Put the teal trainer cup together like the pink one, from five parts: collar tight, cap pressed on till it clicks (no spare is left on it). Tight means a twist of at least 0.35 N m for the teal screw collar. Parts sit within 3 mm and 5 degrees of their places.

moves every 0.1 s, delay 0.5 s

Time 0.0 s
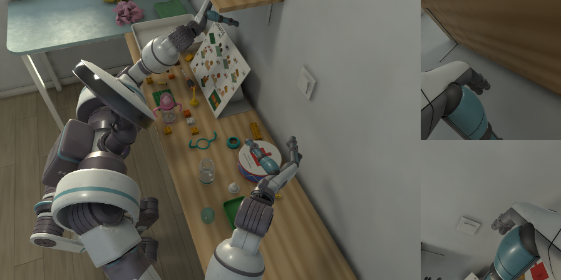C552 R549692401480498598596521520119t521486652i530630654m506630655e491768271 L526677564599501511510543410119t521513652i530370654m506370654e402774560

hold
B497500500
B488500500
B476500500
B463500500
B452500500
B443500499
B436500499
B432500499
B430500500
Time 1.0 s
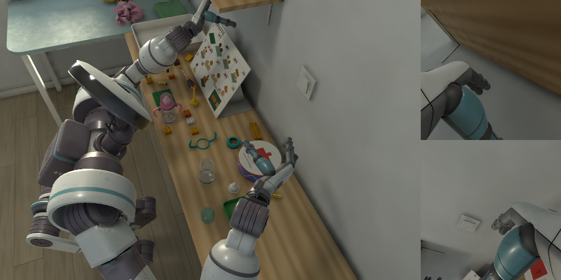C552 R542693400480498598596521520119t521486652i530630654m506630655e483768271 L519678563599501511510543410119t521513652i530370654m506370654e394774560

B430500500
B433500500
B438500500
B446500500
B455500500
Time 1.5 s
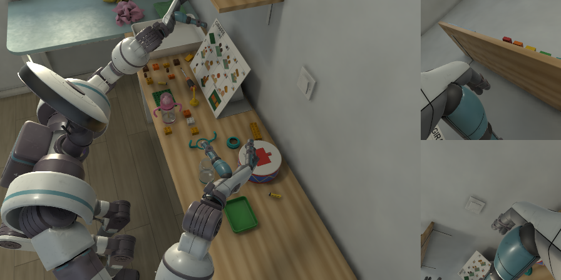C552 R509692398480498598596521520119t521486652i530630654m506630655e451768268 L486677561599501511510543410119t521513652i530370654m506370654e362774557

B466500499
B479500499
B491500500
hold
hold
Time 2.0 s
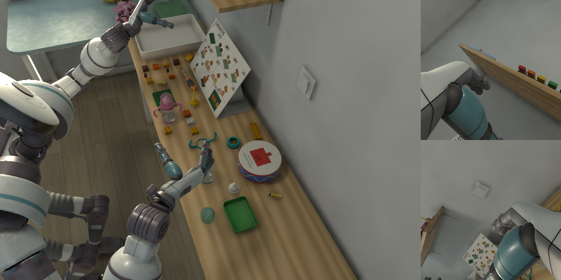C552 R479692396481498598596521519119t521486652i530630654m506630655e421768266 L456677558599501511510543410119t521513652i530370654m506370654e333774555

hold
hold
hold
hold
hold
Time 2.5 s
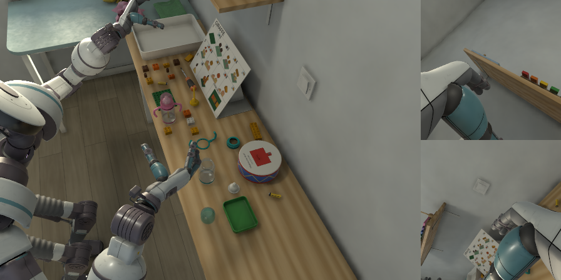C552 R474692395481498598596521519119t521486652i530630654m506630655e416768265 L452677558599501511509543410119t521513652i530370654m506370654e327774555

hold
hold
hold
R500501500 L500501500
Re497499500 Le499500498
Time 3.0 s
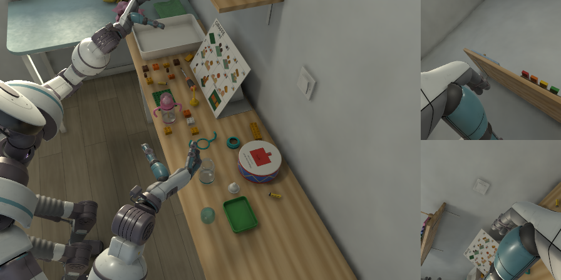C552 R474692395481498598596521519119t521486652i530630654m506630655e416768265 L451677558599501511509543410119t521513652i530370654m506370654e327774555

Re495497499 Le497499496
R500500500e493495499 Le496498495
Re492495499 L500501500e496499494
Re491494499 Le495499492
Re489493499 Le494498491
R500501500e487492499 L500501500e494498489
Re487491498 Le493498488
Re486490498 Le493497487
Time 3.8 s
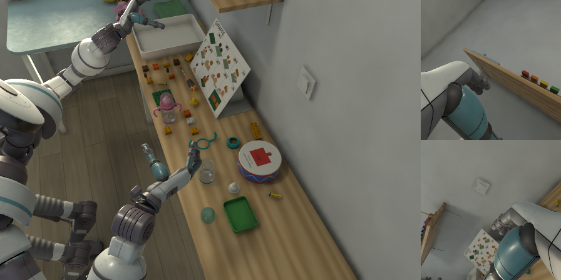C552 R474692395480498598596521520119t521486652i530630654m506630655e413767265 L451677558599501511509543410119t521513652i530370654m506370654e326774553

Re486489498 L500501500e492496486
Re485488499 Le492496485
Re485487499 Le492496484
R500501500e485487499 L500501500e492496484
Re485487499 Le492496484
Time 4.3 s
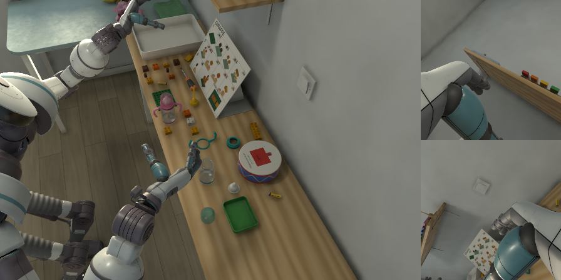C552 R474692395480498598596521520119t521486652i530630654m506630655e407763264 L451677558599501511510543410119t521513652i530370654m506370654e323772548

Re486487499 Le492495484
Re486486499 Le493495483
R500501500e486485499 L500501500e493494482
Re486485499 Le492493482
Re486485500 Le492493482
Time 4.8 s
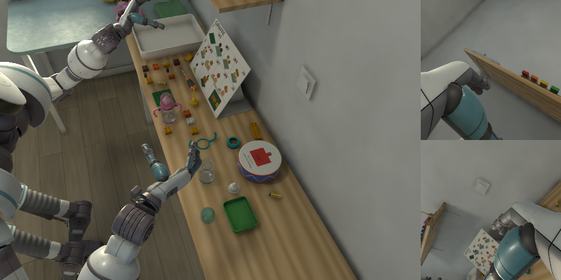C552 R474692395480498598596521520119t521486652i530630654m506630655e400756264 L451678558599501511510543410119t521513652i530370654m506370654e319770540

Re486484500 Le493492482
R500500500e487485500 Le493492483
Re489487500 Le494493485
R500500500e492489501 Le496495488
Re494491500 Le497496490
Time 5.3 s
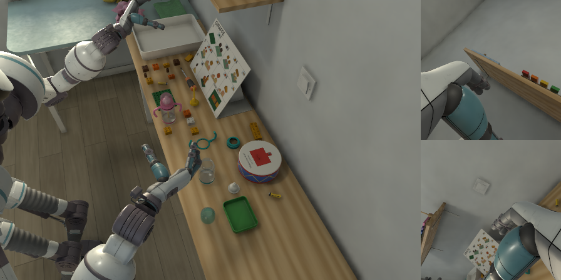C552 R474693395481498598596521520119t521486652i530630654m506630655e393749264 L451677558599501511510543410119t521513652i530370654m506370654e315767531

R500498500e495492500 L499499500e498496493
Re497494500 L499498500e498496495
Le499498497
hold
L501500500
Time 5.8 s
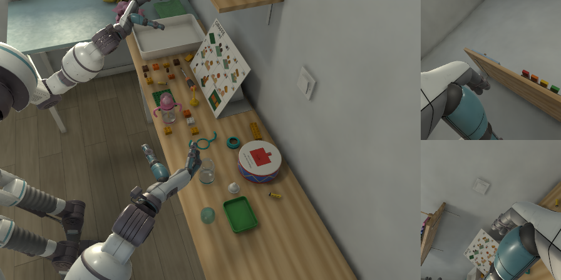C552 R474693395481498598596521519119t521486652i530630654m506630655e387743264 L451678558599501511510543410119t521513652i530370654m506370654e313764524

hold
L500499500
hold
hold
Li499500500m500504500
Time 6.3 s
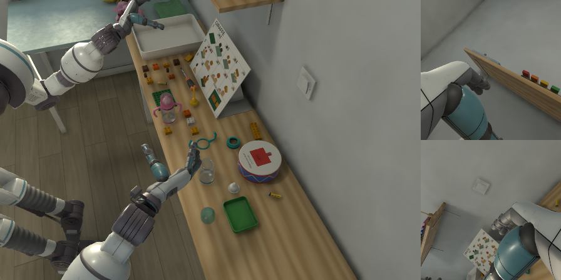C552 R474692395481498598596521519119t521486652i530630654m506630655e386741264 L451677558599501511510543410119t521513652i530370654m506370654e312763522

Li497500500m500529496
Li494500499m501562475
Li493500499m502562452
Lm502539449
Lm502515469
Lm501504489
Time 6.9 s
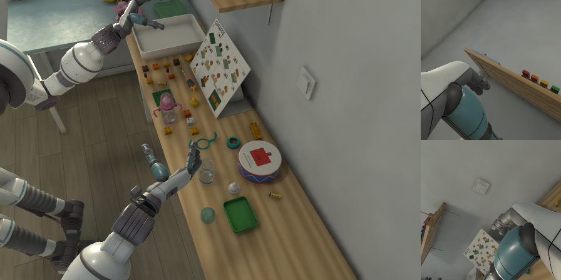C552 R474692395481498598596521519119t521486652i530630654m506630655e386741264 L451677558599501511510543410118t521514652i529370654m506380654e312763522

Lm500502493
hold
hold
L504507493500500503500t500497501i500510502
L509515485500500507500t500493501i500514502
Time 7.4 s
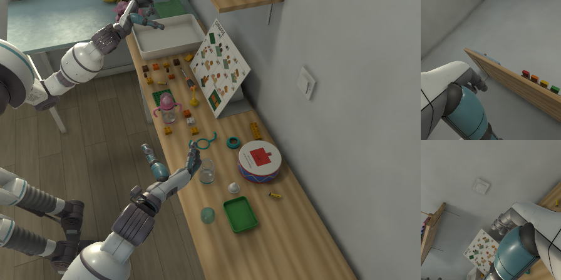C552 R474692395481498598596521519119t521486652i530630654m506630655e386741264 L451677558599501511510543410086t521514652i522371653m508445598e312763522

R500500500 L516525475500499511500t500491501i500515501
L521531469500499513500t500490500i500512500e508498505
L523536465501499515500t500490500i500510500e511498506
L523537465501499515500t500490500i500510500e514497507
L523536465500499516500t500489500i500510500
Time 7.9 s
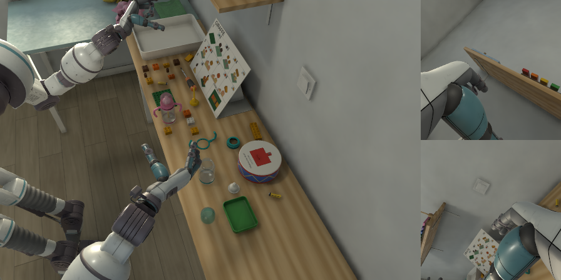C552 R474692395481498598596521519119t521486652i530630654m506630655e386741264 L453680555599505511508543410077t522511653i522380654m508446593e312763522

L523536465500500516500t500489500i500511500
L524536465500500516500t500489500i500511500e527501502
L524537465500500516500t500489500i501511500e530503499
L524536465500499515500t500489500i501510500e534504496
L524538465500499516500t500490500i500504500e536507492
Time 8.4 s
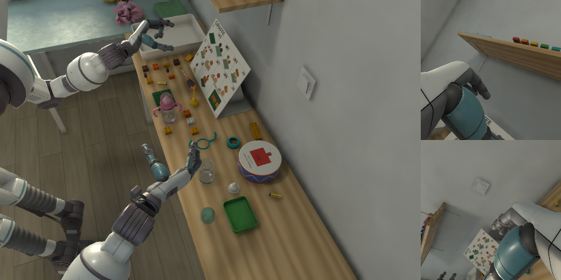C552 R474692395481498598596521519119t521486652i530630654m506630655e387741264 L464699539595528514499545411052t522494653i522398654m508446593e319763524

L524537465500499516500t500490500i500503500e537507488
L524536465500500516500t500499500i500503500e538508484
L524536465500500515500t501489498i502515497m501500497e538508481
L524537465500499515500t500499500i500501500m501500500e538509479
L524537465499499515500t500497501m500500501e539508476
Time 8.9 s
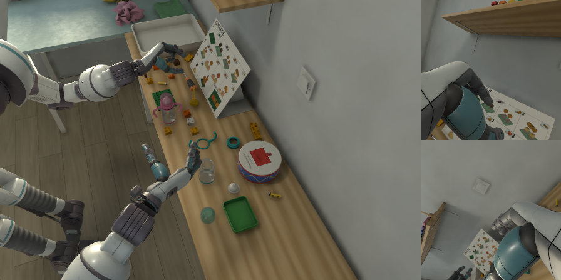C552 R474692395481498598596521519119t521486652i530630654m506630655e386741264 L475718521584552515489544411027t522477653i523413655m508446593e335766521

L525537465500499516500t499501501e538506474
L525538465500499516500e537505472
L524537465500499515500e536504471
L524538465499499515500e535504470
L524536466500500515500e534502470
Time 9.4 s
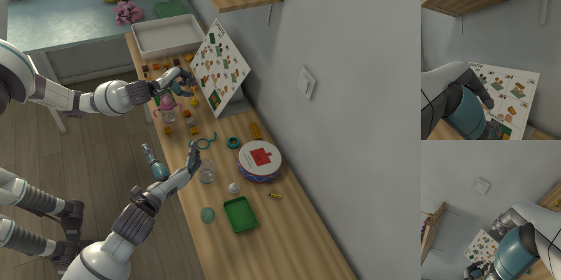C552 R474692395481498598596521519119t521486652i530630654m506630655e387741264 L487737503567572516479540411018t522470653i523417654m509446592e354770511

L520529472500500512500e528500475
L514522480500500509500
L507511490
L502504496499500502500
hold
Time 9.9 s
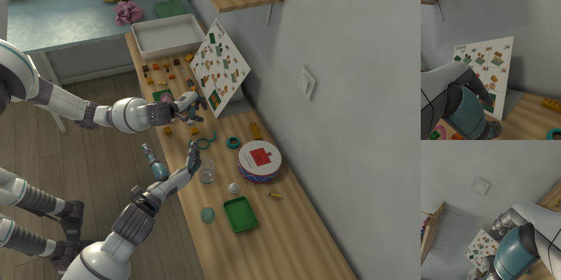C552 R474692395481498598596521519119t521486652i530630654m506630655e386741264 L499757485546587517471533410019t521469653i523415655m508446593e372772497

hold
hold
hold
Ri501500500
Ri502500500m502500500
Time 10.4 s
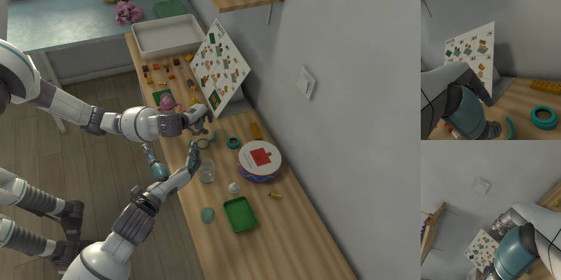C552 R474692395481498598596521519119t521486652i530630654m506630655e387741264 L502763479538591517468530410019t521469653i523415655m508446593e378772491

Ri503500500m503500500
hold
hold
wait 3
Rt500503501i501494501m500497500 L508512498t500498500
Rt500506501i501490501m500493500 L516524497t500492499i500505499m500500499
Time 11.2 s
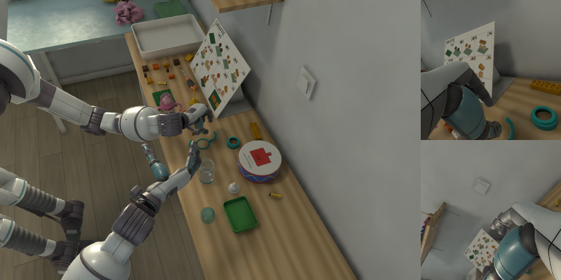C552 R474692395481498598596521519119t521486652i533629654m509630655e387741264 L502763480538591517468530410019t521469653i523415655m508446593e378772491

Rt500509501i500489500m500490500 L517528497501500500500t500497500i500501500m500500501
Rt500510501i500490500m500489500 L513521500t500496500i500503500m500500501e501500498
Rt500510500i500496500m500489500 L508517502500500499500i500502501e499500501
Rt500504500i500496500m500495500 L505514503i500503500e499500501
Rt500503500m501496500 L502509501t501492498i501507498m500500498
Rt500502500 L501503500t502481495i503518495m500501496
Rt500509501i500496501m500495500 Lt500499500i500501500m500500499
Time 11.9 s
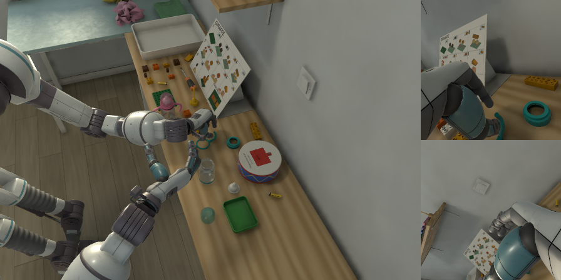C552 R474692395481498598596521519102t522496653i534616654m509620654e387741264 L508772479538591518468531410013t521465653i523417654m508446593e379773489

Rt500502500i501500500m500499500 Lt500497499i500503499m500500499
Rt500503500i500498500m500498500 Lt499510502i499493502m500499502
Rt500497499i500502499m500502500 Lt499505502
Ri500501500 Lt499502501i499497501
Lt501492498i501506498m500500497
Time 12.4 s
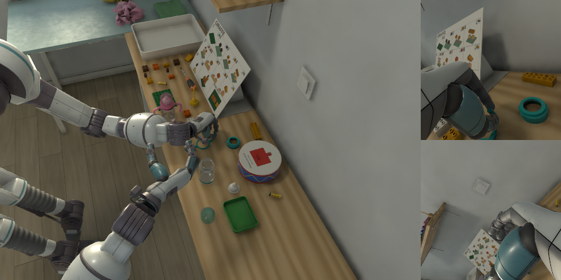C552 R474692395481498598596521519087t522504654i533611655m509612654e387741264 L510776479539591518468531410000t523455651i524427653m509446591e378773489

Lt500498500i500500501m500500501
Lt500497501i500501501m500500501
Li500501501
Lt500496500i501505500
Lt500495500i501505500
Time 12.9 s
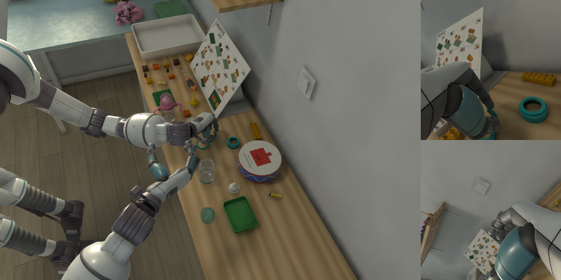C552 R474692395481498598596521519088t522504653i534612655m509612654e386741264 L510776479538591518468531410003t522458653i524424654m509445592e378773489

Lt499495500i500505500
Lt500497499i500503499
Lt501493497i501508497m500500497
Lt501489495i502512495m500501496
Li502511496m500500496
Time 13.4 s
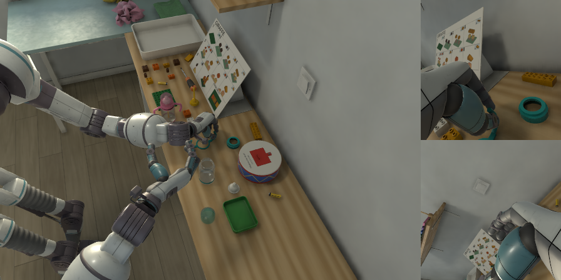C552 R474692395481498598596521519089t522503653i534612655m509612654e387741264 L510776479539591518468531410000t522455654i524427655m509445593e378773489

Lt501488496m500500496
Lm500500496
Lm500500496
hold
Lm500500496
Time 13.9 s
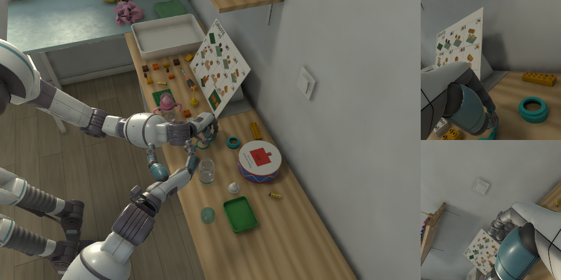C552 R474692395481498598596521519089t522503653i534612655m509612654e387741264 L510776479538591518468531410000t521454653i524429654m509446589e378773489

R505506503499500505500 L500496500
R516518510497500516500 L501489500t502488497m500500496
R525528516496500524500 L501479498498501499500
R530533518496500528500 L501471495494502497500m500499498
R529533518495500529500 L500467491488504494500e501500499
R528532517495500529500 L500467486482506491500e495503498
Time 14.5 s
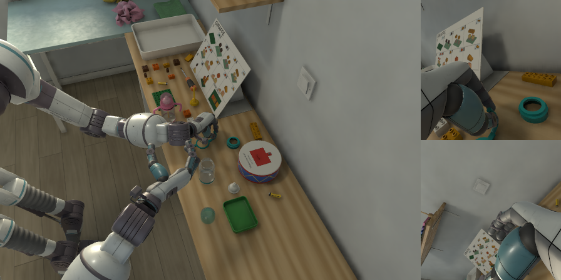C552 R474692395481498598596521519089t522503653i534612655m509612654e387741264 L510776479538591518468531410000t521453653i524429654m509445582e378773489

R528532517494500528500 L500470482477508488500e489506495
R529532518494499528500 L500472480476509487500
R529532518494500528500 L500472480475509487500
R529532518494500528500 L501473480475509487500
R524526515495500523500 L501473480475509487500e487508489
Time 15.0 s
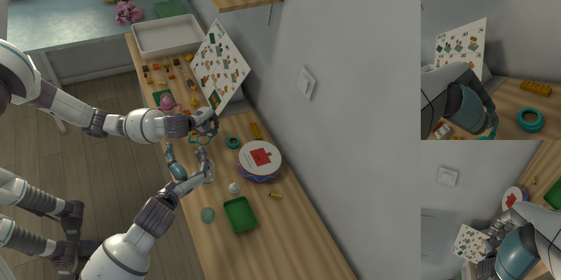C552 R487707403481495598577561518089t522503653i534612655m509612654e401740273 L510763476544590506466523409000t521453653i524428655m509445579e379772488

R513513508497500513500 L501473480476509487500e488508489
R503504502 L501474480476508487500e488508488
L501473479475508486500e488505499
L501474478475509486500e487502508
L502475479475509487500e488503502
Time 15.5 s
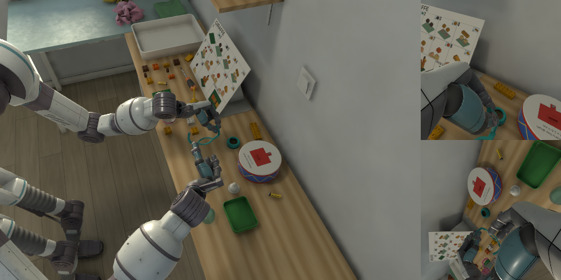C552 R502723412483495598538592512089t522503653i534612655m509612654e417738287 L511748464560571463454493412000t521453653i524428655m509444579e373777483

L503476479475509487500e490503498
L504476477475509487500e491502506
L503478480478508488500e492501506
L502483485482506490500e495502499
L501489491488504493500
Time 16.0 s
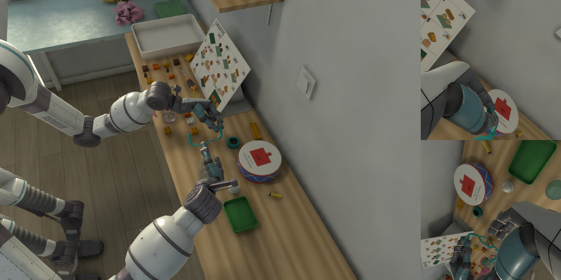C552 R503725413483495598532594510089t522503653i534612655m509612654e418737288 L511733452564534431437471428000t521453653i524428655m509444579e368779481

L501496495
hold
hold
hold
Lt503488496
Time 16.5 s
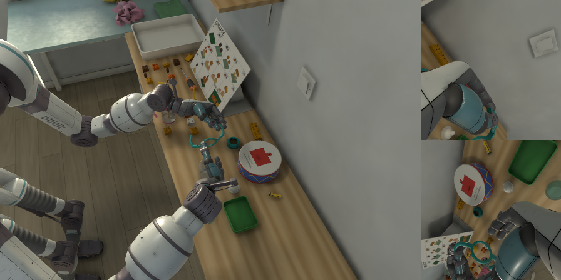C552 R503725413483495598532594510089t522503653i534612655m509612654e418738288 L512720442556494417422462450000t521453653i524428655m509444579e365780481

hold
R501503506501499498500t500502500m500499500
R502508518503498495500t500506501i500498500m500498500
R501511528505497494500t500504500m500497500
R500509529505498494500t500504500m500498500
R500505523503499496500t500511500i499495500m500495500
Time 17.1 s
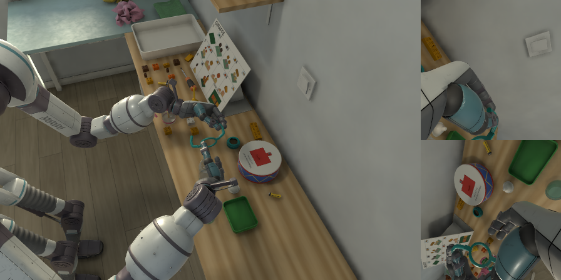C552 R503725413483495598532594510089t522503653i534612655m509612654e418738288 L512719442555491417421462452000t521453653i524428655m509444579e365780481

R498501518t500499500i500498500m500498500
R497499512
R498499506m500501500
hold
hold
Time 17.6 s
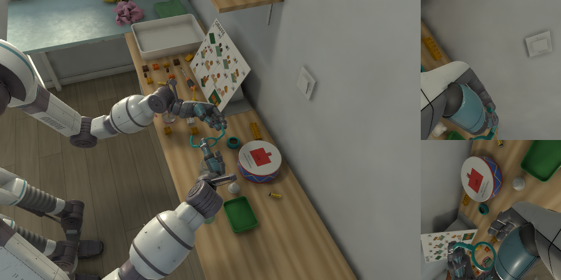C552 R504728423479491597539590517081t522509653i534610655m509610654e419743296 L512719442555491417421462452000t521453653i524428655m509444579e365780481

R500499500499501501500
Rt500502500i500499500m500498500 Lt504489497
R499499501499501501500t500505500i500495500m500495500
Rt500508500i500492500m500491500
Rt500510500i500490500m500490500
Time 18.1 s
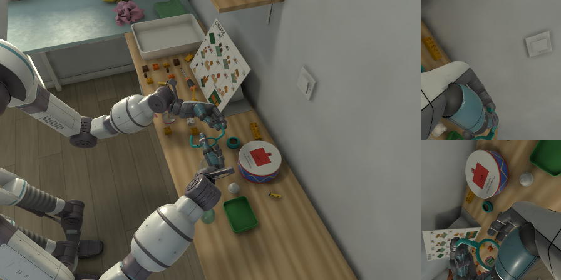C552 R503728427479491597540590517080t522507653i534608655m509608654e420743298 L512719442555491417421462452000t521453653i524428655m509444579e365780481

Rt500511500i500489500m500489500
Rt500510500i500489500m500489500
Rt500497500i500499500m500499500
Rt500503499i499499499m500499499
Rt500510498i499497499m500498498
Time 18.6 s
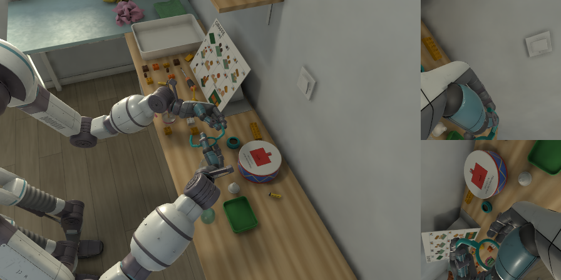C552 R503728427480492598539591515065t522515653i534600655m509600655e420743298 L512719442555491417421462452000t522453653i524428655m509444579e365780481

Rt500515498i499495499m500495498
Ri500494500
Rt501514499i500492499m500492499
hold
hold
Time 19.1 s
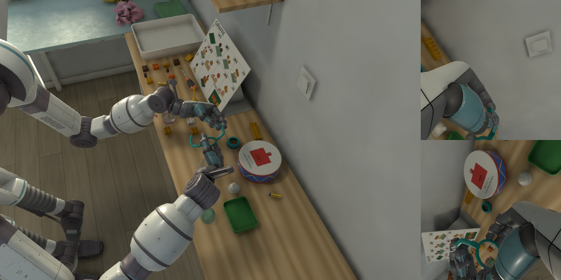C552 R503728427480492598539591515056t522518653i533595654m509595654e420743298 L512719442555491417421462452000t522453653i524428655m509444579e365780481

Lt502494498i501505498
Lt500501500i500501500
Li500499500
hold
Lt500501500i500499500
Li500499500
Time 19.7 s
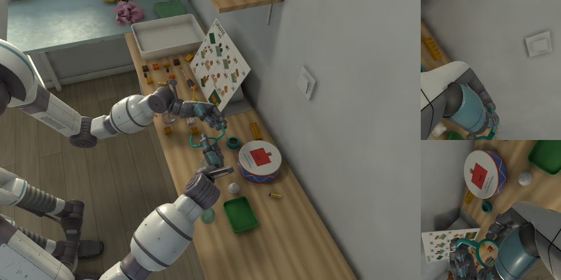C552 R503728427480492598539591515055t521519653i534594654m509594654e420743298 L512719442555491417421462452000t522454653i525427655m509444579e365780481

Lt500505500i499495500m500500501
Lt500510500i498491500m500499504
Lt500510500i498491500m500500506
Li499495500m500501510
Li500499500
Lm500499504
R501499497500500499500 L497501504m500500503
R502499491498499498500 L492501511
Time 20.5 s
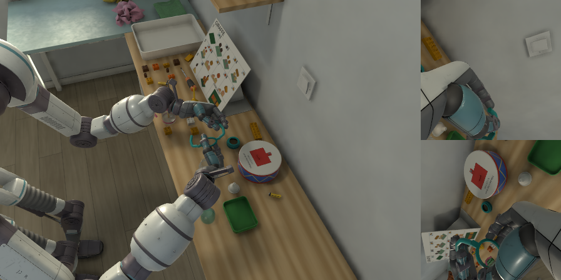C552 R503728427480492598539591515055t522519653i534594654m509594654e420743298 L512719442555491417421462452012t522464653i523418655m509444583e365780481

R502496490493497495500 L486501522501500499500t500503500i500498500
R502491495485493490500 L481500531503501498500t500506500i499495500m500500501
R501488502479491485500 L480497536508504495500
R501488504477490483500 L483492537514508492500
R500492504477490483500 L487487535519511488500
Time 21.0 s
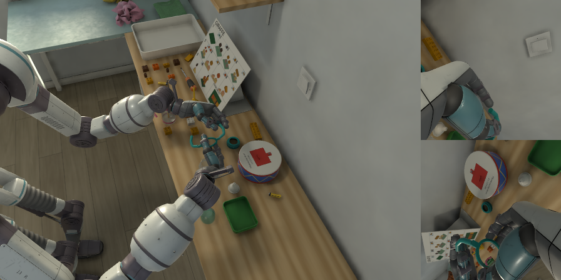C552 R503728426480493598540591515055t522519653i534594654m509594654e420742297 L511719443555491417421462452015t521466653i523417655m509445592e364780482

R500495504477489484500e527462506 L489484533523512486500
R499498504476489484500 L490485532525512485500
R499499504476490483500 L489486531525513485500
R498501505477490483500 L489491532525513486500e492457553
R498502506477489484500t502515498i499493499 L489494531525513485500e494466538
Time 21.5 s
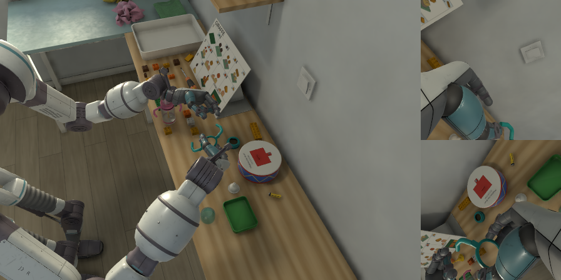C552 R503725425469530590560580494055t522519653i534594654m509594654e432727297 L502717459547501412414480453023t521472653i522412655m509445592e355772508

R498503506477489484500 L489499530524513485500e495476524
R498503506476490483500 L489503530524513485500e497483516
R497506506477490483500 L488508529525513486500e498490509
R496509506477490484500 L488511529525513486500e499493507
R496513506477490484500 L488512528525513485500
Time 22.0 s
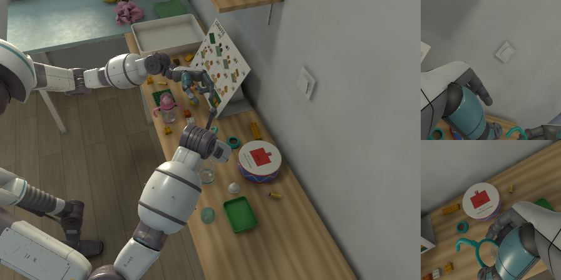C552 R503727426470571564582554479055t522519653i534594654m509594654e443711302 L496714475533531411406520473023t521472653i522412655m509445592e350751537

R496516507476490483500 L488513528525513485500
R497517506479491485500 L487512528525513486500
R497513505484492489500 L487512528525513486500
R498508502490495493500 L487513527525513486500
L487515526525513486500
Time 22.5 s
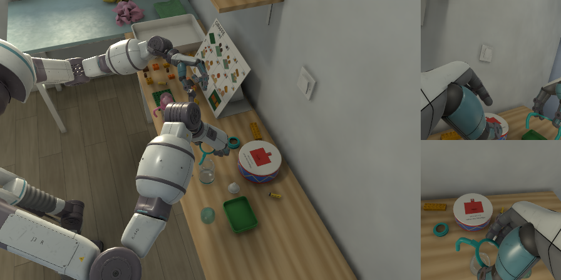C552 R502732428486596525596519480055t522519653i534594654m509594654e450700311 L490719490527559424413549507023t521472653i522412655m509445592e349745543

L486516527525513486500
R500500500 L486520527525513486500
L486525527525512486500
L486530528525512486500
L485534527525513486500
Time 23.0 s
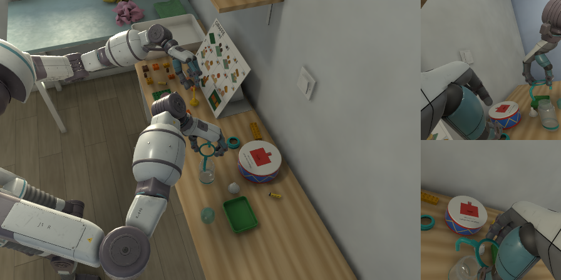C552 R501738428503600500599497489055t523519653i534594654m509594654e453696318 L484727505532580448434557548023t521472653i522412655m509445592e347741546

L485538527526513486500
L485542527526513486500
L485544528525512486500
L486541525522511488500
L489533519518509490500
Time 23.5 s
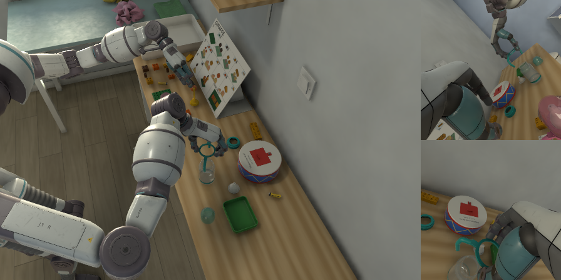C552 R501738428502600500599498489055t523519653i534594654m509594654e453696318 L477740520546586477461543581023t521472653i522412655m509445592e340740548

L493521512512506494500
hold
Rt500515498 L500501502502500500500
hold
hold
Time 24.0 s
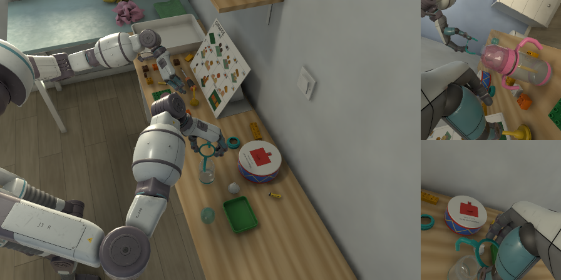C552 R501738429502600500599498489055t523519653i534594654m509594654e453696318 L471760534564577499485513598023t521472653i522412655m509445592e329743546

R499511503499500499500e500502502
R499522505e499507504
R499530504e498512504
R500530502e496514501
R500530501e496515500
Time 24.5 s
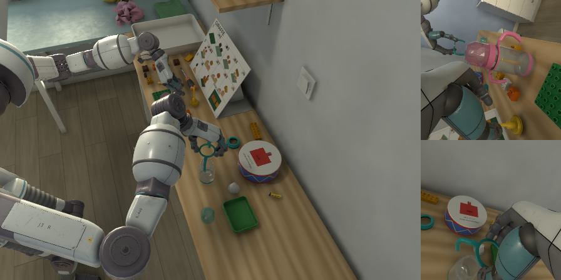C552 R501738428502600500599498489055t522519653i534594654m509594654e453696318 L471762535565576502488508599023t521472653i522412655m509445592e328743546

R499527500e496513500
R499519500
R500506500500500499500
R500501500
hold
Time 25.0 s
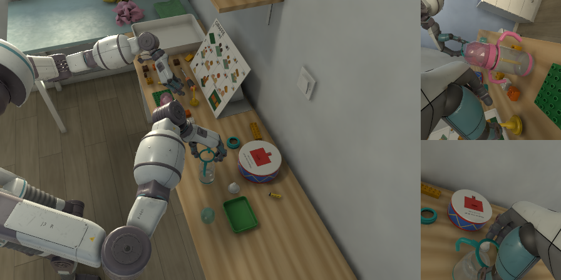C552 R501751430503600500599497489055t522519653i534594654m509594654e452701319 L471762535565576502487508599023t521472653i522412655m509445592e328743546

hold
R500500501499500500500
R500501502496500501500
R500502503493500501500
R501502504489500502500
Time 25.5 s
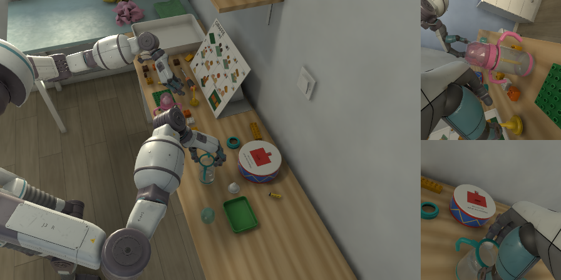C552 R501756430504600499599496489055t522519653i534594654m509594654e451704319 L471762535565576502487508599023t521472653i522412655m509445592e328743546

R501503504489500502500
R501503504492500501500
R500504501496500500500
R500503499
R500502498
R500502498
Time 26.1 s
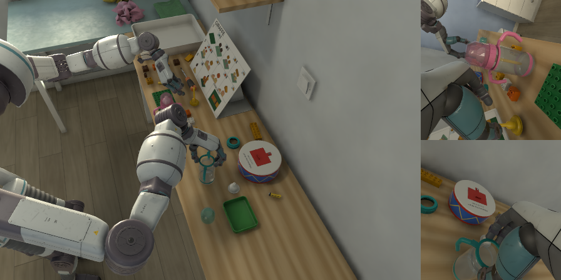C552 R501757431501599487599497490055t522519653i534594654m509594654e454701327 L471762535565576502487508599023t521472653i522412655m509445592e328743546

R500501497501500500500
R500501497503500500500
R500501497506500499500
R499502497508500499500e496504484
R499502498509500499500
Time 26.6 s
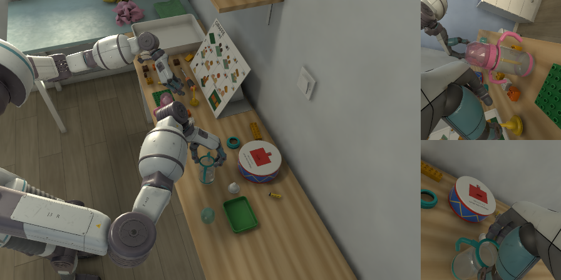C552 R501758430501599483599497490055t522519653i534594654m509594654e454701328 L471762535565576502487508599023t521472653i522412655m509445592e328743546

R500502498508500499500
R500502500507500500500
R500503500505500500500
R500505500
R500506501
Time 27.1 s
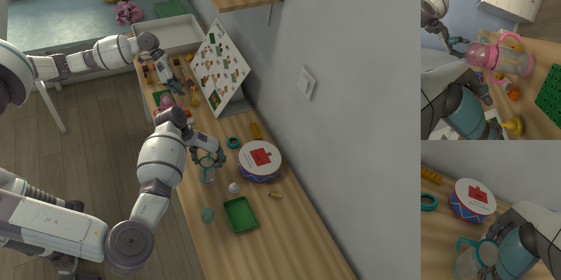C552 R501759429502600493599497489055t522519653i534594654m509594654e452703322 L471762535565576502487508599023t521472653i522412655m509445592e328743546

R500506501
R500506500
R500506500
R500506500
R500506500
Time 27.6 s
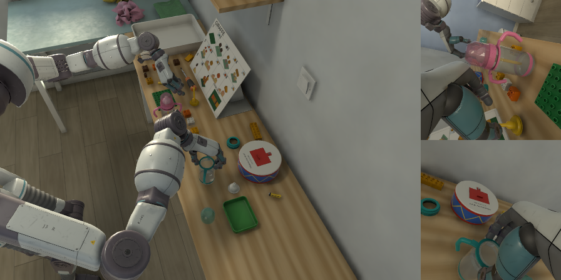C552 R501761430503600500599497489055t522519653i534594654m509594654e450706319 L471762535565576502487508599023t521472653i522412655m509445592e328743546

R500500500
hold
hold
hold
hold
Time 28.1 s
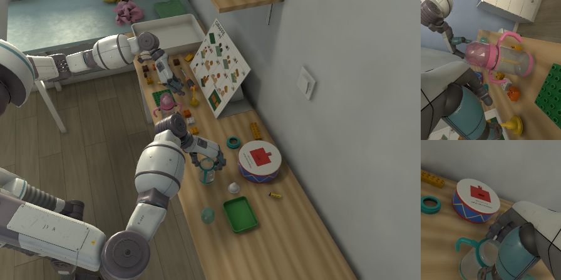C552 R501763430503600500599497489055t522519653i534594654m509593654e450708319 L471762535565576502487508599023t521472653i522412655m509445592e328743546

hold
Rt500514498
Rt500507500i500497500m500497500
Rt501500500i500501500m500500501
Rt500499500m500501500
hold
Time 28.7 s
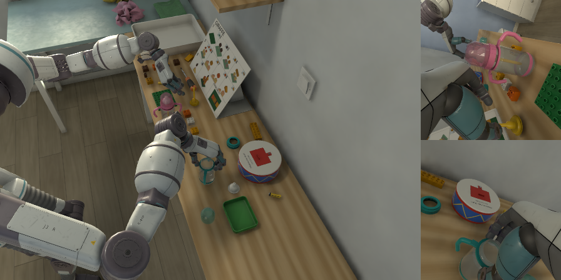C552 R501763430503600500599497489055t522519653i534594654m509594654e450708319 L471762535565576502487508599023t521472653i522412655m509445592e328743546

Rt500499500i500501500m500501499
Rt500499500i500502500m500502500
Rt500496500i500504500m500504500
Rt500497500
Rt500499500m500503500
Rt500502500 Lt500498500i500502500
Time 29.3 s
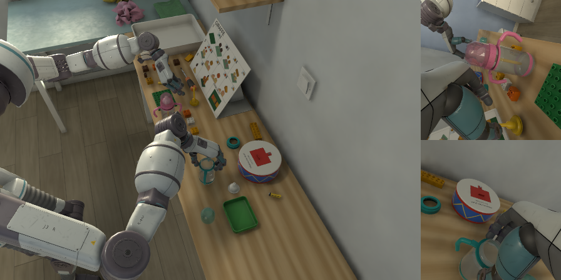C552 R501763430503600500599497489059t522517653i534596654m509595655e450708319 L471762535565576502487508599023t521472653i522412655m509445592e328743546

R500492500t500498500i500504500m500504500 L506507500
R499480500t499494500i500507500m500507500 L515518501
R500470500t499492500i500509500m500509500 L521526502
R500468500e505484499 L522528502t500499500i500501500
R500475500t500497500e504486499 L519524501
R499488500e502492500 L515518500t500495499i501505499
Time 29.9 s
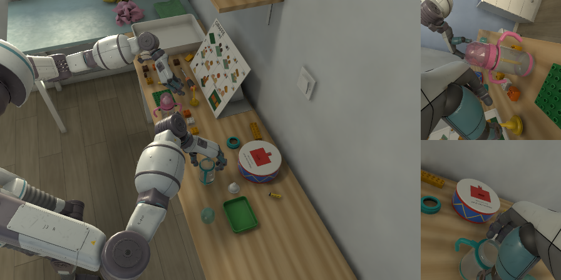C552 R501763430503600500599497489065t522515653i534600654m509600655e450707319 L471762535565576502487508599022t521471653i522413655m509445592e329743546

R499498500 L511514501t500498500i500502500
L510512501t500498500i500502500
L507509500t500494499i500505499m500500498
Lt500499500i500501500m500500501
hold
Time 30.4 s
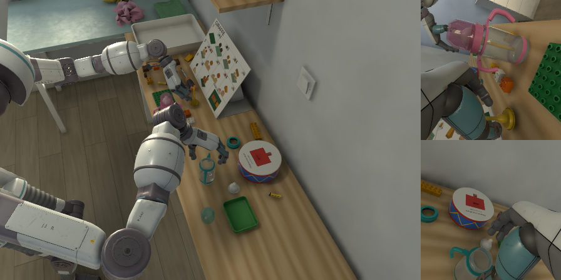C552 R501750430503600500599497489082t521507653i534609654m509609655e452702319 L481774536565576501488509599020t522470653i522414655m509445592e338747542

L500499500
hold
hold
L501500500
L501500501501500499500t500499500i500502500
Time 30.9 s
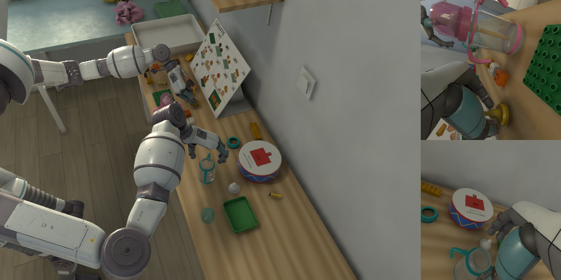C552 R501750430503600500599497489083t521507653i534609654m509609655e452702319 L485779536565576502488509599013t522465653i523419654m509445592e341748541

Lt500495500i501505500
L500500500t500492500i501508500
Lt500490500i501505500
Lt500496500i501505500
Lt500500499i500502499
Lt500498498i500506498m500500497
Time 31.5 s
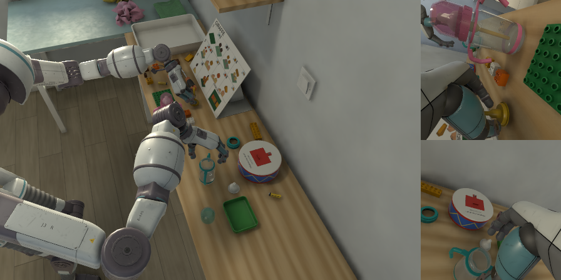C552 R501750430503600500599497489083t521507653i534609654m509609655e452702319 L485778536566575502488508599014t522466653i523418655m509445593e341748541

Lt501494498i501507498m500501496
Lm500501496
Li501505499m500500496
Lm500500496
Lm500500496
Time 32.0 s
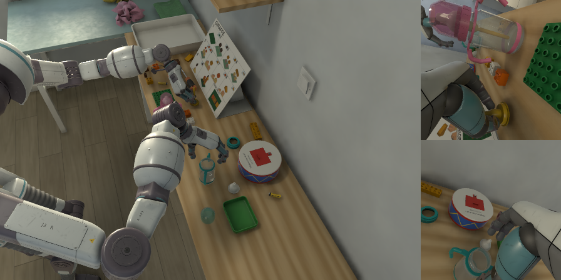C552 R501750430503600500599497489083t521507653i534609654m509609655e452702319 L485778536566575502488508599005t521460653i524424655m509445593e341748541

Lm500500496
hold
Rt500499500i499501500m500498500 Lm500500496
Rt500494500i496507501m498481494
Rt500487500i493511501m498461477 Lm500500497
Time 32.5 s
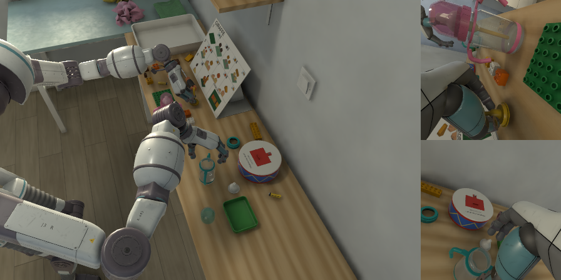C552 R501750430503600500599497489083t521507653i534609654m509609655e452702319 L485778536566575502488508599004t521459653i524425655m509446586e341748541

Rt500483499i490516499m499452451 Lm500499498
Rt500486498i492512497m501467448
Ri495507498
hold
Rm500499496
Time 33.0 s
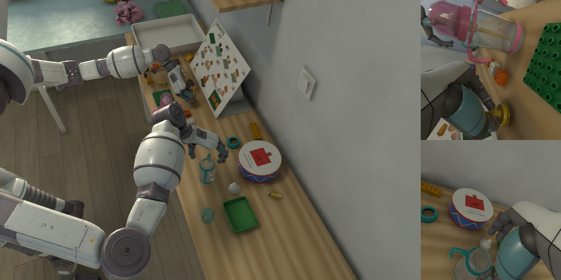C552 R501750430503600500599497489082t521503653i532615655m508596651e452702319 L485778536566575502488508599004t521459653i524425655m509446581e341748541

hold
Rt501505501m500500499
R501497499504501501500t500510502i499496501 L500495500
R501494496509502503500t500512502i499493502 L501486500
R502489492516504506500t500512500i500491501 L502476493497499501500
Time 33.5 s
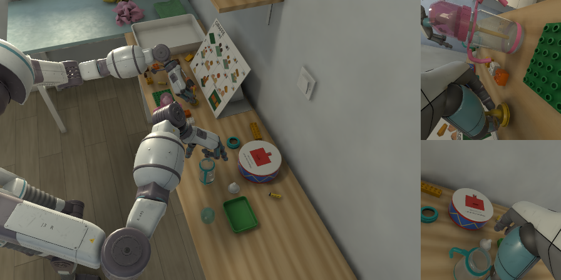C552 R501750430503600500599497489085t521486652i522629653m509554594e452702319 L485778536566575502488508599004t521459653i524425655m509445579e341748541

R502486489522505508500t500511500i500490501 L504469483493497503500
R503484487526506509500t500509500i500490500e482515462 L506468470487494505500
R503483487527507509500t500509500i500490500e480515461 L508470460482491506500
R503483488527507510500t500509496i500490500 L509475454479490507500
R503484488527507510500t501510489i500490496 L510475453478489507500
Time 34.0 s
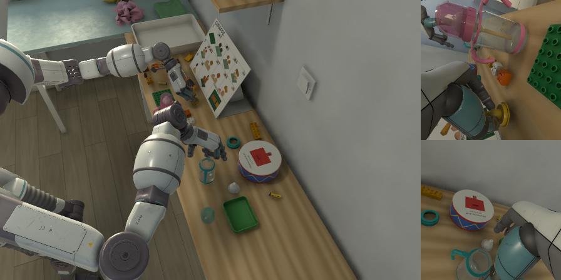C552 R501748429499599511599503486069t522499654i521622655m509554593e450704314 L485773536566575502487509599004t522459653i524425655m509445579e341747542

R503485488527506510500t502510484i501490490 L510475453478489507500
R502485488528507509500t502507486i502490485 L509476452478489506500
R502485489528507509500t501505490i503491485e473520473 L509476453478490506500
R501486489527507510500t500505495i501497492 L509476453478490506500
R502485490527506510500t500504498i501497496 L509476453478490507500
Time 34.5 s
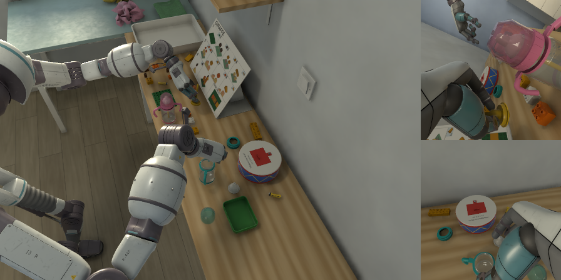C552 R502738425487583554595526482043t522516649i521604654m509554593e440712296 L488759516557581487471535589004t522459653i524425655m509445579e345750539

R501487491527506510500t500501500i500500501 L509476453478489507500
R501487491528507509500t500497502i500501500 L509476452478489507500
R501487491527507509500t500500499i500498499 L508476452478489506500
R501489493523506508500t500500501i500499499e477520492 L508477452478489506500
R501491495518505506500t500504499i500496499m500500497 L508477452478489506500
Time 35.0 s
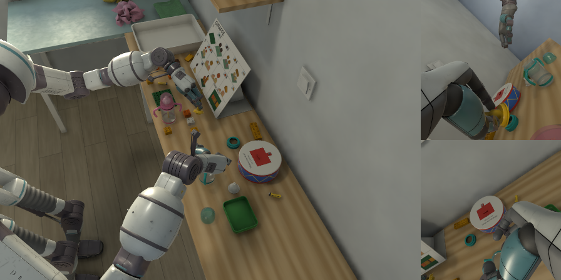C552 R503729421484547587587549489027t524526633i524592636m509554593e427723284 L492746491551579466450559564004t522459653i524425655m509445579e349758530

R500496497511503504500t500501500i500499500m500501500 L508477452478490507500e512524456
R500499499t500501499m500500501 L508477452478490507500e514527447
L508477451478489507500e515527437
L508479451478489507500e515527429
L507481458481491506500t502494499i500506498m500499499
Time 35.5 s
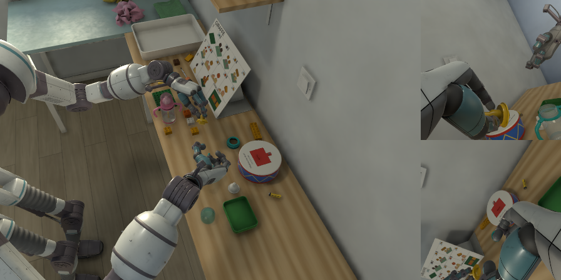C552 R504721417491506599578562504026t524526634i525590636m509554592e415733279 L496733466550569447433569528004t522459653i524425655m509445579e354767517

L505486468486493504500e509513452
L503490482492495502500e504505476
hold
hold
hold
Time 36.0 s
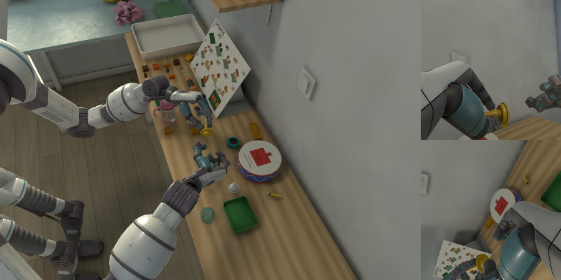C552 R504720417491502600577563505025t524527633i525590636m509554593e414735279 L500721442552553432423563490004t522459653i524426655m509444579e361780486

hold
hold
R500503513499498500500i500499500
R500506525498496500500t500501500i500498499
R500507530498496500500t501504499i501495498m500500497
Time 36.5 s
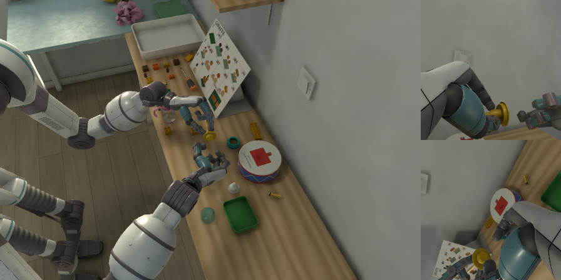C552 R504720417491502600577563505025t524527633i525590636m509554593e414734279 L501719438554549431423561482004t523459653i524426654m509444578e362781480

R500505524t500503500i500497500m500501500
R498502519i500498500m499500500
R497500514500500500500t500504499i500496499m500500498
R498499509t500499500i500500501m500500501
Rt500499501i500502501
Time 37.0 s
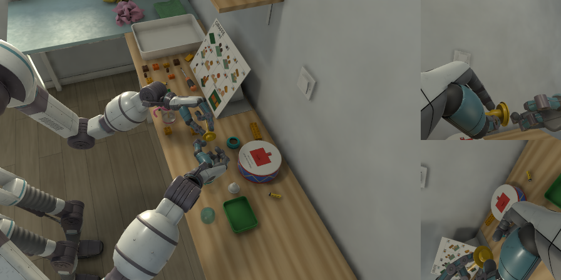C552 R503722425487504599577564507022t524528633i525587635m509554592e417736285 L501719438554549431423561483004t523459653i524426654m509444578e362781480

Rt500498501m500500502
hold
hold
Rt500503500i500496500
Rt500507500i501493500
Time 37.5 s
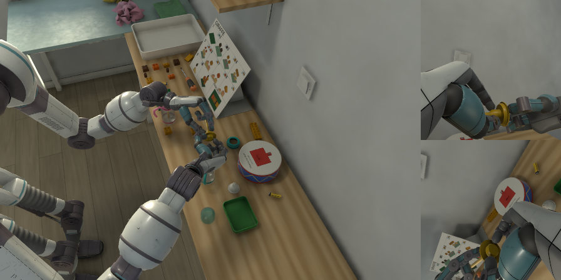C552 R503723431487504599577564508019t524531633i525585635m508555593e420737289 L501719438554549431423561483004t522459653i524426654m509444578e362781480

Rt500510500i501490500
Rt500509500 Lt500494498
Rt500507500i500495500
Rt500495499i500499499m500500499
Rt501496498i501496497m500500496
Ri501497498
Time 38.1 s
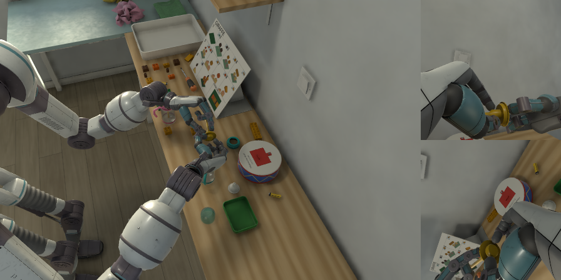C552 R503723431487504599577564508013t524535633i526581635m508555593e420737289 L501719438554549431423561483004t522459653i524426654m509444578e362781480

Rt500501499i500496499m500500496
Rm500500496
Rt500502500i500497500m500500496
Rt500502500m500500496
Rt500503499i500496499m500500496
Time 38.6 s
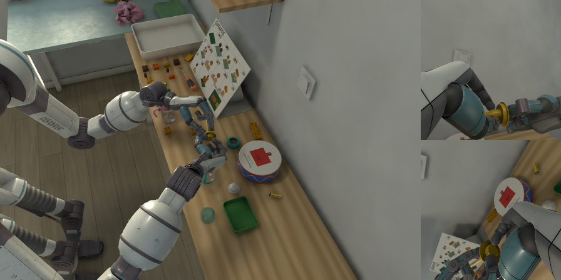C552 R503723431487504599577564508010t524535633i527576634m508555590e420737289 L501719438554549431423561483004t522459653i524426654m509444578e362781480

Ri501496499m500500496 Lt501495499i501504499
Lt500498500i500501500
Lt500501500i500499500
hold
Lt500501500i500499500
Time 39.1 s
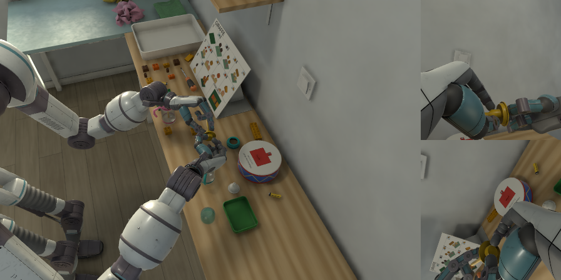C552 R503723431487504599577564508009t524536633i527575635m508555584e420737289 L501719438554549431423561483004t522459653i524426654m509444578e362781480

Lt500501500i500499500
Lt500503500i499497500
Lt500508500i499493500m500502503
Lt500509500i499491500m500501504
Lt500507500i499492500m500501509
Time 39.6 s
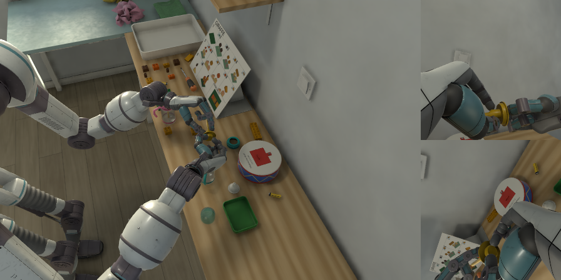C552 R503723431487504599577564508009t524536633i527575635m508555581e420737289 L501719438554549431423561483006t521460653i524424655m509444578e362781480

Lm500501509
Lm500500509
R500500499 L498499502m500501504
R501500494498499499500 L491492511m499500503
R501500490495498497500 L483485522t500502500i500499500
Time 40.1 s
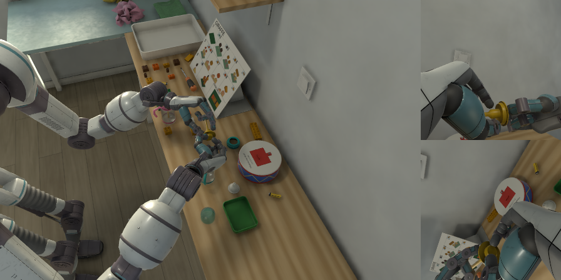C552 R503723431487504599577564508009t524536633i527575635m508555581e420737289 L501719438554549431423561483018t521469653i523416655m509445582e362781480

R502499492487495493500 L481482533t500506500i499495500
R500500498479493490500e522469497 L484486539t500509500i499492500
R501499502474491487500 L490492546t500511500i499490500e490491532
R500501502473491487500 L494497547t500511500i499489500
R500501502473491487500 L497499532t500511500i500489500
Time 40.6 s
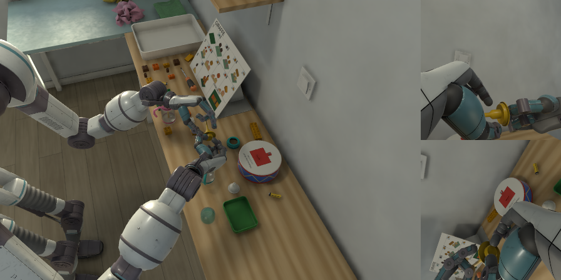C552 R503723429486506599577563507009t524536633i527575635m508555581e420736288 L499717440554549431423561483021t521471653i522413655m508446592e361780484

R499500503473491487500 Lt500511500i500489500
R499501503474490487500
R499501503474490487500 Li500496500
R499502503473491487500e524467519 Lt500502500
R497501505473491486500
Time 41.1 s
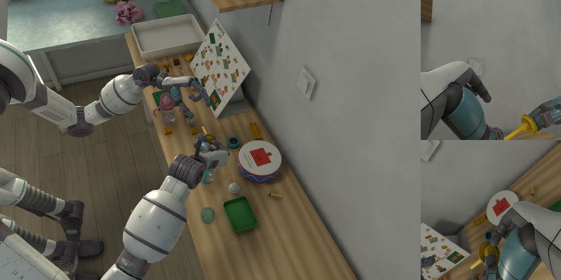C552 R503725428479545587588548497008t524536633i527575635m508555581e432720289 L493712461554549431423561483041t521484653i521399655m508446593e356776499

R497502505473491486500
R497503506473491487500
R498503505473491487500e519471527
R497504505474491487500e517472527
R497504504479493489500e513477523
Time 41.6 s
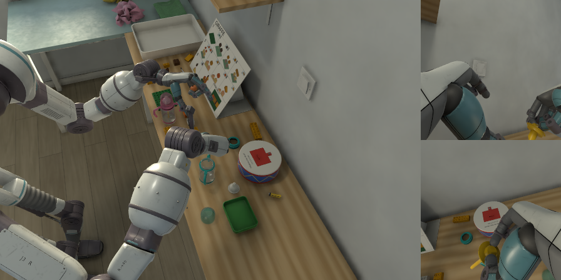C552 R503727428483582554597524495008t524536633i527575635m508555581e443705298 L492712462554549431422561483055t521494653i521390655m508446593e356776499

R498503503484495492500
hold
R500501500497499499500
L500500500
hold
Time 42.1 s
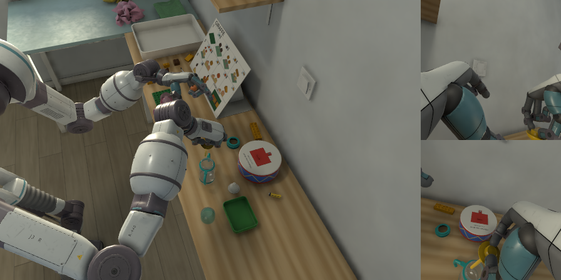C552 R502730429500599510600500505008t524536633i527575635m508555581e452692310 L492712462554549431423561483056t521494653i521390655m508446593e356776499

hold
R500509502501500501500
R501520503502500502500
R501529503502500502500
R501532501e496516498
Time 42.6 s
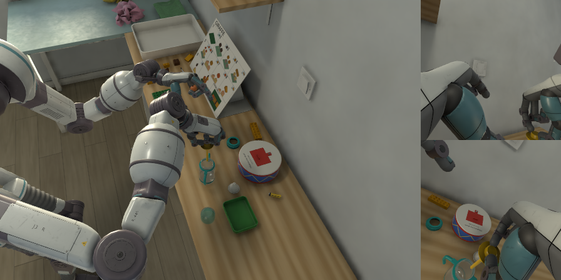C552 R502731429504600500600496509008t524536633i527575635m508555581e453690313 L492712462554549431422561483056t521494653i521390655m508446593e356776499

R500534500e496515498
R500534499e495516498
R499534500e495517499
R500531500e495515500
R499522500
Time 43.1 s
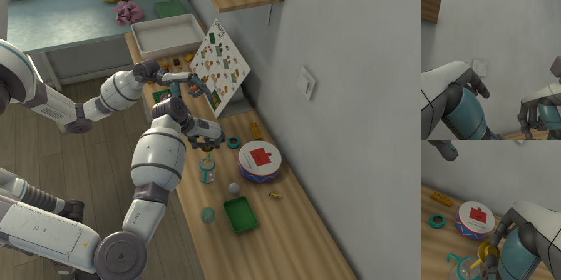C552 R502739430502600502600498508008t524536633i527575635m508555581e452696313 L492712462554549431422561483056t521494653i521390655m508446593e356776499

hold
hold
hold
hold
R500501500
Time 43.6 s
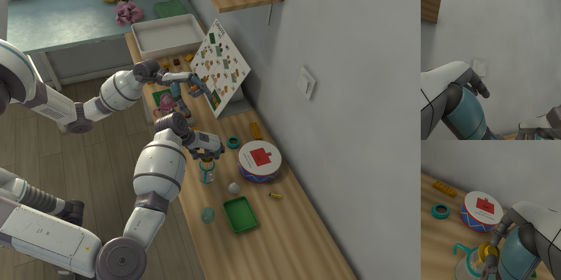C552 R502756430502600502600498509008t524536633i527575635m508555581e450703313 L492712462554549431422561483056t521494653i521390655m508446593e356776499

R500503500501500501500
R500505499501500502500
R501506499
R501505500t501502500i500495498m500501500
R500506500
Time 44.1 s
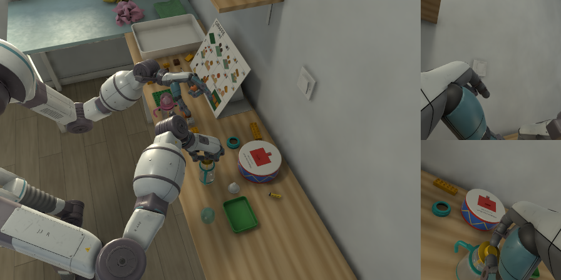C552 R502756430502600502600497508008t524536633i527575635m508555581e450703312 L492712462554549431422561483056t521494653i521390655m508446593e355776499

R500505500
R500506500
R500504500
R500500500
hold
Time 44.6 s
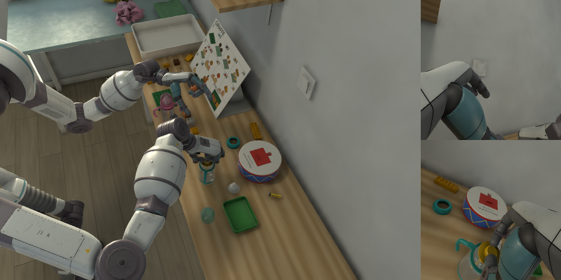C552 R502759430501600503600499509009t525535634i527574635m508555581e449705312 L492712462554549431422561483056t521494653i521390655m508446593e355776499

hold
hold
hold
hold
Ri501497498
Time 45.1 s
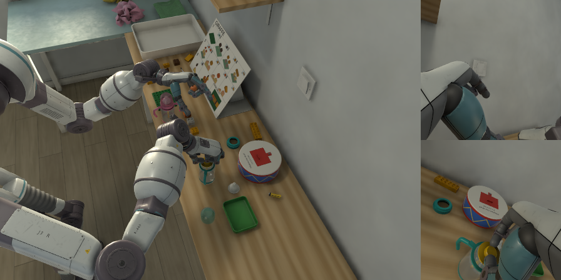C552 R502760430501600503600499508009t525535634i527574635m508556581e449705312 L492712462554549431422561483056t521494653i521390655m508446593e355776499

Rt500501499i500499499
Rt500499500i500501500
hold
R499500500t500498500i500501500
Ri500502500
R500500500t500497500i500503500
Rt500496500i499506500m500499502
Rt500498500i499506500m500499506
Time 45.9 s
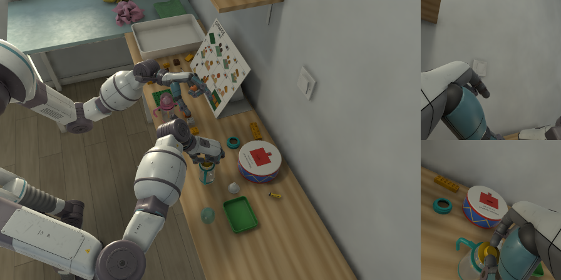C552 R502760430501600503600499508010t525535634i527575635m508556581e449705312 L492712462554549431422561483056t521494653i521390655m508446593e356776499

Rt499501499i499505500m500500507
R500499500m500500507
R500491500t499498500i499505500m500500506
R500481499t500494500i499508500
R500473499t500493501i499508500
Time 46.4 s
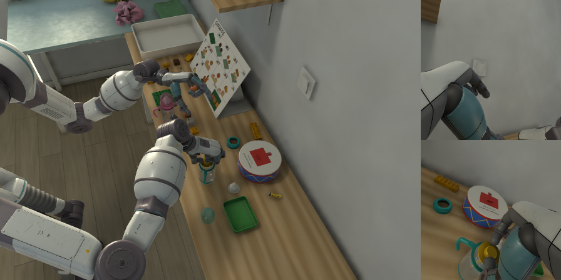C552 R502760430501600503600499508017t525530634i526581635m508555583e449705312 L492712462554549431422561483056t521494653i521390655m508446593e356776499

R499473499t500495500m500500501e504486498
R499481500t500498500e503489499
R500491500e501494499
Re500499500
hold
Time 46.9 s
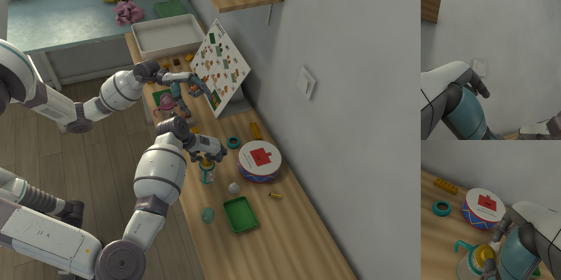C552 R502754429501600503600499508026t524526633i525590635m508555592e449703312 L492712462554549431423561483056t521494653i521390655m508446593e356776499

hold
Ri500501501
Rt500496507i498507509
Rt501484517i497520517
Rt500472518i498530515
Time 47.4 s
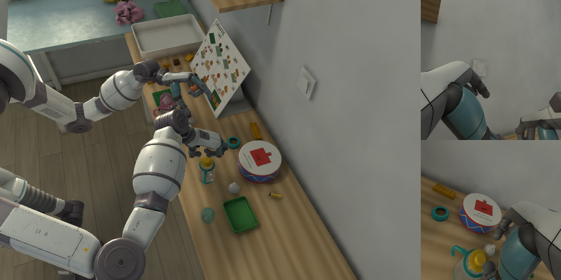C552 R502749429501600503600499508029t524524633i524592635m508554593e450700312 L492712462554549431422561483056t521494653i521390655m508446593e355776499

Rt499468510i500526507
Rt498480502i501512501
Rt497491499i500505499
Rt498497499
hold
Ri500501500
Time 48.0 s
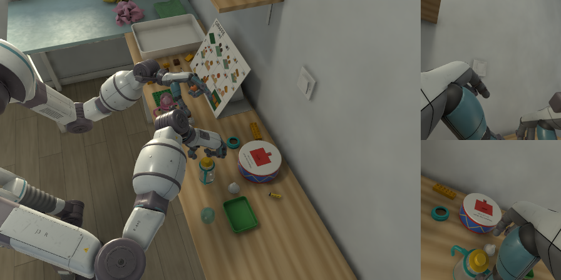C552 R502749429501600503600499508073t524496653i521624653m508554593e450700312 L492712462554549431422561483056t521494653i521390655m508446593e355776499

Rt500499500
hold
hold
hold
hold
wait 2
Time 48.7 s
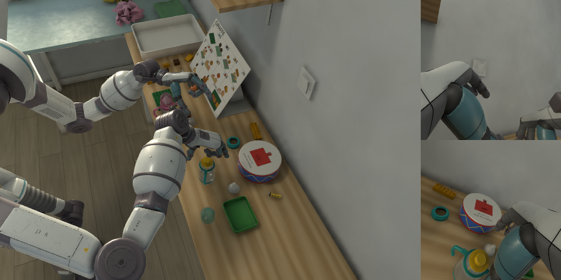C552 R502749429501600503600499509086t522486652i522630653m508554593e450700312 L492712462554549431422561483056t521494653i521390655m508446593e355776499

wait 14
R502494499500495498500t500505501i500491502
R504486497499488497500t500508502i500487502
R507476494498480495500t500511501i500486501
R509471492497475493500t500512501i500489500e497476475
R510472491497472492500i500490500e495476472
R510478491497472493500i500490500e493481472
R510489490497471493500t500502498i500489500e491487474
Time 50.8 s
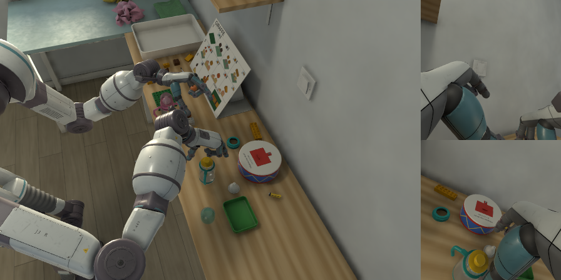C552 R503746429503600503599497516078t522490653i522621655m508554593e450698310 L492712462554549431422561483056t521494653i521390655m508446593e355776499

R511498491497471493500t500505499i500489500e491490476
R511504490497471493500t499508499i500489500e491493478
R510509490497471493500t499510500i500490500e492494481
R510510490497471493500t500510500i500495500e493492484
R510510490497471493500t500511500i500495500e494492487
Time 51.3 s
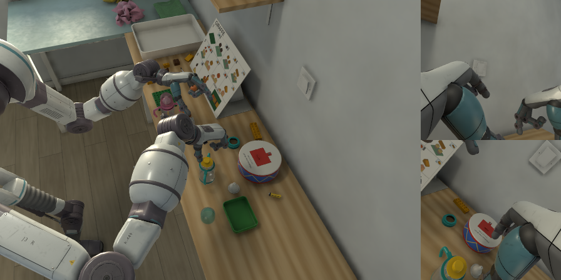C552 R508735425515599500580488559056t522503654i522603655m508554593e448689297 L492712462554549431423561483056t521494653i521390655m508446593e355776499

R510512490498471493500t500511500e496493492
R510517490498471493500t500511500e498493495
R511524490497472493500t500501500i500497500e500501500
R511531491497473493500t500499500i500499500e500515504
R510539492497474494500t500501500e499529508
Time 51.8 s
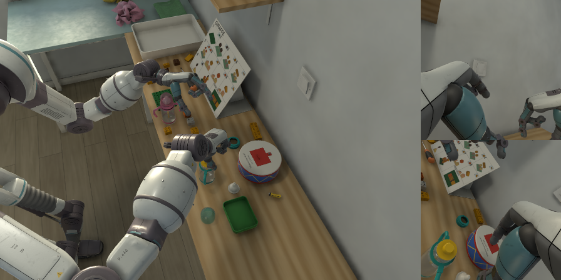C552 R513738420528596505539485591035t521517653i522590655m508554593e444684289 L492712462554549431423561483056t521494653i521390655m508446593e356776499

R510544491497474493500t500505500e499536511
R508542492498477494500t500501500i500499500e499534512
R506534494498481495500t500504499i500496499m500500499
R504519497499488496500t500502500i500500499m500500501
R502509498499495498500i500499500m500500501
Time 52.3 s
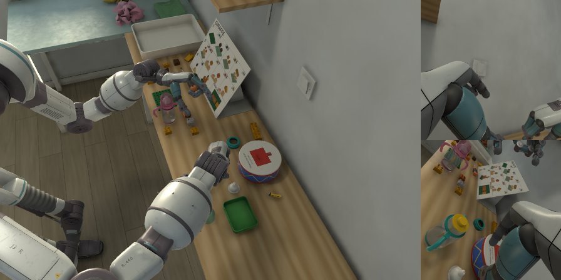C552 R519750416535592515491487599027t521523653i522587655m508554593e444688289 L492712462554549431422561483056t521494653i521390655m508446593e355776499

Rt500504500i500496500m500500497
Rt500504499
Rt499500500i500502500m500500501
R501504501t500500501i500503500
R507516505499500500500t500500501
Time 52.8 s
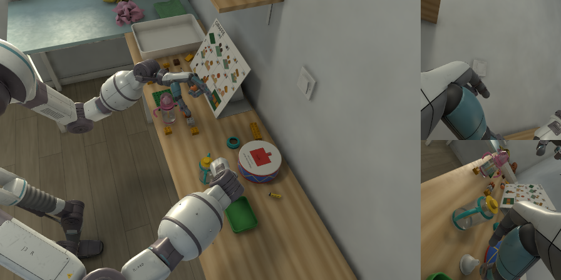C552 R522765413537590523464492593022t521528653i522586654m509554593e443700294 L492712462554549431422561483056t521494653i521390655m508446593e356776499

R512529509499500499500i500499500
R513531510t500504500i500497501e504514520
R511526508
R509518505i499500500
R505516503t500506499i500495499m500500498
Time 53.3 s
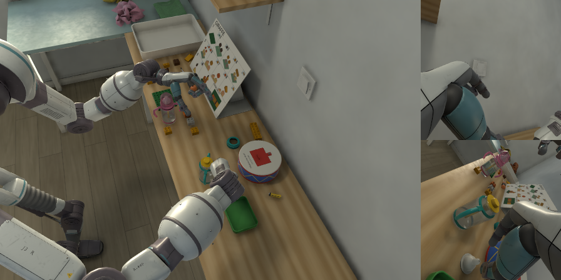C552 R523767414537590522464492593019t521530654i523585654m509554593e444701296 L492712462554549431423561483056t521494653i521390655m508446593e356776499

R504508501t500501500i500498500m499500500
Rm500500501
Rm500500501
hold
Rt500501500i500498500
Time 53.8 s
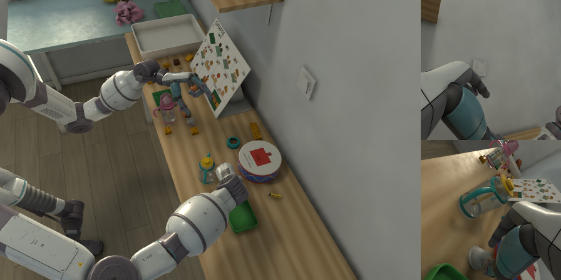C552 R528779417538590521464493593013t521535653i523583655m509554593e445708304 L492712462554549431422561483056t521494653i521390655m508446593e355776499

Rt500505500i501495500
Rt500506500i501493500
Rt500506500i501493500
Rt500505500i501494500
Rt500505500i500495500
Rt500503499i500496499
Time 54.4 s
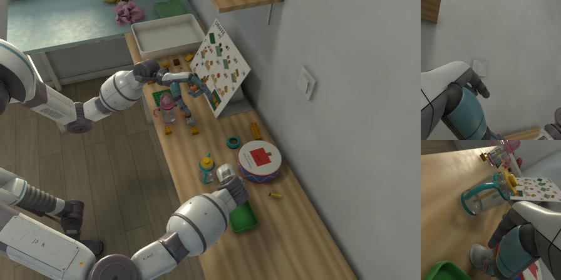C552 R528780418538590521464493593010t521537653i523580655m508554593e445708305 L492712462554549431423561483056t521494653i521390655m508446593e355776499

Rt501506498i501493498m500500497
Rt501507497i501492497m500499496
Rt501509497i502491497m500500496
Rm500500496
Rt501509498i501492498m500500496
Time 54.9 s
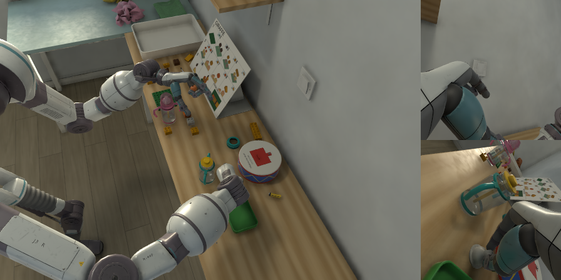C552 R528780418538590521464493593002t521542654i524573656m508554593e445708305 L492712462554549431423561483056t521494653i521390655m508446593e355776499

Rm500500496
hold
R500496500m500500496
R499481501
R496463502m500500496e504478491
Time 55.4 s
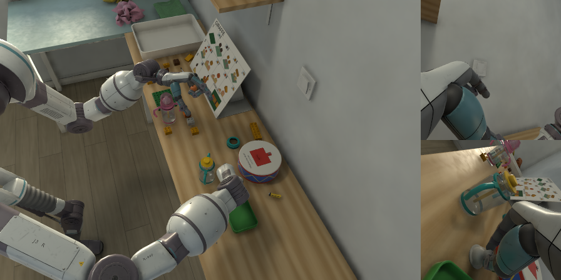C552 R528780418538590521464493593000t521542653i524572655m508554587e445708305 L492712462554549431422561483056t521494653i521390655m508446593e355776499

R491451504e505471488
R485449506m500501498e503470486
R480451509e502473487
R477452510e502473488
R473456512
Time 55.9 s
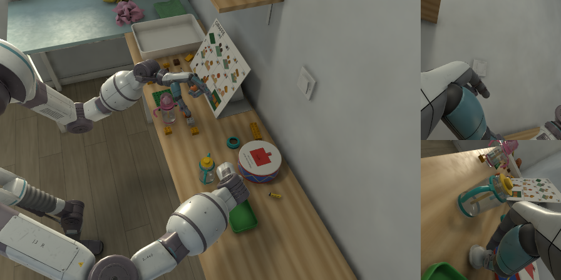C552 R528773418538590521464493593000t521542653i524572655m509554581e446704303 L493712462554549431422561483056t521494653i521390655m508446593e356776499

R469459514
R466467515
R466478515e500483495
R469502514500500501500
R476518511
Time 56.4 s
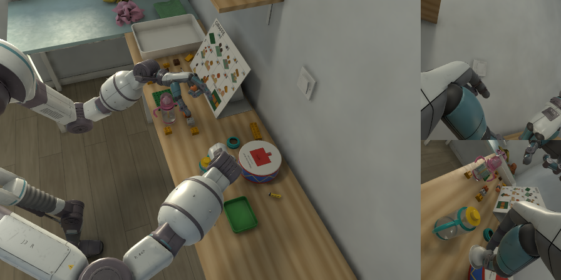C552 R517748422538590521464493593001t521542653i524572655m509555579e447690296 L492712462554549431422561483056t521494653i521390655m508446593e355776499

R486521506
hold
hold
hold
hold
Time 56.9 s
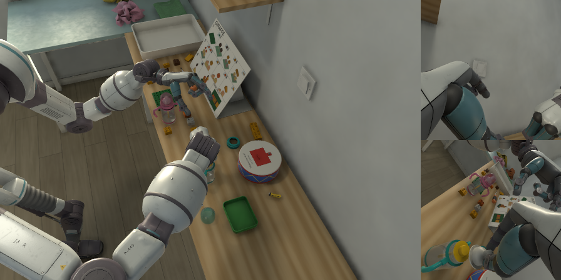C552 R502742429538590521464493593001t521543653i524572655m509555579e446685294 L492712462554549431423561483056t521494653i521390655m508446593e355776499

R500501500
R500504501
R500505501501500500500
R500506501
R500505500501500500500
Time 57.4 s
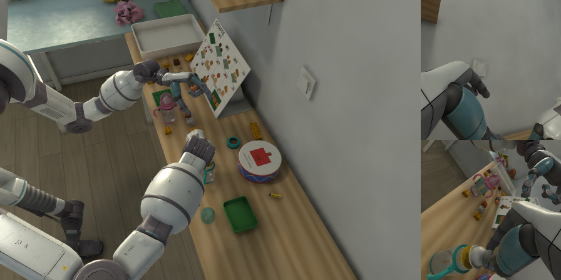C552 R500744430538590521464493593001t521543653i524572656m509555579e446686294 L492712462554549431423561483056t521494653i521390655m508446593e355776499

R500506501
R500506500
R500506500
R500505500
R500505500
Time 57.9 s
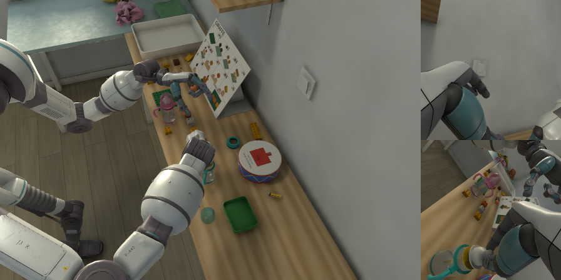C552 R500747430538590522464492593001t521543653i524572656m509555579e446688294 L492712462554549431422561483056t521494653i521390655m508446593e355776499

R500505500
R500505500
R500504500e501499500
R500500500
hold
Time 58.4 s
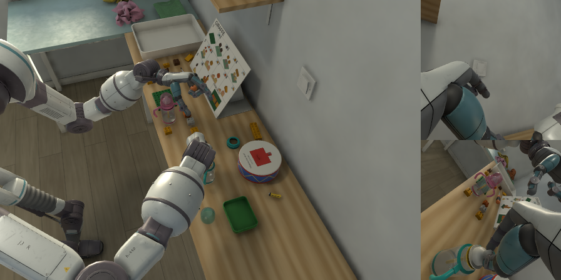C552 R501749430538590522464492593001t521543653i524572656m509555579e446690294 L492712462554549431422561483056t521494653i521390655m508446593e355776499

hold
hold
hold
hold
Rt501504499i501495499
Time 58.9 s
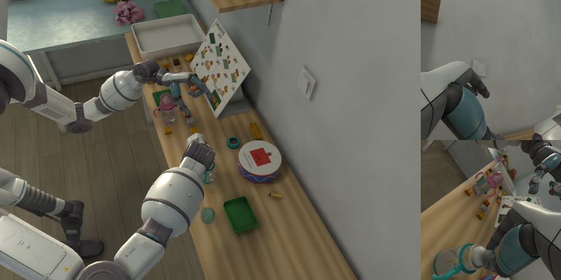C552 R500750430538590522464492593001t521543653i524572656m509555579e446689294 L492712462554549431422561483056t521494653i521390655m508446593e356776499

Rt500501500i500499500
Rt500499500i500501500
hold
Rt500499500i500501500
Rt500499500i500501500
Rt500495500i499505500m500500501
Rt501494500i499507499m500499506
Rt500496500i499505499m500499505
Rt501499500m500497506
Rt500501500m500500507
hold
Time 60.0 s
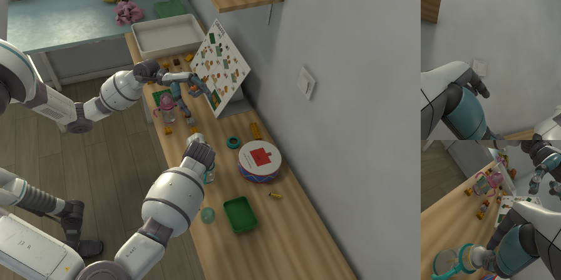C552 R501750430538590522464492593005t521540654i524574656m509555579e446689294 L492712462554549431422561483056t521494653i521390655m508446593e356776499

R497495499t500497500i500503500m500502505
R494485497t500494500i499506500
R491477494t500494500
R489474493
R491481494500500501500
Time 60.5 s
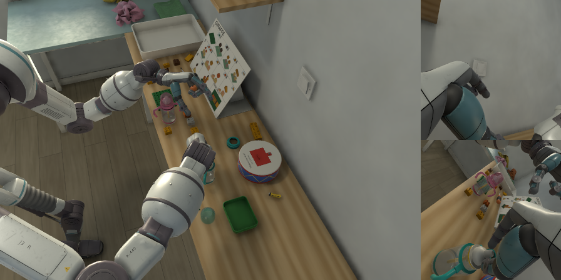C552 R501750430538590522464492593011t521536654i523580655m509553589e446689294 L492712462554549431422561483056t521494653i521390655m508446593e356776499

R496490498
hold
hold
R500500500
Le498497504
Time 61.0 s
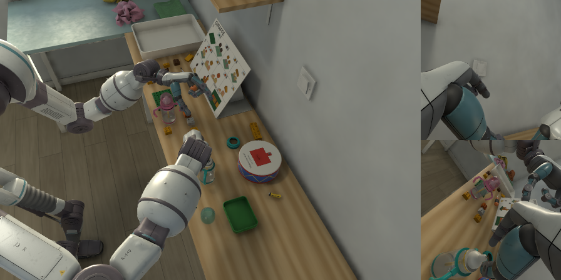C552 R497741428538590522464492593020t521530654i522586655m509555592e444685290 L492712462554549431423561483056t521494653i521390655m508446593e356776499

Le492488525
Le486478547
L500501502e485470559
L500500502e487466559
Le489463556
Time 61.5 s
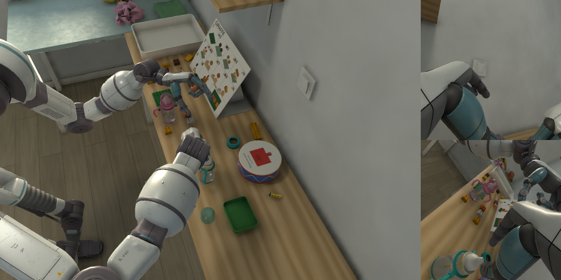C552 R496740428537590523464492593021t521530654i522586655m509555592e444685290 L492712462554549431422561483056t521494653i521390655m508446593e355776499

Le491461551
L500499500e493460546
Le496460541
L500500501e497461537
Le499463532
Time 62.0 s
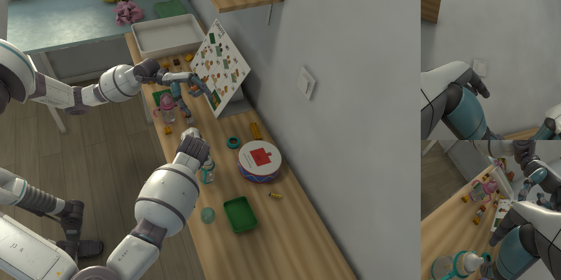C552 R496740428537590523464492593021t521530654i522586655m509555592e444685290 L492712462553549431422561483056t521494653i521390655m508446593e349761525

Le500465528
Le501467524
Le502469521
Le502472518
L500500501e502474516
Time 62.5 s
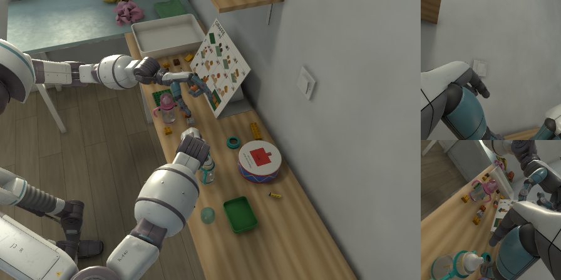C552 R496740428537590523464492593021t521530654i522586655m509555592e444685290 L492712462553549431422560483056t521494653i521390655m508446593e347742545

L500499501e502475514
Le503477512
Le503478511
Le503479510
Le503480509
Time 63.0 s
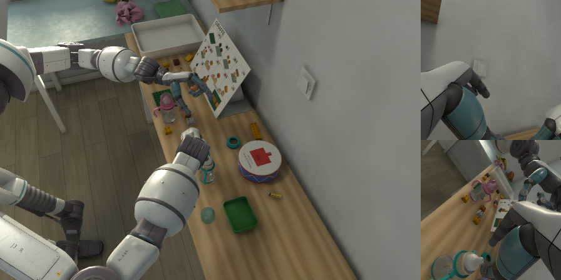C552 R496740428537590522464492593021t521530654i522586655m509555592e444685290 L492712462553549431422560483056t521494653i521390655m508446593e348727555

Le503481508
Le503481508
L500499501500500499500e503481507
Le503482507
Le504482506
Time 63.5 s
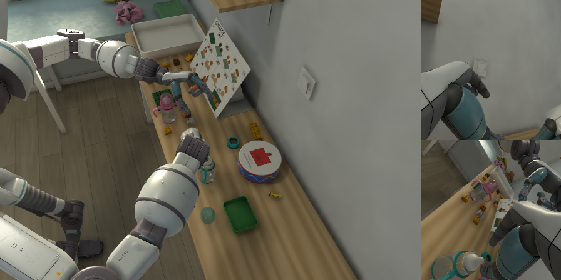C552 R496740428537590522464492593021t521530654i522586655m509555592e444685290 L492712462553549431422560483056t521494653i521390655m508446593e350717560

Le504482506
Le504482505
Le503482506
L500500501e504483505
hold
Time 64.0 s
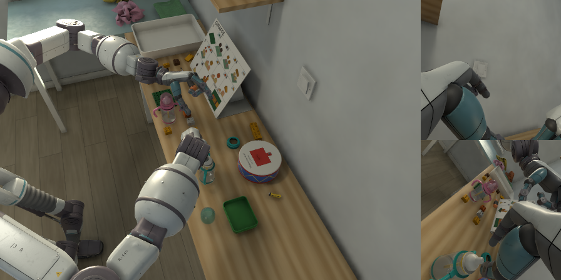C552 R496740428537590522464492593021t521530654i522586655m509555592e444685290 L492712462554548431423561483056t521494653i521390655m508446593e351708564

hold
hold
hold
hold
Lt500502500i501497500m500500505
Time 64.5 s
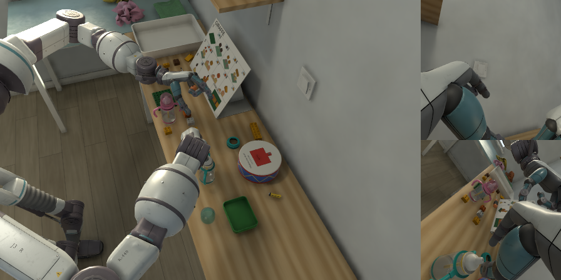C552 R496740428537590522464492593021t521530654i522586655m509555592e444685290 L492712462553548431423561483056t521494653i521390655m508446593e353700566

Lt500508501i505490501m499498525
Lt500514500i509485500m499472550
Lt501516499i509489500m501433553
Li507491498m502436533
Lt500505499m502454509
Lm501480500
Lm500491499
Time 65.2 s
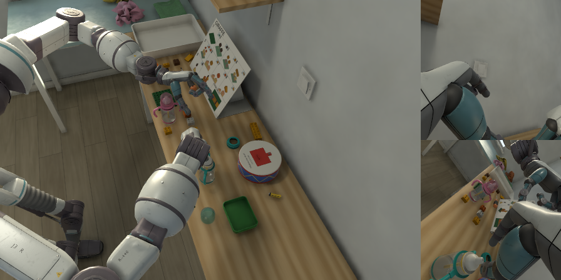C552 R496740428537590523464491593021t521530654i522586655m509555592e444685290 L492712462553548431423561483065t521500654i524382656m507446611e353700566

R500500499500501500500 L500501500501499501500t500497501i501500500m500502500
R497498493502505503500t501497500i500503500 L504506501501495504500t500494501i501503500m500508500
R493495486505510506500t500493500i499507500 L509512502501490508500t500491501i500506500m500511500
R489492476508517510500t500490500i499510500 L515521504502484513500t500490501i500507499m500511500
R486490469510522513500t500489500i499511500 L520527504504479517500t500490500m500511500
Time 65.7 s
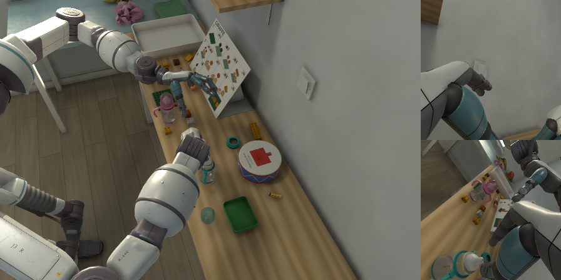C552 R496740428537590523464491593021t521530654i522586655m509555592e444685290 L492712462553548431423561483119t521513652i533374655m509372655e353700566

R487490468511525515500t500489500i499511500e472495460 L522532504505477520500t500491500i500505499m500505500
R489493471511525516500t500489500i500511500 L523534504505476521500t500497500m500504500
R492496476511525516500t500489500i500511500 L524534506505476521500t500497500i500504500e549514478
R495500480511525516500t500488500i500510500 L524534506505476521500t500499500i500499500m500501500e553516473
R498501483511525516500t500491500i500508500 L525532505505476521500t500495500i500501500m500502500e555516469
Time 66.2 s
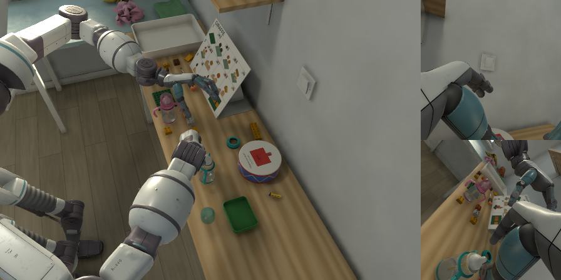C552 R493738421532592523482482597033t521522654i522595655m509555593e437685278 L497719464557557440419551471098t521502654i533383655m509384655e361697565

R500504486511525516500 L525533504505476521500t500499500i500502500m500501500e556518464
R502504487511525515500 L526533504505476521500t500499500i500501500m500501500e557516459
R502505488511526515500 L526534505505475521500t500495500i500503500m500503499e556514455
R502504488511526515500 L526534506505475521500t500501500i500501500m500499500e554512452
R501505489511525515500 L526533506505476520500m500499500e552510449
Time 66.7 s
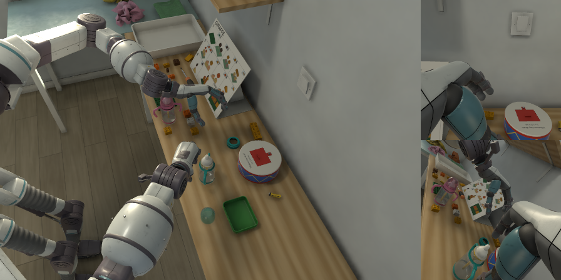C552 R488735409517594530531465588059t521504654i521612655m509555593e425686264 L509736467550580467423525442087t521495654i533387655m509389655e384705554

R503507490510525515500 L526534506505476520500e549509445
R505509493510526515500 L526533506505477520500e547506443
R509511498511526515500 L522528505504481517500
R512515502511525515500 L516521504504486512500
R515516507511525515500 L508511502503492506500
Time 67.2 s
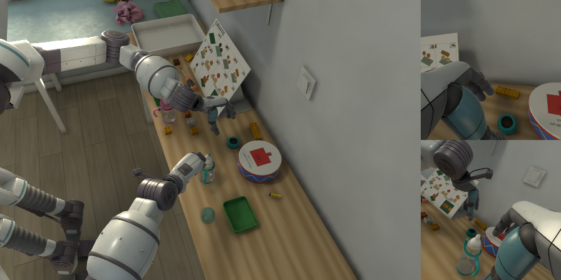C552 R488737403508590543574466558064t521501654i521615655m509555593e416697259 L521754471526596489447505415082t521492654i533390655m509391654e411711533

R515520510512524515500 L503504501
R513527511515520512500
R510533510518515508500
R507542507523509503500
R504546505527504499500e463544503
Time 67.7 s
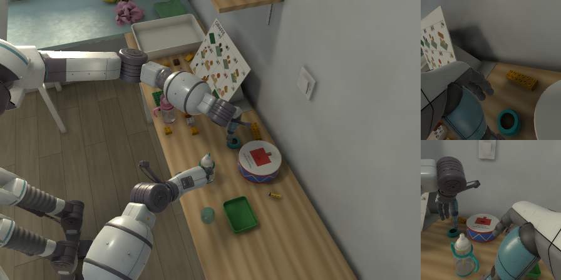C552 R492742401506582556597483515064t521501654i521615655m509555593e414712263 L530767473500600500476500403084t521494654i533390655m509390655e427713511

R500543503525501497500e464539503
R499532503519500497500
R498519503511500498500
R500508502
hold
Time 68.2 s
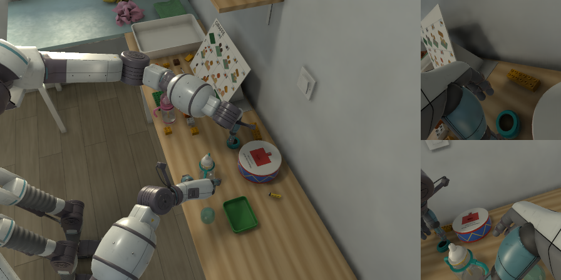C552 R498756406510562577599500487064t521501654i521615655m509555593e405732269 L530768474499600500477500403084t521494654i533390655m509390655e427713511

hold
hold
Ri501501500m500500501
Rt500497500i503504500m499501511
Rt500492500i507509500m498509535
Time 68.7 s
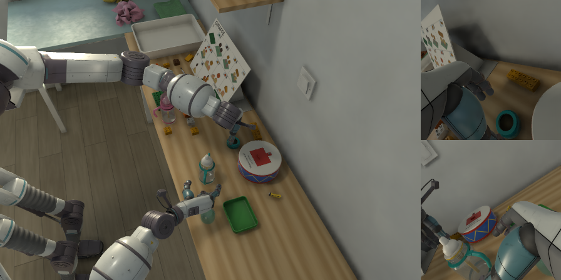C552 R498766408512543590599500486064t521501654i521615655m509555593e396742271 L530768474500600500477500403084t521494654i533390655m509390655e427713511

Rt501488499i507509500m499541555
Rt501489498i508509499m501565546
Ri506506498m502558523
Ri504503499m502536504
Rm501516500
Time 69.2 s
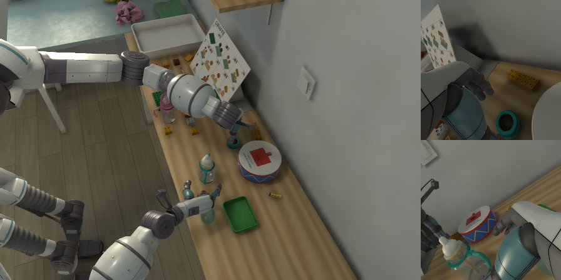C552 R498767408512543589599500486071t521497654i525620655m508555608e396742271 L530768473499600500477500403084t521494654i533390655m509390655e427713511

hold
Rt500503501i500499500m500493500 L500507499t500498500i500502500m500502500
Rt500506502i500495500m500488500 L502521497i500501500
Rt500509501i500493499m500488500 L502531496t500501500m500501500
Rt500511500i501496498m500496500 L502530496t500498500i500503500m500503500
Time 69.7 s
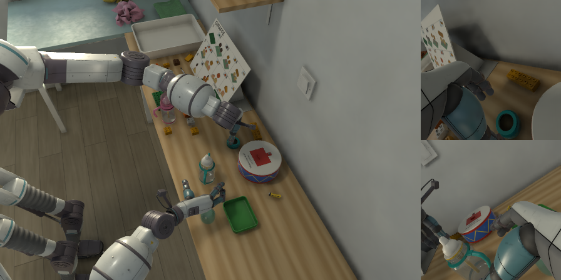C552 R498767408512543589599500486119t522486652i533626655m509627654e396742271 L530768473500600500477500403084t521494654i533390655m509390655e427713511

Rt499504500i501497498m500497500 L501523498t500497500i500504500m500505500e499506495
Rt499503500i500502499 L501518500499500499500i500504500
Ri500501500m501500500 L500513501t500497500i500504500
Rt500505500i500499500m500499500 L499508500t500497500
Rt501500500i500499500m500499500 Lt500499500i501500500m500502500
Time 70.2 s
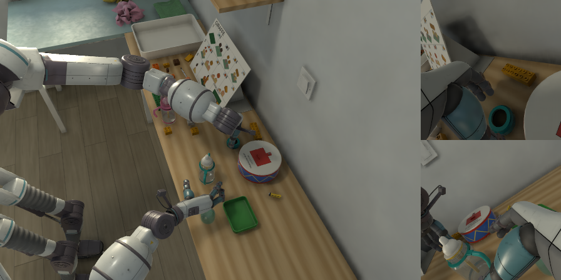C552 R498767408512543589599500486100t522496654i533616656m509617654e396742271 L531778472499600500477500403081t521493654i533391655m509392655e427717508

Rt500499500i500501500m500499500 Lt500495500i500502500m500503500
Rt500500499i500499500 Lt500499500i500501500m501500500
Rt500501500 Lt500498500i500502500m500501500
Li500502500m500503500
Lt500496500i500505500m500507500
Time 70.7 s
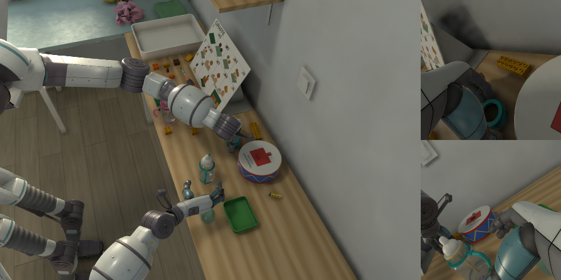C552 R498767408512543589599500486095t521501653i534616655m509615654e396742271 L531783472500600499477499403072t521489654i533396655m509397655e426719507

Lt500492500i500508500m500509500
Lt500490500i500510500m500510500
Lt500489500i500511500m500511500
Lt500499499i500501499m500501499
Lt501489498i499504499m500504498
Lt502479496i499507498m499507497
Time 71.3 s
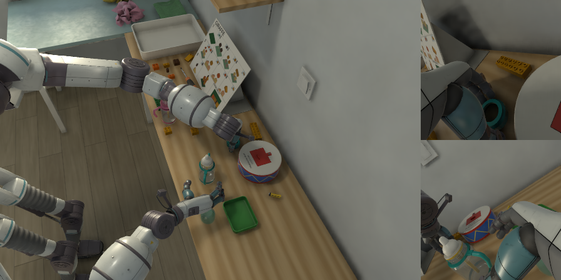C552 R498767408512543589599500486095t521500653i534615655m509615654e396742271 L531783472500600499477499403059t521483654i533402655m509404655e426719507

Lt502476496i499510498m499510497
Li499511498
Lt501476496i499513498m500513497
hold
hold
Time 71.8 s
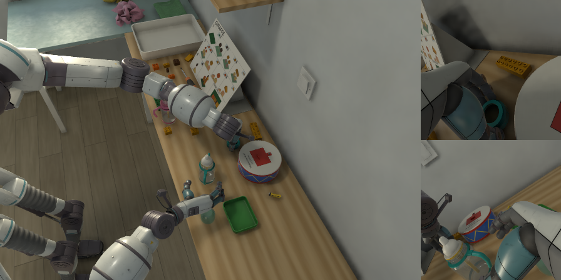C552 R498767408512543589599500486095t521500653i534615655m509615654e396742271 L531783472500600499477499403052t522480653i533407654m509408654e426719507

R500502506501500500500 L500492500
R501505513t500501500i500499500m500498500 L499482499
R501509522t500504500i500496500m500495500 L496467494
R503512527i500496500m500496500 L492459488500502500500e503485508
R503515532t500504500i500496500 L488453481500503500500e504483508
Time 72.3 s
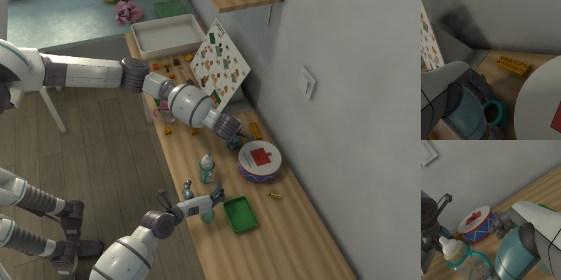C552 R498767408512543589599500486095t521500653i534615655m509615654e396742271 L531783472500600499477499403051t522479653i534407654m509409654e426719507

R504515532t500504500i500498500m500498500 L485452476500504501500e504484506
R503514527t500500499 L481455472500504501500e504488502
R503510520t500502500i500497500m500496500 L480457469500505501500e506482503
R502506513t500505500i500493500m500493500 L478461465500505501500e510467506
R501504508t500509500i500490500m500490500 L476463463500506501500e514453507
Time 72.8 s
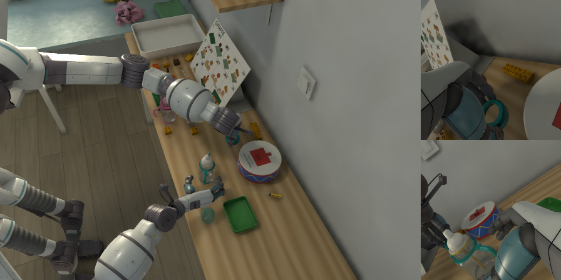C552 R499771419512542590599500487087t522504653i534611655m509611654e398749281 L528767468501600500475500403051t522479653i534407654m509409655e427714510

R501501504t500511500i500489500m500489500 L474465463499506501500e514448505
Rt500511500i500489500m500489500 L473470461499506501500e513452500
Rt500510500i500490500m500501500 L472480459499506501500e512464494
Rt500503500i500499500m500498500 L472491458499506501500e511476489
Rt501512499i499496499m500494498 L476501465499506502500e509483489
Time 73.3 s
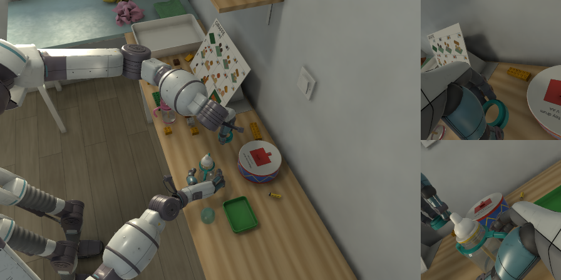C552 R500776428512542590599500486073t522510653i533604655m509603655e400755290 L517747452501600501466501406051t522480653i534407654m509409655e431701513

R500500500t501521497i499491498m499488497 L482505474e507484491
Rt501523497i499489498m499488497 L490505486500502501500e505489494
Rt501524496i499487498m499486497
Rt501524496
L500500501499500501500
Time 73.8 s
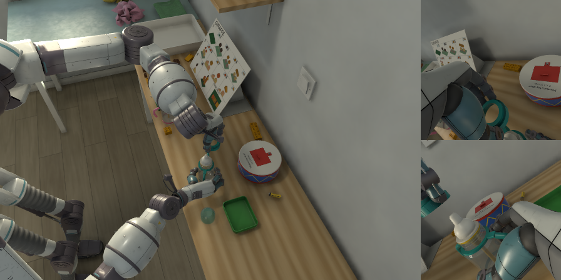C552 R500776429512542590599500486061t522516653i534597655m509597655e400755291 L503738433501600500457501410051t522480653i534407654m509409655e436684510

Rm500487497 L500500500
hold
hold
hold
L499507498e502494497
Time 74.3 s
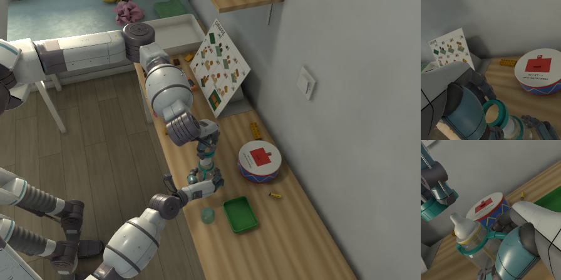C552 R500776429512542590599500486059t522517653i533596654m509596654e400755291 L501740430500600500455500411051t522480653i534407654m509409655e438681509

L499515495e504489495
L499519495501500501500e505486493
L499520496e505487493
L499520498e504486494
L499520499e503488496
L500512500e502492497
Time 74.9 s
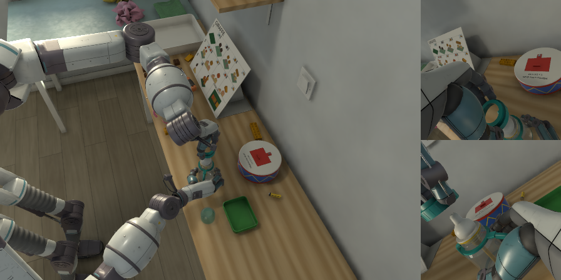C552 R500776429512542590599500486059t522517653i533596654m509596654e400755291 L500742429499600500455500411051t522480653i534407654m509409655e438679508

hold
hold
hold
hold
L500501500
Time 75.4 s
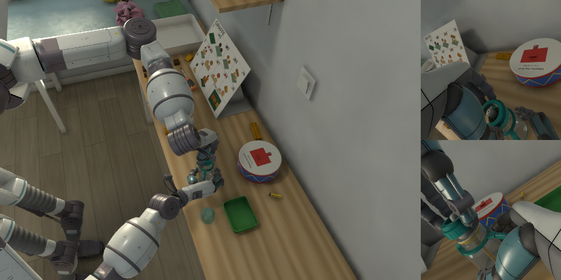C552 R500776429512542590599500486059t522517653i534596654m509596654e400755291 L500752428499600501455500411051t522480653i534407654m509409655e440674505

L500503501
L500505501499500500500
L500506500
L500505500
L500505500
L500505500
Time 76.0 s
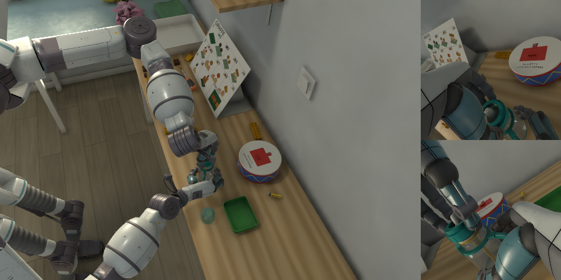C552 R500776429512542590599500486059t522517653i534596654m509596654e400755291 L500752428498600501455500411051t522480653i534407654m509409655e440674505

L500506500
L500504500
L500500500
hold
hold
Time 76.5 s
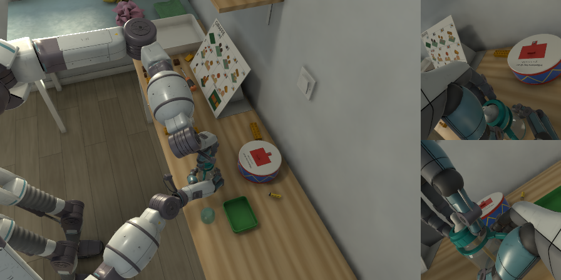C552 R500776429512542590599500486059t522517653i534596654m509596654e400755291 L500755428498600500455499411051t522480653i534408654m509409654e440676505

hold
hold
hold
L500501500500513500500t500476496m500511497
L500501500500527500500t500477496i498511498
L500501501500541500500t500478496e484485531
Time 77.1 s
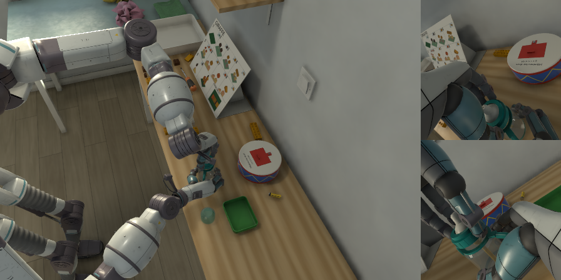C552 R500776429512542590599500486059t522517653i534596654m509596654e400755291 L500755428499600500455499411051t522480653i534408654m509409654e440676505

L500502501499549500500t500479496i499510498m500510497
L500502501499554500500t500479497i499510499e472485544
L499502501499555500500
L499501501499555500500e469488541
L499502501499554501500
L499502501498549501500e479487524
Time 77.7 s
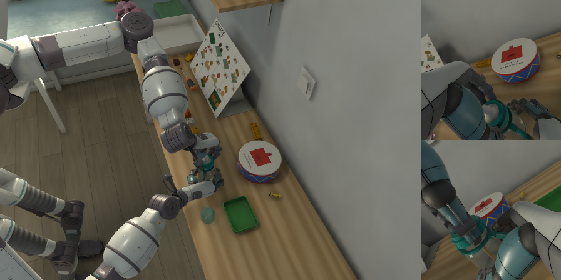C552 R500776429513542590599500486059t522517653i534596654m509596654e400755291 L500756428499600502418500443051t521480653i534408654m509409654e435671515

L499502501498544501500
L499502500498539501500e494477505
L500502501499533501500
L500501501499527501500e501482497
L500501501499525501500
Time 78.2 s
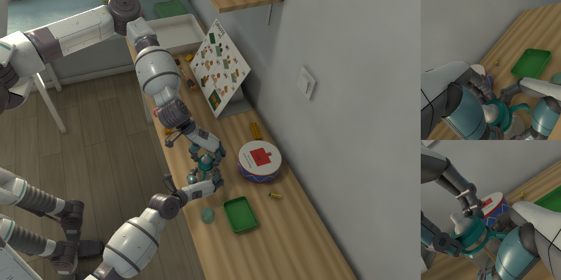C552 R500776429513542590599500486059t522516653i533595654m509596654e400755291 L500756428500600503405499530051t522480653i534408655m509409654e422665532

L500502501500525500500e503497496
L500502501500525500500
L500502501500526501500
L499503501500527502500
L499502502500527501500e505527496
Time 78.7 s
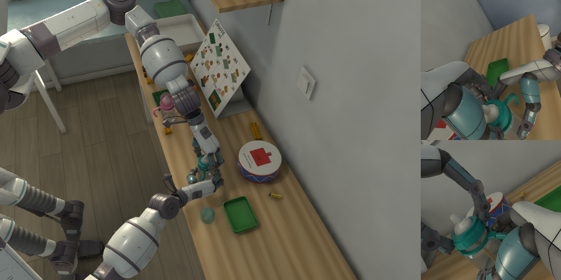C552 R500776429513542590599500486059t522516653i533595654m509595654e400755291 L500756428501600502435499576051t521479653i534407655m509409654e421657533

L499502502501532501500
L499502501501538501500
L500503500501544501500e521523473
L500503501501549501500
L500503501501553501500e530511456
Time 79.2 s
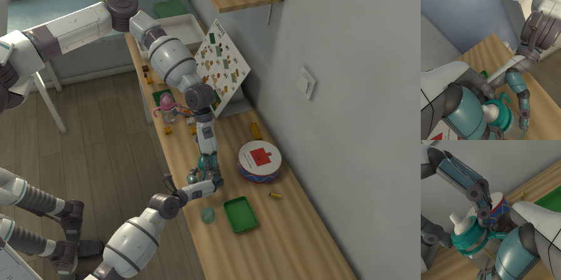C552 R500776429513542590599500486059t522516653i534595654m509595654e400755291 L500756428502600500474500597051t521479653i534407655m509409654e422666533

L500503501501555501500
L500502500502555501500e530501448
L500503500502555500500e528497448
L500502500502555500500
L500502501502555500500e520493456
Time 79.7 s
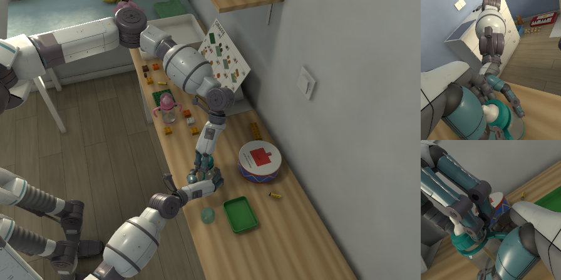C552 R500776429513542590599500486059t522516653i534595654m509595654e400755291 L500756428502600499549500587051t521479653i534407655m509408654e432677519

L500502501502552500500
L500501500502545500500t502481497e511490472
L501501500502534500500
Rt500526496i499489499m500489498 L500501501502519500500
hold
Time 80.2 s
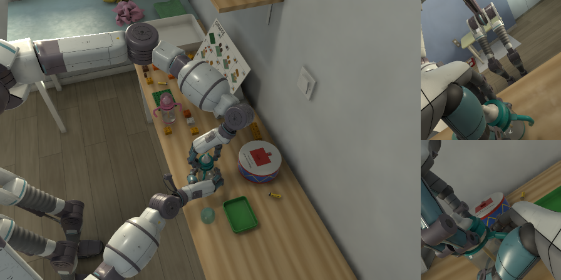C552 R500776429513542590599500486059t522516653i534595654m509595654e400755291 L500756428501600497599499511051t520479653i534407655m509408654e444677497

L500502501
hold
L500500500500500500500
hold
hold
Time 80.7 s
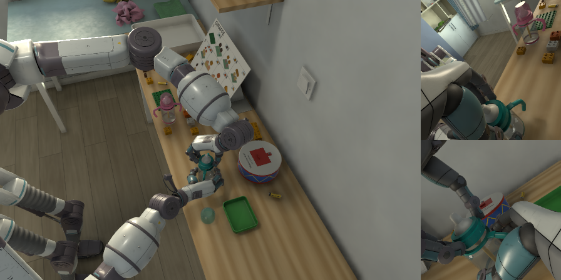C552 R500776429513542590599500486059t522516653i534595655m509596654e400755291 L500756428500600498593499463051t521480653i534408655m509409654e447674489

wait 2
Lt500490499i499505499m500505499
Lt501500500i500501500m500501500
Lt500501500i500499500m500499500
hold
Lt500499500i500499500m500499500
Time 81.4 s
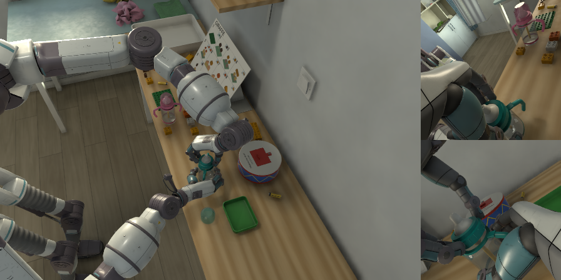C552 R500776429513542590599500486059t522517653i534596655m509596654e400755291 L500756428500600498593499463052t521481653i534407655m509409654e447674489

Lt500501500i500498500m500499500
Lt500504500i500495500m500494500
Lt501506500i500493500m500490500
Lt501504500m500492500
Lt501500500m500497500
Lt500498500
hold
L500501500500494500500t500503500i500496500m501497500
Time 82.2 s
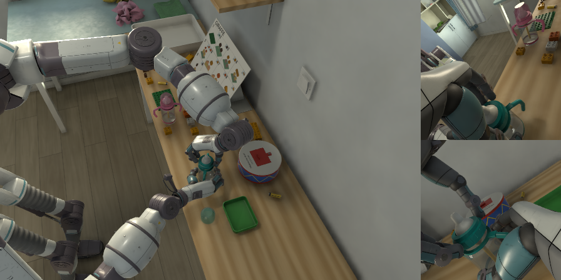C552 R500776429512542590599500486059t521517653i534596655m509596655e400755291 L500756428500600498593499463064t521486653i534402655m509401655e447674489

L500501500500482500500t500504500i500495500m501496500
L500502501500469500500e495508513
L500502501500458500500m500498500
L500500501500451500500e488507531
L500501501500448500500
L500500501499448500500e480503544
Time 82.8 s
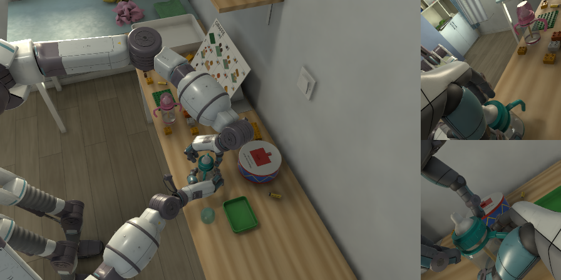C552 R500776429512542590599500486059t521517653i534596655m509596655e400755291 L500756428501600498596499473072t522488653i534396655m509396655e446675490

L500500501499448500500
L500498501499448499500e472498549
L500499500499448499500e469495549
Rt502525496m499487497 L500499501498449499500
L500500500498450499500e471487541
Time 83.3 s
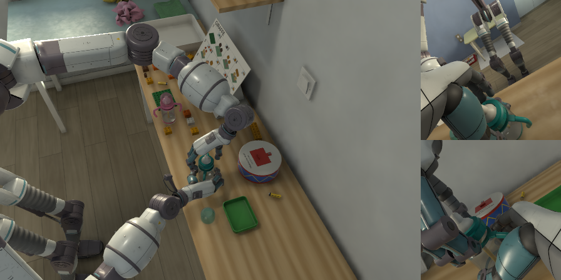C552 R500776429512542590599500486059t521517653i534596655m509596655e400755291 L500757428501600501586499552075t522489653i534394655m509394655e440678505

L500499500498454498500
L500498499499460498500e482475523
L500499499499465499500
L500498499499469499500e493468507
L499499499499472499500
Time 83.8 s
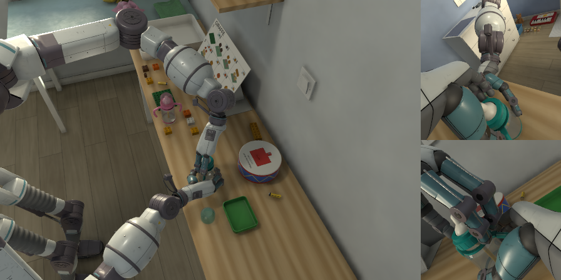C552 R500776429512542590599500486059t522517653i534596655m509596655e400755291 L500757429501600502513498599075t522489653i534394655m509394655e427675526

L499498499499475499500
L499500499499477499500e498486501
L500500499500477499500t500499500m500501500e496504505
L500502500501473500500t500500499i500499500m500501500e493526510
L501500501500470500500t500495500i500502500m500502500e492540510
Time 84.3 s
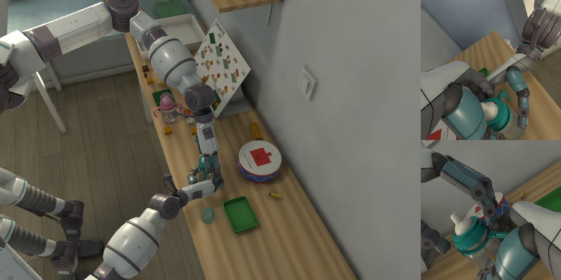C552 R500776429512542590599500486059t521517653i534596655m509596655e400755291 L500756428500600502454498589075t522489653i534394655m509394655e422660533

L500501501500468500500t500499500i500500499m500501500
L500500501500468499500t500499500i500503500m500502500
L501499499501469499500t500494500m500504500
L500500499501477499500t499500500i500501500m500501500
Lt500498500i500503500m500503500
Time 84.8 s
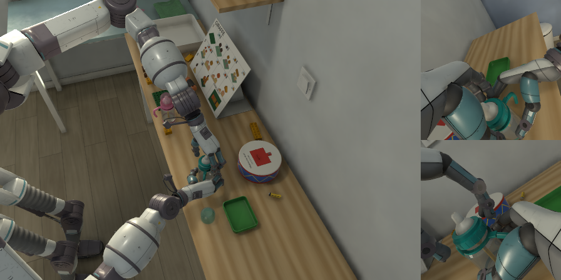C552 R500776429512542590599500486059t522517653i534596655m509596655e400755291 L500756428499600502420499560073t522488653i534394655m509395655e419665535

Lt500496500i500506500m500505500
Lt500492500i500510500m500509500
Lt500490500i500511500m500510500
Lt500495500i500511500m500511500
Lt500497499i500502499m500501499
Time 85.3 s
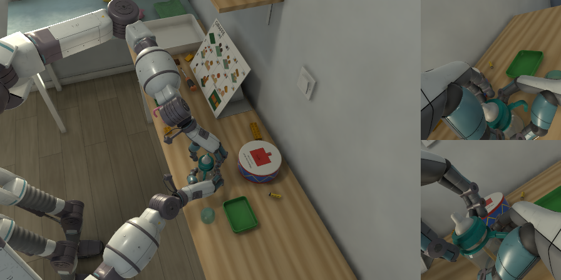C552 R500776429512542590599500486059t522517653i534596655m509596655e400755291 L500756428500600501402500521067t521485653i534397655m509398655e421673534

Lt501489498i499504499m500503498
Lt501481497i499506498m500506497
Lt501481497i499508499
L500500500500508500500t501481497i499511499m499510498
L500500500500520500500
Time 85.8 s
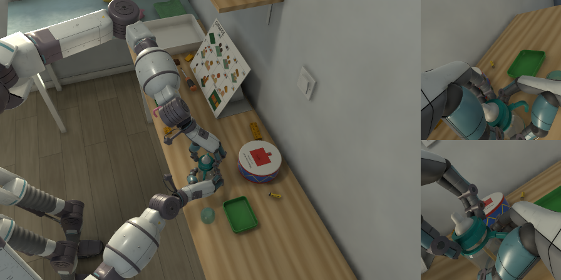C552 R500776429512542590599500486059t522517653i534596655m509596655e400755291 L500756428500600502402500521054t522481654i534407655m509407655e421673533

L500500501500529500500
L499500501500533501500m500509498e496482505
L499501500499533501500e503465497
L500500499499531501500e508457490
L501500500500528501500
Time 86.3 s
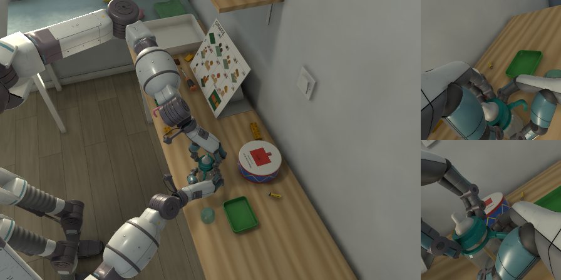C552 R500776429512542590599500486059t522517653i534596655m509596655e400755291 L500756428500600502406500533052t522479653i534406655m509407654e420672535

L501500501500526500500
L500500502499525501500
L499500502499527501500e502523499
L499501501500530501500
L500501500501532500500
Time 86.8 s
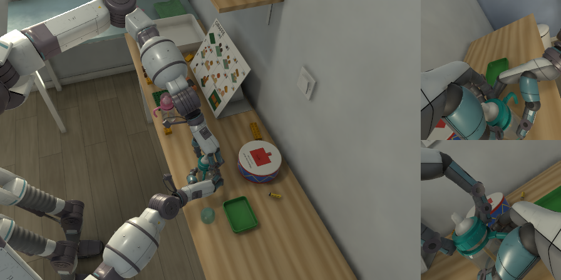C552 R500776429513542590599500486059t522516653i534595655m509596655e400755291 L500756428501600502436499577052t522479653i534406655m509407654e421658533

L499502500501534501500
L499501500501540501500e518522478
L499501501500547501500
L500502500501551500500e528512461
L500502500501551500500
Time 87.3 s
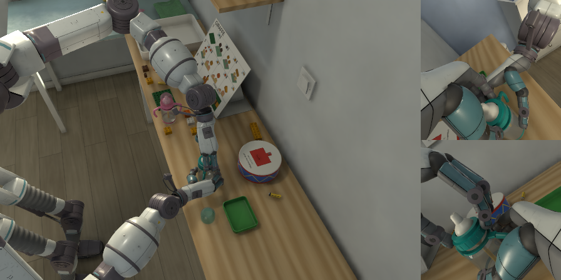C552 R500776429513542590599500486059t522516653i534595655m509596655e400755291 L500756428502600501480500598052t522478653i534406655m509407654e422670532

L500501500502551501500e530501451
L500501500502552501500
L500501500502552500500e526495451
L500502500502552500500
L500501501502552500500e518490459
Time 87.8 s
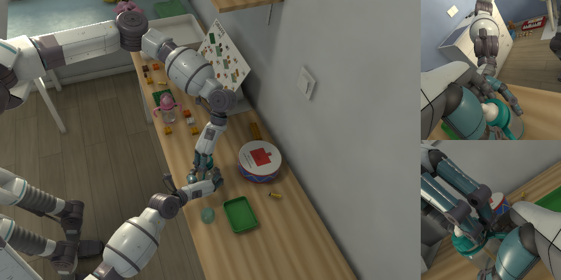C552 R500776429513542590599499486059t521516653i534595655m509596654e400755291 L500756428503600498555500583052t521479653i534406655m509407654e433679518

L500501500502549500500
L501500501502542499500
L500501501502532499500e506491485
L501500502502517499500
L500500501502506500500
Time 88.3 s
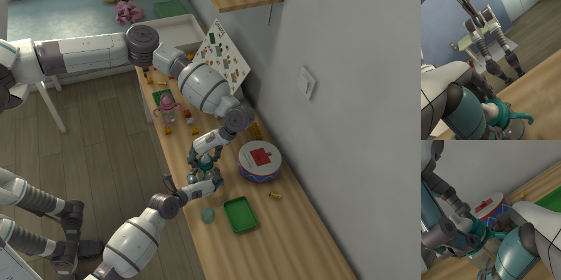C552 R500776429513542590599500486059t522516653i534595655m509595654e400755291 L500757428500600496600500508052t521479653i534407655m509407654e444678496

hold
hold
Lt501487499i499506499m500505499
Lt500497500i500501500m500501500
Lt500501500i500499500m500499500
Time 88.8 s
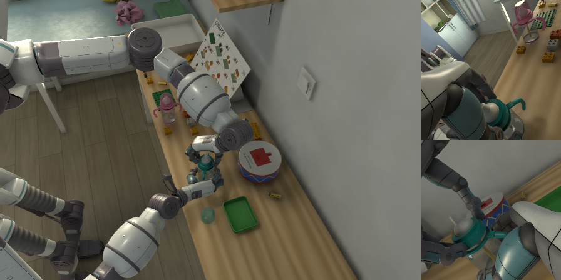C552 R500776429513542590599500486059t522516653i534595655m509595654e400755291 L500757428500600497593499463052t521479653i534407655m509408654e447675489

hold
Li500499500m500499500
Lt501500500i500498500m500499500
Lt501503500i500496500m500496500
Lt501505500i500493500m500493500
Lt501505500i500495500
Lt500502500
L501500500500497500500m500498500
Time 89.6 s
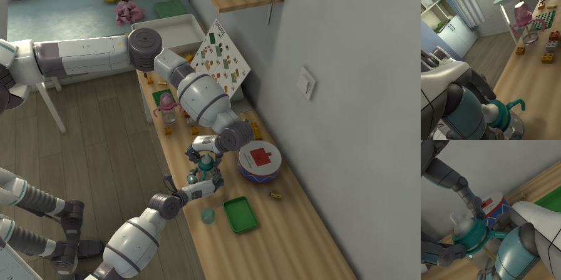C552 R500776429512542590599500486059t522516653i534595655m509595654e400755291 L500757428500600498593500463057t521482653i534405655m509406655e447675489

L500500500500486499500t500502500i500496500m500495500
L500501500500473499500t500503500e496506512
L500501501500460500500i500496500
L500500501500452500500e489507528
L500500502499449500500
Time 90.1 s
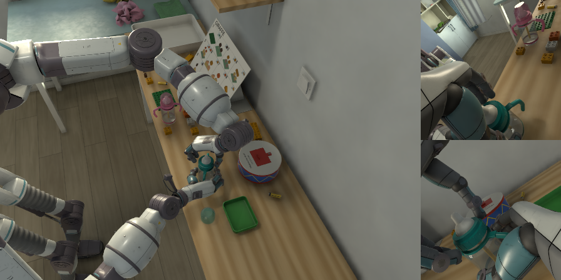C552 R500776429512542590599500486059t522516653i534595655m509595654e400755291 L500757428500600498593500464068t521487653i534399655m509399655e447675489

L500499501499448500500e480504543
L500500501499448500500
L500499500499448499500e474499548
L500500500499448499500
L500499501498448499500e470492547
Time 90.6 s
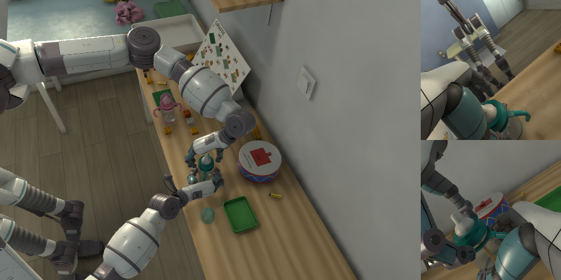C552 R501776429512542590599500486059t522516653i534595655m509595654e400755291 L500757428502600500595498530075t521490653i534394655m509395655e443678499

L500499501498449499500
L500498500498452499500e474481535
L499499499498458499500
L500498499499464499500
L500500499499468499500e491472511
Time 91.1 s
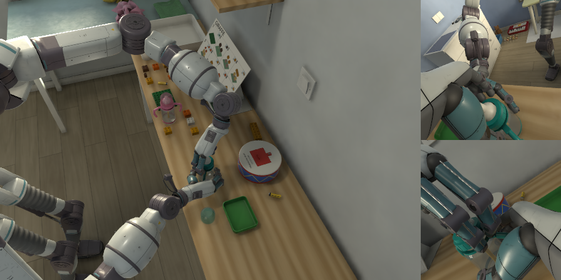C552 R500776429512542590599500486059t522516653i534595655m509596654e400755291 L500757428501600502535498594075t521490653i534394655m509395655e430677522

L500498499499471498500
L500499499499474499500
L500498499499476499500e498482500
Rm500489498 L499500500500476500500t500498500m500501500e496501504
L499501500501473500500t500497500i500503500m500503500e493523509
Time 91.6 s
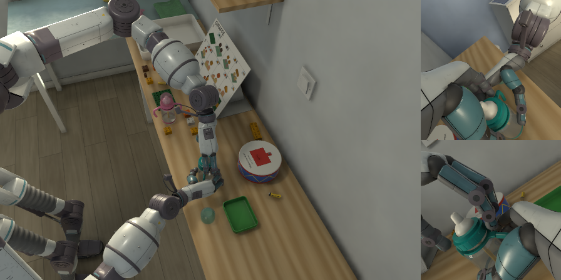C552 R500776429512542590599500486059t522516653i534595655m509596654e400755291 L500757428500600502466498594075t521490653i534394655m509395655e422666533

L499502500501470500500t500496500i500501500m500502500e492541510
L501500501500467499500t500499500i500499500e495540505
L501499501500467499500t500499500i500501500
L501500500501468499500t500495500i500503500m500503500
L500500499501476499500t500490500i500505500m500505499
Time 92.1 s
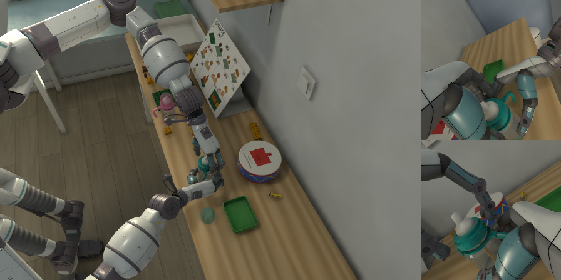C552 R500776429512542590599500486059t522516653i534595655m509596655e400755291 L500757428499600502428498569073t521489653i534395655m509396655e420662535

Lt500498500i500501500m501503500
Lt500498500i500503500m501504500
Lt500502500i500505499m500507500
L500500500i500509500m500510500
Li500510500m500511500
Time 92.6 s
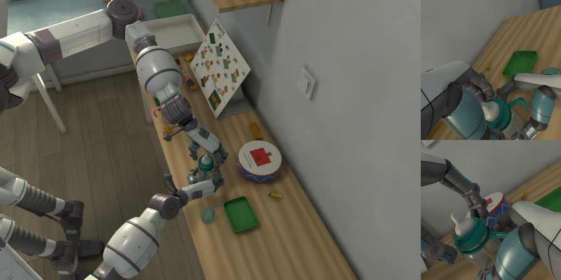C552 R500776429512542590599500486059t522517653i534595655m509596655e400755291 L500757428499600501403499524064t522482653i534398655m508399654e420675534

Li500511500m500499500
Lt500495499i500501499m500501499
Lt501487499i499502499m500504498
Lt501480498i499506499m500509498
L499500500500506500500t501481498i499509499
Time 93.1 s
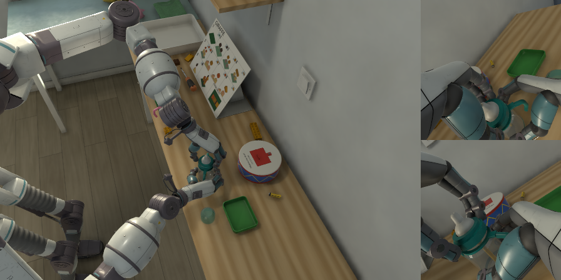C552 R500776429512542590599500486059t521516653i534595655m509596655e400755291 L500757428500600502402500521055t521483653i534406655m509409655e420675534

L500500500500517500500t501481497i499511498m499511497e495492506
L500501500500527501500i499512498m499512497
L499501500500532501500e497480504
L499501500499533501500
L500500501499531500500e500482500
L500501501499529501500
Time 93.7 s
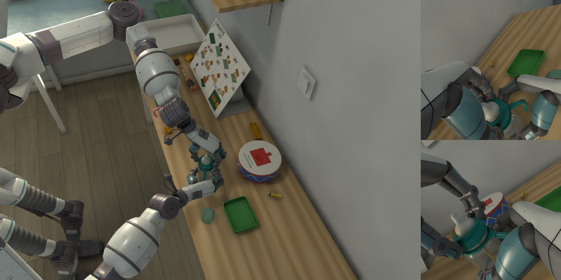C552 R500776429512542590599500486059t522516653i534595655m509596655e400755291 L500757428500600502404499527052t522479653i534406655m509408654e420674535

L500501501499528501500
L500501501499529501500e502515498
L500501500500530501500e500533499
L499501500500531501500e501546496
L499502501500534501500e503552490
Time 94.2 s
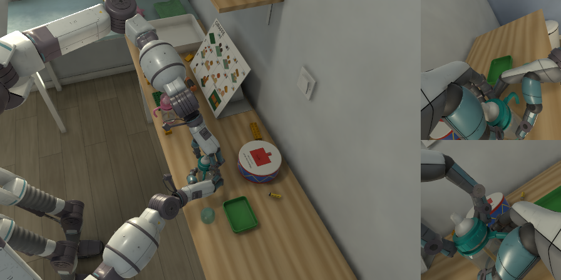C552 R500776429513542590599500486059t521516653i534595655m509596655e400755291 L500757428501600502430499572051t522479653i534406655m509409654e419666536

L499502501500540501500e510545480
L499502501500541501500
L499502500500536501500
L499502500501526501500
L499502501502514501500
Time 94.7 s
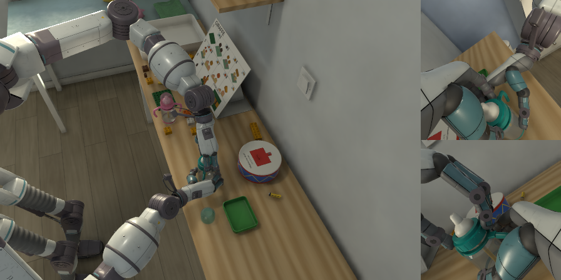C552 R500776429513542590599500486059t521516653i534595655m509596655e400755291 L500757428502600501475499597051t522479653i534407655m508409654e420682534

hold
L500501502
hold
Lt502478496m500512497
L500502501501504500500t502477496i498512498
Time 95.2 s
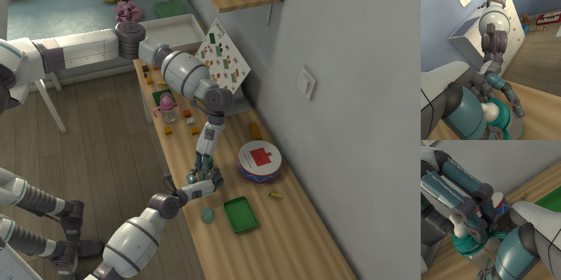C552 R500776429513542590599500486059t521516653i534595655m509596655e400755291 L500757428502600499532500595051t520480653i534407655m508409654e426691523

L500502501501509500500t502476496m500513497
L500502501501513500500i499513498e509497489
L500502501501514501500t503476496
L500502501501513501500
L500502501501513500500
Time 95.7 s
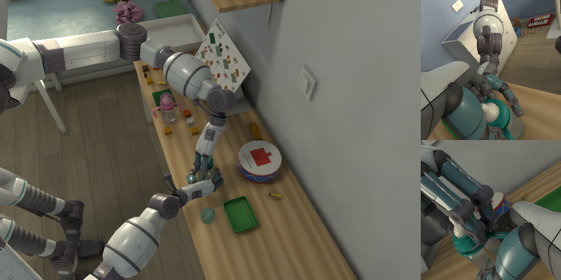C552 R500776429513542590599500486059t521516653i534595655m510596655e400755291 L500757428502600500536500593051t520479653i534407655m508409654e427691523

L500502502501513500500
Rt503525496 L499502502501514500500
L500502501501514501500
L500502501501513500500e509496487
L500502501501513500500
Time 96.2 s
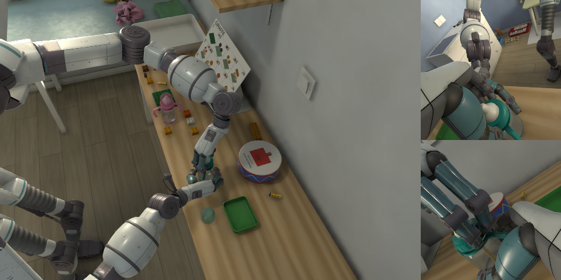C552 R500776429513542590599500486059t522516653i534595655m509596655e400755291 L500757428502600499556500583051t520480653i534407655m508409654e431691517

L499502501501513500500
L499502501501513500500
L500502501502514500500
L500502502502514501500
L500502502502514501500
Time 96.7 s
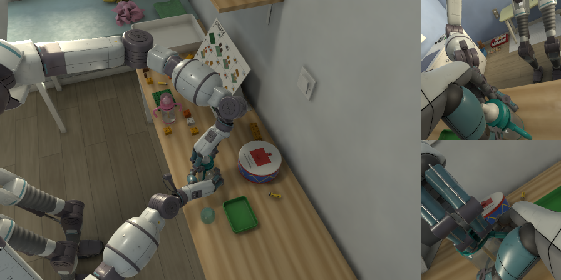C552 R500776429513542590599500486059t523516653i534595655m509595655e400755291 L500757428502600498574500567051t521480653i534408655m508409654e435690511

L500502502501511500500t496475495m501510497
Rt499526496 L500502502501508500500e504495494
R500500500500500500500 L500500501500497500500
Lt492475495
hold
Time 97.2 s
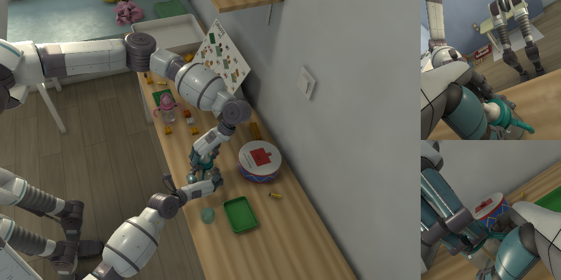C552 R500776429514542590599499485059t524515653i534594655m509594654e399756292 L500757428501600498587500549051t527481653i533407655m508412654e438690505

hold
hold
Rt499515498i499495499m500495499 Lt496486498i499507499m500505498
Rt500501500i500499500m500499500 Lt500499500i500501500m500501500
Rt500499500i500501500m500501500 Lt500501500i500499500m500499500
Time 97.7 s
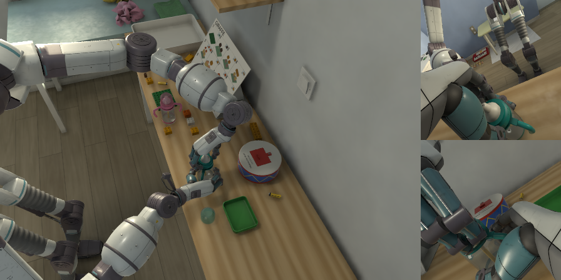C552 R500776429515542589599499484059t524515653i533594655m509594654e398758293 L500757428501600497587500549051t525481653i533407655m508411654e438690505

hold
Rt500501500i500501500m500501500 Lt499500500i500499500m500499500
Rt499500500i500501500m500501500 Lt499501500i500499500m500499500
Rt500497500i500505500m500505500 Lt499504500i500496500m500495500
Rt498496500i500508500m500508500 Lt497507500i500492500m501488500
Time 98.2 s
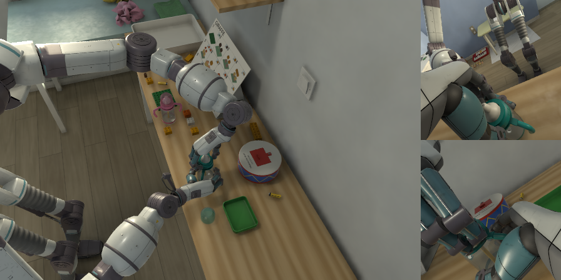C552 R500776429515542589599499484062t524512654i533595655m509595654e398757293 L500757428501600498587500549054t526482654i533406655m508410654e438689505

Rt498498500i500506500 Lt497504500i500494500
Rt498501500m500503500 Lt497500500i500498500m501495500
R500499497t499499500i500504500m500504501 L500493500t498499500i500499500m500498500
R498496491t499496500i500507500m500507501 L500479499t499503500i500495500m500496500
R497491482t499492500i500510500m500510500 L501466499t499506500i500492500m500493500
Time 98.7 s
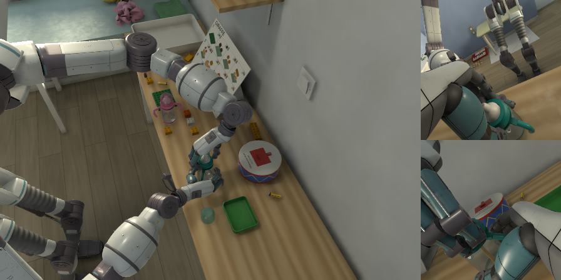C552 R500776429514542590599499485070t524510654i533600655m509600654e399757292 L500757428501600498587500549064t525486654i533401655m508404655e438689505

R495486472t500492500i500509500m500509500 L500461499
R494483466500499500500t500495500 L500468500
R495482465498498499500m500502500e499471463 L500483500
R496480471494495497500t500503500i500496500m500496500e508462464
R499476477489491493500e520450465
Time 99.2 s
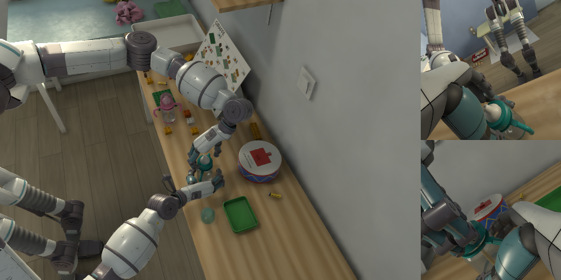C552 R500774426514542590599499485084t521505654i534610655m509610655e398755289 L500750428501600498587500548076t522490654i534394655m509394655e438687506

R500475483484487490500i500496500m500495500e527444469
R501474486480485489500t500503500i500497500e527446476
R500476488479483488500t500503500i500498500e526448482
R500479489478482488500t500504500i500498500m500498499e526444484
R500486489478482487500t500499500i501500500m500500499e527441487
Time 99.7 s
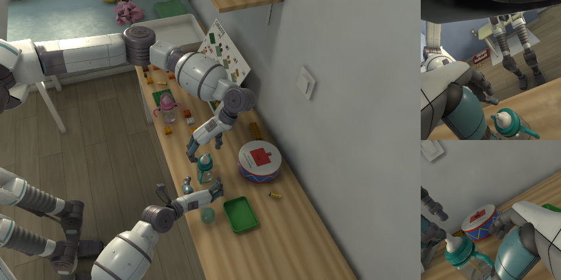C552 R497765411511549587599493491089t521503654i534612655m509612655e399740272 L500741428501600498587500548082t521493654i534391655m509391655e439683506

R500490490478482487500t500500499i500499500m500499500
R500495490478483487500i500501500m500501501
R500496490478483488500t500501500
R499498490477483488500m500501500
R498498490477483488500
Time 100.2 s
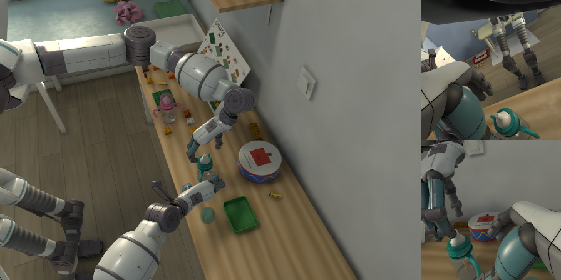C552 R497755403503575566594474524082t522506654i534609655m509608654e412713262 L500741428501600498587500548082t521493654i534391655m509391655e439683506

R497500491478483488500
R498502490478483488500e513468505
R498507490478483487500e513472507
R498511490478483487500
R496518491478483488500
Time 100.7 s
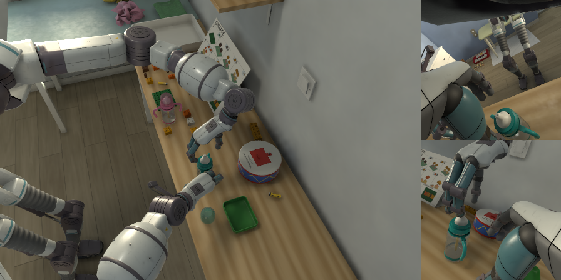C552 R496755397508593535575471560083t522506653i534609655m509610655e421692262 L500741428501600498587500548082t521493654i534391655m509391655e439683506

R497522491478483488500
R497523491480485489500
R498519492484488491500
R498512495490492494500
hold
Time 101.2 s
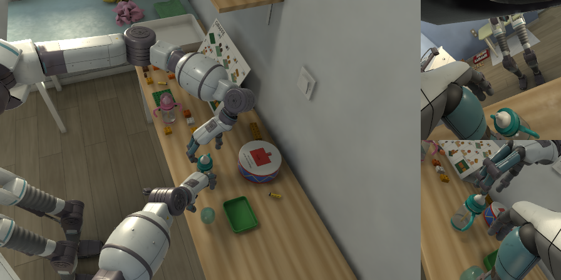C552 R496759391525597503547485587083t522507653i534609655m509610655e427680265 L500741428501600498587500548082t521493654i534391655m509391655e439684506

hold
R500500500
hold
R501502501t500501500i500499500m500499500
R506514502t500502500
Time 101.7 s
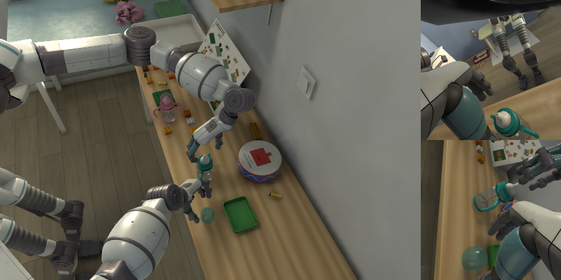C552 R495767387539591487530501595083t522507653i534609655m509610655e430679268 L500741428501600498587500548082t521493654i534391655m509391655e439684506

R511528503t500508500i500497500m500496500e506513509
R512533502t500502500i500498500m500497500e506515510
R512526501501500499500t500503500i500495500m500495500e504513508
R509520499t500502500i500495500m500496500
R506516498t500501500i500499500m500499500
R503510498t500511499i500496500m500495499
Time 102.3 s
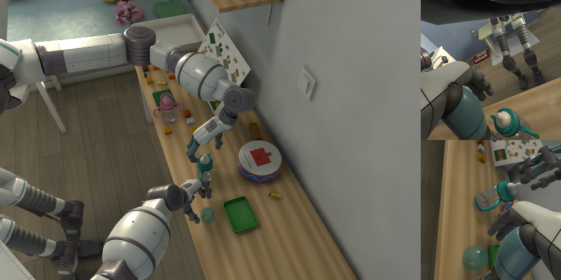C552 R497771387539591487530501595081t522508653i534609655m509609655e431682270 L500741428501600498587500548082t521493654i534391655m509391655e439683506

Rt500501500i500499500m500499500
R501500500t500505500i500496500m500496500 L500500500
Rt499496500i500501500m500501500
Rt500497500i500501500
Rt500502500i500497500m500497500
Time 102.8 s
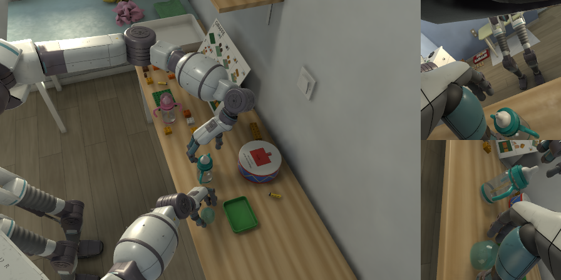C552 R501782387539591487530500595071t522513653i534604655m509604655e433687273 L500741428501600498587500548082t521493654i534391655m509391655e439683506

Rt500507500i500493500m500493500
Rt500510500i500490500m500490500
Rt500511500i500489500m500489500
Rt500501500i500499500m500499500
Rt501512498i499496499m500497498
Rt502522496i499492498m499493497
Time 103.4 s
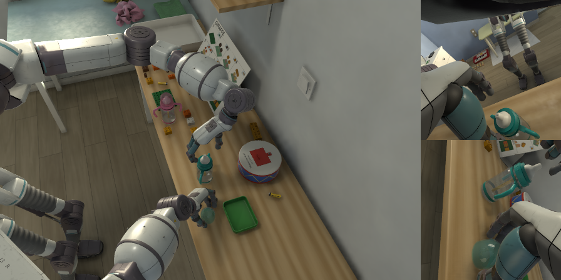C552 R502783387539591487530500595060t522518653i534598655m509598654e433687273 L500741428501600498587500548082t521493654i534391655m509391655e439683506

Rt502525495i499488498m499489497
Rt502526495i499485498m499487497
Rm500486497
Rm500487497
hold
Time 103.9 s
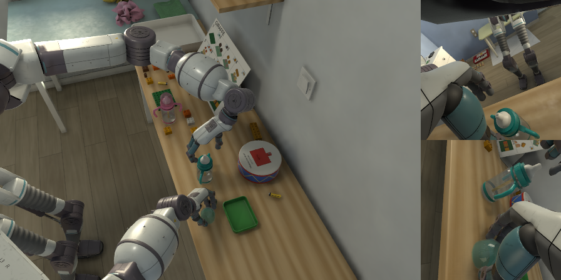C552 R502783387539591487530500595051t522523653i534594655m509594654e433687273 L500741428501600498587500548082t521493654i534391655m509391655e439683506

hold
R500491500 L490500515t500502500i500498500m500498500
R500480501 L479500529e482498533
R500463506500499500500 L472500540m500498500e475497542
R498452513500498500500 L471499540e474498540
R499445517500497500500 L472499539e473499538
R498447519 L473501537e473500535
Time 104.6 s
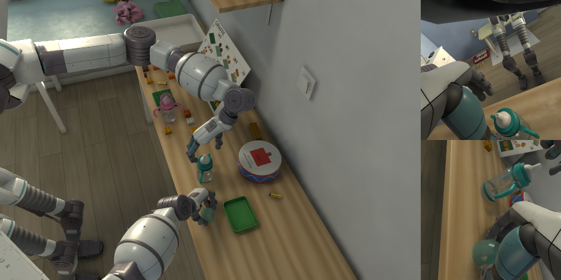C552 R502783387539591487530500595047t522524653i534592655m509591654e432686273 L500741428501600498588500548082t521493654i533391655m509391655e438684508

R500446522499497500500 L474500537e473498533
R499448526500496500500 L476500535
R498451531500495501500e513469519 L483500524
R497455535500495501500e514470522
R498459538500494500500e516472528
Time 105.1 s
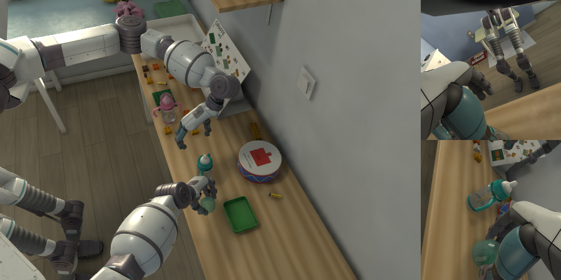C552 R501762392540591489527500596047t522524653i534592655m509591654e434673273 L486741447502600498587499549085t521495654i534389655m509389655e424682528

R499466540500494500500
R498484542500493500500
R497503542500494500500
R497518534500495500500
R499519525500496500500t501525494m499489497e511509521
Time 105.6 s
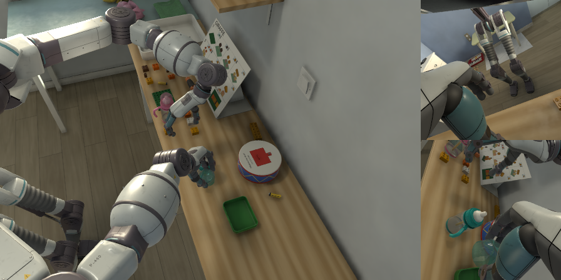C552 R500737407541591491520500598047t522524653i534592655m509591654e441658282 L478741459502600498587500549085t521495654i534389655m509389655e417682537

R500513512
R500505504501499500500
hold
R500499499
hold
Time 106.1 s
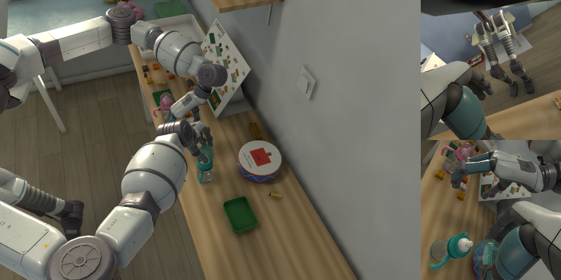C552 R499735426541591495510501600047t522524653i534592655m509591654e449658297 L478741459501600498587500548085t521495654i534389655m509389655e417682537

R499503502
R497509506501500500500
R495516507
R496519505501500500500
R498520503
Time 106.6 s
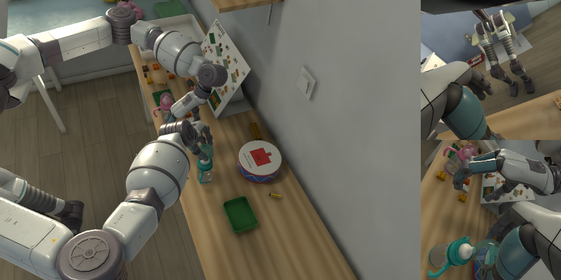C552 R499737428541591496508500600047t521525653i534592655m509591654e449659297 L478741458501600498587500548085t521495654i534389655m509389655e417682537

R500521501
R500518500e501508502
Re501502501
hold
hold
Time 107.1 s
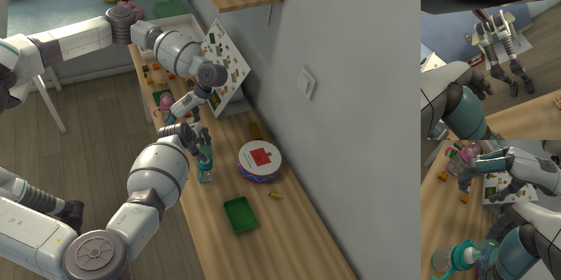C552 R498743430541591497508499600047t521525653i534592655m509591654e450664299 L479741458501600498587500548085t521495654i534389655m509389655e417682537

hold
L500500500
hold
R501501500500500502500t503535491i498482495m500484495
R503501499501500505500t503537490i498481495m500483495
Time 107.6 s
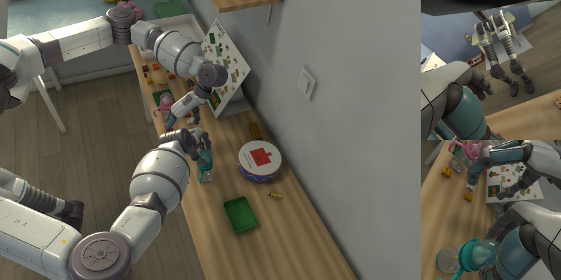C552 R498749431541591498508499600049t521523653i534593655m508592654e450667300 L479741458501600498587500548085t521495654i534389655m509389655e417682537

R505501499501500508500
R506501499502500511500i497480496
R506501500502500511500
R505502500502500509500
R503503500501500505500
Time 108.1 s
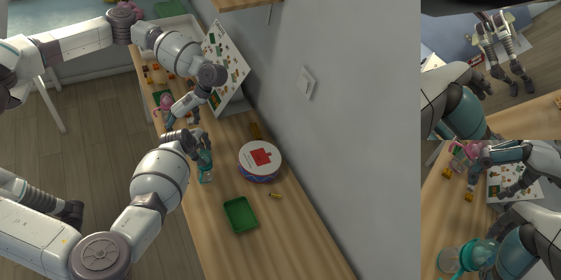C552 R498749431538592498508499600050t521523653i534593654m508592654e451666300 L479741458501600498587500548085t521495654i534389655m509389655e417682537

R501503500e501499503
R499502500
R497500500
R496501500500500499500
R496501500500500497500
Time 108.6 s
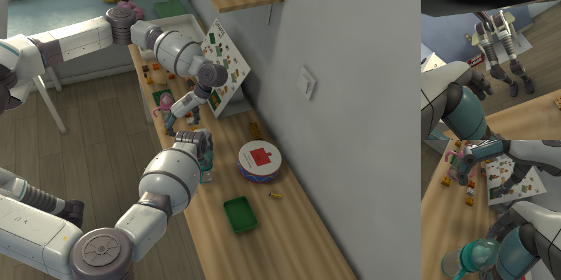C552 R500750430524597500509497600050t521523653i534593655m508592654e451666301 L479741458501600498587500548085t521495654i534389655m509389655e417682537

R496502501500500495500
R496503501499500492500
R497503500499500491500
R497503500499500491500
R499503500499500493500
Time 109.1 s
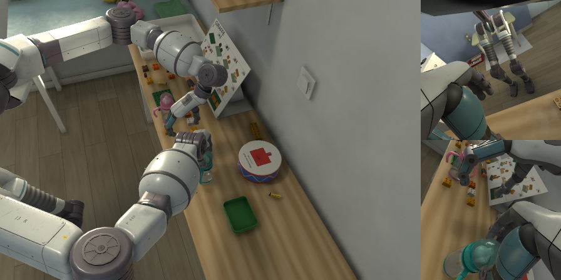C552 R499751430525597500509497600050t521523653i534593655m508592654e451665301 L479741458501600498587500548085t521495654i534389655m509389655e417682537

hold
R501500500500500498500
R500500500
R500500500500500499500
R500500500
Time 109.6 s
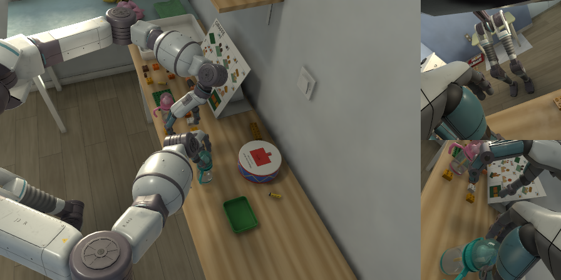C552 R498752431538592499508498600050t521523653i534593655m508592654e451667300 L479741458501600498587500548085t521495654i534389655m509389655e417682537

hold
hold
R500502500
R500505500
R500507500
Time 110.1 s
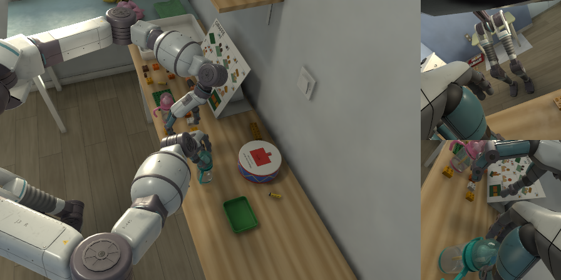C552 R498752431540592499508498600050t521523653i534593655m508592654e450668300 L479741458501600498587500548085t521495654i534389655m509389655e417682537

R500508499t505537490e500502500
R500510499e500503500
R500512499e500505501
R501515499
R501516499
R502501500500500500500
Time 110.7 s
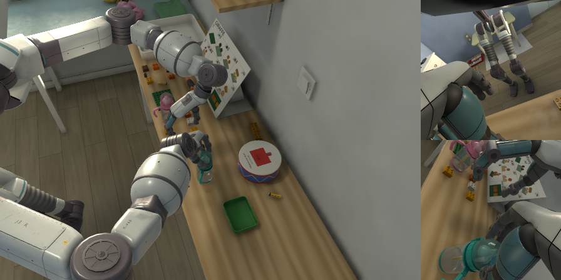C552 R498752431541591499508497600050t519523653i534593655m508593654e450669300 L478741458501600498587500548085t521495654i534389655m509389655e417682537

R501500500
R502502500500500501500
hold
Rt504537490
hold
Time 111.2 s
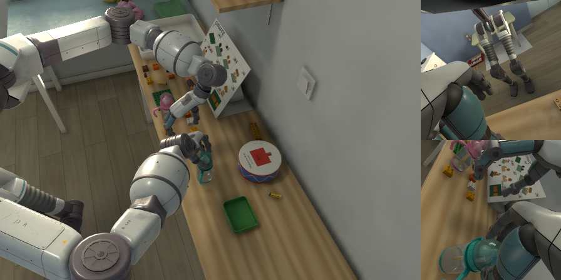C552 R498753431541591499508497600050t517523653i533593654m508593654e450669300 L478741458501600498587500548085t521495654i534389655m509389655e417682536

hold
R501499499
R500496499
hold
R500497500
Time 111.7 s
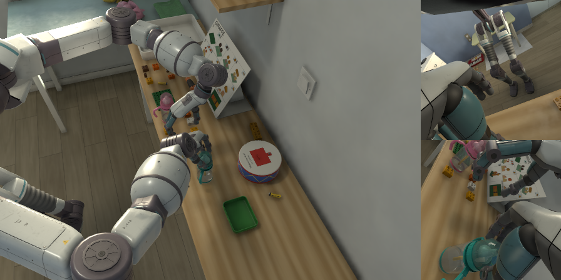C552 R498753431540592499509497600050t519523653i534593655m508593654e450669300 L478741458501600498587500548085t521495654i534389655m509389655e417682537

hold
hold
hold
R500502500
R500504500t503528494i499485497m500486496
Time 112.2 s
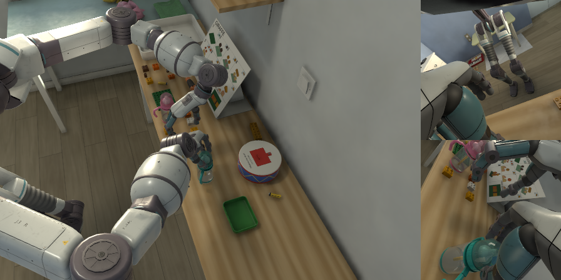C552 R498752430540592499508497600050t519523653i534593655m508593654e450668299 L479741458501600498587500548085t521495654i534389655m509389655e417682537

Rt501510499i500495499m500495499
Rt500499500i500501500m500501500
hold
Ri499501500
Rt501500500i499501500m500501500
Rt500498500i500503500m500503500
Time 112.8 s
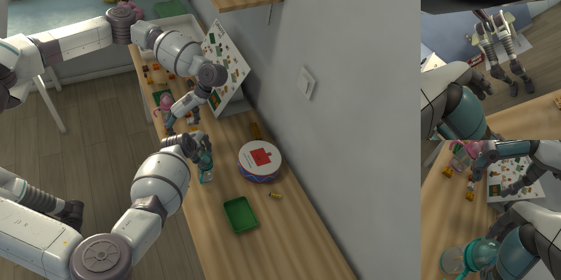C552 R498752430540592499508497600051t519522653i534593655m508593654e450669299 L479741458501600498587500548085t521495654i534389655m509389655e417682537

Rt501493500i500507500m500507500
Rt502492500i500509500m501509500
Rt502495500i500505500m501505500
Rt502499500i500501500m501501500
Rm500499500
R499497500t501499500i500501500m500501500
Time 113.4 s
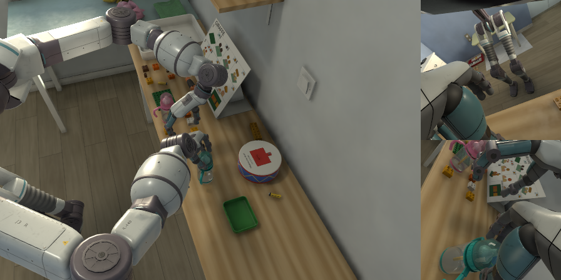C552 R498753430540592499508497600061t519518653i534598655m508598655e450669299 L479741458501600498587500548085t521495654i534389655m509389655e417682537

R494484500t500495500i500504500m500505500
R489469501t500493500i500507500m500507500e498479496
R486459501
R486459501
R486460500
R486460501e495473495
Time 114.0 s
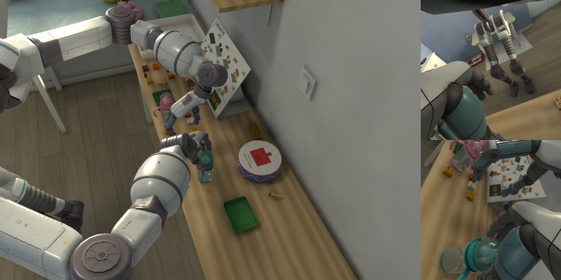C552 R498752430540592499508497600071t521513653i534604655m509604655e450668299 L479741458501600498587500548085t521495654i534389655m509389655e417682537

R487459500
R488461501
R491476500
hold
hold
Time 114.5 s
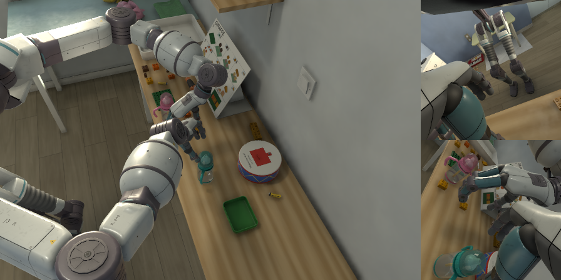C552 R491732431541591499508497600083t521506653i534610655m509610655e448655296 L478741458501600498587500548085t521495654i534389655m509389655e417682537

hold
hold
hold
hold
hold
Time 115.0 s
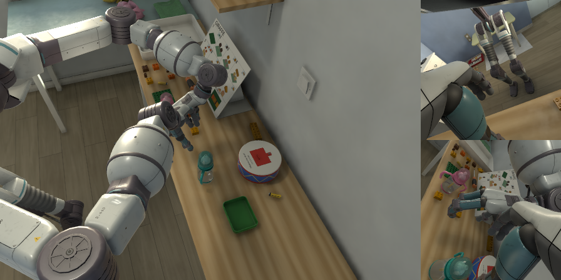C552 R487719431540591499508497600083t521506653i534610655m509610655e447649295 L478741458501600498587500548085t521495654i534389655m509389655e417682536

hold
hold
hold
hold
hold
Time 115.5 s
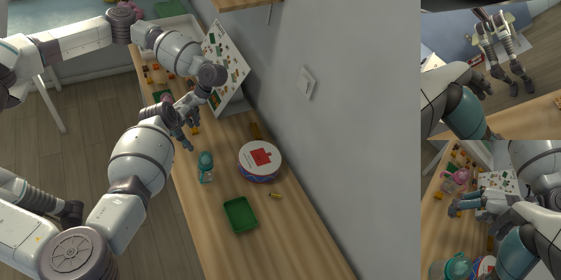C552 R487719431540592499508497600083t521506653i534610655m509610655e447649295 L479741458501600498587500548085t521495654i534389655m509389655e417681536

hold
hold
hold
hold
hold
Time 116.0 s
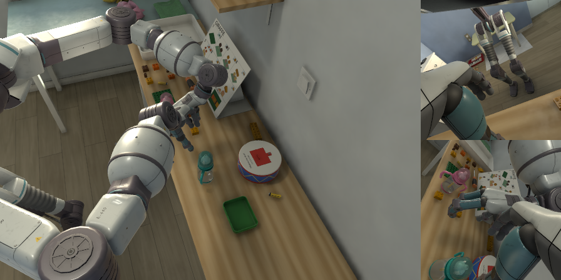C552 R487719431540592499508497600083t521506653i534610655m509610655e447649295 L479741458501600498587500548085t521495654i534389655m509389655e417681536

hold
hold
hold
hold
hold
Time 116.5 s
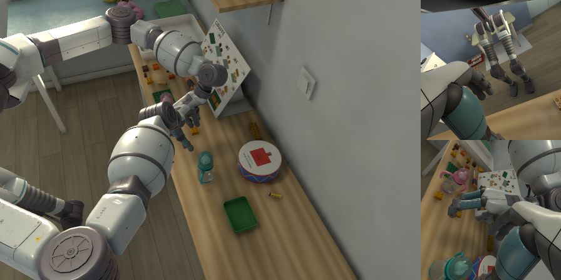C552 R487719431540592499508497600083t521506653i534610655m509610655e447649295 L479741458501600498587500548085t521495654i534389655m509389655e417681536

done
